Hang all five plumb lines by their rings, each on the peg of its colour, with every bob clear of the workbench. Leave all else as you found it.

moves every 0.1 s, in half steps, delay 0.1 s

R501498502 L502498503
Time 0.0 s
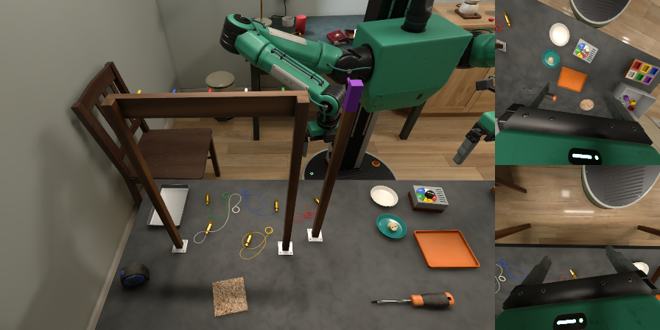C547 R553673420500600500599500515110e485591477 L633627366499600500599501515110e711587415

hold
R497498495497502499500
R489498485495506499500e496512505
R482498473495508499500e490522503
R474500462492510498500e489530504
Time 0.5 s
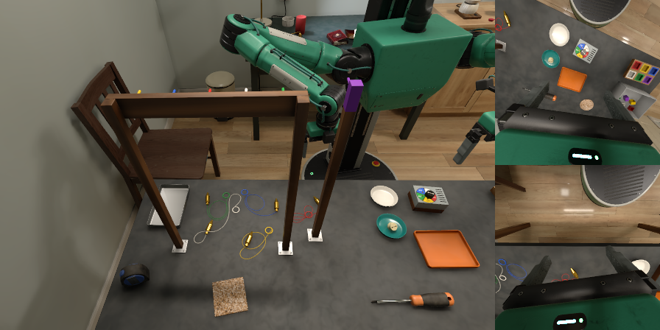C547 R552673418501600498599499513110e485591478 L633627366500600500599500515110e711587415

R463502452489514497500e487534510
R457502444486516496500e485540513
R450504441486518496500e486546508
R445508437485520497500e485552506
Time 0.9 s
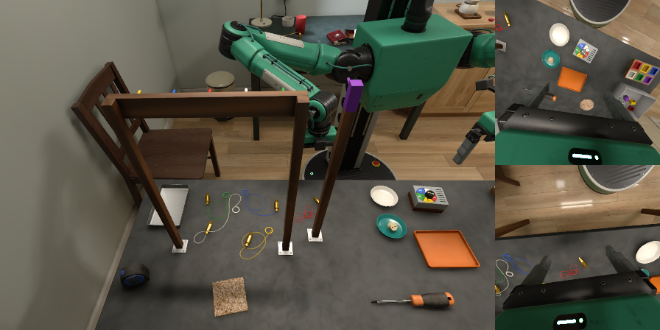C547 R545674408503600491600497503110e482598480 L633627366500600500599500515110e711587415

R439514434485520497500e487556501
R435518431486518499500e489558493
R433520432487518501500e490556490
R434522434487518501500e492558486
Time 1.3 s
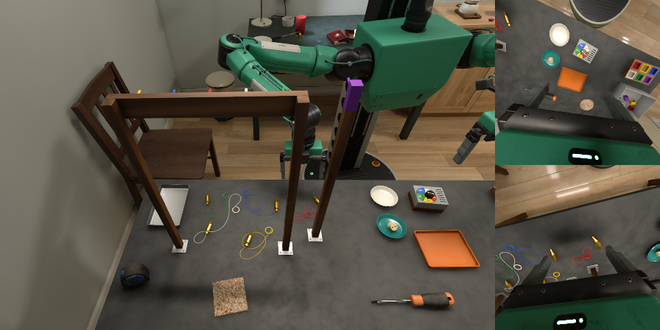C547 R532677393504598480599494490110e479609481 L633627366500600500599500515110e711587415

R437524435489516501500e494554481
R442526439490514503500e497548474
R445526444492512507500e499540470
R450522448492512507500e500534468
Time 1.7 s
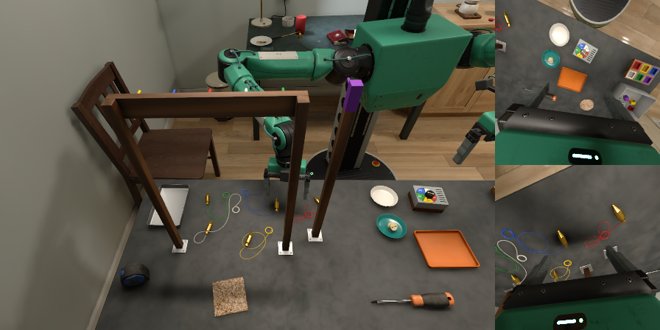C547 R518683379501596473597493479110e478620478 L633627366500600500599500515110e711587415

R457520453493510508500e500528472
R462514457493508508500e502522471
R468512465495506507500e503518473
R475508473497504506500e502516476
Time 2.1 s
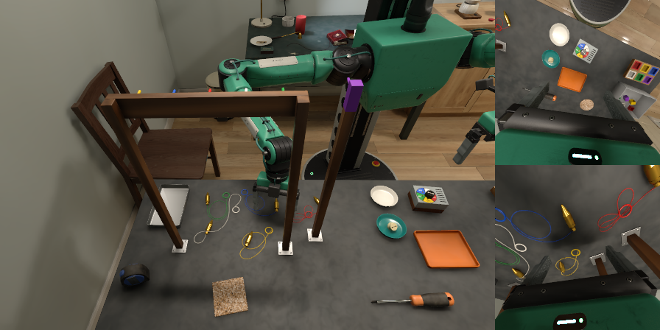C547 R508688368494595469596497472110e478625472 L633627366500600500599500515110e711587415

R482504480e502512483
R489502488498502504500e503508489
hold
hold
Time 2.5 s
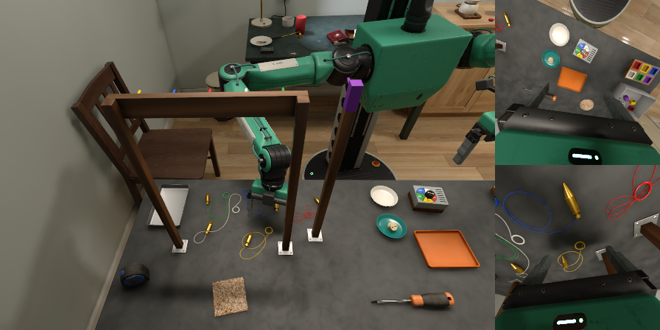C547 R504689363490594468595500470110e479627469 L633627366500600500599500515110e711587415

hold
hold
R501496502
R502494503
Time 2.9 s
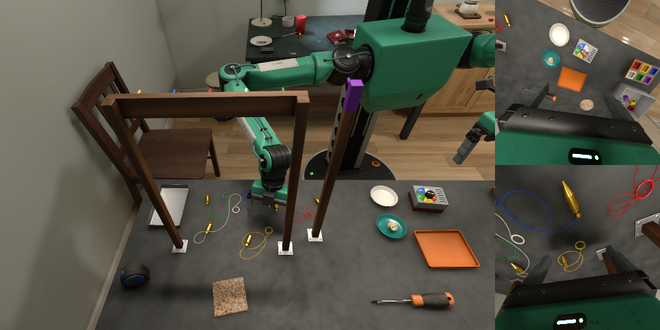C547 R504690363490594467595500469110e479627469 L633627366500600500599500515110e711587415

hold
hold
hold
R502502499500500500460
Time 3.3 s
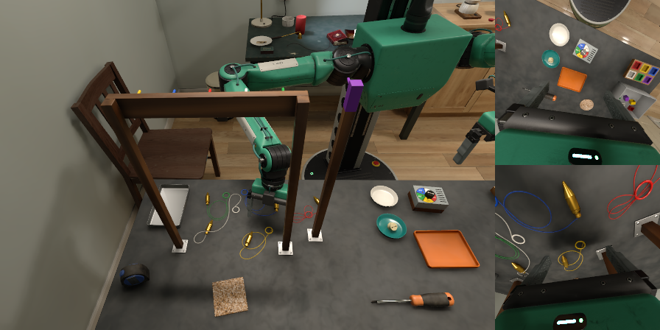C547 R504689363490594467595500469110e479627469 L633627366500600500599500515110e711587415

R501508495500500500460
R502516487500500500460
R503520485500500500460
R503522485500500500472
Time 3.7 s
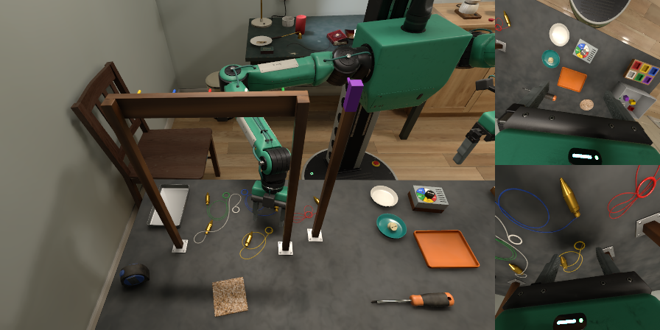C547 R504691362490594468595500469069e479628468 L633627366500600500599500515110e711587415

R501522486
R501522490
R501520495
R502516499
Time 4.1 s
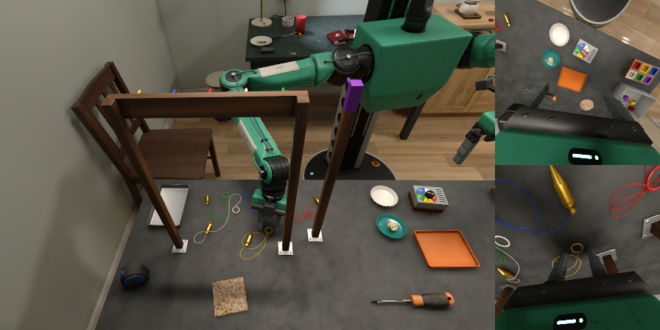C547 R504697358490594468595500469041e480631464 L633627366500600500599500515110e711587415

R501510502
hold
hold
hold
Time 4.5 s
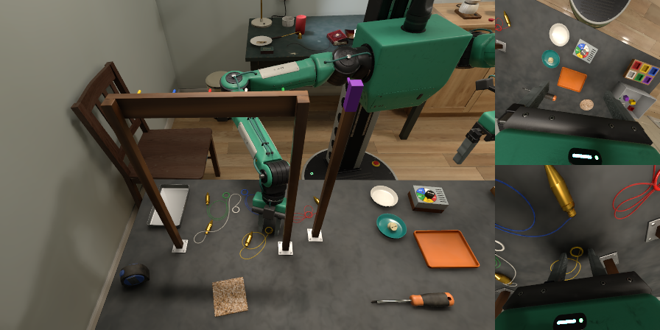C547 R504699358490594468595500469041e480632463 L633627366500600500599500515110e711587415

R501500502500500500477
hold
hold
hold
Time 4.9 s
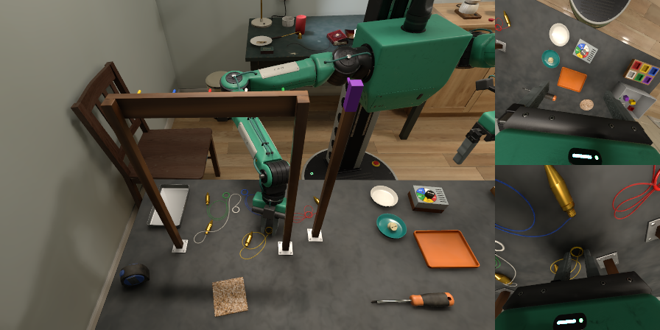C547 R504699358490594468595500469025e480632463 L633627366500600500599500515110e711587415

hold
hold
R499478503494498501500
R497452502488498502500
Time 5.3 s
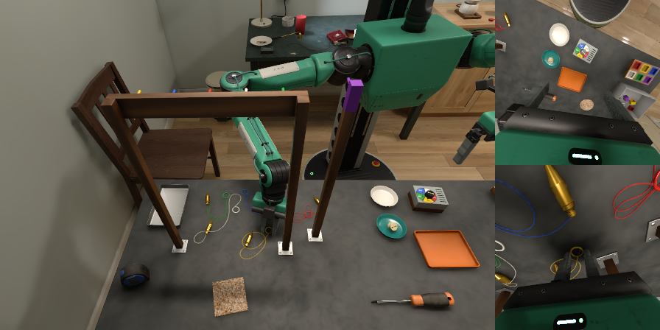C547 R504699358490594468595500469025e480632463 L633627366500600500599500515110e711587415

R493420504480496505500
R493400504471494505500
R490390503466492505500
R488390502465492506500
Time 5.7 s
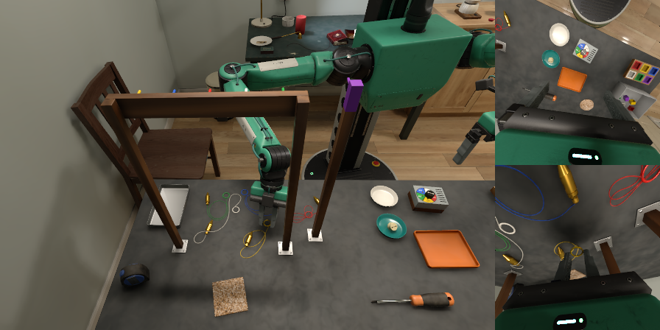C547 R503685358488588454596498472025e479626472 L633627366500600500599500515110e711587415

R488390502465492506500
R488390502465492506500e500476556
R486390503465492506500e501482555
R486390503465492506500
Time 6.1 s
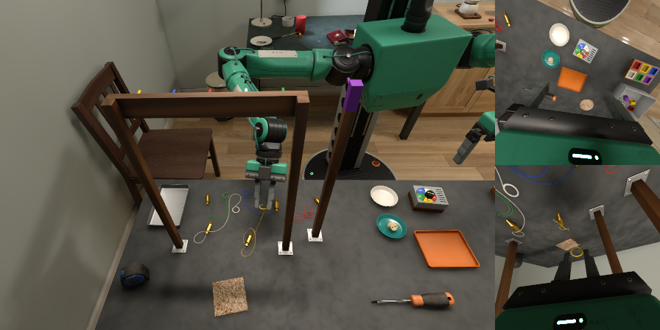C547 R500662358488573433598497479025e478618485 L633627366500600500599500515110e711587415

R486392503465492506500
R486392503465494506500
R486390503463492507500
R486390503463492507500
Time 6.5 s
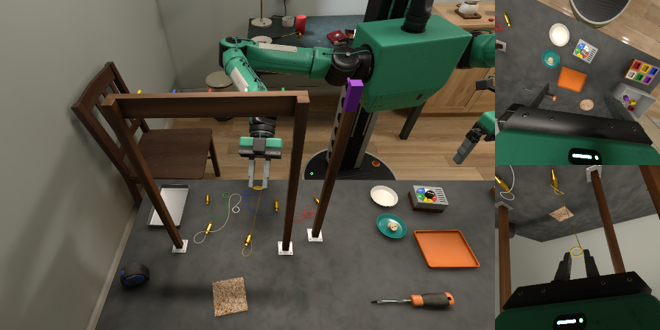C547 R496639359489552416599496485025e479615496 L633627366500600500599500515110e711588415

R486392503465492506500e502504529
R486392503465492506500e501510522
R486392503465494506500e500512516
R487392505466494505500e500510504
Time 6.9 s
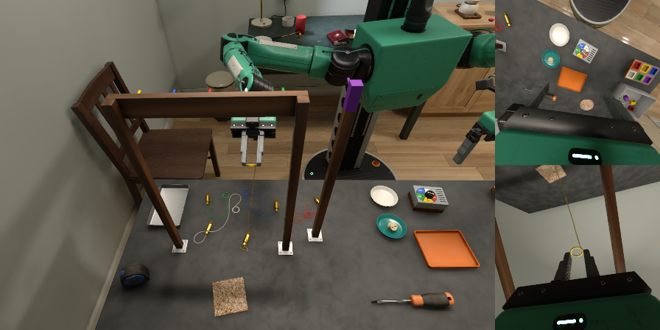C547 R493616359492528404600498492025e479615503 L633627366500600500599500515110e711587415

R489396504474494503500
R489404504483496503500
R491412505
R495418507
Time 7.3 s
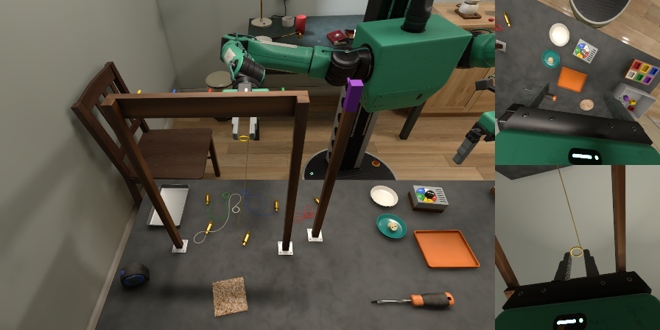C547 R489595359496510401600500496025e479615503 L633627366500600500599500515110e711588415

R498422513
R501426518e496506477
R506434522e496510477
R509444525
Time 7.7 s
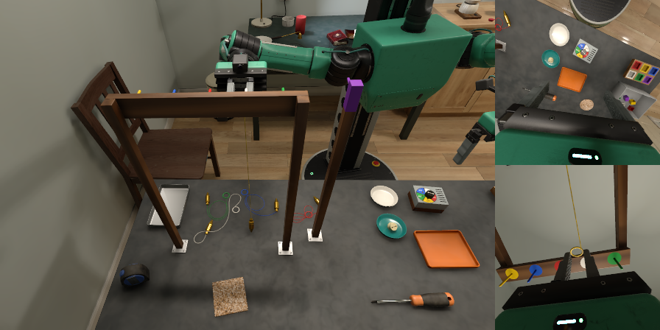C547 R488578361496509401600500496025e479615499 L633627366500600500599500515110e711588415

R510454529498502501500
R513462534
R511472535
R507484528
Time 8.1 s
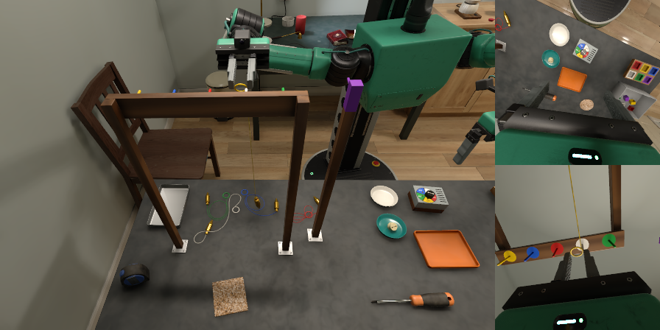C547 R490569367495509401600500495025e479615499 L633627366500600500599500515110e711588415

R504492516
hold
hold
hold
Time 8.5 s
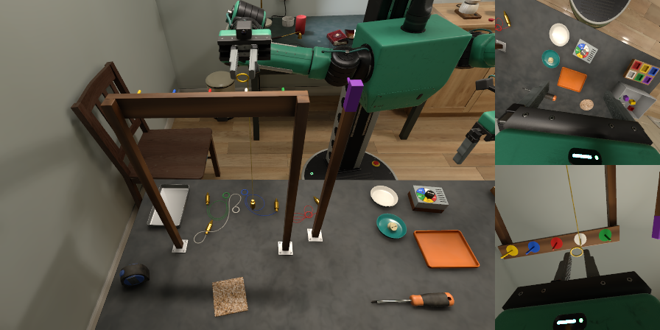C547 R491567371495509400600500495025e479615501 L633627366500600500599500515110e711588415

hold
hold
hold
hold
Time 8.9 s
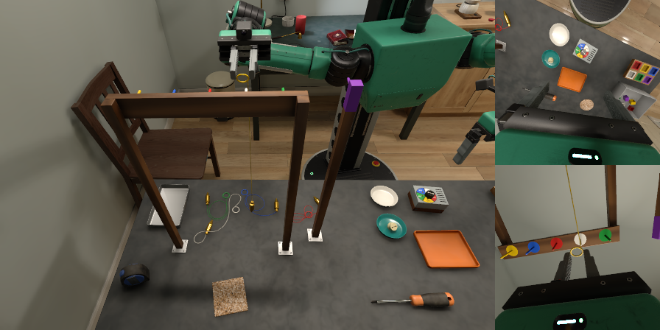C547 R491567370495509400600500495025e479615501 L633627366500600500599500515110e711588415

hold
hold
hold
hold
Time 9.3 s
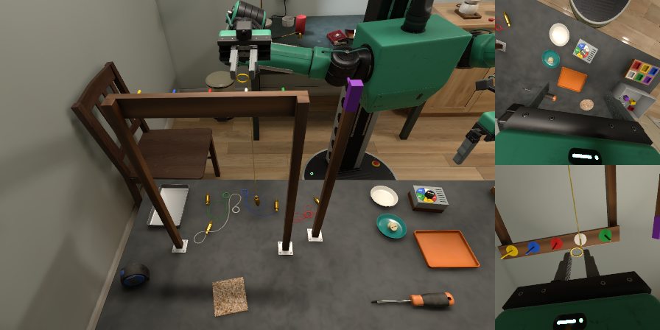C547 R491567370495509400600500495025e479615501 L633627366500600500599500515110e711588415

hold
hold
hold
hold
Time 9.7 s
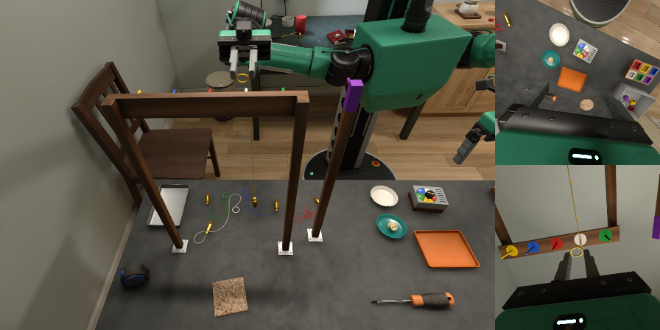C547 R491567370495509400600500495025e479615501 L633627366500600500599500515110e711588415

R480496502
R457496502
R441496502
R434496501
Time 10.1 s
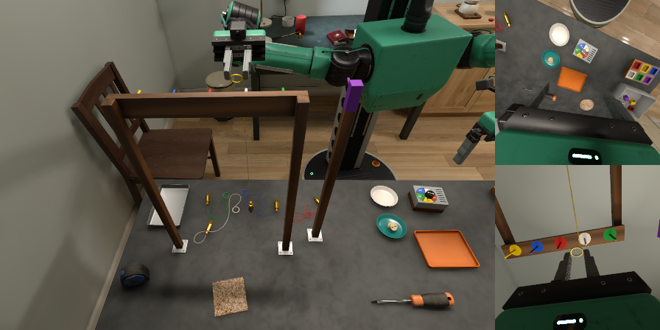C547 R486567370495509400600500495025e479615501 L633627366500600500599500515110e711588415

R433496499
R434496501
R434496501
R433494499
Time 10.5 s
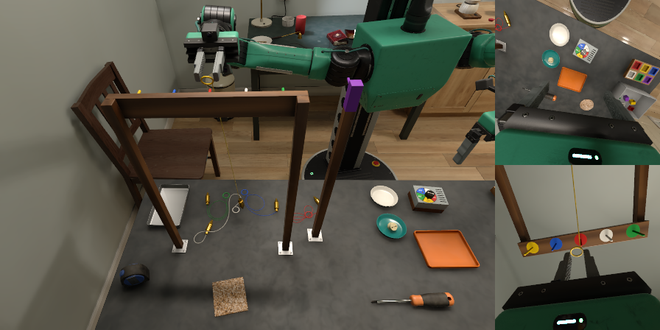C547 R472567369496509400600500496025e479617500 L633627366500600500599500515110e711588415

R433494499
R433496499
R434496501
R436494500500502500500
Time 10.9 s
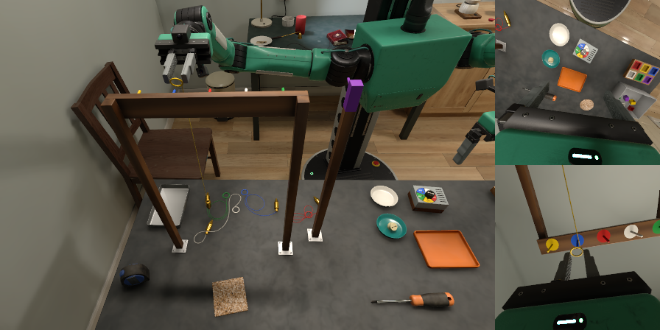C547 R457567369496509400600500496025e478619495 L633627366500600500599500515110e711588415

R440494500
R449496499
R470496503
R490496503
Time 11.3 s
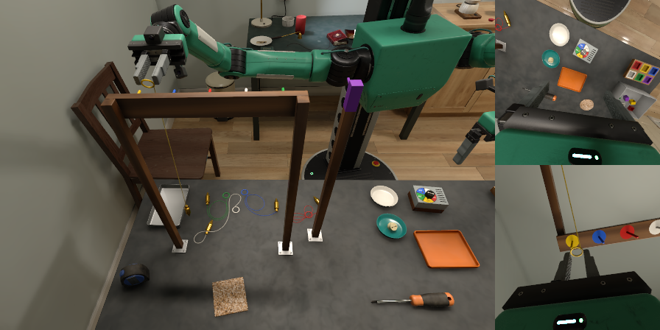C547 R444567368495509401600500495025e478621488 L633627366500600500599500515110e711588415

hold
hold
hold
hold
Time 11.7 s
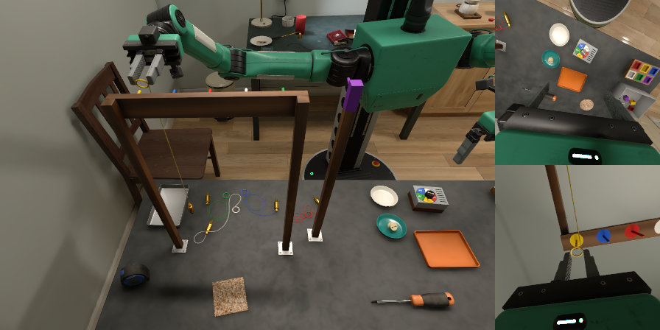C547 R442567368495509401600500495025e478621487 L633627366500600500599500515110e712588415

hold
hold
hold
hold
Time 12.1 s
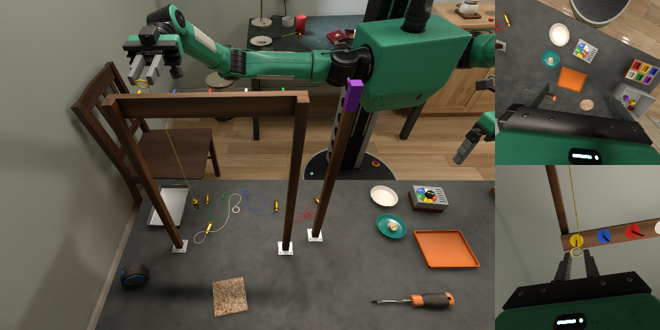C547 R442567368495509401600500495025e478621487 L633627366500600500599500515110e711588415

hold
hold
R501498497
R501500490
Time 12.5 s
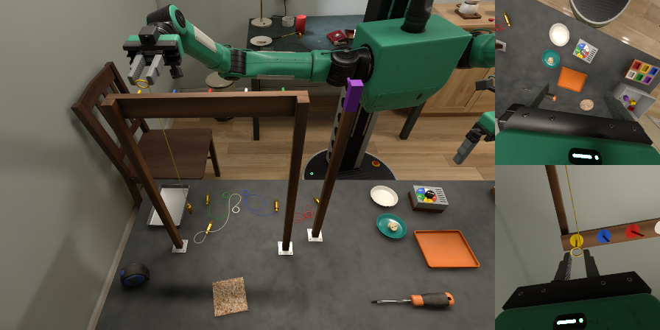C547 R442567368495509401600500495025e478621487 L633627366500600500599500515110e711588415

R501500486
R501498486
R502498487
R502500487
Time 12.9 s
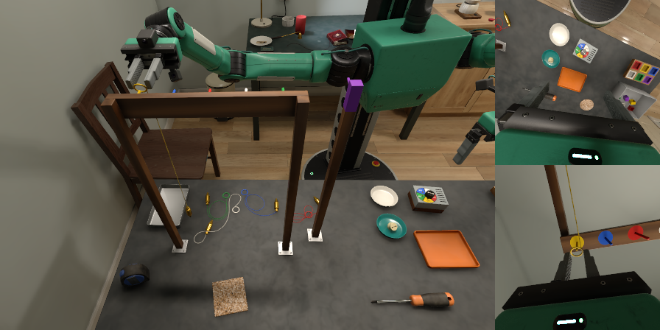C547 R442567365495509401600500495025e478621484 L633627366500600500599500515110e711588415

R499498487
R499498487
R504502486
R502502487
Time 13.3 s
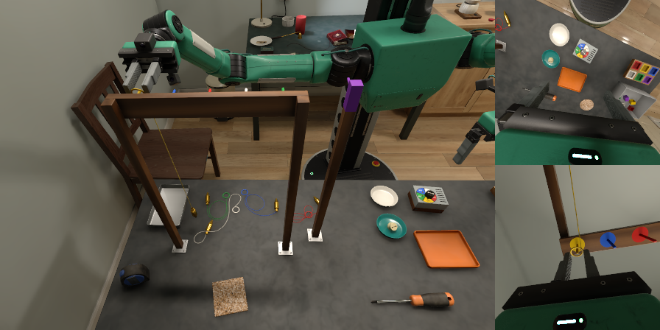C547 R441568361495509401600500495025e478622480 L633627366500600500599500515110e711588415

R500502488
R502502487
R502500492
hold
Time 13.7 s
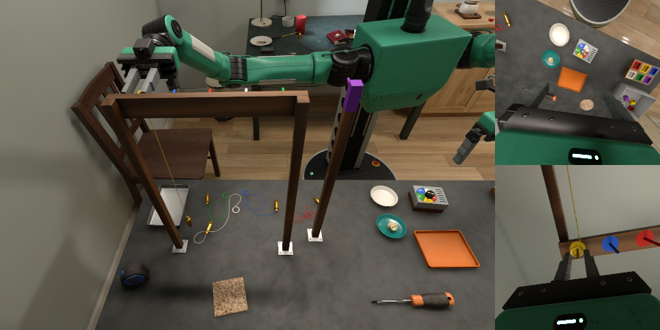C547 R441569358495509401600500495025e478623477 L633627366500600500599500515110e711588415

hold
R503496505
hold
R504496502500500500516
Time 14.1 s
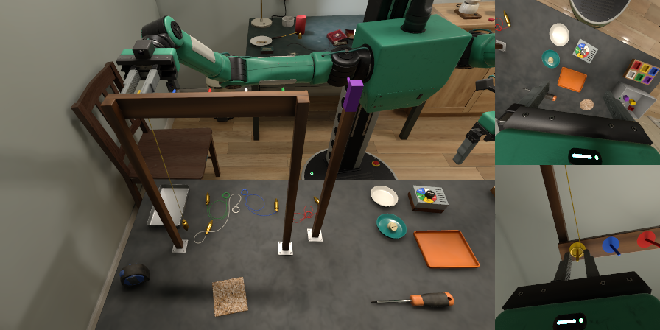C547 R441569357495509401600500495025e478623476 L633627366500600500599500515110e711588415

hold
hold
R502498503
hold
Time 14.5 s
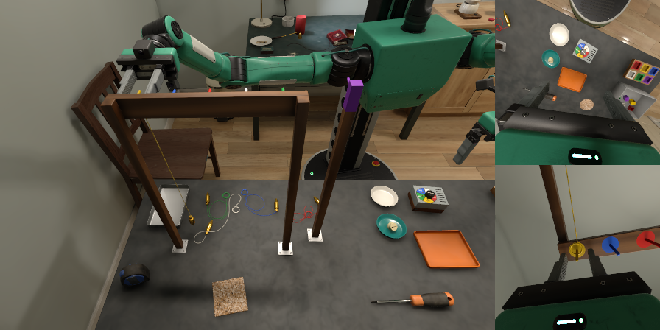C547 R442569357495509401600500495041e478623476 L633627366500600500599500515110e711588415

hold
hold
hold
hold
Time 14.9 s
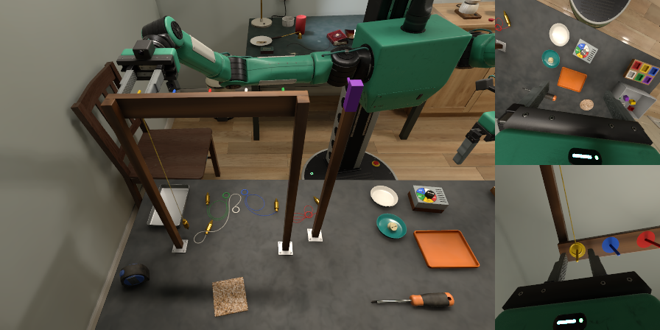C547 R441569357495509401600500495041e478623476 L633627366500600500599500515110e711588415

R503496505
hold
hold
hold
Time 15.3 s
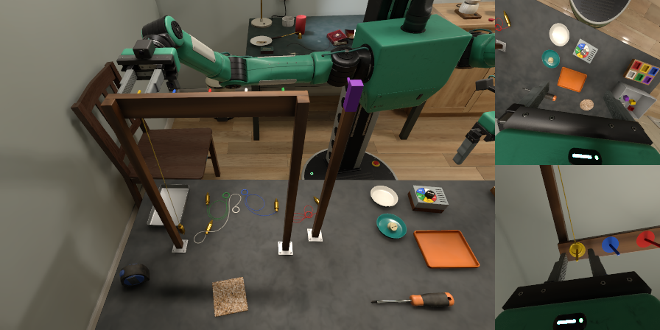C547 R441569357495509401600500495041e478623477 L633627366500600500599500515110e711588415

hold
hold
hold
hold
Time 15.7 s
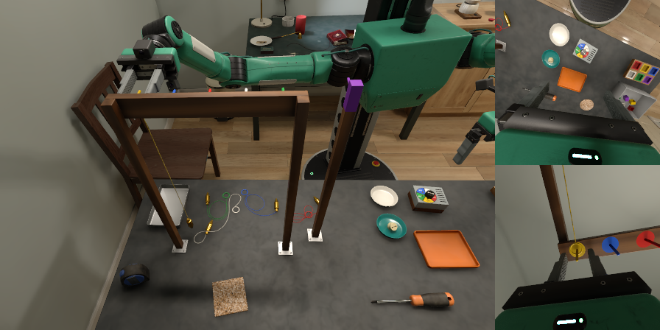C547 R441569357495509401600500495041e478623477 L633627366500600500599500515110e711588415

hold
hold
hold
hold
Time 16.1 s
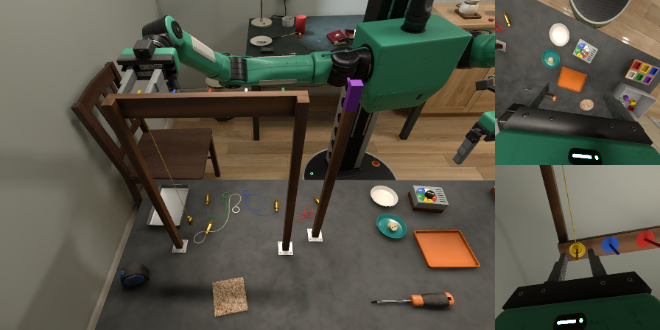C547 R441569357495509401600500495041e478623477 L633627366500600500599500515110e711588415

hold
hold
hold
hold
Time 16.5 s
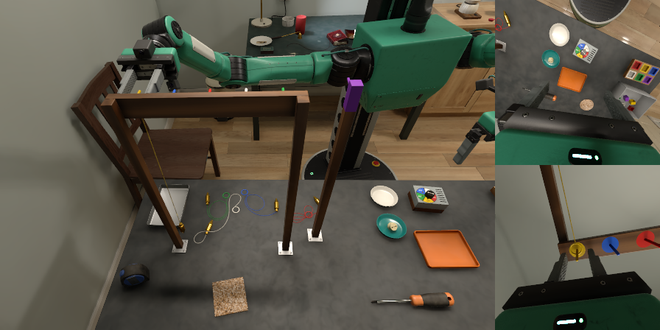C547 R441569357495509401600500495041e478623477 L633627366500600500599500515110e711588415

hold
hold
hold
hold
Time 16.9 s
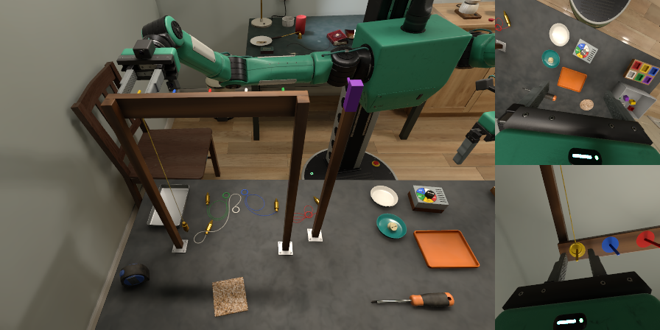C547 R442569357495509401600500495041e478623477 L633627366500600500599500515110e711588415

hold
hold
hold
hold
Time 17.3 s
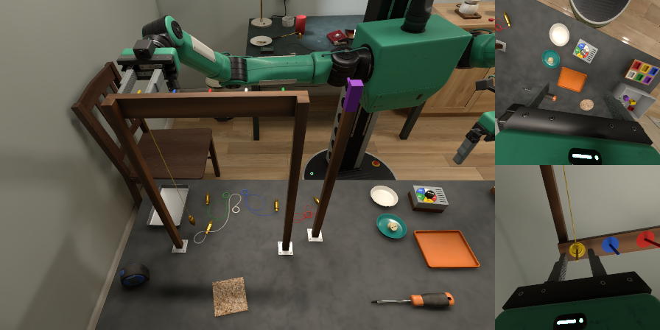C547 R442569357495509401600500495041e478623477 L633627366500600500599500515110e711588415

hold
hold
hold
hold
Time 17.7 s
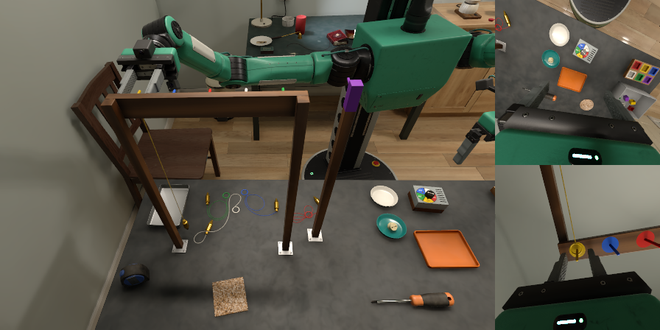C547 R441569357495509401600500495041e478623477 L633627366500600500599500515110e711588415

hold
hold
R504498516
R506502531
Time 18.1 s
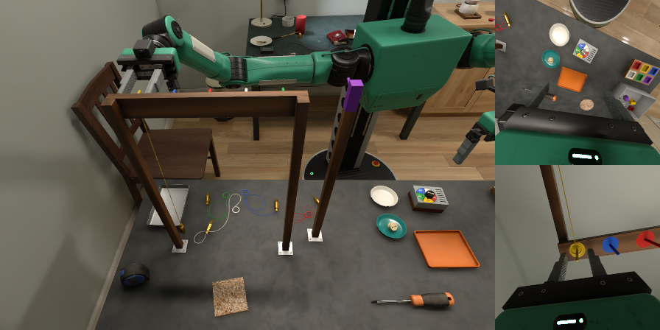C547 R441569357495509401600500495041e478623477 L633627366500600500599500515110e711588415

R507510553502498503500
R512522565507496505500
R520544560515492505500
R528566544521486509500
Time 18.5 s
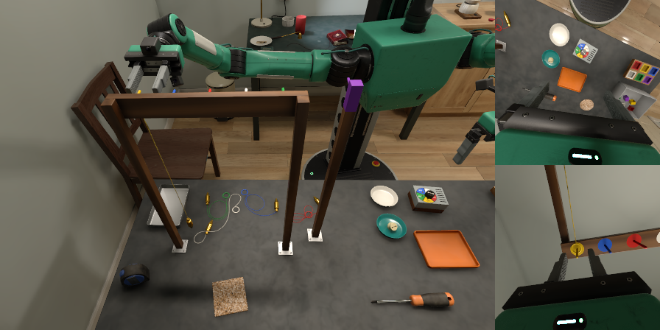C547 R443572367496511401600502496041e478620490 L633627366500600500599500515110e711588415

R530582524528484512500
R532590512530482513500
R533590506531482514500
R533588506531482514500
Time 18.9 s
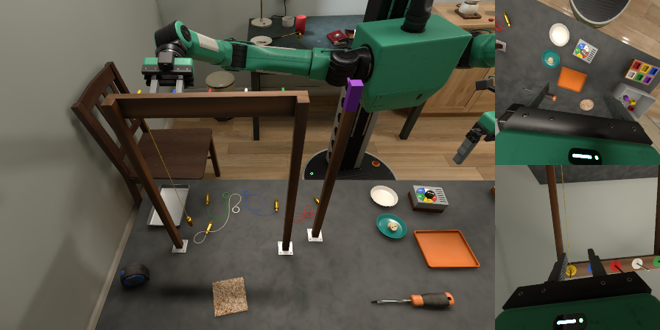C547 R449589372504529404599509507041e478619500 L633627366500600500599500515110e711588415

R532590507531482514500
R532592507531484514500
R532590507531484514500
R532588507533482513497
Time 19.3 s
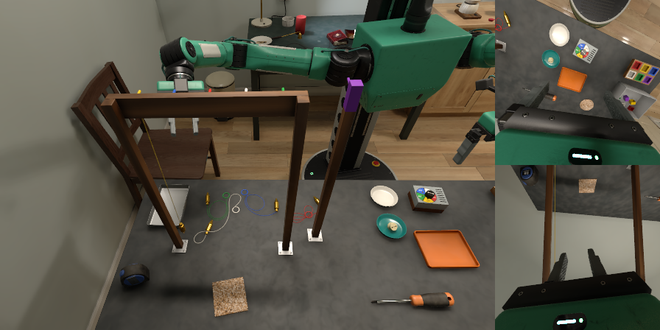C547 R455609373512550414596517523041e479618501 L633627366500600500599500515110e711588415

R532590507532482512500
R530590508530484513500
R529588511531484514500
R529586511531482514500
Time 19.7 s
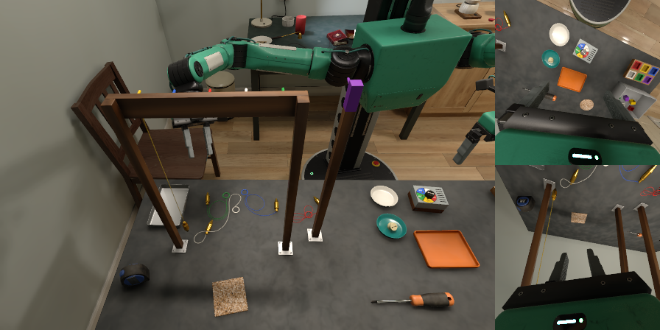C547 R461629374516570430590519539038e479617499 L633627366500600500599500515110e711588415

R530586508531482514500
R528588509531484514500
R528588509530484513500
R527584510530482513500
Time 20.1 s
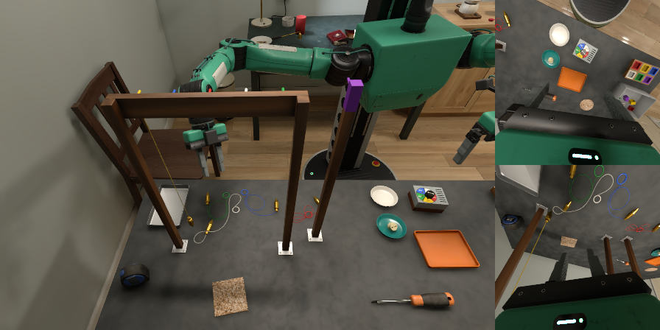C547 R467648376515585450582518554038e478616494 L633627366500600500599500515110e711588415

R528584512531482514500
R528584512531484514500
R528584509531484514500
R527584510530482515500
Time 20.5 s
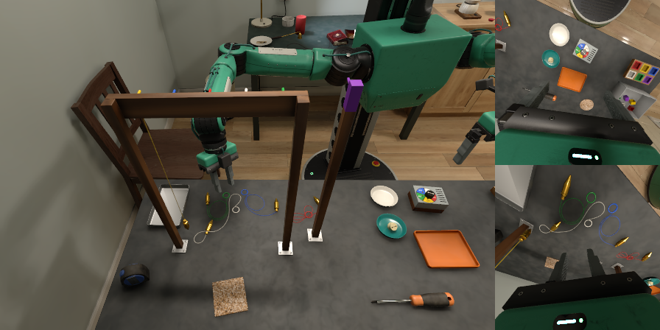C547 R473667378511595472573512567038e478617487 L633627366500600500599500515110e711588415

R524580509529484514500
R522572510528486512500
R518554508521488509500
R512534505513492506500
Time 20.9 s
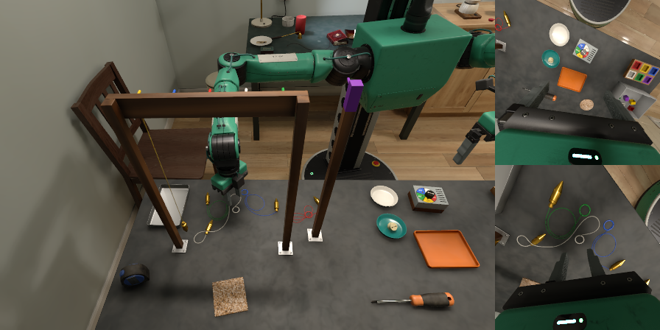C547 R478685379503600494564503577038e478622477 L633627366500600500599500515110e711588415

R506514503
hold
hold
hold
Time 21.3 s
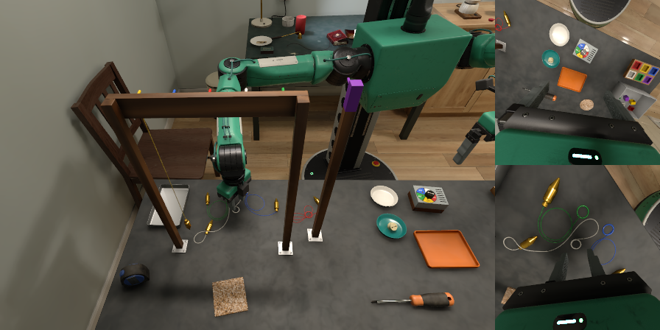C547 R479690380500600500561500579038e478624474 L633627366500600500599500515110e711588415

hold
hold
hold
R500496500
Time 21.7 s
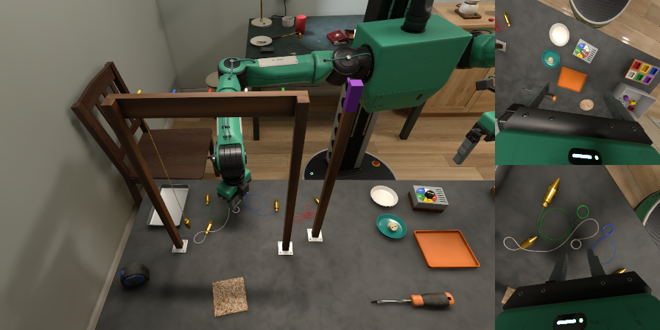C547 R479690380500600500561500579038e478624474 L633627366500600500599500515110e711588415

hold
R501498502
hold
hold
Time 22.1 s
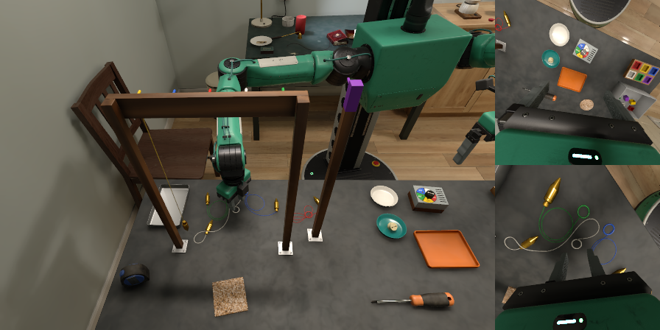C547 R479690379500600500561500579038e478624473 L633627366500600500599500515110e711588415

hold
hold
hold
hold
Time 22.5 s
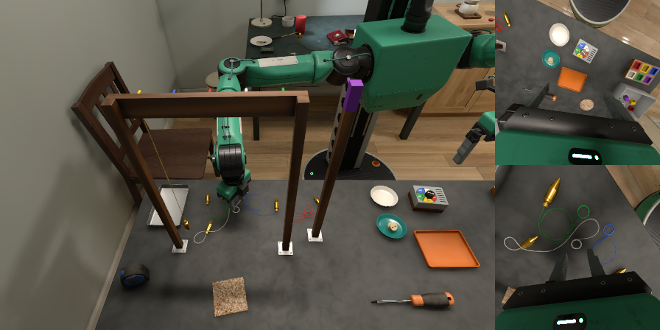C547 R479690380500600500561500579038e478624473 L633627366500600500599500515110e711588415

hold
hold
hold
R501508502500500500496
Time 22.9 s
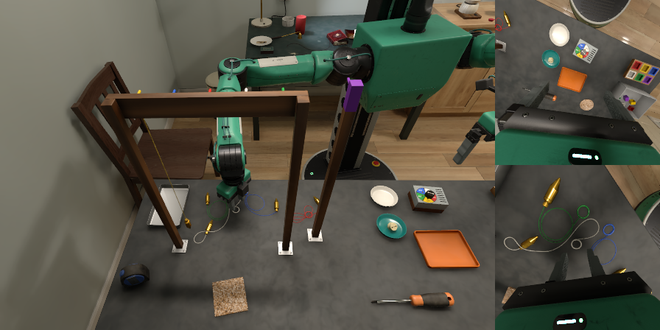C547 R479690380500600500561500579038e478624474 L633627366500600500599500515110e711588415

R501520502
R501532502
R500536504
R500534504
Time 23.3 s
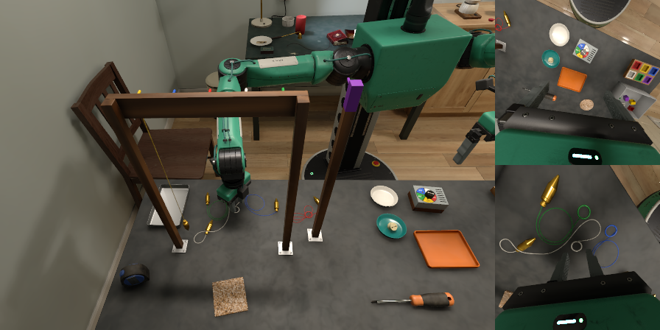C547 R479694380500600500561500579034e478625473 L633627366500600500599500515110e711588415

R501524502
R501514502
R501508502
hold
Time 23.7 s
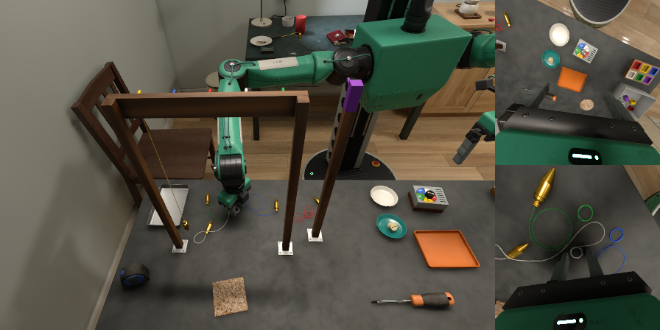C547 R479700380500600500561500579034e478625472 L633627366500600500599500515110e711588415

hold
R501502502501500502484
hold
hold
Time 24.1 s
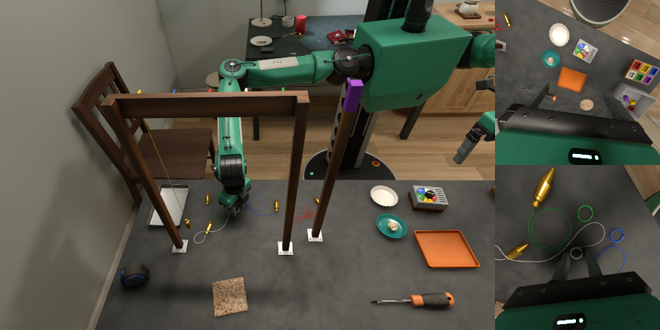C547 R479700380500600500561500579025e478625472 L633627366500600500599500515110e711588415

hold
hold
hold
hold
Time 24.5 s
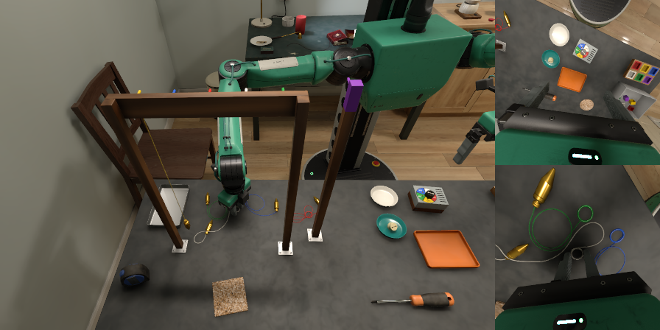C547 R479700380500600500561500579025e478626472 L633627366500600500599500515110e711588415

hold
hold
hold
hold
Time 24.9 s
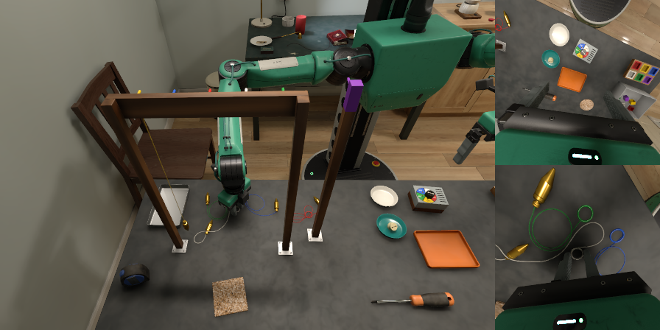C547 R479700380500600500561500579025e478626472 L633627366500600500599500515110e711588415

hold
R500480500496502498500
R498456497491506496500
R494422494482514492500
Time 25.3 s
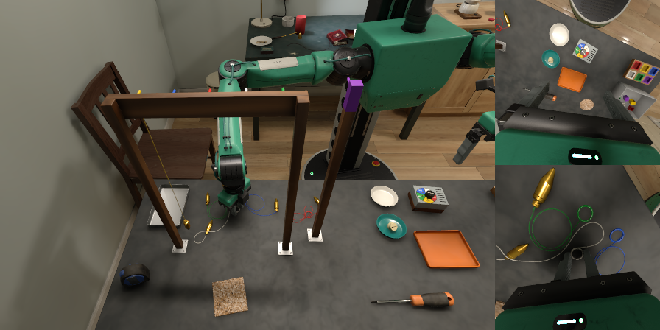C547 R479699380501600499561500579025e478625472 L633627366500600500599500515110e711588415

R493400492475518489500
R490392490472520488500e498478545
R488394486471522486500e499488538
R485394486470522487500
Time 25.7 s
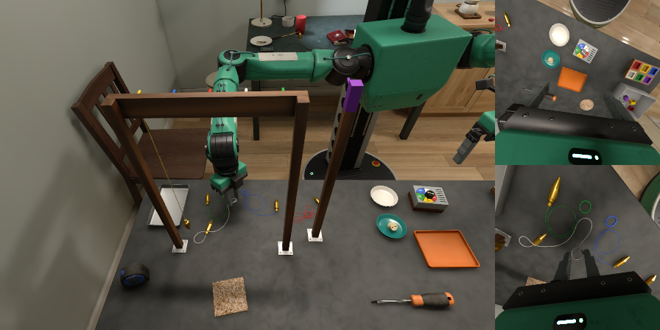C547 R477680378506598483571508570026e478620481 L633626366500600500599500515110e711587415

R485394486470522487500
R486394487471522486500
R486392487471522486500
R485392486470522487500
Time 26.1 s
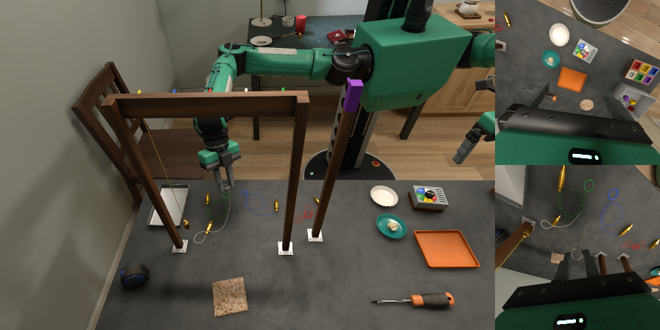C547 R473658374511591461582513555025e478617489 L633627366500600500599500515110e711587415

R485394486470522487500
R485394486470522487500
R485394486470522487500
R488394486470520487500
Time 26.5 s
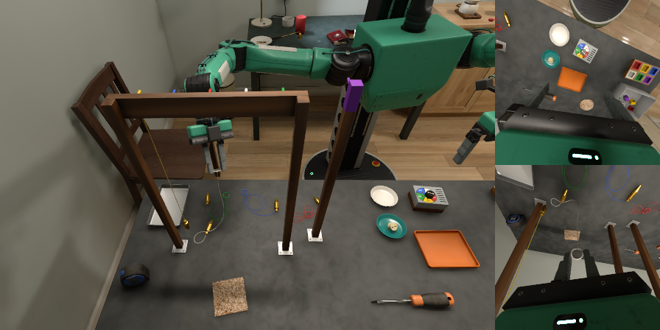C547 R469636371512580441591515538025e478616493 L633627366500600500599500515110e711587415

R488392486470520487500
R488392486470522487500e499512494
R489394488470522487500e498514488
R491398489470522487500e499510489
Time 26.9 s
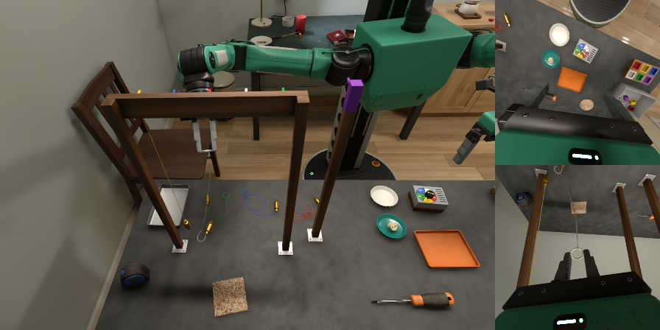C547 R466613368508564423597512520025e478617493 L633627366500600500599500515110e711588415

R495400491470522487500
R500408493472520488500
R507414496473518490500
R513420499481514495500
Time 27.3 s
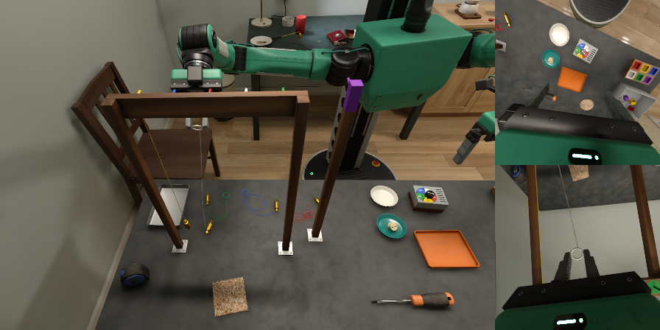C547 R464593365500546411600504502025e478618491 L633627366500600500599500515110e711588415

R519422505489508497500
R529432511
R536440514
R543448519
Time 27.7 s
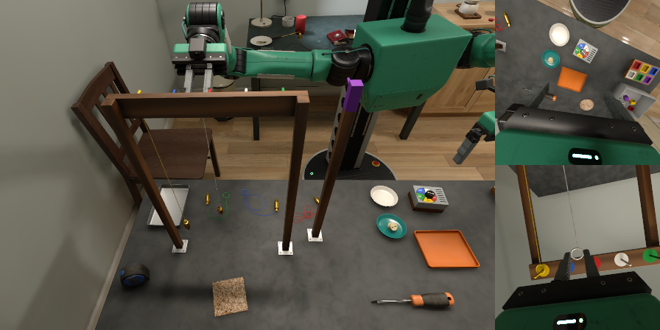C547 R468577366495538408600500495025e478619485 L633627366500600500599500515110e711587415

R549458521
R555470515
R557480507
R560488496
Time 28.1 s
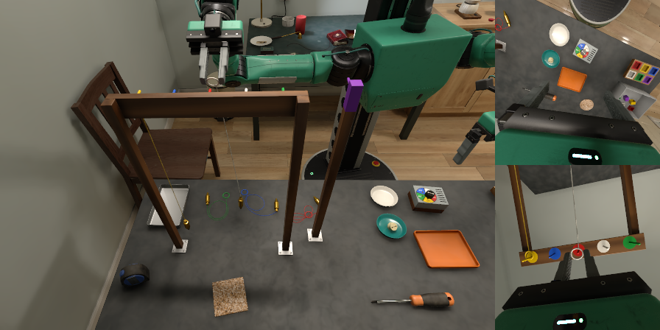C547 R478569369495538408600500495025e478622476 L633627366500600500599500515110e711587415

R559494487
R554496481
R545496481
R526496490
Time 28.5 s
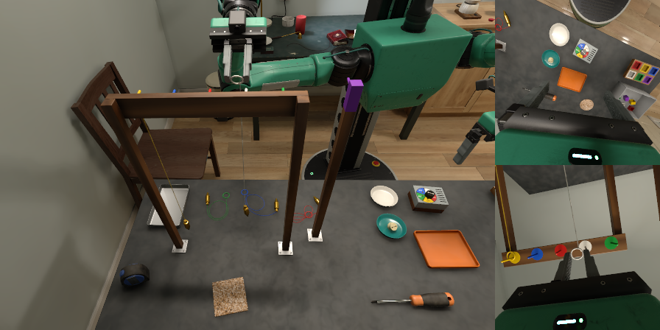C547 R489568366495538408600500495025e480625465 L633627366500600500599500515110e711587415

R511496499
hold
hold
hold
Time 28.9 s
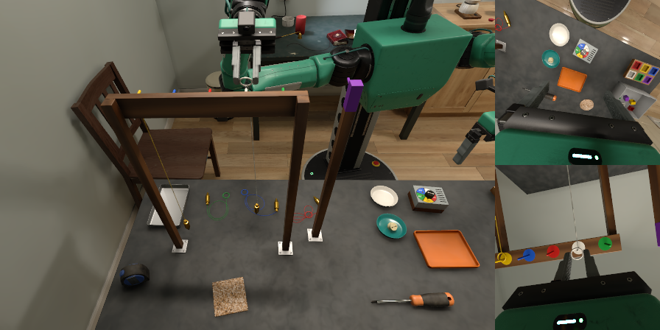C547 R493567365496538408600500495025e481626461 L633627366500600500599500515110e711587415

hold
R504498502
hold
R502498503
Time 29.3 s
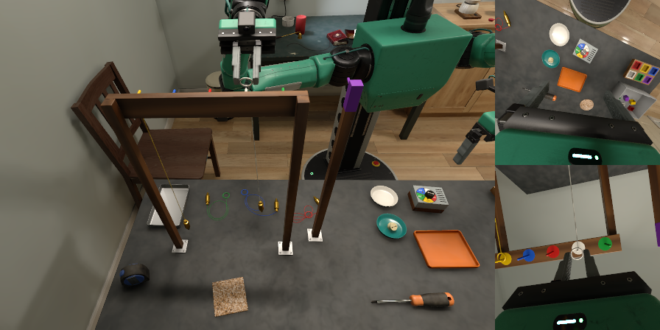C547 R493568365496538408600500495025e481626461 L633627366500600500599500515110e711587415

hold
hold
hold
hold
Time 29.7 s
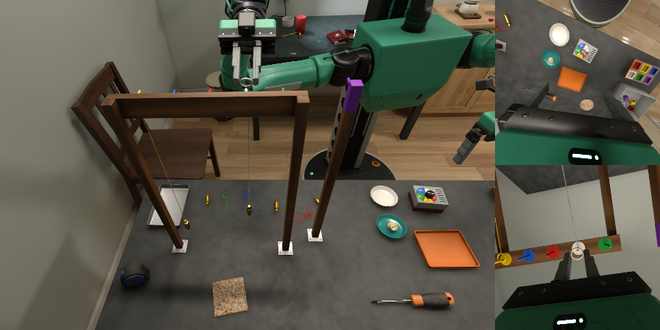C547 R493568365496538408600500495025e481626461 L633627366500600500599500515110e711587415

hold
hold
hold
hold
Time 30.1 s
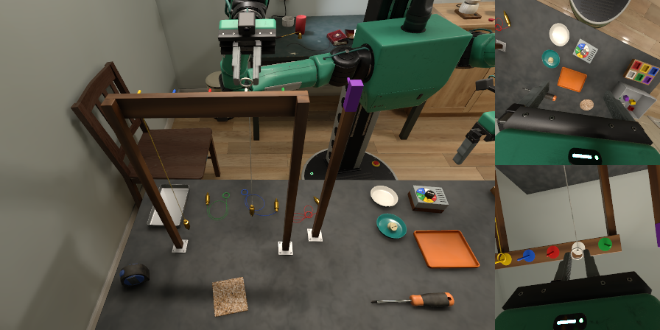C547 R493568365496538408600500495025e481626461 L633627366500600500599500515110e711587415

hold
R502498496
R504500491
R504500486
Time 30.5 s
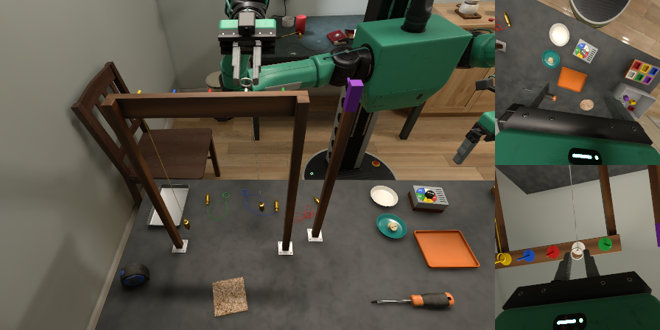C547 R493568364496538408600500495025e481626461 L633627366500600500599500515110e711587415

R504500486
R502500487e505500493
R502498487498502501500
R500498488
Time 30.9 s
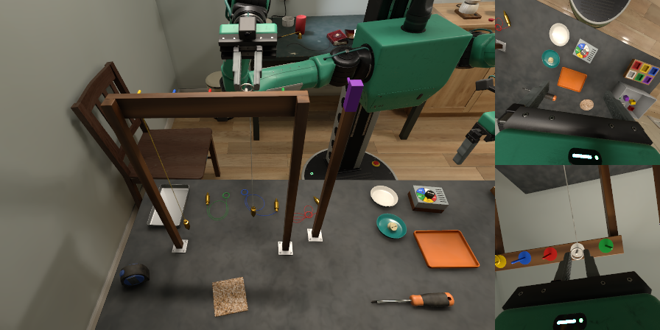C547 R493569361496538408600500495025e482627458 L633627366500600500599500515110e711587415

R502502487
R502502487
R502502487
R500502488
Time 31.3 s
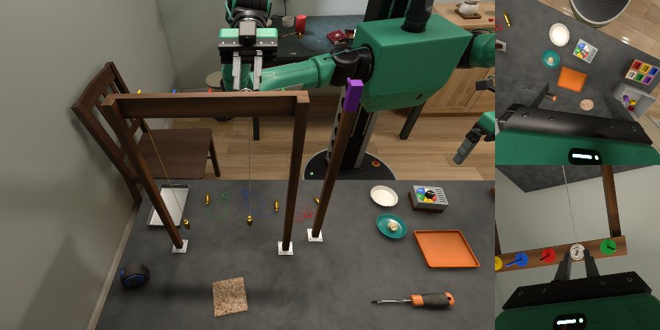C547 R493569357495538408600501495025e482627456 L633627366500600500599500515110e711587415

R500502488
hold
R502498499
R502496503
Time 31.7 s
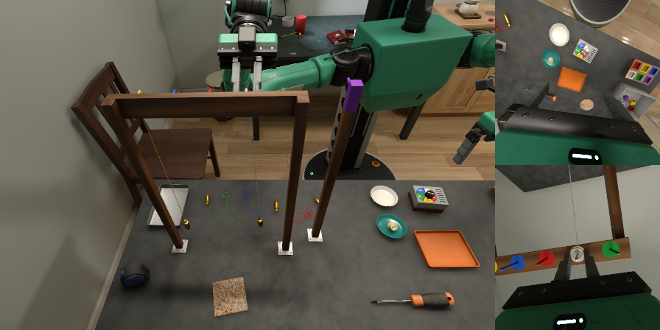C547 R493571354495538408600501495025e483628454 L633627366500600500599500515110e711587415

hold
hold
hold
hold
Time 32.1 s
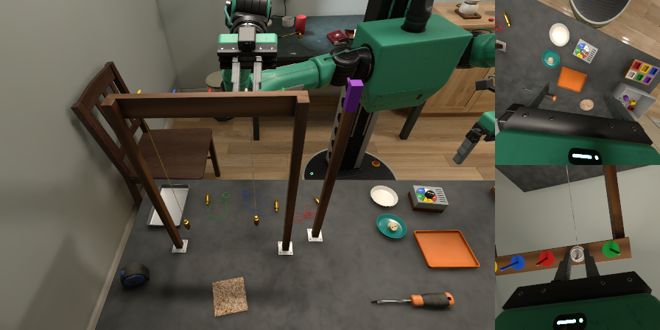C547 R492570354495538408600501495025e483628454 L633627366500600500599500515110e711587415

R503494505
hold
R502496503
hold
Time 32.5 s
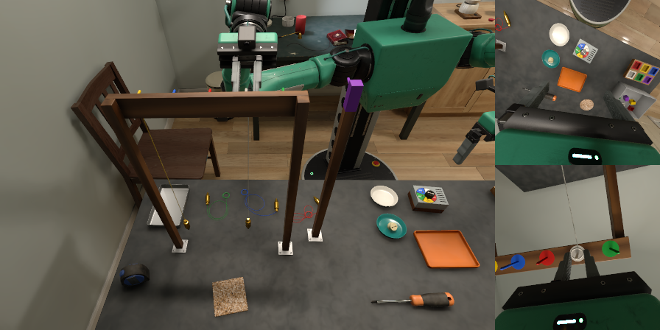C547 R493570355495538408600501495025e483628454 L633627366500600500599500515110e711587415

hold
hold
R502496503500500500516
hold
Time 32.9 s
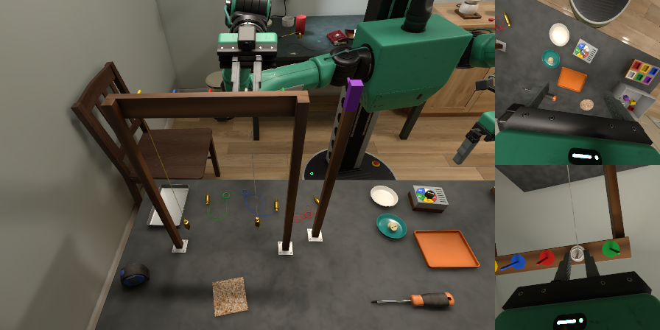C547 R492570355495538408600501495025e483628454 L633627366500600500599500515110e711587415

hold
hold
hold
hold
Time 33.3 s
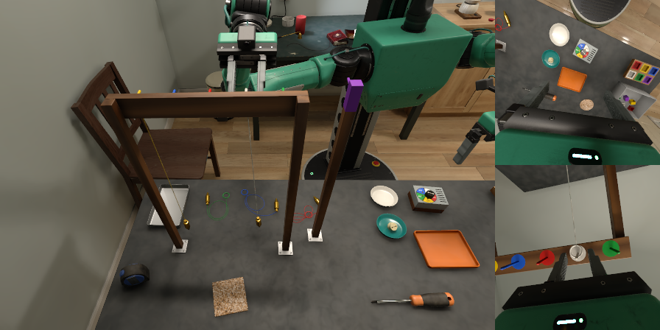C547 R492570355495538408600501495041e483628454 L633627366500600500599500515110e711587415

hold
hold
hold
hold
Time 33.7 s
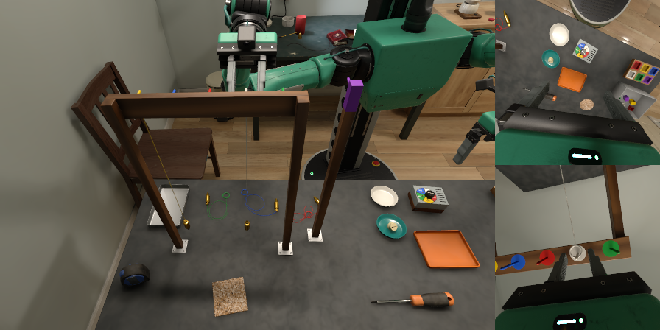C547 R492570355495538408600501495041e483628454 L633627366500600500599500515110e711587415

hold
hold
hold
hold
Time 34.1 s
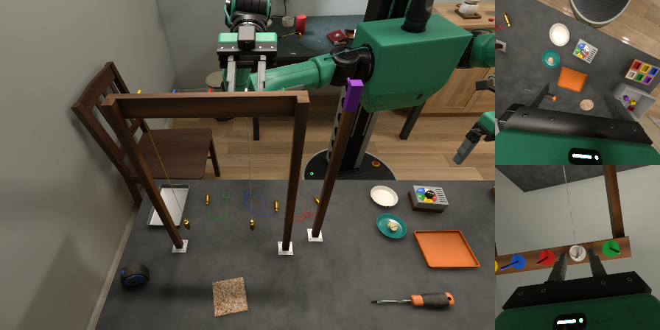C547 R492570355495538408600501495041e483628454 L633627366500600500599500515110e711587415

hold
hold
hold
hold
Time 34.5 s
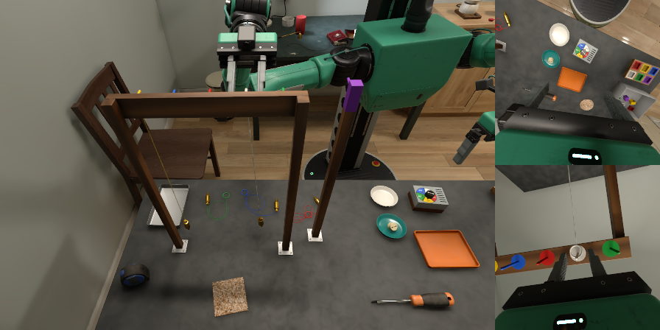C547 R492570355495538408600501495041e483628454 L633627366500600500599500515110e711587415

hold
hold
hold
hold
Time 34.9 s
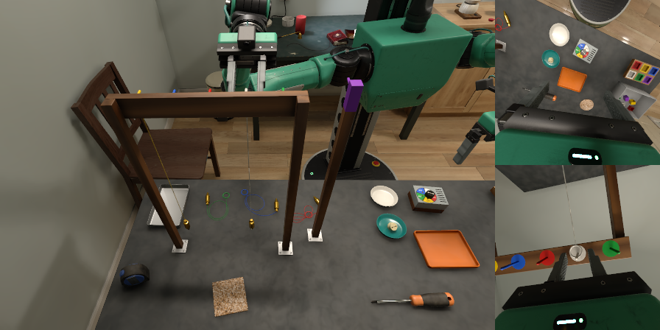C547 R492570355495538408600501495041e483628454 L633627366500600500599500515110e711587415

hold
hold
hold
hold
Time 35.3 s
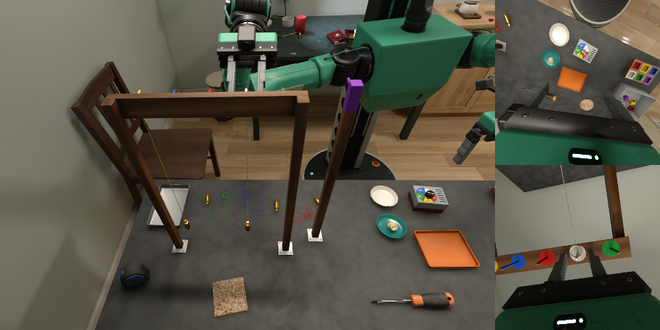C547 R492570355495538408600501495041e483628454 L633627366500600500599500515110e711587415

hold
hold
hold
hold
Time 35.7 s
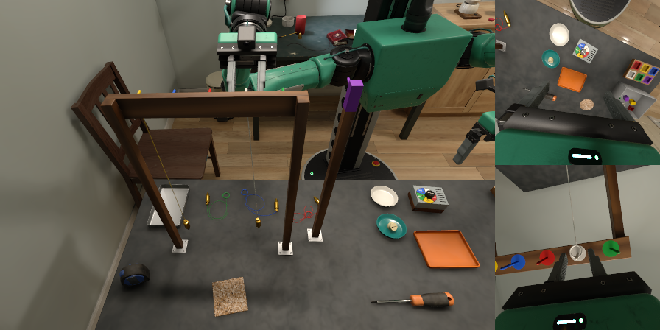C547 R492570355495538408600501495041e483628454 L633627366500600500599500515110e711587415

hold
hold
hold
hold
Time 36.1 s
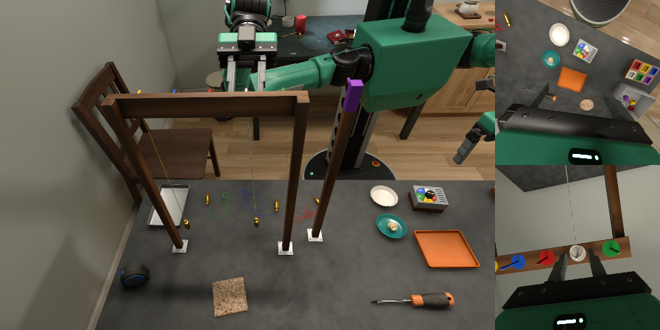C547 R492570355495538408600501495041e483628454 L633627366500600500599500515110e711587415

hold
hold
hold
hold
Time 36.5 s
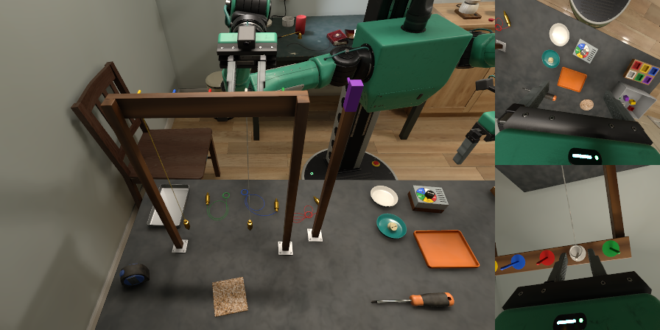C547 R492570355495538408600501495041e483628454 L633627366500600500599500515110e711587415

hold
hold
hold
hold
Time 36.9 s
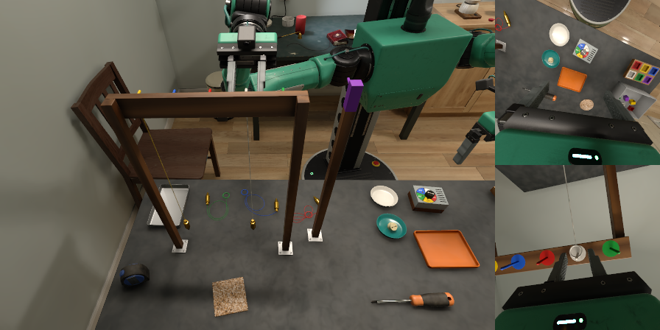C547 R492570355495538408600501495041e483628454 L633627366500600500599500515110e711587415

hold
hold
hold
hold
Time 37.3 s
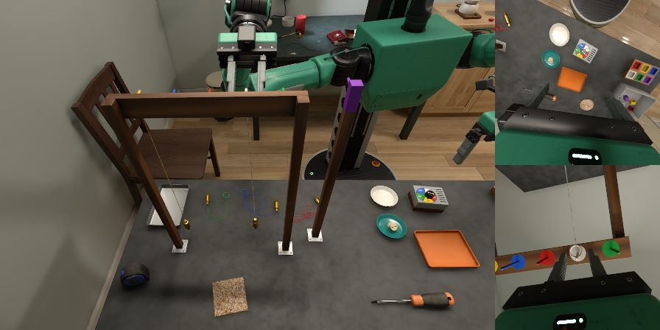C547 R492570355495538408600501495041e483628454 L633627366500600500599500515110e711587415

hold
hold
hold
hold
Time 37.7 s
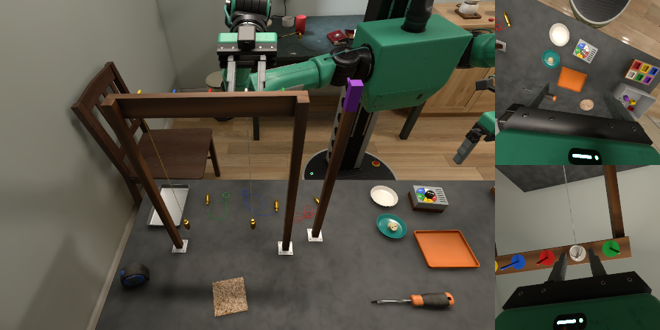C547 R492570355495538408600501495041e483628454 L633627366500600500599500515110e711587415

hold
hold
hold
hold
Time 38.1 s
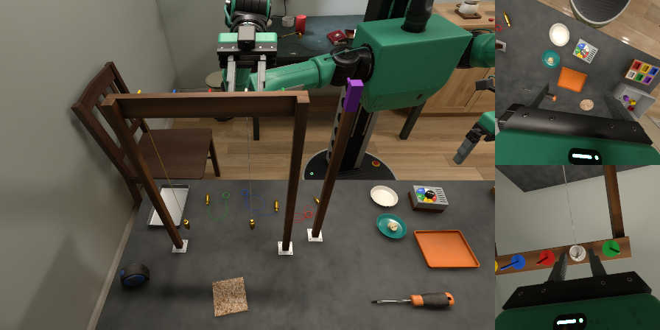C547 R492570355495538408600501495041e483628454 L633627366500600500599500515110e711587415

hold
hold
hold
hold
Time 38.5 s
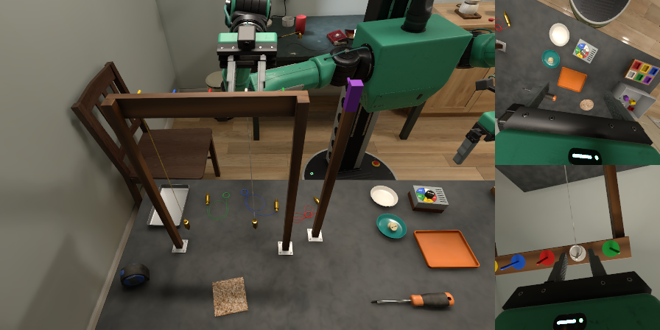C547 R492570355495538408600501495041e483628454 L633627366500600500599500515110e711587415

hold
hold
hold
hold
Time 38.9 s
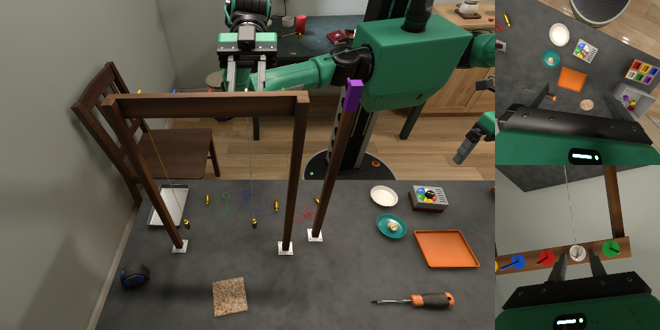C547 R492570355495538408600501495041e483628454 L633627366500600500599500515110e711587415

hold
hold
hold
R504498516
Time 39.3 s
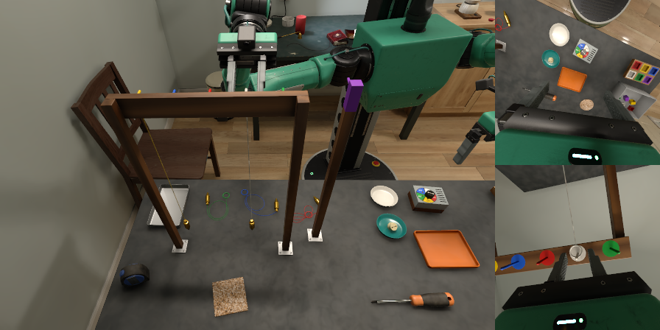C547 R492570355495538408600501495041e483628454 L633627366500600500599500515110e711587415

R506502531500498500500
R508510555500496500500
R516524569504492502500e472454645
R528548565507484505500e483444660
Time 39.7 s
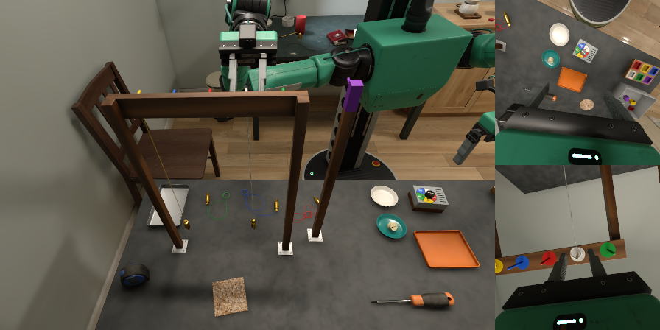C547 R493572360496538408600501496041e480626464 L633627366500600500599500515110e711587415

R538574550511476507500e498452637
R543594531514470508500
R547604517517466509497
R546608513517464509500
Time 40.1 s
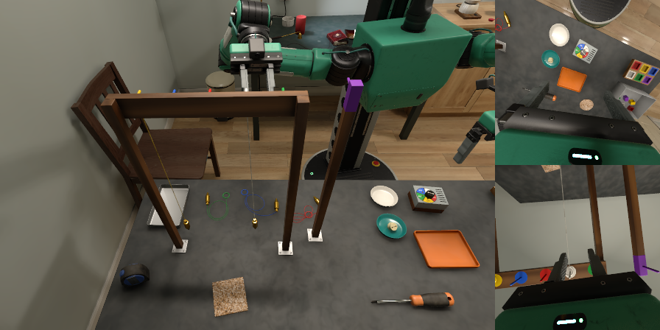C547 R500586371507544411599506511041e478616493 L634626367499600500599500515110e712588415

R546608513517464509500 L501498502
R547606514515466510500
R547604514515466510500
R547604514518464511500
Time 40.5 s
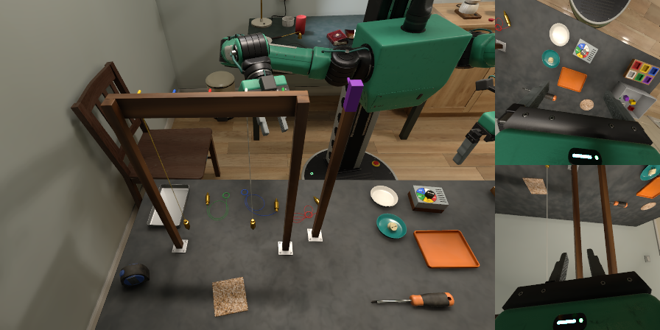C547 R510609373525555420592510537038e479616501 L633627366500600500599500515110e711588415

R547604514518464511500
R546604515516466512500
R546604515515466510500
R545604514515466510500
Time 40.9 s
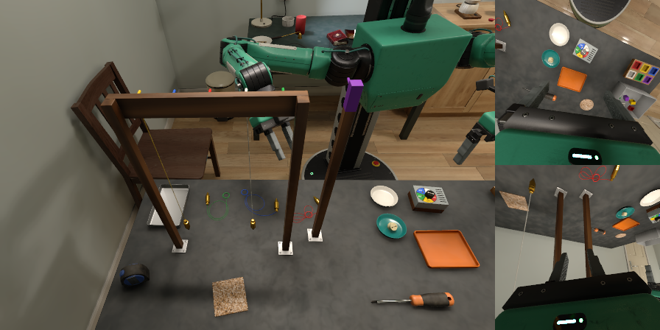C547 R519632375539566436579512560038e479617500 L633627366500600500599500515110e711588415

R544604512516466512500
R542604508516466512500
R541602504516466512500
R539602500516466512500
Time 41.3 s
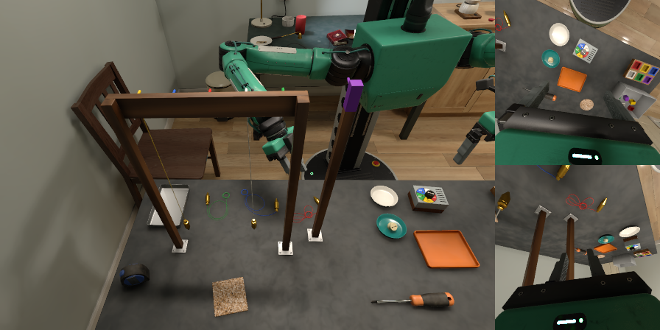C547 R528655377547576455560510579038e478618492 L633627366500600500599500515110e711588415

R539602496516466512500
R537598493515468510500
R533590490514470508500
R523566492509476508500
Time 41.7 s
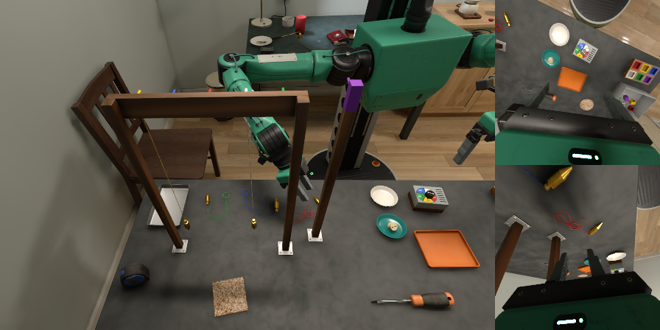C547 R537677376550583476538504593038e478623477 L633627366500600500599500515110e711588415

R516542496506484506500
R509518500
R504504502
R499496503501500502500
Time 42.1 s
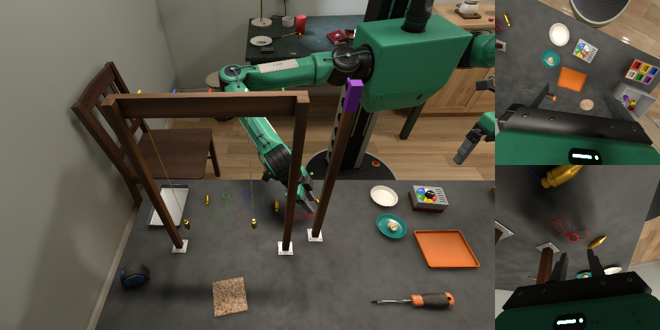C547 R540688374549586487526500597038e479628468 L633627366500600500599500515110e711587415

hold
R503498501
R503500501
R503508501500498500500
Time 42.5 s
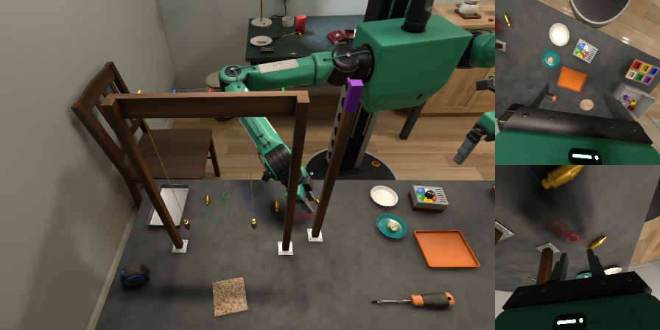C547 R540688374548587488525499597038e479628468 L633627366500600500599500515110e711587415

R503518498500496500500
R504532495498492501500
R504540495498492501500
R503536498500494500500
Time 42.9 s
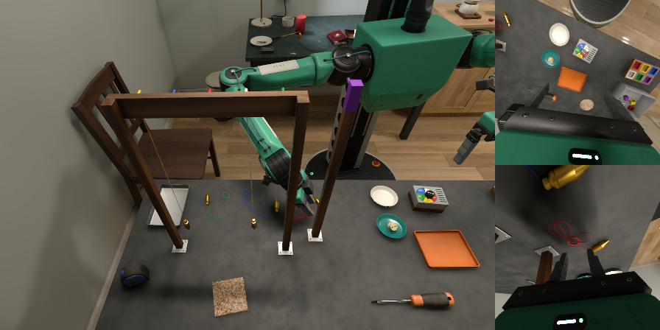C547 R541692374549587489522500597038e480630466 L633627366500600500599500515110e711588415

R503526501500496500500
R503516501
R501508502 L502498503
R501504502
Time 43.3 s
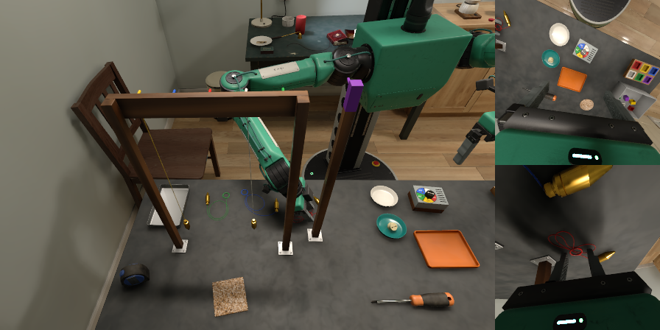C547 R541699373549587491519500598037e480631464 L633627366500600500599500515110e711587415

hold
R501504502500500500480
hold
hold
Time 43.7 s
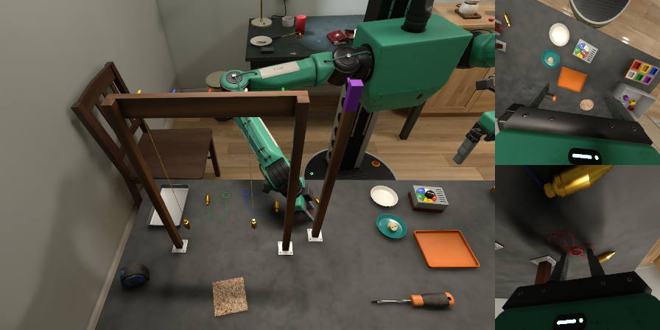C547 R541699373549586490519500598028e480631464 L633627366500600500599500515110e711588415

hold
hold
hold
R503482501497504499500
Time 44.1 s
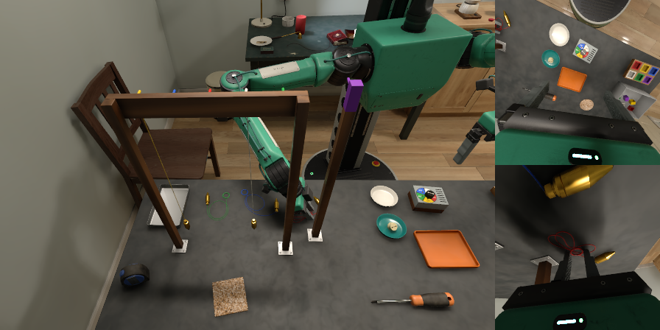C547 R541699373550586490519500598025e480631464 L633627366500600500599500515110e711588415

R504456502493510495500
R504422507487518489500
R506400510483524487500
R505390509480526486500
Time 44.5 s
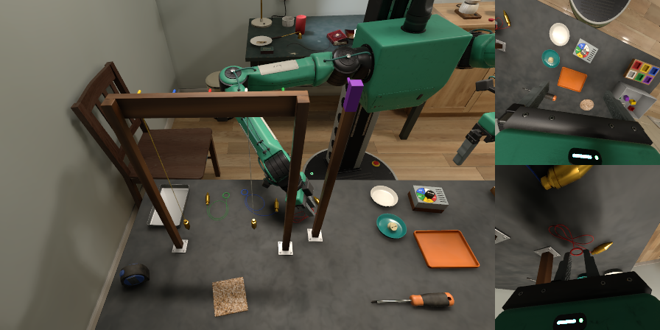C547 R541691373552584483526504596025e479628469 L633627366500600500599500515110e711588415

R505392509479526484500e493476568
R505392509478528482500e498480568
R506392510478528482500
R507394512478528482500
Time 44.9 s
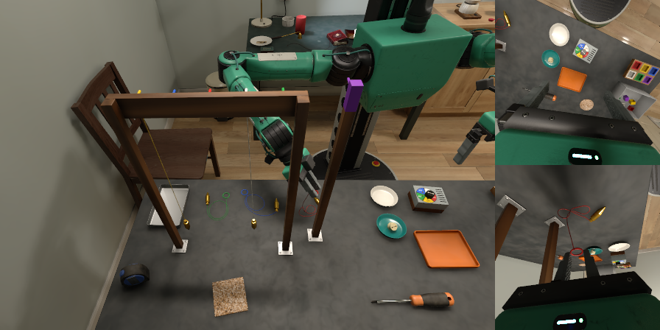C547 R542667375555573460546514588025e478621484 L633627366500600500599500515110e711588415

R507392512478528482500
R506392510478526485500
R504392511478526485500
R504392511478528482500
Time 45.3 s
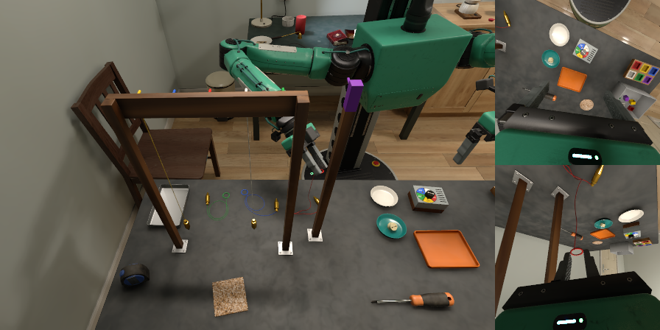C547 R543645377552559438565520574025e479617498 L633627366500600500599500515110e711588415

R505392513478528482500
R505392513477528483500
R504392511478528485500e510480529
R504392511479528484500e507482521
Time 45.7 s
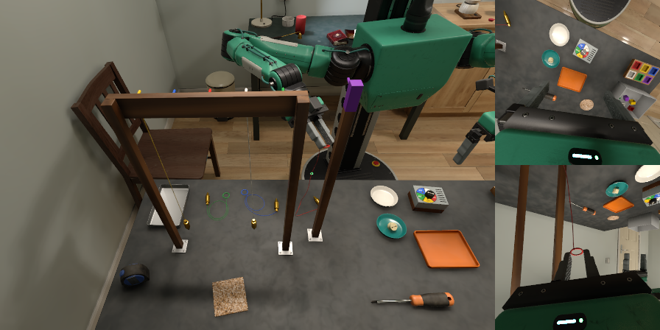C547 R543622379543542420581521555025e481612508 L633627366500600500599500515110e711588415

R502394512478526482500
R500398512477526483500
R497404511478528485500
R492410509479528484500
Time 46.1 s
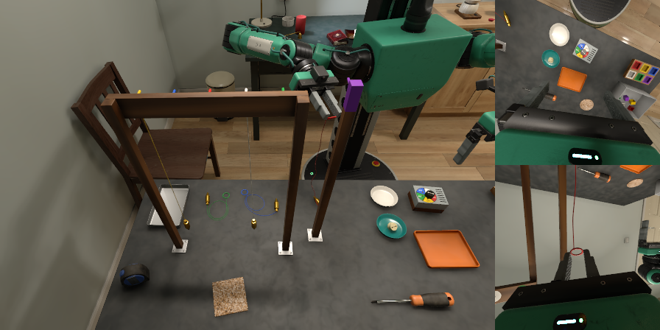C547 R543600382530524408592517534025e483608512 L633627366500600500599500515110e711588415

R487418510478528482500e488526470
R481422511477528483500e487530461
R475424509477528483500e486526460
R468432509480526486500e491516464
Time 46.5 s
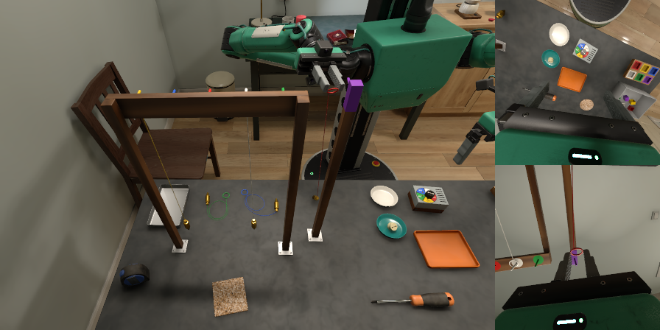C547 R540582383511506401599509512025e481611508 L633627366500600500599500515110e711588415

R463442507484522488500e493510476
R455452502489514493500
R449464499494508497500
R439476491
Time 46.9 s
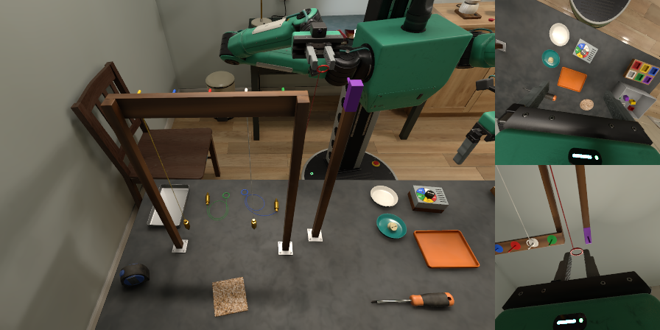C547 R531570384496495400600501496025e480613503 L633627366500600500599500515110e711587415

R433484483
R428490474
R424496468
R424498463
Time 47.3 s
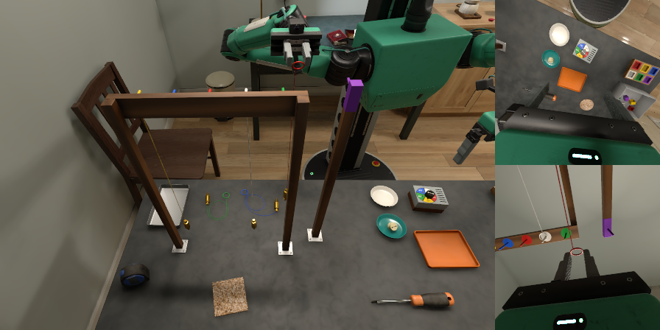C547 R517567380495494400600500495025e481612508 L633627366500600500599500515110e711587415

R426498464
R431496468499500498500
R437496474
R442496483
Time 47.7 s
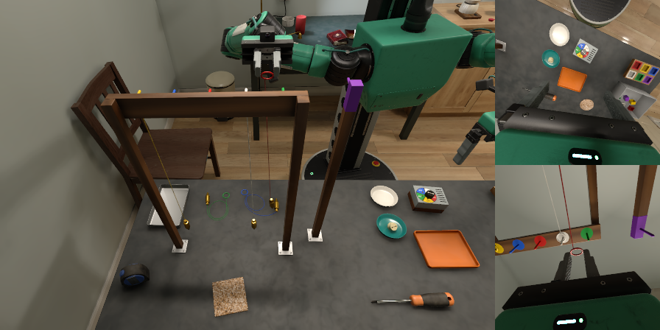C547 R501567372495494400600500495025e481611507 L633627366500600500599500515110e711588415

R448496490
R452496497
R454496501
R453496499
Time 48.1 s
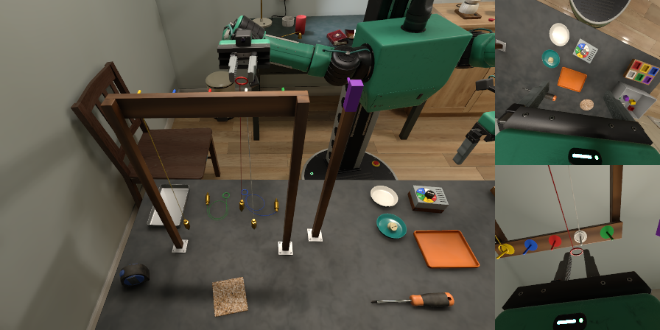C547 R489567368495494400600500495025e481609508 L633627366500600500599500515110e711587415

R455496498
R459496496
R467498494
R480496498
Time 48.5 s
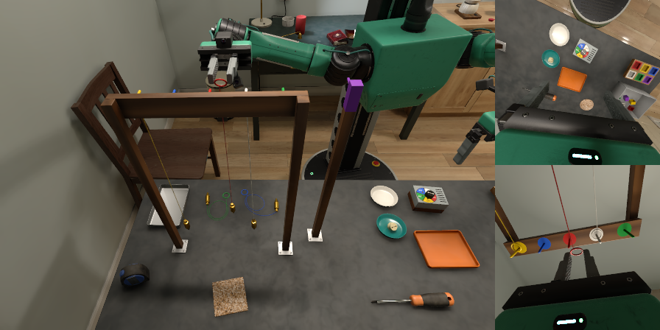C547 R479567367495494400600500495025e481608508 L633627366500600500599500515110e711587415

R494496501
hold
hold
hold
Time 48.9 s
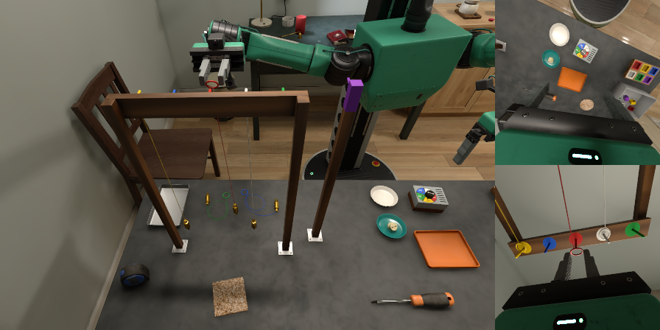C547 R476567366495494400600500495025e481609506 L633627366500600500599500515110e711587415

hold
hold
hold
hold
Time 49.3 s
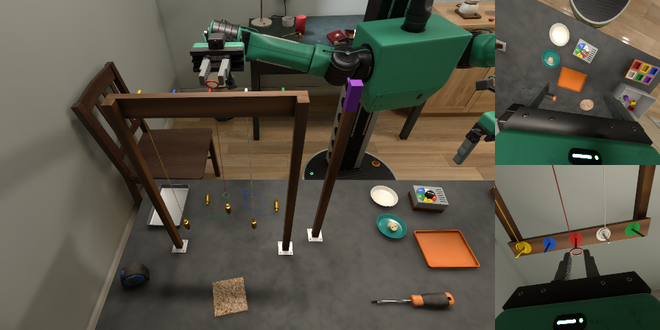C547 R476567366495494400600500495025e481609506 L633627366500600500599500515110e711587415

hold
hold
hold
hold
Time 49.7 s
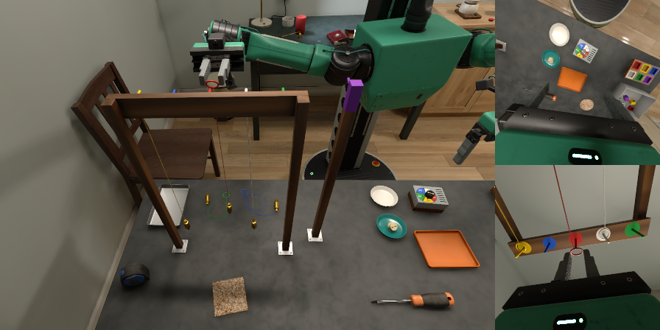C547 R476567366495494400600500495025e481609506 L633627366500600500599500515110e711587415

hold
hold
hold
hold
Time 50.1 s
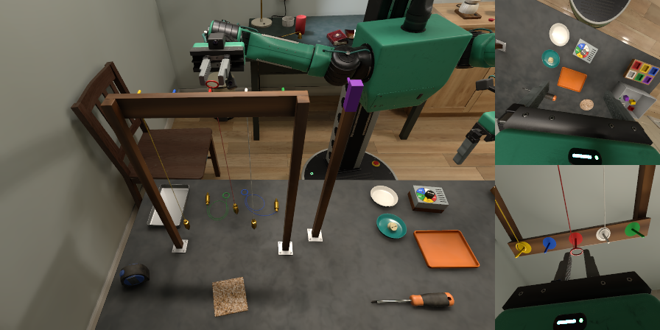C547 R476567366495494400600500495025e481609506 L633627366500600500599500515110e711587415

hold
hold
hold
hold
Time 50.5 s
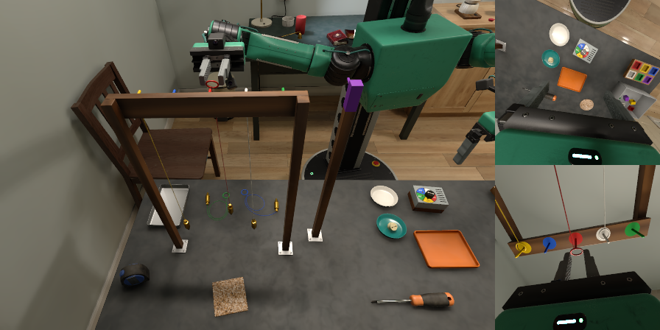C547 R476567366495494400600500495025e481609506 L633627366500600500599500515110e711587415

hold
hold
hold
hold
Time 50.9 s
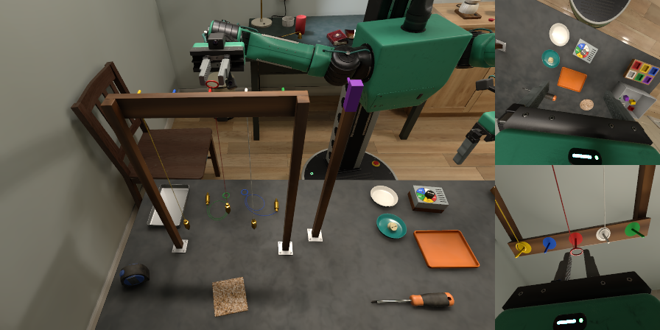C547 R476567366495494400600500495025e481609506 L633627366500600500599500515110e711587415

hold
hold
hold
hold
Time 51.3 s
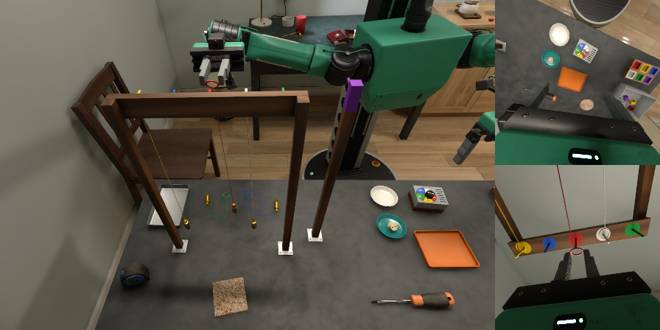C547 R476567366495494400600500495025e481609506 L633627366500600500599500515110e711587415

hold
hold
hold
hold
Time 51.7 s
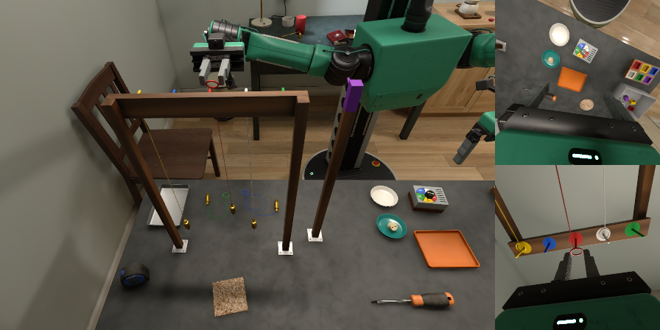C547 R476567366495494400600500495025e481609506 L633627366500600500599500515110e711587415

R501496497
R500496488
R499496487
R499496487
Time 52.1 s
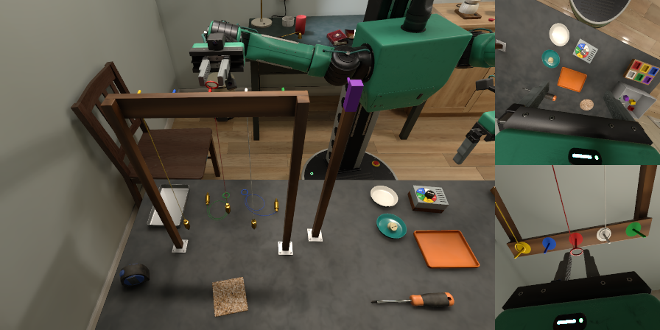C547 R476567365495494400600500495025e481609505 L633627366500600500599500515110e711587415

R502498487
R502498487
R502498487
R502500487
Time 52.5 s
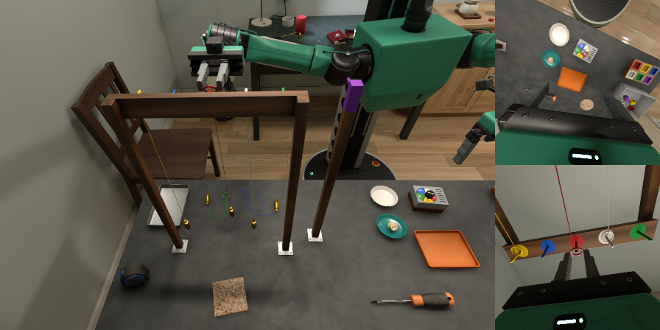C547 R476567361495494400600500495025e480610501 L633627366500600500599500515110e711587415

R502502487
R500502488
R502502487
R502502487
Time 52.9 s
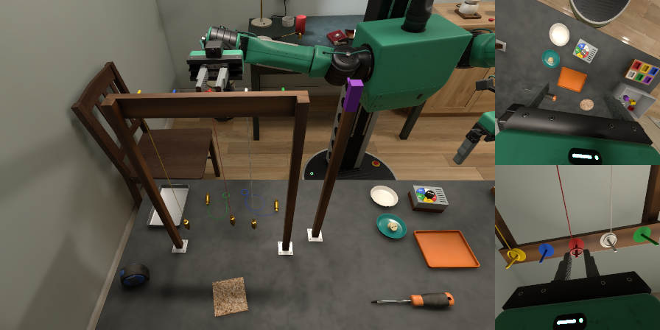C547 R475568358495494400600500495025e479610498 L633627366500600500599500515110e711587415

hold
hold
R502496503
hold
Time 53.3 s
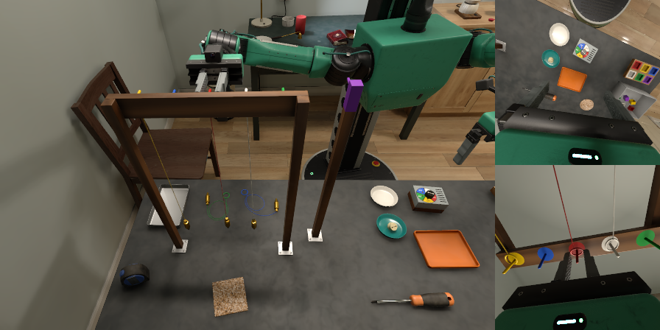C547 R475569356495494400600499495025e479611496 L633627366500600500599500515110e711587415

hold
hold
hold
R502496503500500500516
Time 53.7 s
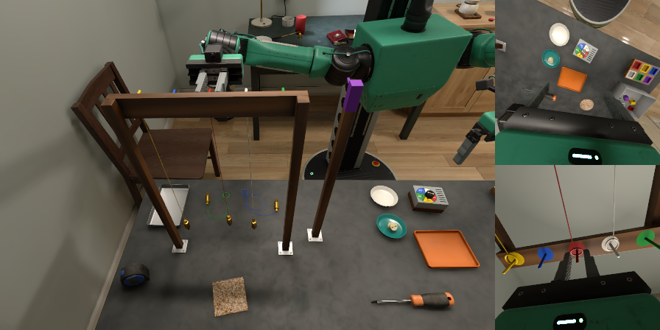C547 R475569356495494400600500495025e479611496 L633627366500600500599500515110e711587415

hold
hold
R504498502
hold
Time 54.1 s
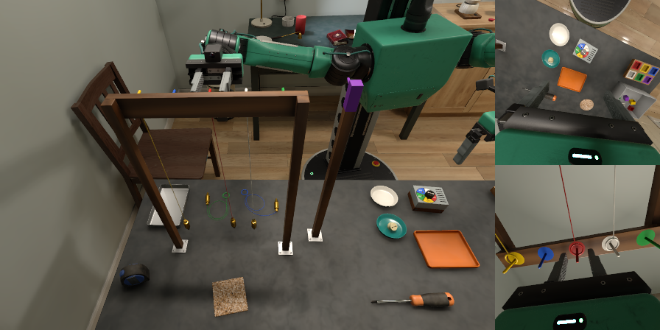C547 R475569356495494400600499495041e479611496 L633627366500600500599500515110e711587415

hold
hold
hold
hold
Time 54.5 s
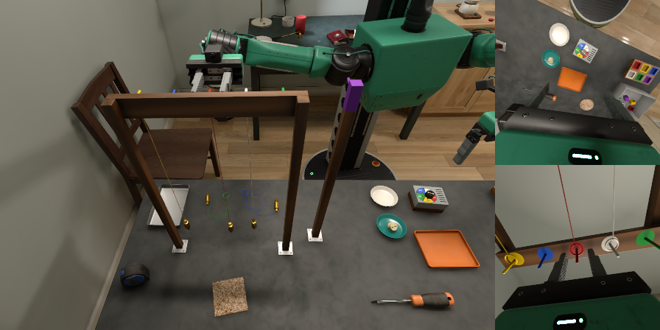C547 R475569356495494400600499495041e479611496 L633627366500600500599500515110e711587415

hold
R503498517
R503500533
R504510555503500501500
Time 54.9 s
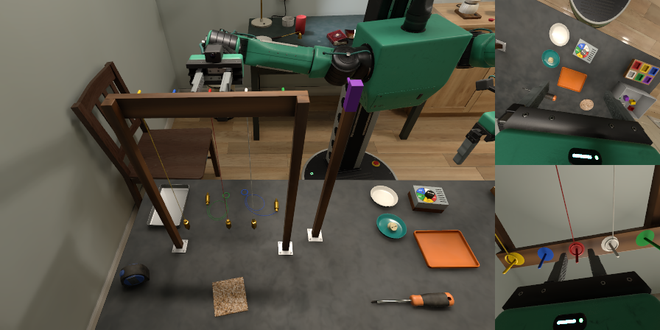C547 R475569357495494400600499495041e479611497 L633627366500600500599500515110e711587415

R509526568509500500500
R511548567518500499500
R511572556527500499500
R510590538534500499500
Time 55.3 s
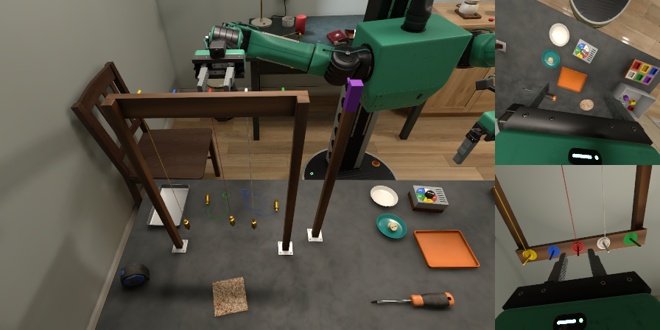C547 R476575369494500400600500494041e482608512 L633626366500600500599500515110e711587415

R509596527538500499500
R508600523540500498500
R509600525540500498500
R510600526540500498500
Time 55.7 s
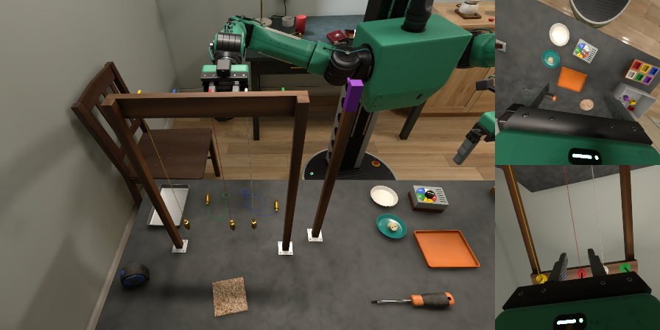C547 R478595376494526404600500494041e485605519 L633627366500600500599500515110e711588415

R509598525540500498500
R509598525540500498500
R510600526540500498500
R509598527540500498500
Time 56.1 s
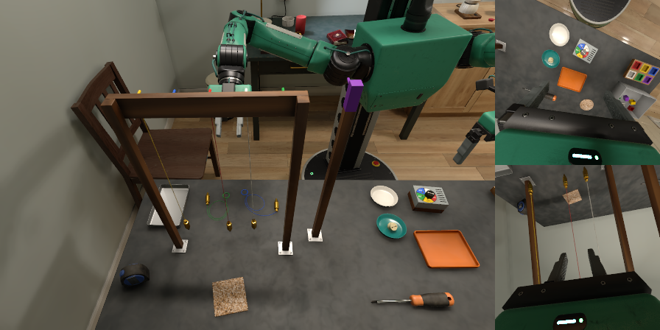C547 R479617380495553415600500494041e487601520 L633627366500600500599500515110e711588415

R509596527538500499500
R509596527537500497500
R510594529539500496500
R508594530540500498500
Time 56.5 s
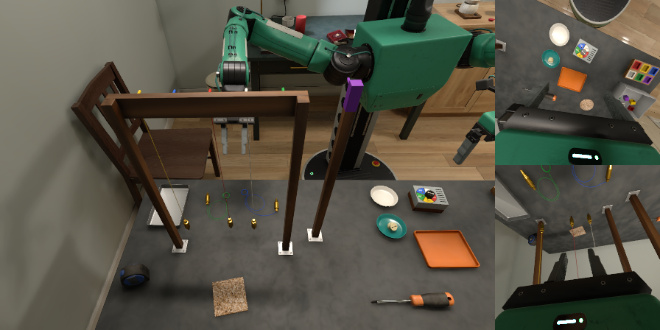C547 R481639386496575434600500495041e487597516 L633627366500600500599500515110e711588415

R508594530538500499500
R510594529538500499500
R510594529540500498500
R510592529540500498500
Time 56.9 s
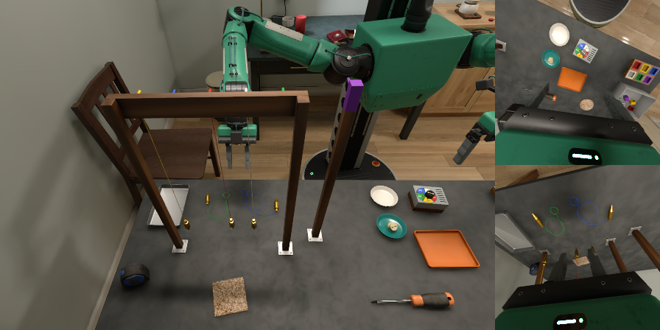C547 R483660391498591458600500495041e485595508 L633627366500600500599500515110e711588415

R508592530538500499500
R508586530537500500500
R509580527534500499500
R507558521527500499500
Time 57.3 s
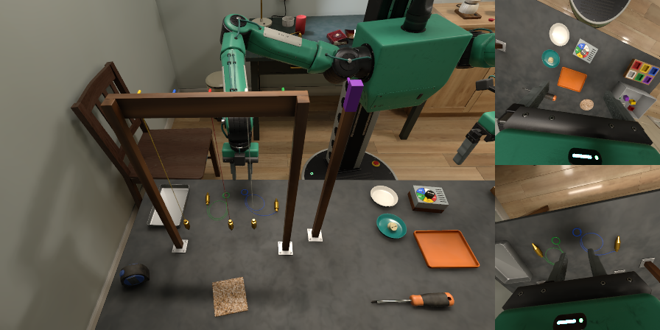C547 R484680397499599485600500495041e482598495 L633627366500600500599500515110e711587415

R504536516518500499500
R502516508
hold
R504496502500500500500
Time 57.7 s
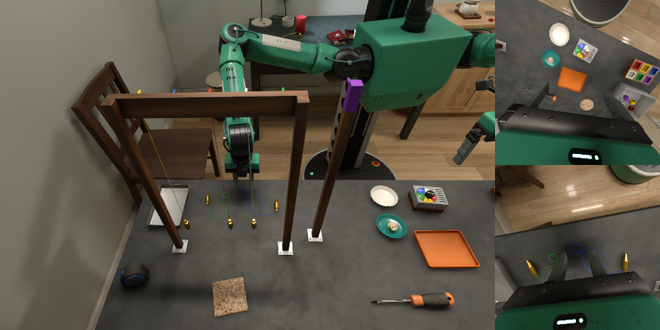C547 R485690400500600500600500495041e481602489 L633627366500600500599500515110e711587415

hold
R501498502
hold
hold
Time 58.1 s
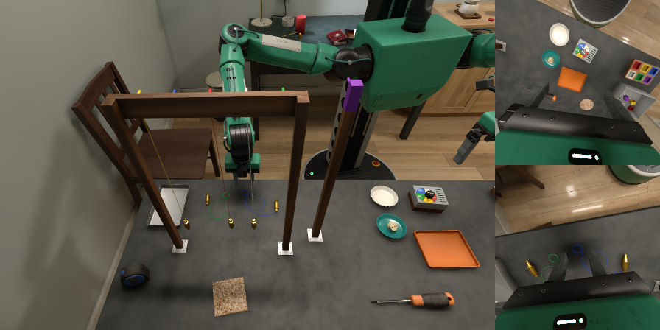C547 R485690400500600500600500495041e481602489 L633627366500600500599500515110e711587415

hold
hold
hold
hold
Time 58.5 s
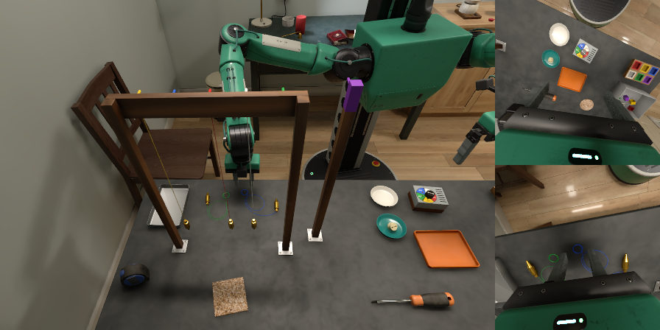C547 R485690400500600500600500495041e481602489 L633627366500600500599500515110e711587415

R501498502
R501508502
R502520499
R502532499
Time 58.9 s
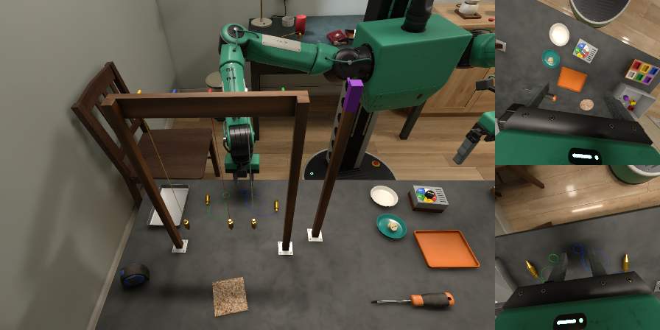C547 R485690400500600500600500495041e481603489 L633627366500600500599500515110e711587415

R500538500
R500532500
R501524502
R501516502
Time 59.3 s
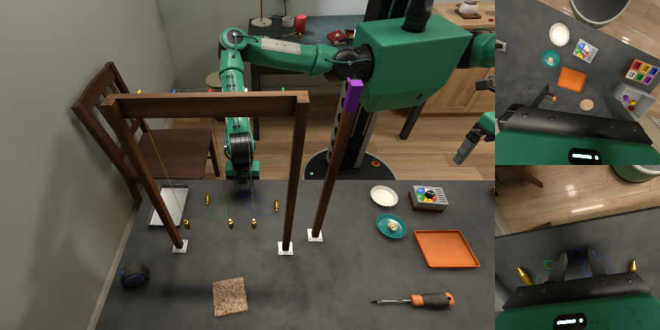C547 R485698400500600500600500495041e480605486 L633627366500600500599500515110e711587415

R501508502
R501502502
hold
R501502502500500500477
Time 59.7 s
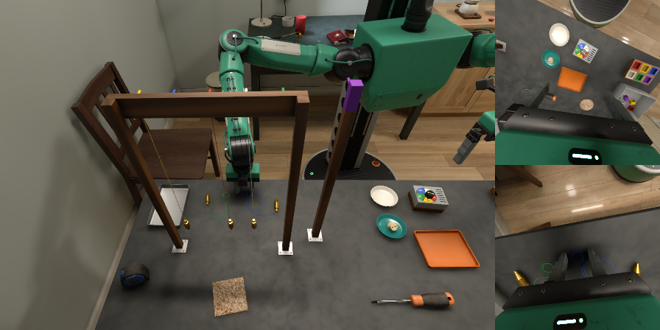C547 R485700400500600500600500495041e480606485 L633626366500600500599500515110e711587415

hold
hold
hold
hold
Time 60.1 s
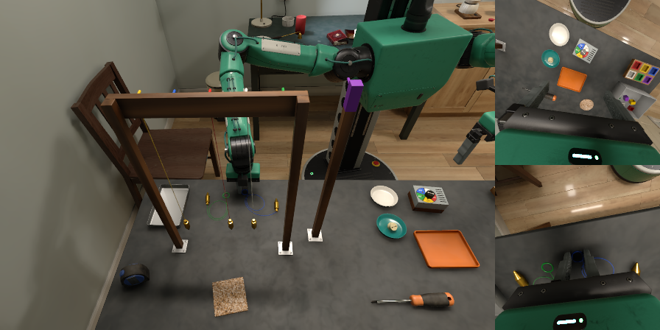C547 R485700400500600500600500495025e480606485 L634627366500600500599500515110e711588415

hold
R503482501494500501500
R506456499488500502500
R511424496478500501500
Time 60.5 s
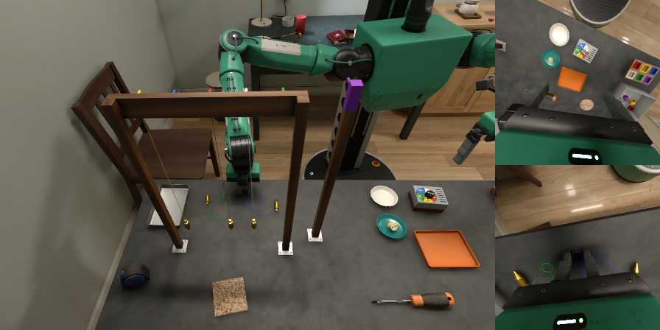C547 R485699399500600498600500495025e480605486 L633627366500600500599500515110e711588415

R517404493470500501500
R518396492464500502500
R519396489463500503500
R518396487462500501500
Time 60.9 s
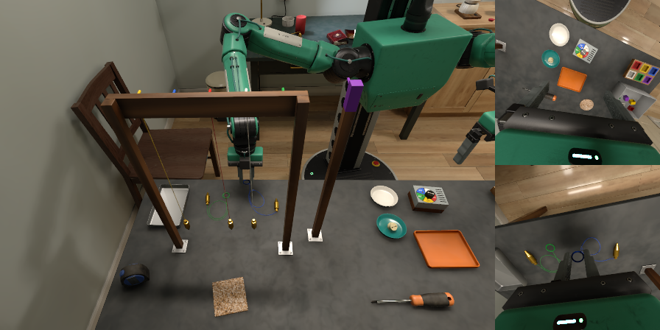C547 R488681398498598478600501495025e483595498 L633627366500600500599500515110e712587415

R520396486463500500500
R522396485463500500500e517498562
R522396485462500501500e517504557
R523398487463500503500e514506552
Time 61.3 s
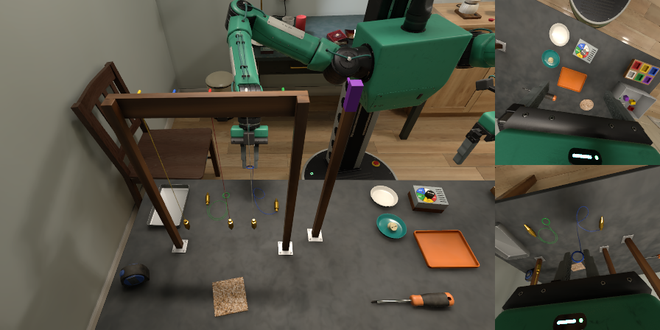C547 R492659395497588453600500495025e488591513 L633627366500600500599500515110e711588415

R523396487463500503500e512508546
R522396485462500501500e511510540
R522398485462498501500
R522396485463498503500
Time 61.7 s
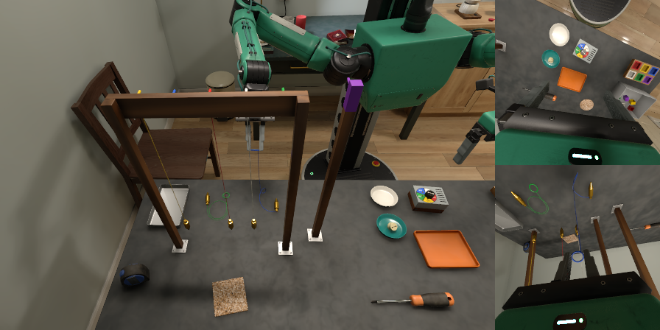C547 R496637391496572430600500494025e491593523 L633627366500600500599500515110e711588415

R520396486463500503500
R518396487463500503500
R518396487464500502500
R514398488473500501500
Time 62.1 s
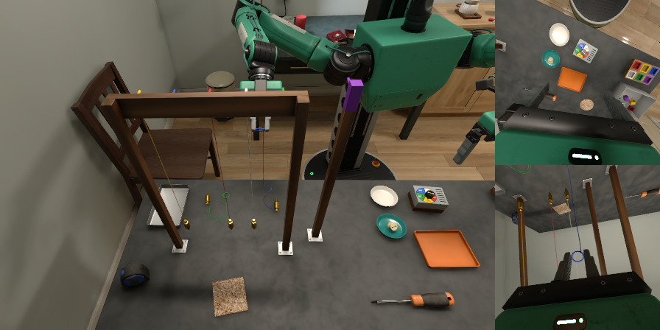C547 R500615388495550413600500495025e492595529 L633627366500600500599500515110e711588415

R511402487484500500500
R505410488493500500500
R500416491497500502500
R492422493
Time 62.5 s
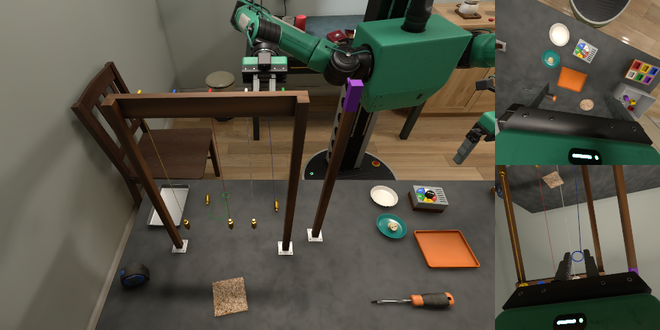C547 R502595385495538408600500494025e491595526 L633627366500600500599500515110e711588415

R481424495
R468430497
R458438499
R449446499
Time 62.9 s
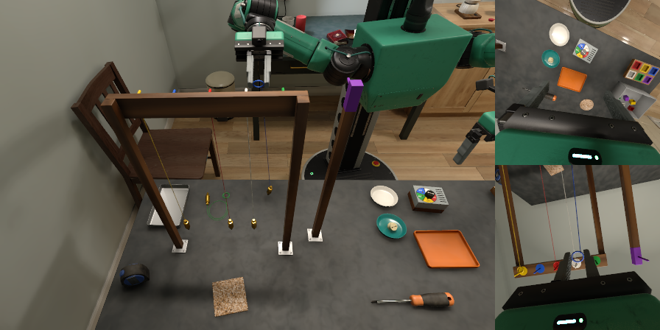C547 R498580384495538408600500495025e489594520 L633627366500600500599500515110e711588415

R441456497e490504474
R432468490e488506470
R426476483e484510461
R422484473e483512450
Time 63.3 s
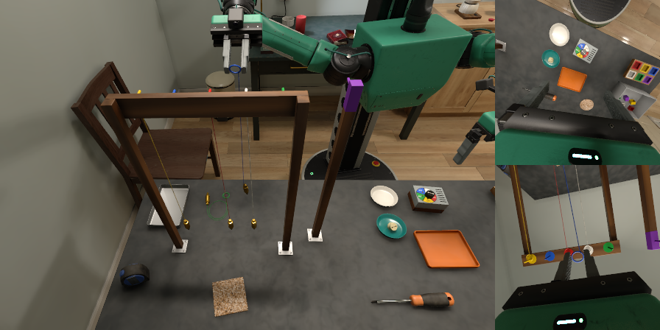C547 R485571382495538408600500495025e487595515 L633627366500600500599500515110e711588415

R422492464e482514444
R428494458e484512440
R435496459e487510441
R449496463e491504443
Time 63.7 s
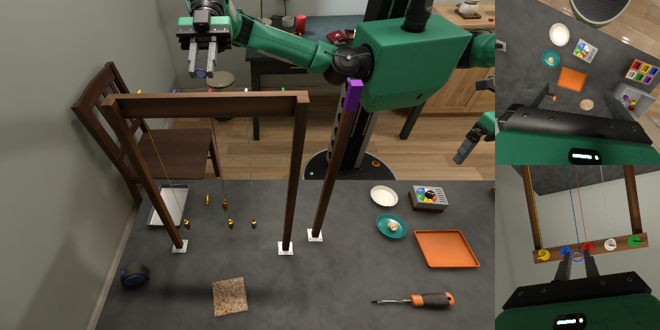C547 R468569374496538408600500495025e483598503 L633627366500600500599500515110e711588415

R462494469
R479496484
hold
hold
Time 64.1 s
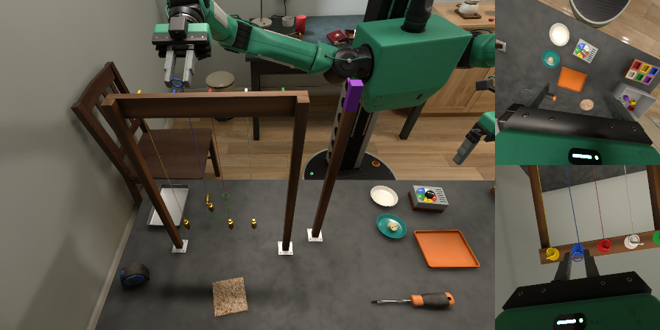C547 R459569367495538408600500495025e482598494 L633627366500600500599500515110e711588415

hold
hold
hold
hold
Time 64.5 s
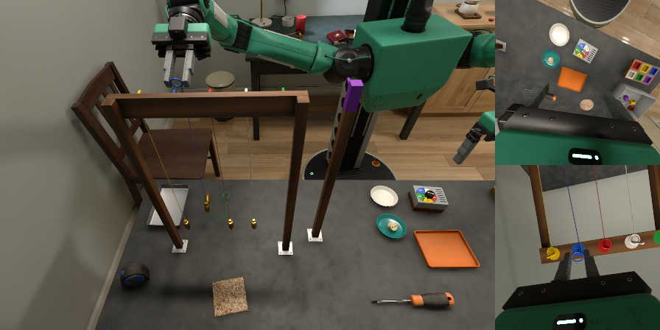C547 R459569367495538407600500495025e482598494 L633627366500600500599500515110e711588415

hold
hold
hold
R502498496
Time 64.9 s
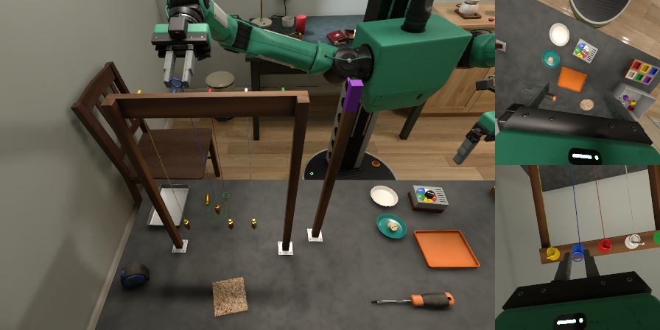C547 R459569367495538407600500495025e482598494 L633627366500600500599500515110e711588415

R501500490
R501502486
R502500487
R502500487
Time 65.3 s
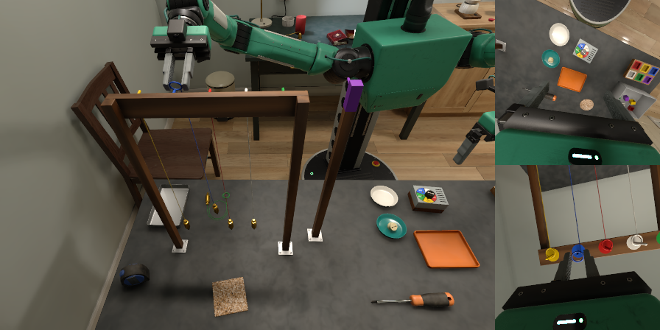C547 R459570365495538408600500495025e482598492 L633627366500600500599500515110e711588415

R502498487498500501500
R502498487
R500500488
R502502487
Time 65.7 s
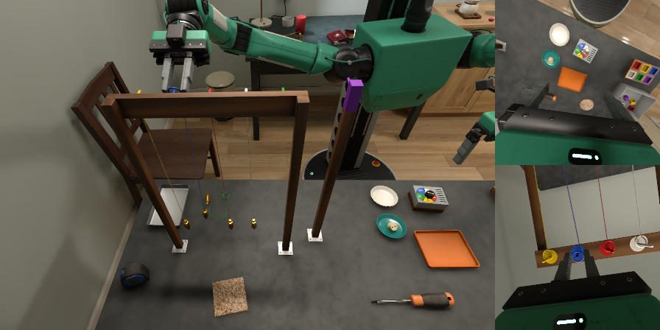C547 R459571361495537407600500495025e482598490 L633627366500600500599500515110e711588415

R502502487
R502502487
R502502487
hold
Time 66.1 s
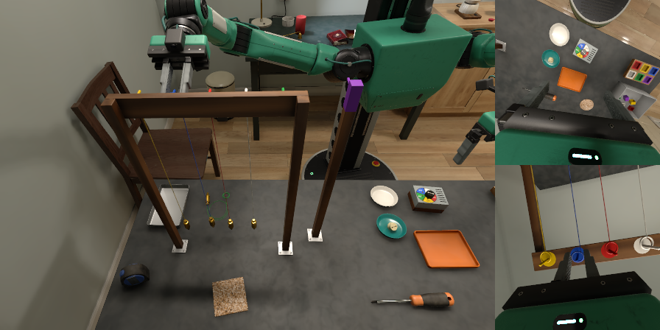C547 R458572358495537407600500495025e482598487 L633627366500600500599500515110e711588415

hold
hold
hold
R502498503500500500516
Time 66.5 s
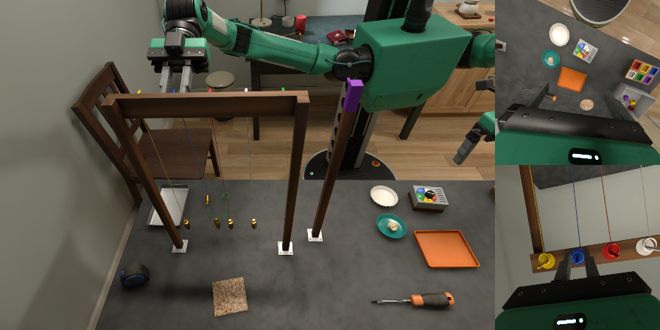C547 R458572357495537407600500495025e482598486 L633627366500600500599500515110e711588415

hold
hold
hold
hold
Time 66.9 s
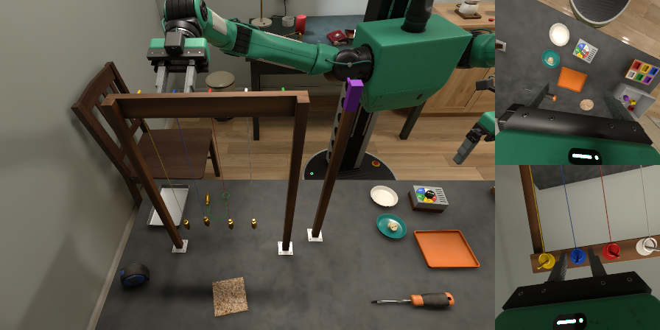C547 R458572357495537407600500495041e482598486 L633627366500600500599500515110e711588415

hold
hold
hold
hold
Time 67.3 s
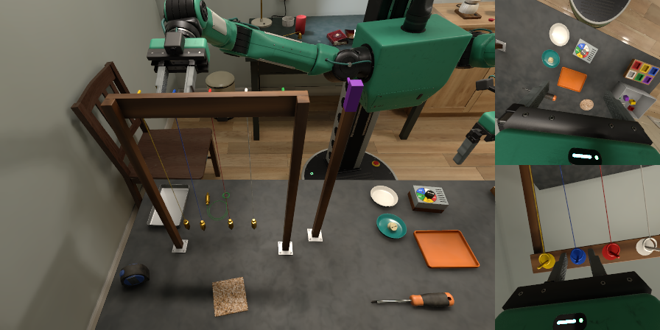C547 R458572357495537407600500495041e482598486 L633627366500600500599500515110e711588415

R503498514
R503500530
R506508554502500499500e497512539
R507520569506502499500e501510557
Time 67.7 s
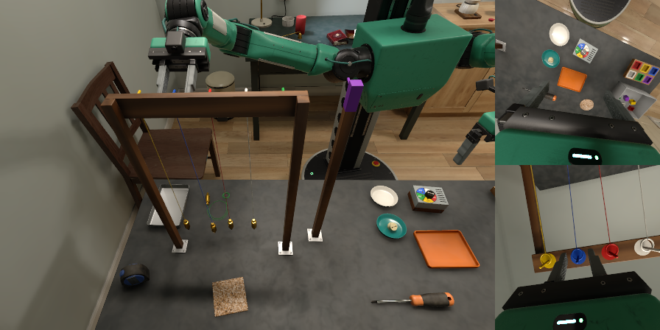C547 R458572359495537407600500494041e482599488 L633627366500600500599500515110e711588415

R507544569512504498500e503506563
R508570558520504495500e507500556
R508592542527506494500e509494543
R511602531530508492500e510488529
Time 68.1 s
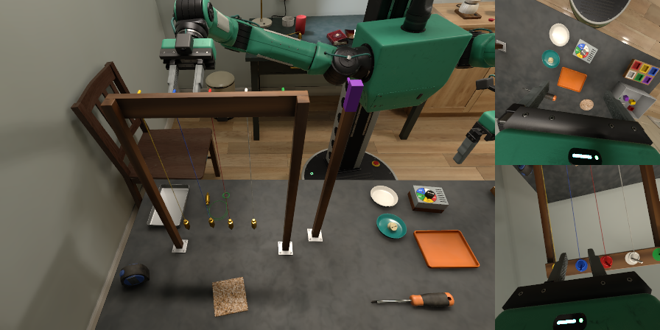C547 R460582372494545411600499492041e482600502 L633626366500600500599500515110e711588415

R510606526532508491500e508486518
R510608526533508493500e508482509
R510606526531508494500e506482503
R510606526531508494500e505484497
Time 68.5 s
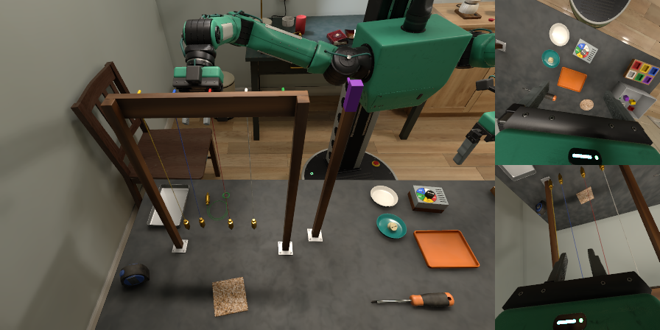C547 R461605378492564424599496486041e484597508 L633627366500600500599500515110e711588415

R510606526532508491500e502486487
R510604526532508491500
R510604526531508494500
R510604526531508494500
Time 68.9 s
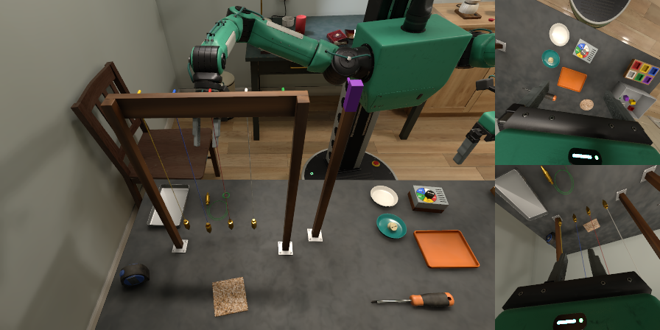C547 R463628383492580441598494479041e485594507 L633627366500600500599500515110e711588415

R512604525530508492500
R510604526530508492500
R511602528533508493500
R511600528533508493500
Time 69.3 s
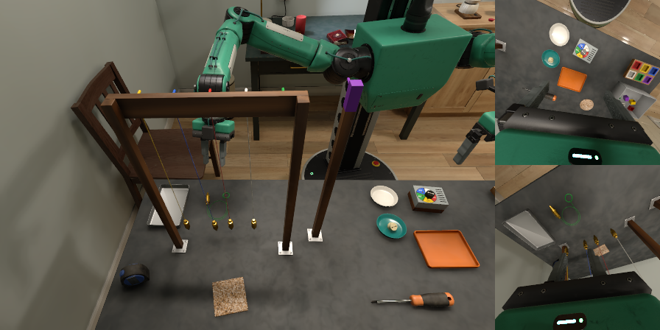C547 R465651388493592461596495472041e485594502 L633627366500600500599500515110e711588415

R511602528531508494500
R510602526530508492500
R510596526528508493500
R511588524527508494500
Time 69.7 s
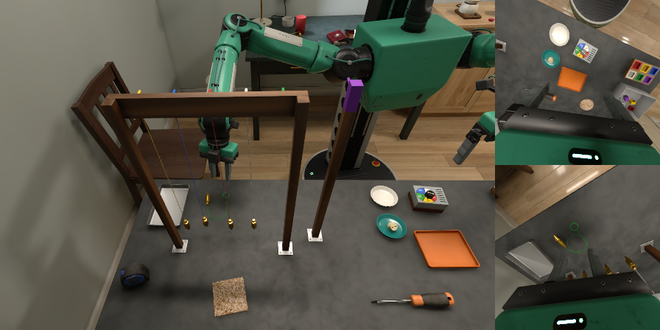C547 R467674393497599483594497466041e482597493 L633627366500600500599500515110e711588415

R508566518520506495500
R507542512514504497500
R505518509
R503502505503500501500
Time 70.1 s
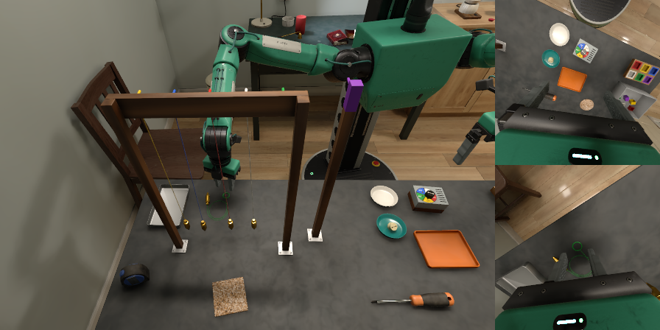C547 R469689397500600499592499461041e481603486 L633627366500600500599500515110e711588415

hold
hold
hold
R501498502
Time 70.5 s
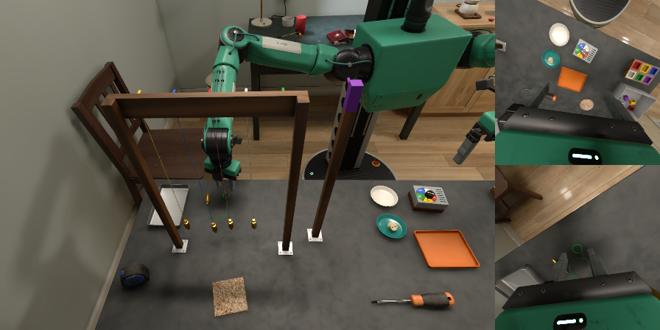C547 R469690397500600500592500461041e480603485 L633627366500600500599500515110e711588415

R500498500
hold
R501498502
hold
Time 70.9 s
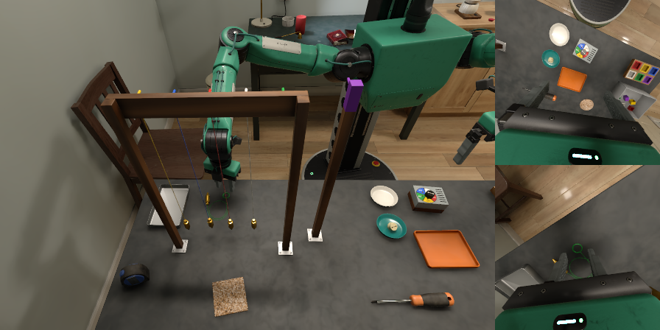C547 R469690397500600500592500461041e480603485 L633627366500600500599500515110e711588415

hold
hold
hold
R501498502
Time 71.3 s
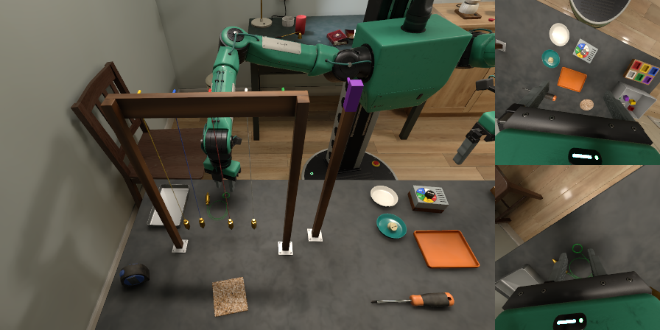C547 R469690397500600500592500461041e480603485 L633627366500600500599500515110e711588415

hold
hold
hold
hold
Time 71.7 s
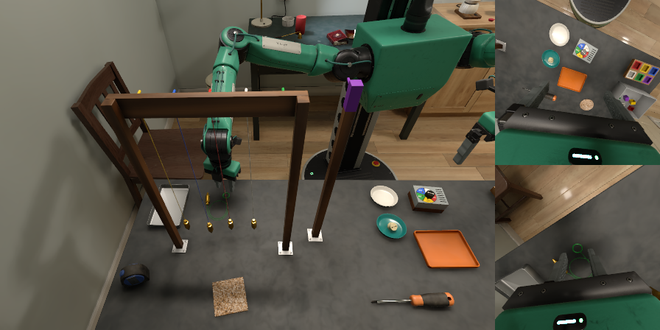C547 R469690397500600500592500461041e480603485 L633627366500600500599500515110e711588415

hold
hold
hold
hold
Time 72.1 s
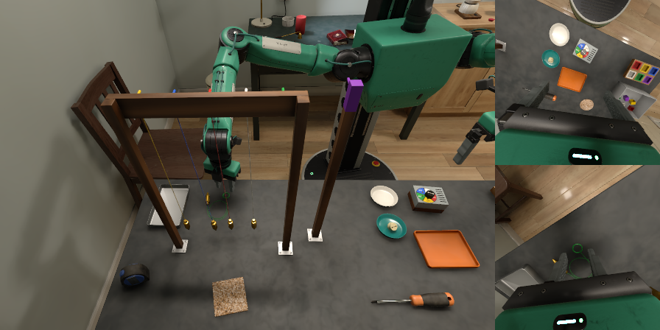C547 R469690397500600500592500461041e480603485 L633627366500600500599500515110e711588415

hold
hold
hold
hold
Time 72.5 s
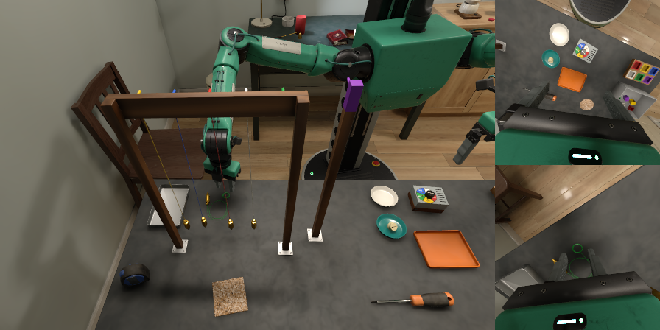C547 R469690397500600500592500461041e480603485 L633627366500600500599500515110e711588415

hold
hold
hold
hold
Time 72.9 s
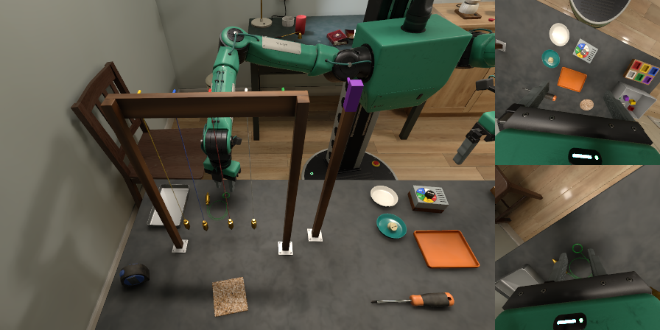C547 R469690397500600500592500461041e480603485 L633627366500600500599500515110e711588415

hold
hold
hold
hold
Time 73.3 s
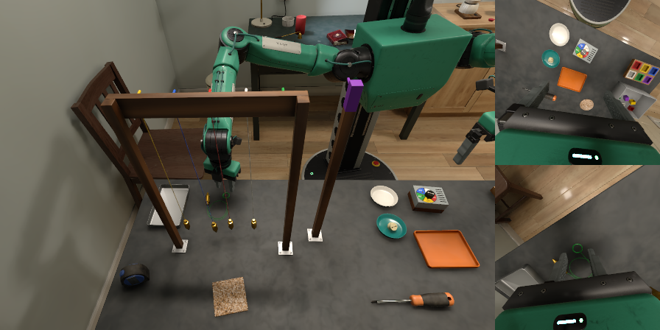C547 R469690397500600500592500461041e480603485 L633627366500600500599500515110e711588415

hold
hold
hold
hold
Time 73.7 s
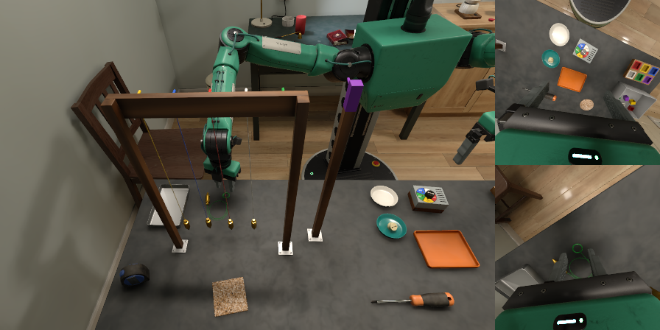C547 R469690397500600500592500461041e480603485 L633627366500600500599500515110e711588415

hold
hold
hold
hold
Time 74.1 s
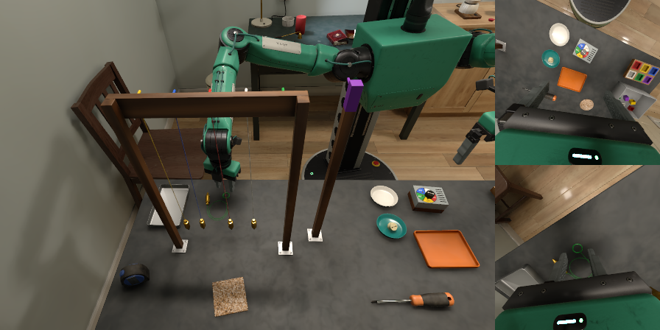C547 R469690397500600500592500461041e480603485 L633627366500600500599500515110e711588415

hold
hold
hold
hold
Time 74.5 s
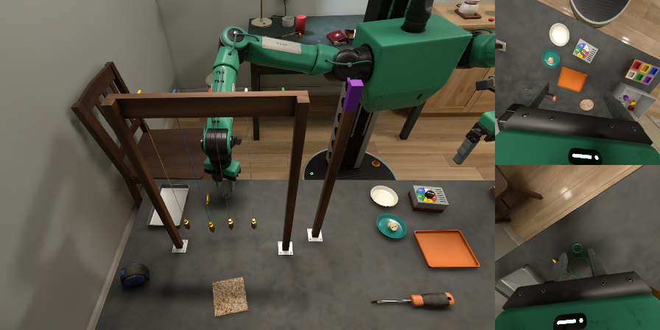C547 R469690397500600500592500461041e480603485 L633627366500600500599500515110e711588415

R501508502
R501520502
R501532502
R499536503
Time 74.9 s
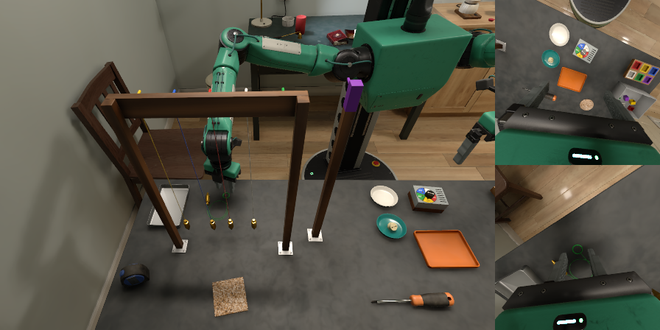C547 R469692397500600500592500461041e480604484 L633627366500600500599500515110e711588415

R501532502
R501524502
R501514502
R501508502
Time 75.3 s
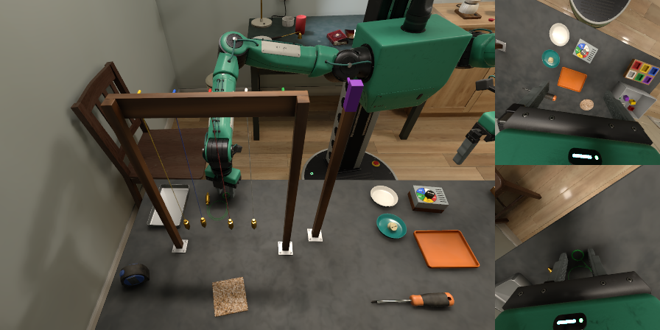C547 R468699397500600500592500461041e480607482 L633627366500600500599500515110e711588415

hold
R501502502
R501502502500500500477
hold
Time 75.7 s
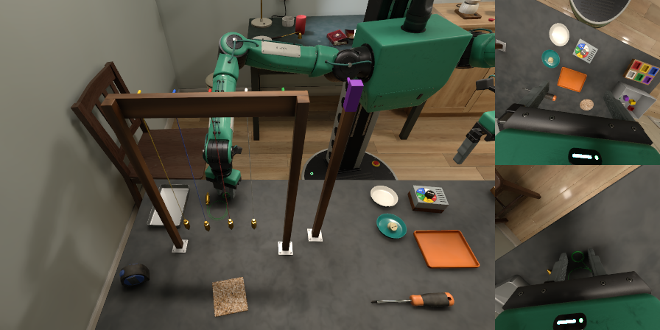C547 R468700397500600500592500461041e480607482 L633627366500600500599500515110e711588415

hold
hold
hold
hold
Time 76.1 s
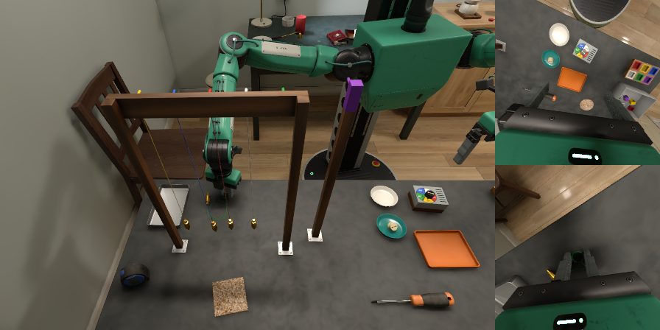C547 R468700397500600500592500461025e480607482 L633627366500600500599500515110e711588415

hold
hold
hold
hold
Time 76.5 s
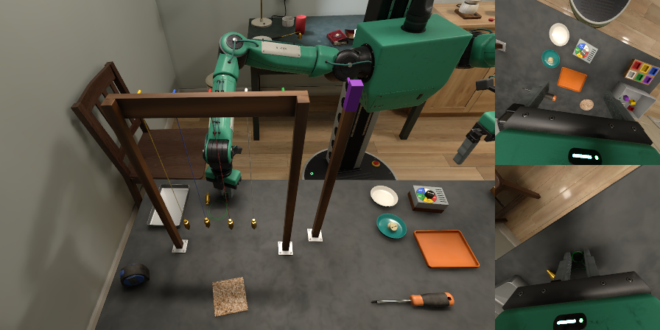C547 R468700397500600500592500461025e480607482 L633627366500600500599500515110e711588415

hold
hold
hold
R499480503495498503500
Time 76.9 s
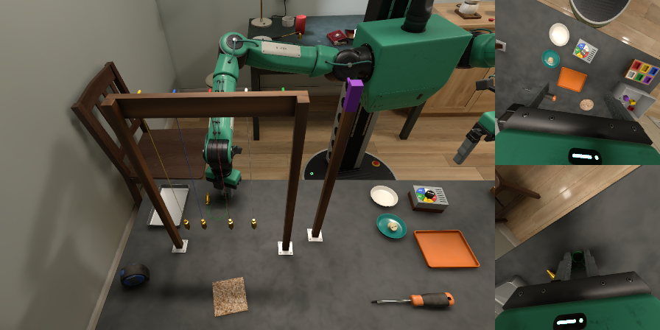C547 R468700397500600500592500461025e480607482 L633627366500600500599500515110e711588415

R497454502489496504500
R496422500478494506500
R494402501469492506500
R492394502465492506500
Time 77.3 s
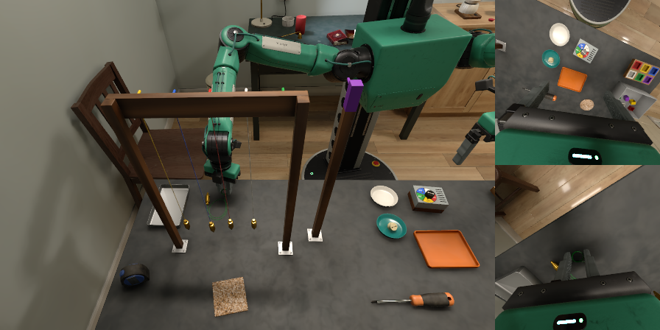C547 R467692396498600491593499464025e481601487 L633627366500600500599500515110e711588415

R488394500463490507500
R487394498464490509500
R487394498464490509500
R490396499463490507500
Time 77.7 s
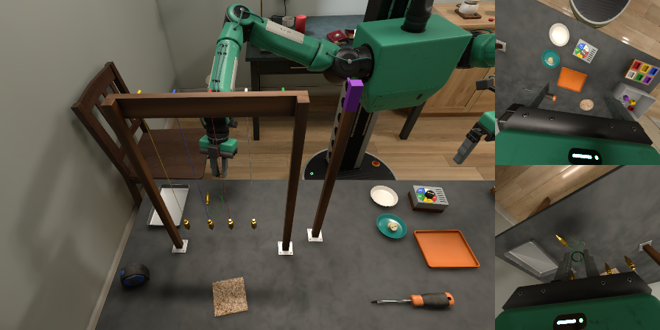C547 R465670396494594465596496471025e486591504 L633627366500600500599500515110e711588415

R488396500463490507500
R488394500464490509500
R487392498464492509500
R487394498463492507500e507528544
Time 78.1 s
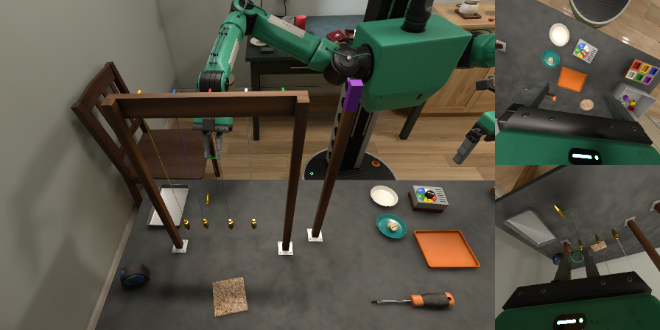C547 R462647396492580441598495479025e489592519 L633627366500600500599500515110e711588415

R487396498463490507500e503534537
R487396498464490509500
R489394497462490510500
R492396498464490509500
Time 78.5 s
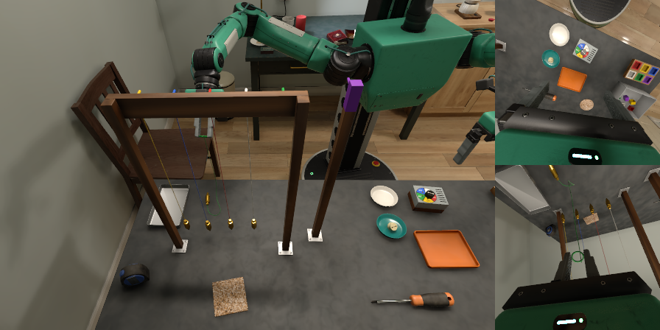C547 R459625395492561421599496487025e491599528 L633627366500600500599500515110e711588415

R494396497466492508500
R496402498473494506500
R499408498483496503500
R504416500492498502500e494488481
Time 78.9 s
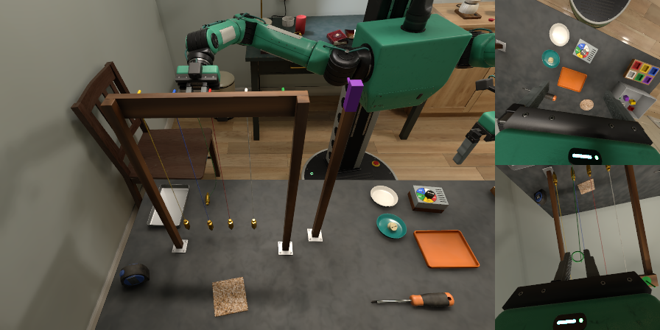C547 R457604394494541409600500494025e489608529 L633627366500600500599500515110e711588415

R511422499e497474479
R517424497e499468478
R520428498e499470478
R525436499e501474486
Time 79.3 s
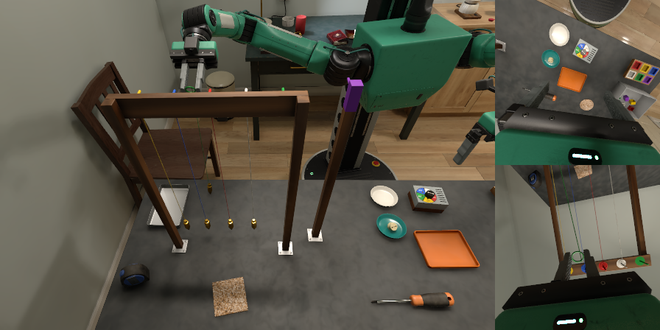C547 R459587393495538408600500495025e488604526 L633627366500600500599500515110e711588415

R531444498e502474487
R539450492e504472486
R547458485e505470485
R554466474e505468481
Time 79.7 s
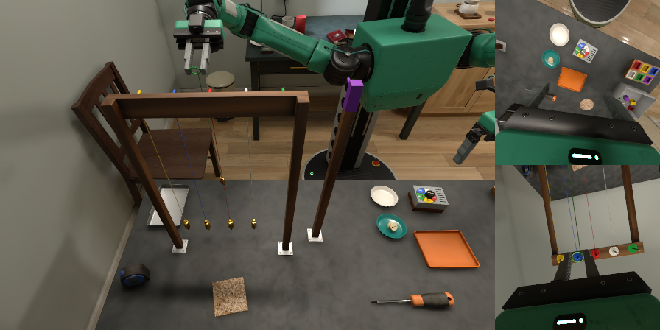C547 R465575392495538408600500495025e489597523 L633627366500600500599500515110e711588415

R558472465e505464476
R563482457e505462472
R567490452e505462469
R566492451e506462467
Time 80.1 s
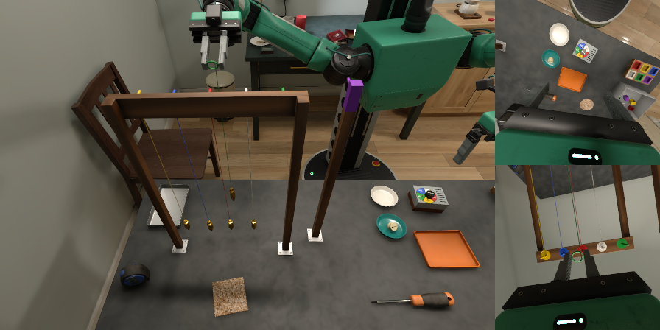C547 R477570384495538408600500494025e491589519 L633627366500600500599500515110e711588415

R563496453e509462467
R556498461498498501500e509466472
R550496471e509470476
R545496481
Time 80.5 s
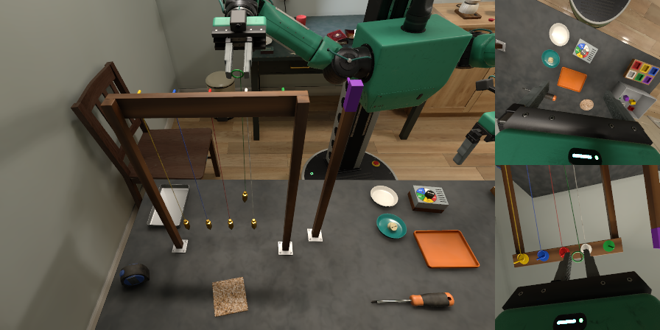C547 R489570374495538408600500495025e493581513 L633627366500600500599500515110e711588415

R541498488
R541496491
R541496491
R541498488
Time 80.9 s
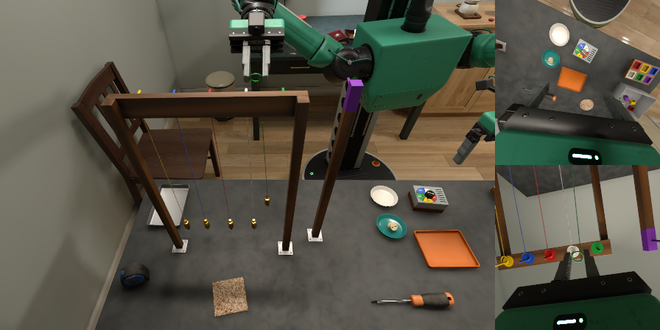C547 R498570370495537407600500495025e496575511 L633627366500600500599500515110e711588415

R542498485e519468485
R540498482e517470481
R536496482e507482475
R522498490e498496480
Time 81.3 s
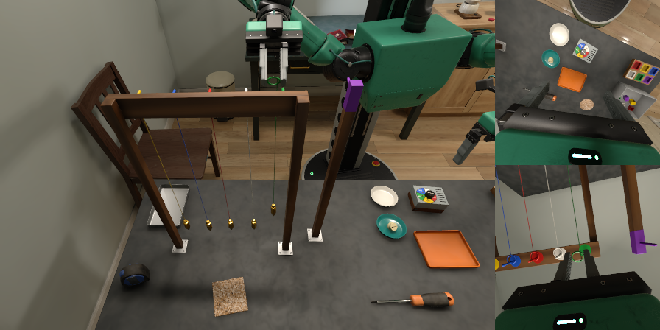C547 R507570366495537407600500495025e500569508 L633627366500600500599500515110e711588415

R508498498
hold
hold
hold
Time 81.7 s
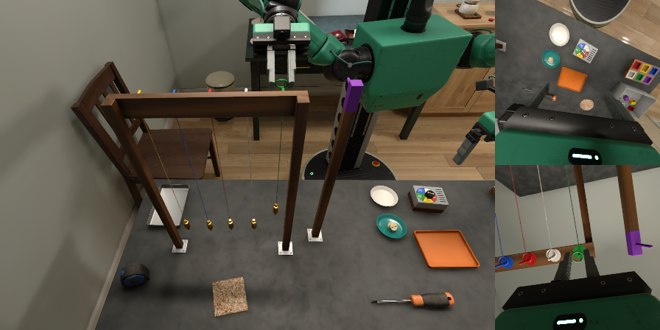C547 R509570364495537407600500495025e499568506 L633627366500600500599500515110e711588415

R504496502
hold
R505494504
hold
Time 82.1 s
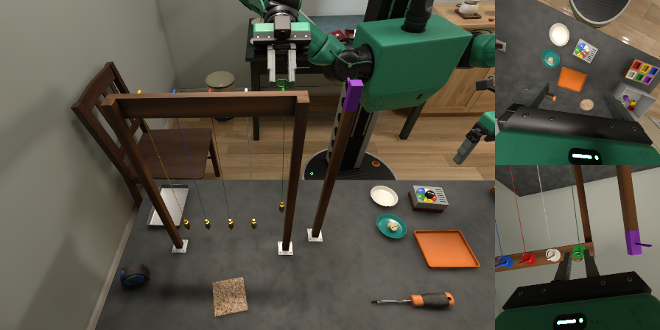C547 R509570364495537407600500495025e500568506 L633627366500600500599500515110e711588415

hold
hold
hold
hold
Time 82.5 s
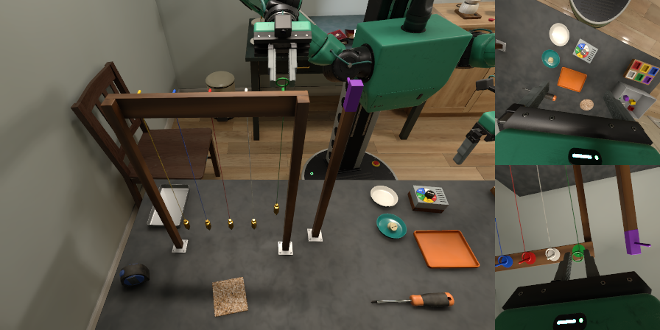C547 R509569365495537407600500495025e500568506 L633627366500600500599500515110e711588415

hold
hold
hold
hold
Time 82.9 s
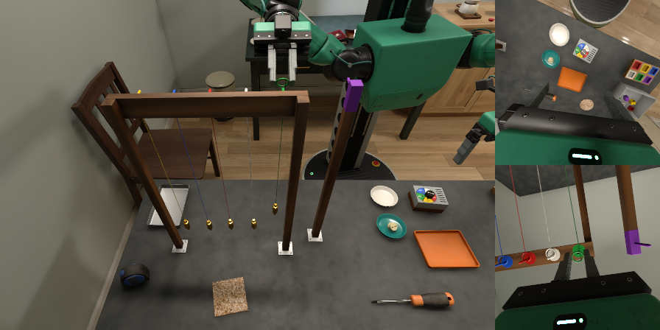C547 R509569365495537407600500495025e500568506 L633627366500600500599500515110e711588415

hold
hold
hold
hold
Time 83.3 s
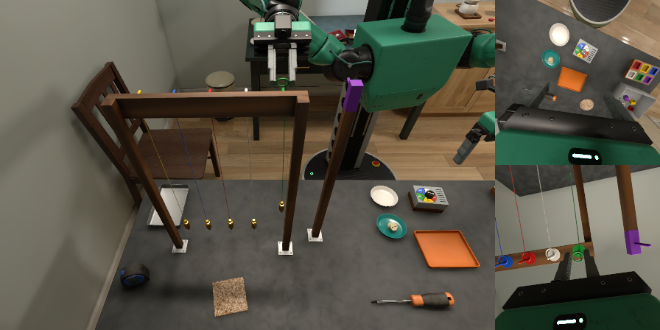C547 R509569365495537407600500495025e500568506 L633627366500600500599500515110e711588415

hold
hold
hold
hold
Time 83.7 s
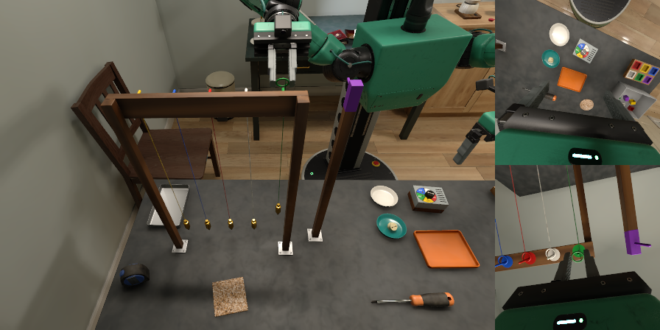C547 R509569365495537407600500495025e500568506 L633627366500600500599500515110e711588415

hold
hold
hold
hold
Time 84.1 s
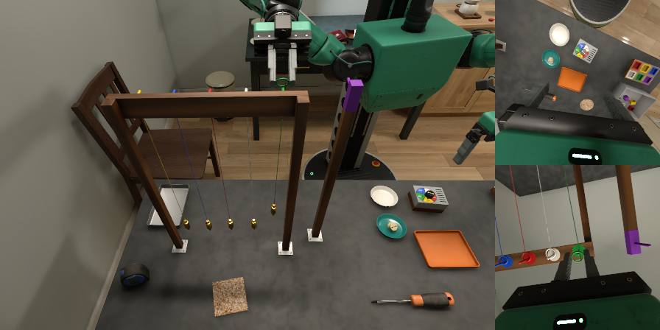C547 R509569365495537407600500495025e500568506 L633627366500600500599500515110e711588415

hold
hold
hold
hold
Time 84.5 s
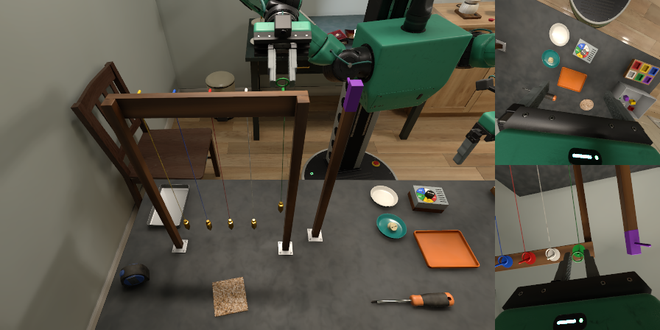C547 R509569365495537407600500495025e500568506 L633627366500600500599500515110e711588415

hold
hold
hold
hold
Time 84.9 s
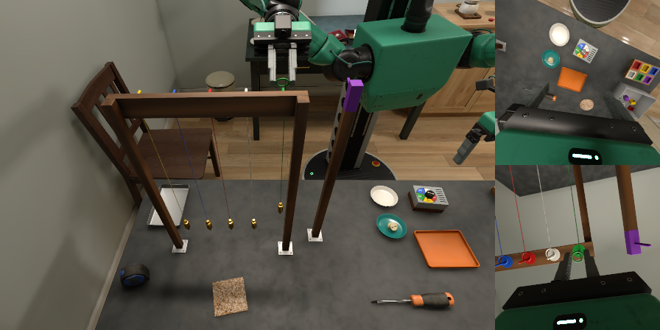C547 R509569365495537407600500495025e500568506 L633627366500600500599500515110e711588415

hold
hold
hold
R502498496
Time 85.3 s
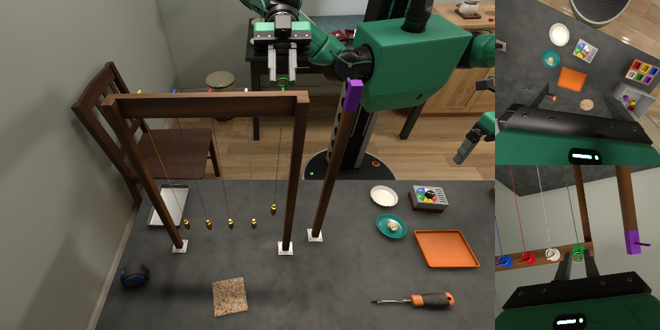C547 R509569365495537407600500495025e500568506 L633627366500600500599500515110e711588415

R501498490
R502498487
R502498487
R502498487
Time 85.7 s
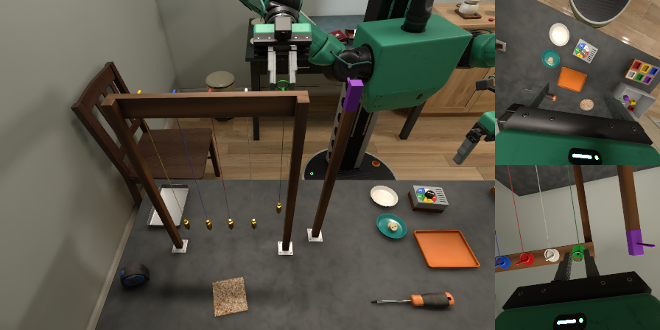C547 R509569362495537407600500495025e500567504 L633627366500600500599500515110e711588415

R502498487
R502500487
R502500487
R500502488
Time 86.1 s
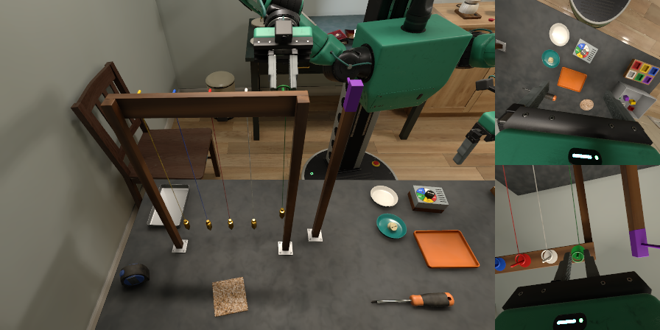C547 R509570359495537407600500495025e500567501 L633627366500600500599500515110e711588415

R500502488
R502504487
R503502489
R501500495
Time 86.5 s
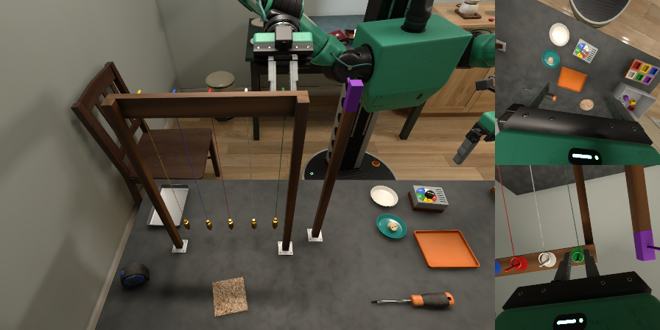C547 R509571356495537407600500495025e500566498 L633627366500600500599500515110e711588415

hold
hold
hold
hold
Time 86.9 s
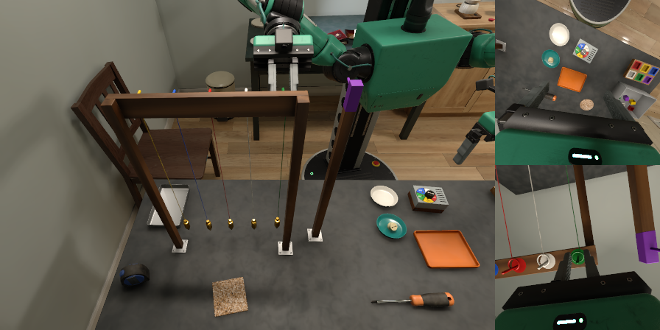C547 R509572354495537407600500495025e500566497 L633627366500600500599500515110e711588415

hold
hold
hold
hold
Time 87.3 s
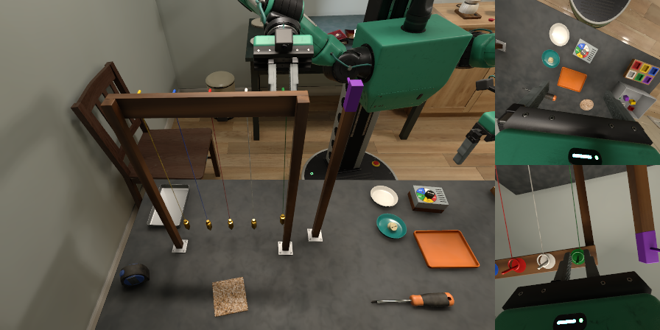C547 R509572354495537407600500495025e500566497 L633627366500600500599500515110e711588415

R502496503500500500516
hold
hold
hold
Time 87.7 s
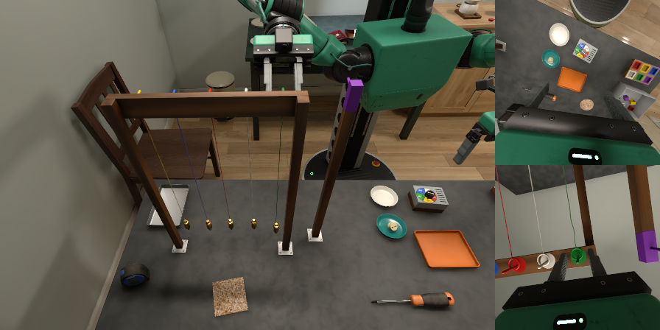C547 R509571354495537407600500495041e500566497 L633627366500600500599500515110e711588415

R503498505
R504498519
R503496537e501504530
R503496563e500512553
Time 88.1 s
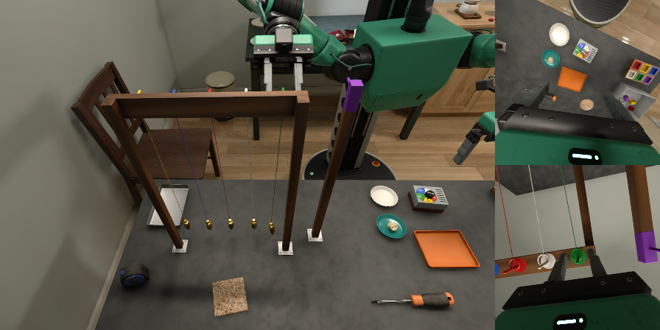C547 R509572356495537407600500495041e499566498 L633627366500600500599500515110e711588415

R507496581e499522567
R509498592e484548569
R508498595e480558566
R506498591e488554564
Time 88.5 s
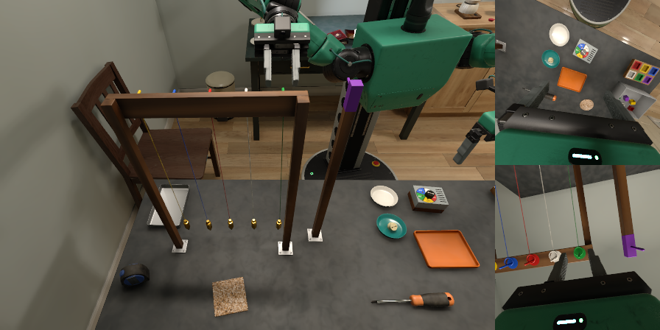C547 R510571371495537407600500495041e499572512 L633627366499600500599500515110e711588415

R504498580e489554553
R507498561e483552531
R505498536e488532516
R503500517e496512505
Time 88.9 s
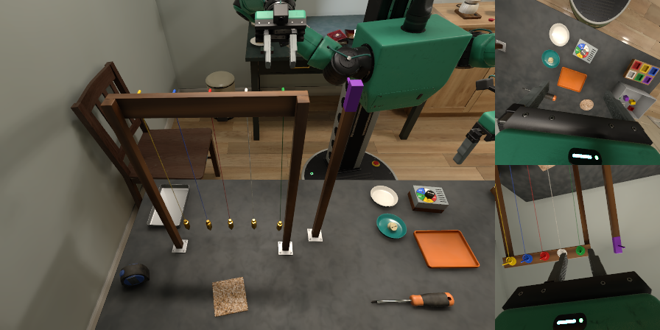C547 R511571388495537407600500495041e496584524 L633626366500600500599500515110e711588415

hold
hold
hold
hold
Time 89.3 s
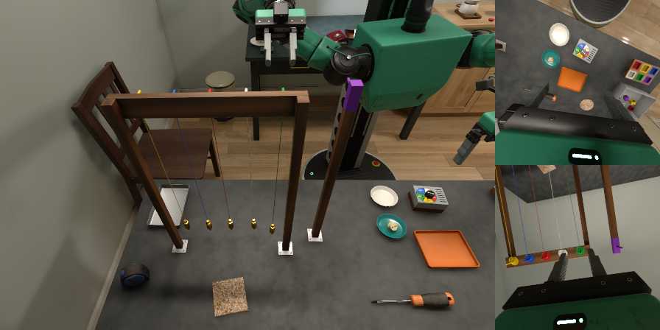C547 R511572389495537407600500495041e495585525 L633627366500600500599500515110e711588415

hold
hold
R502498503
hold
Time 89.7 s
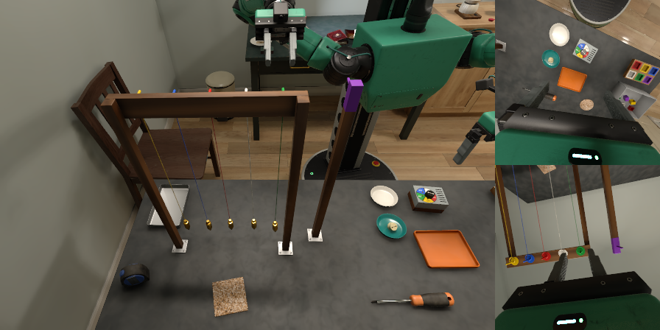C547 R511571389495537407600500495041e495585525 L633627366500600500599500515110e711588415

hold
hold
hold
hold
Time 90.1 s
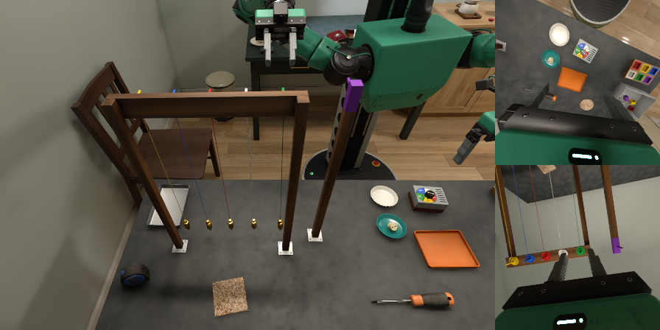C547 R511572389495537407600500495041e495586525 L633627366500600500599500515110e711588415

hold
hold
hold
hold
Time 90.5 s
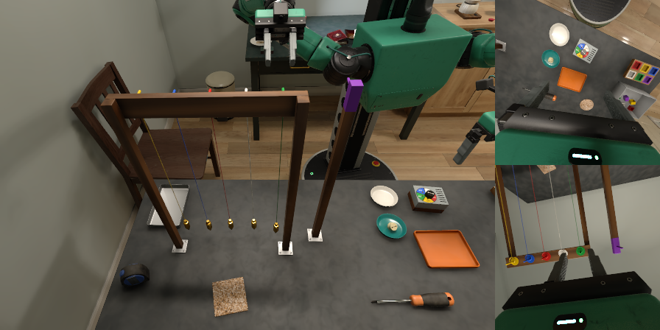C547 R511572389495537407600500495041e495586525 L633627366500600500599500515110e711588415

hold
hold
hold
hold
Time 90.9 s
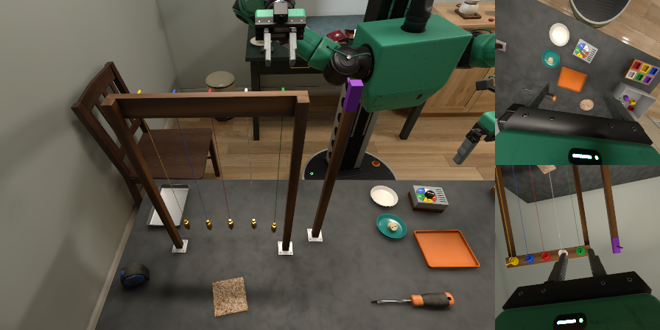C547 R511572389495537407600500495041e495586525 L633627366500600500599500515110e711588415

hold
hold
hold
hold
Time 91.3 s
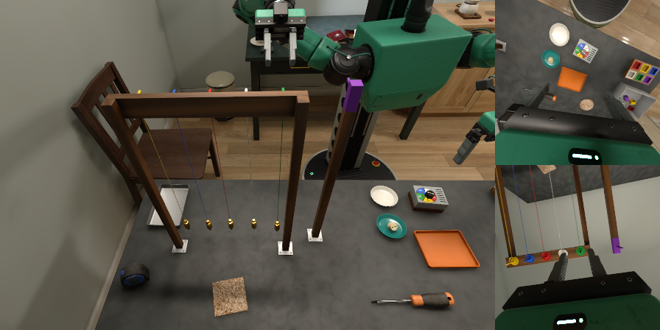C547 R511572389495537407600500495041e495586525 L633627366500600500599500515110e711588415

hold
hold
hold
hold
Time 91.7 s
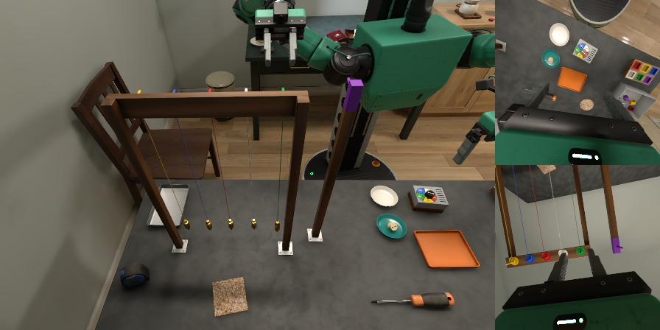C547 R511572389495537407600500495041e495586525 L633627366500600500599500515110e711588415

hold
hold
hold
hold
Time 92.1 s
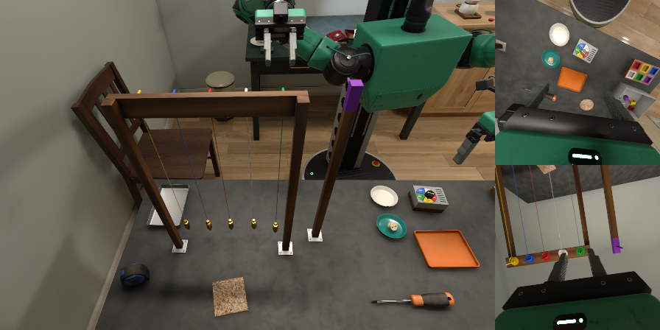C547 R511572389495537407600500495041e495586525 L633627366500600500599500515110e711588415

done
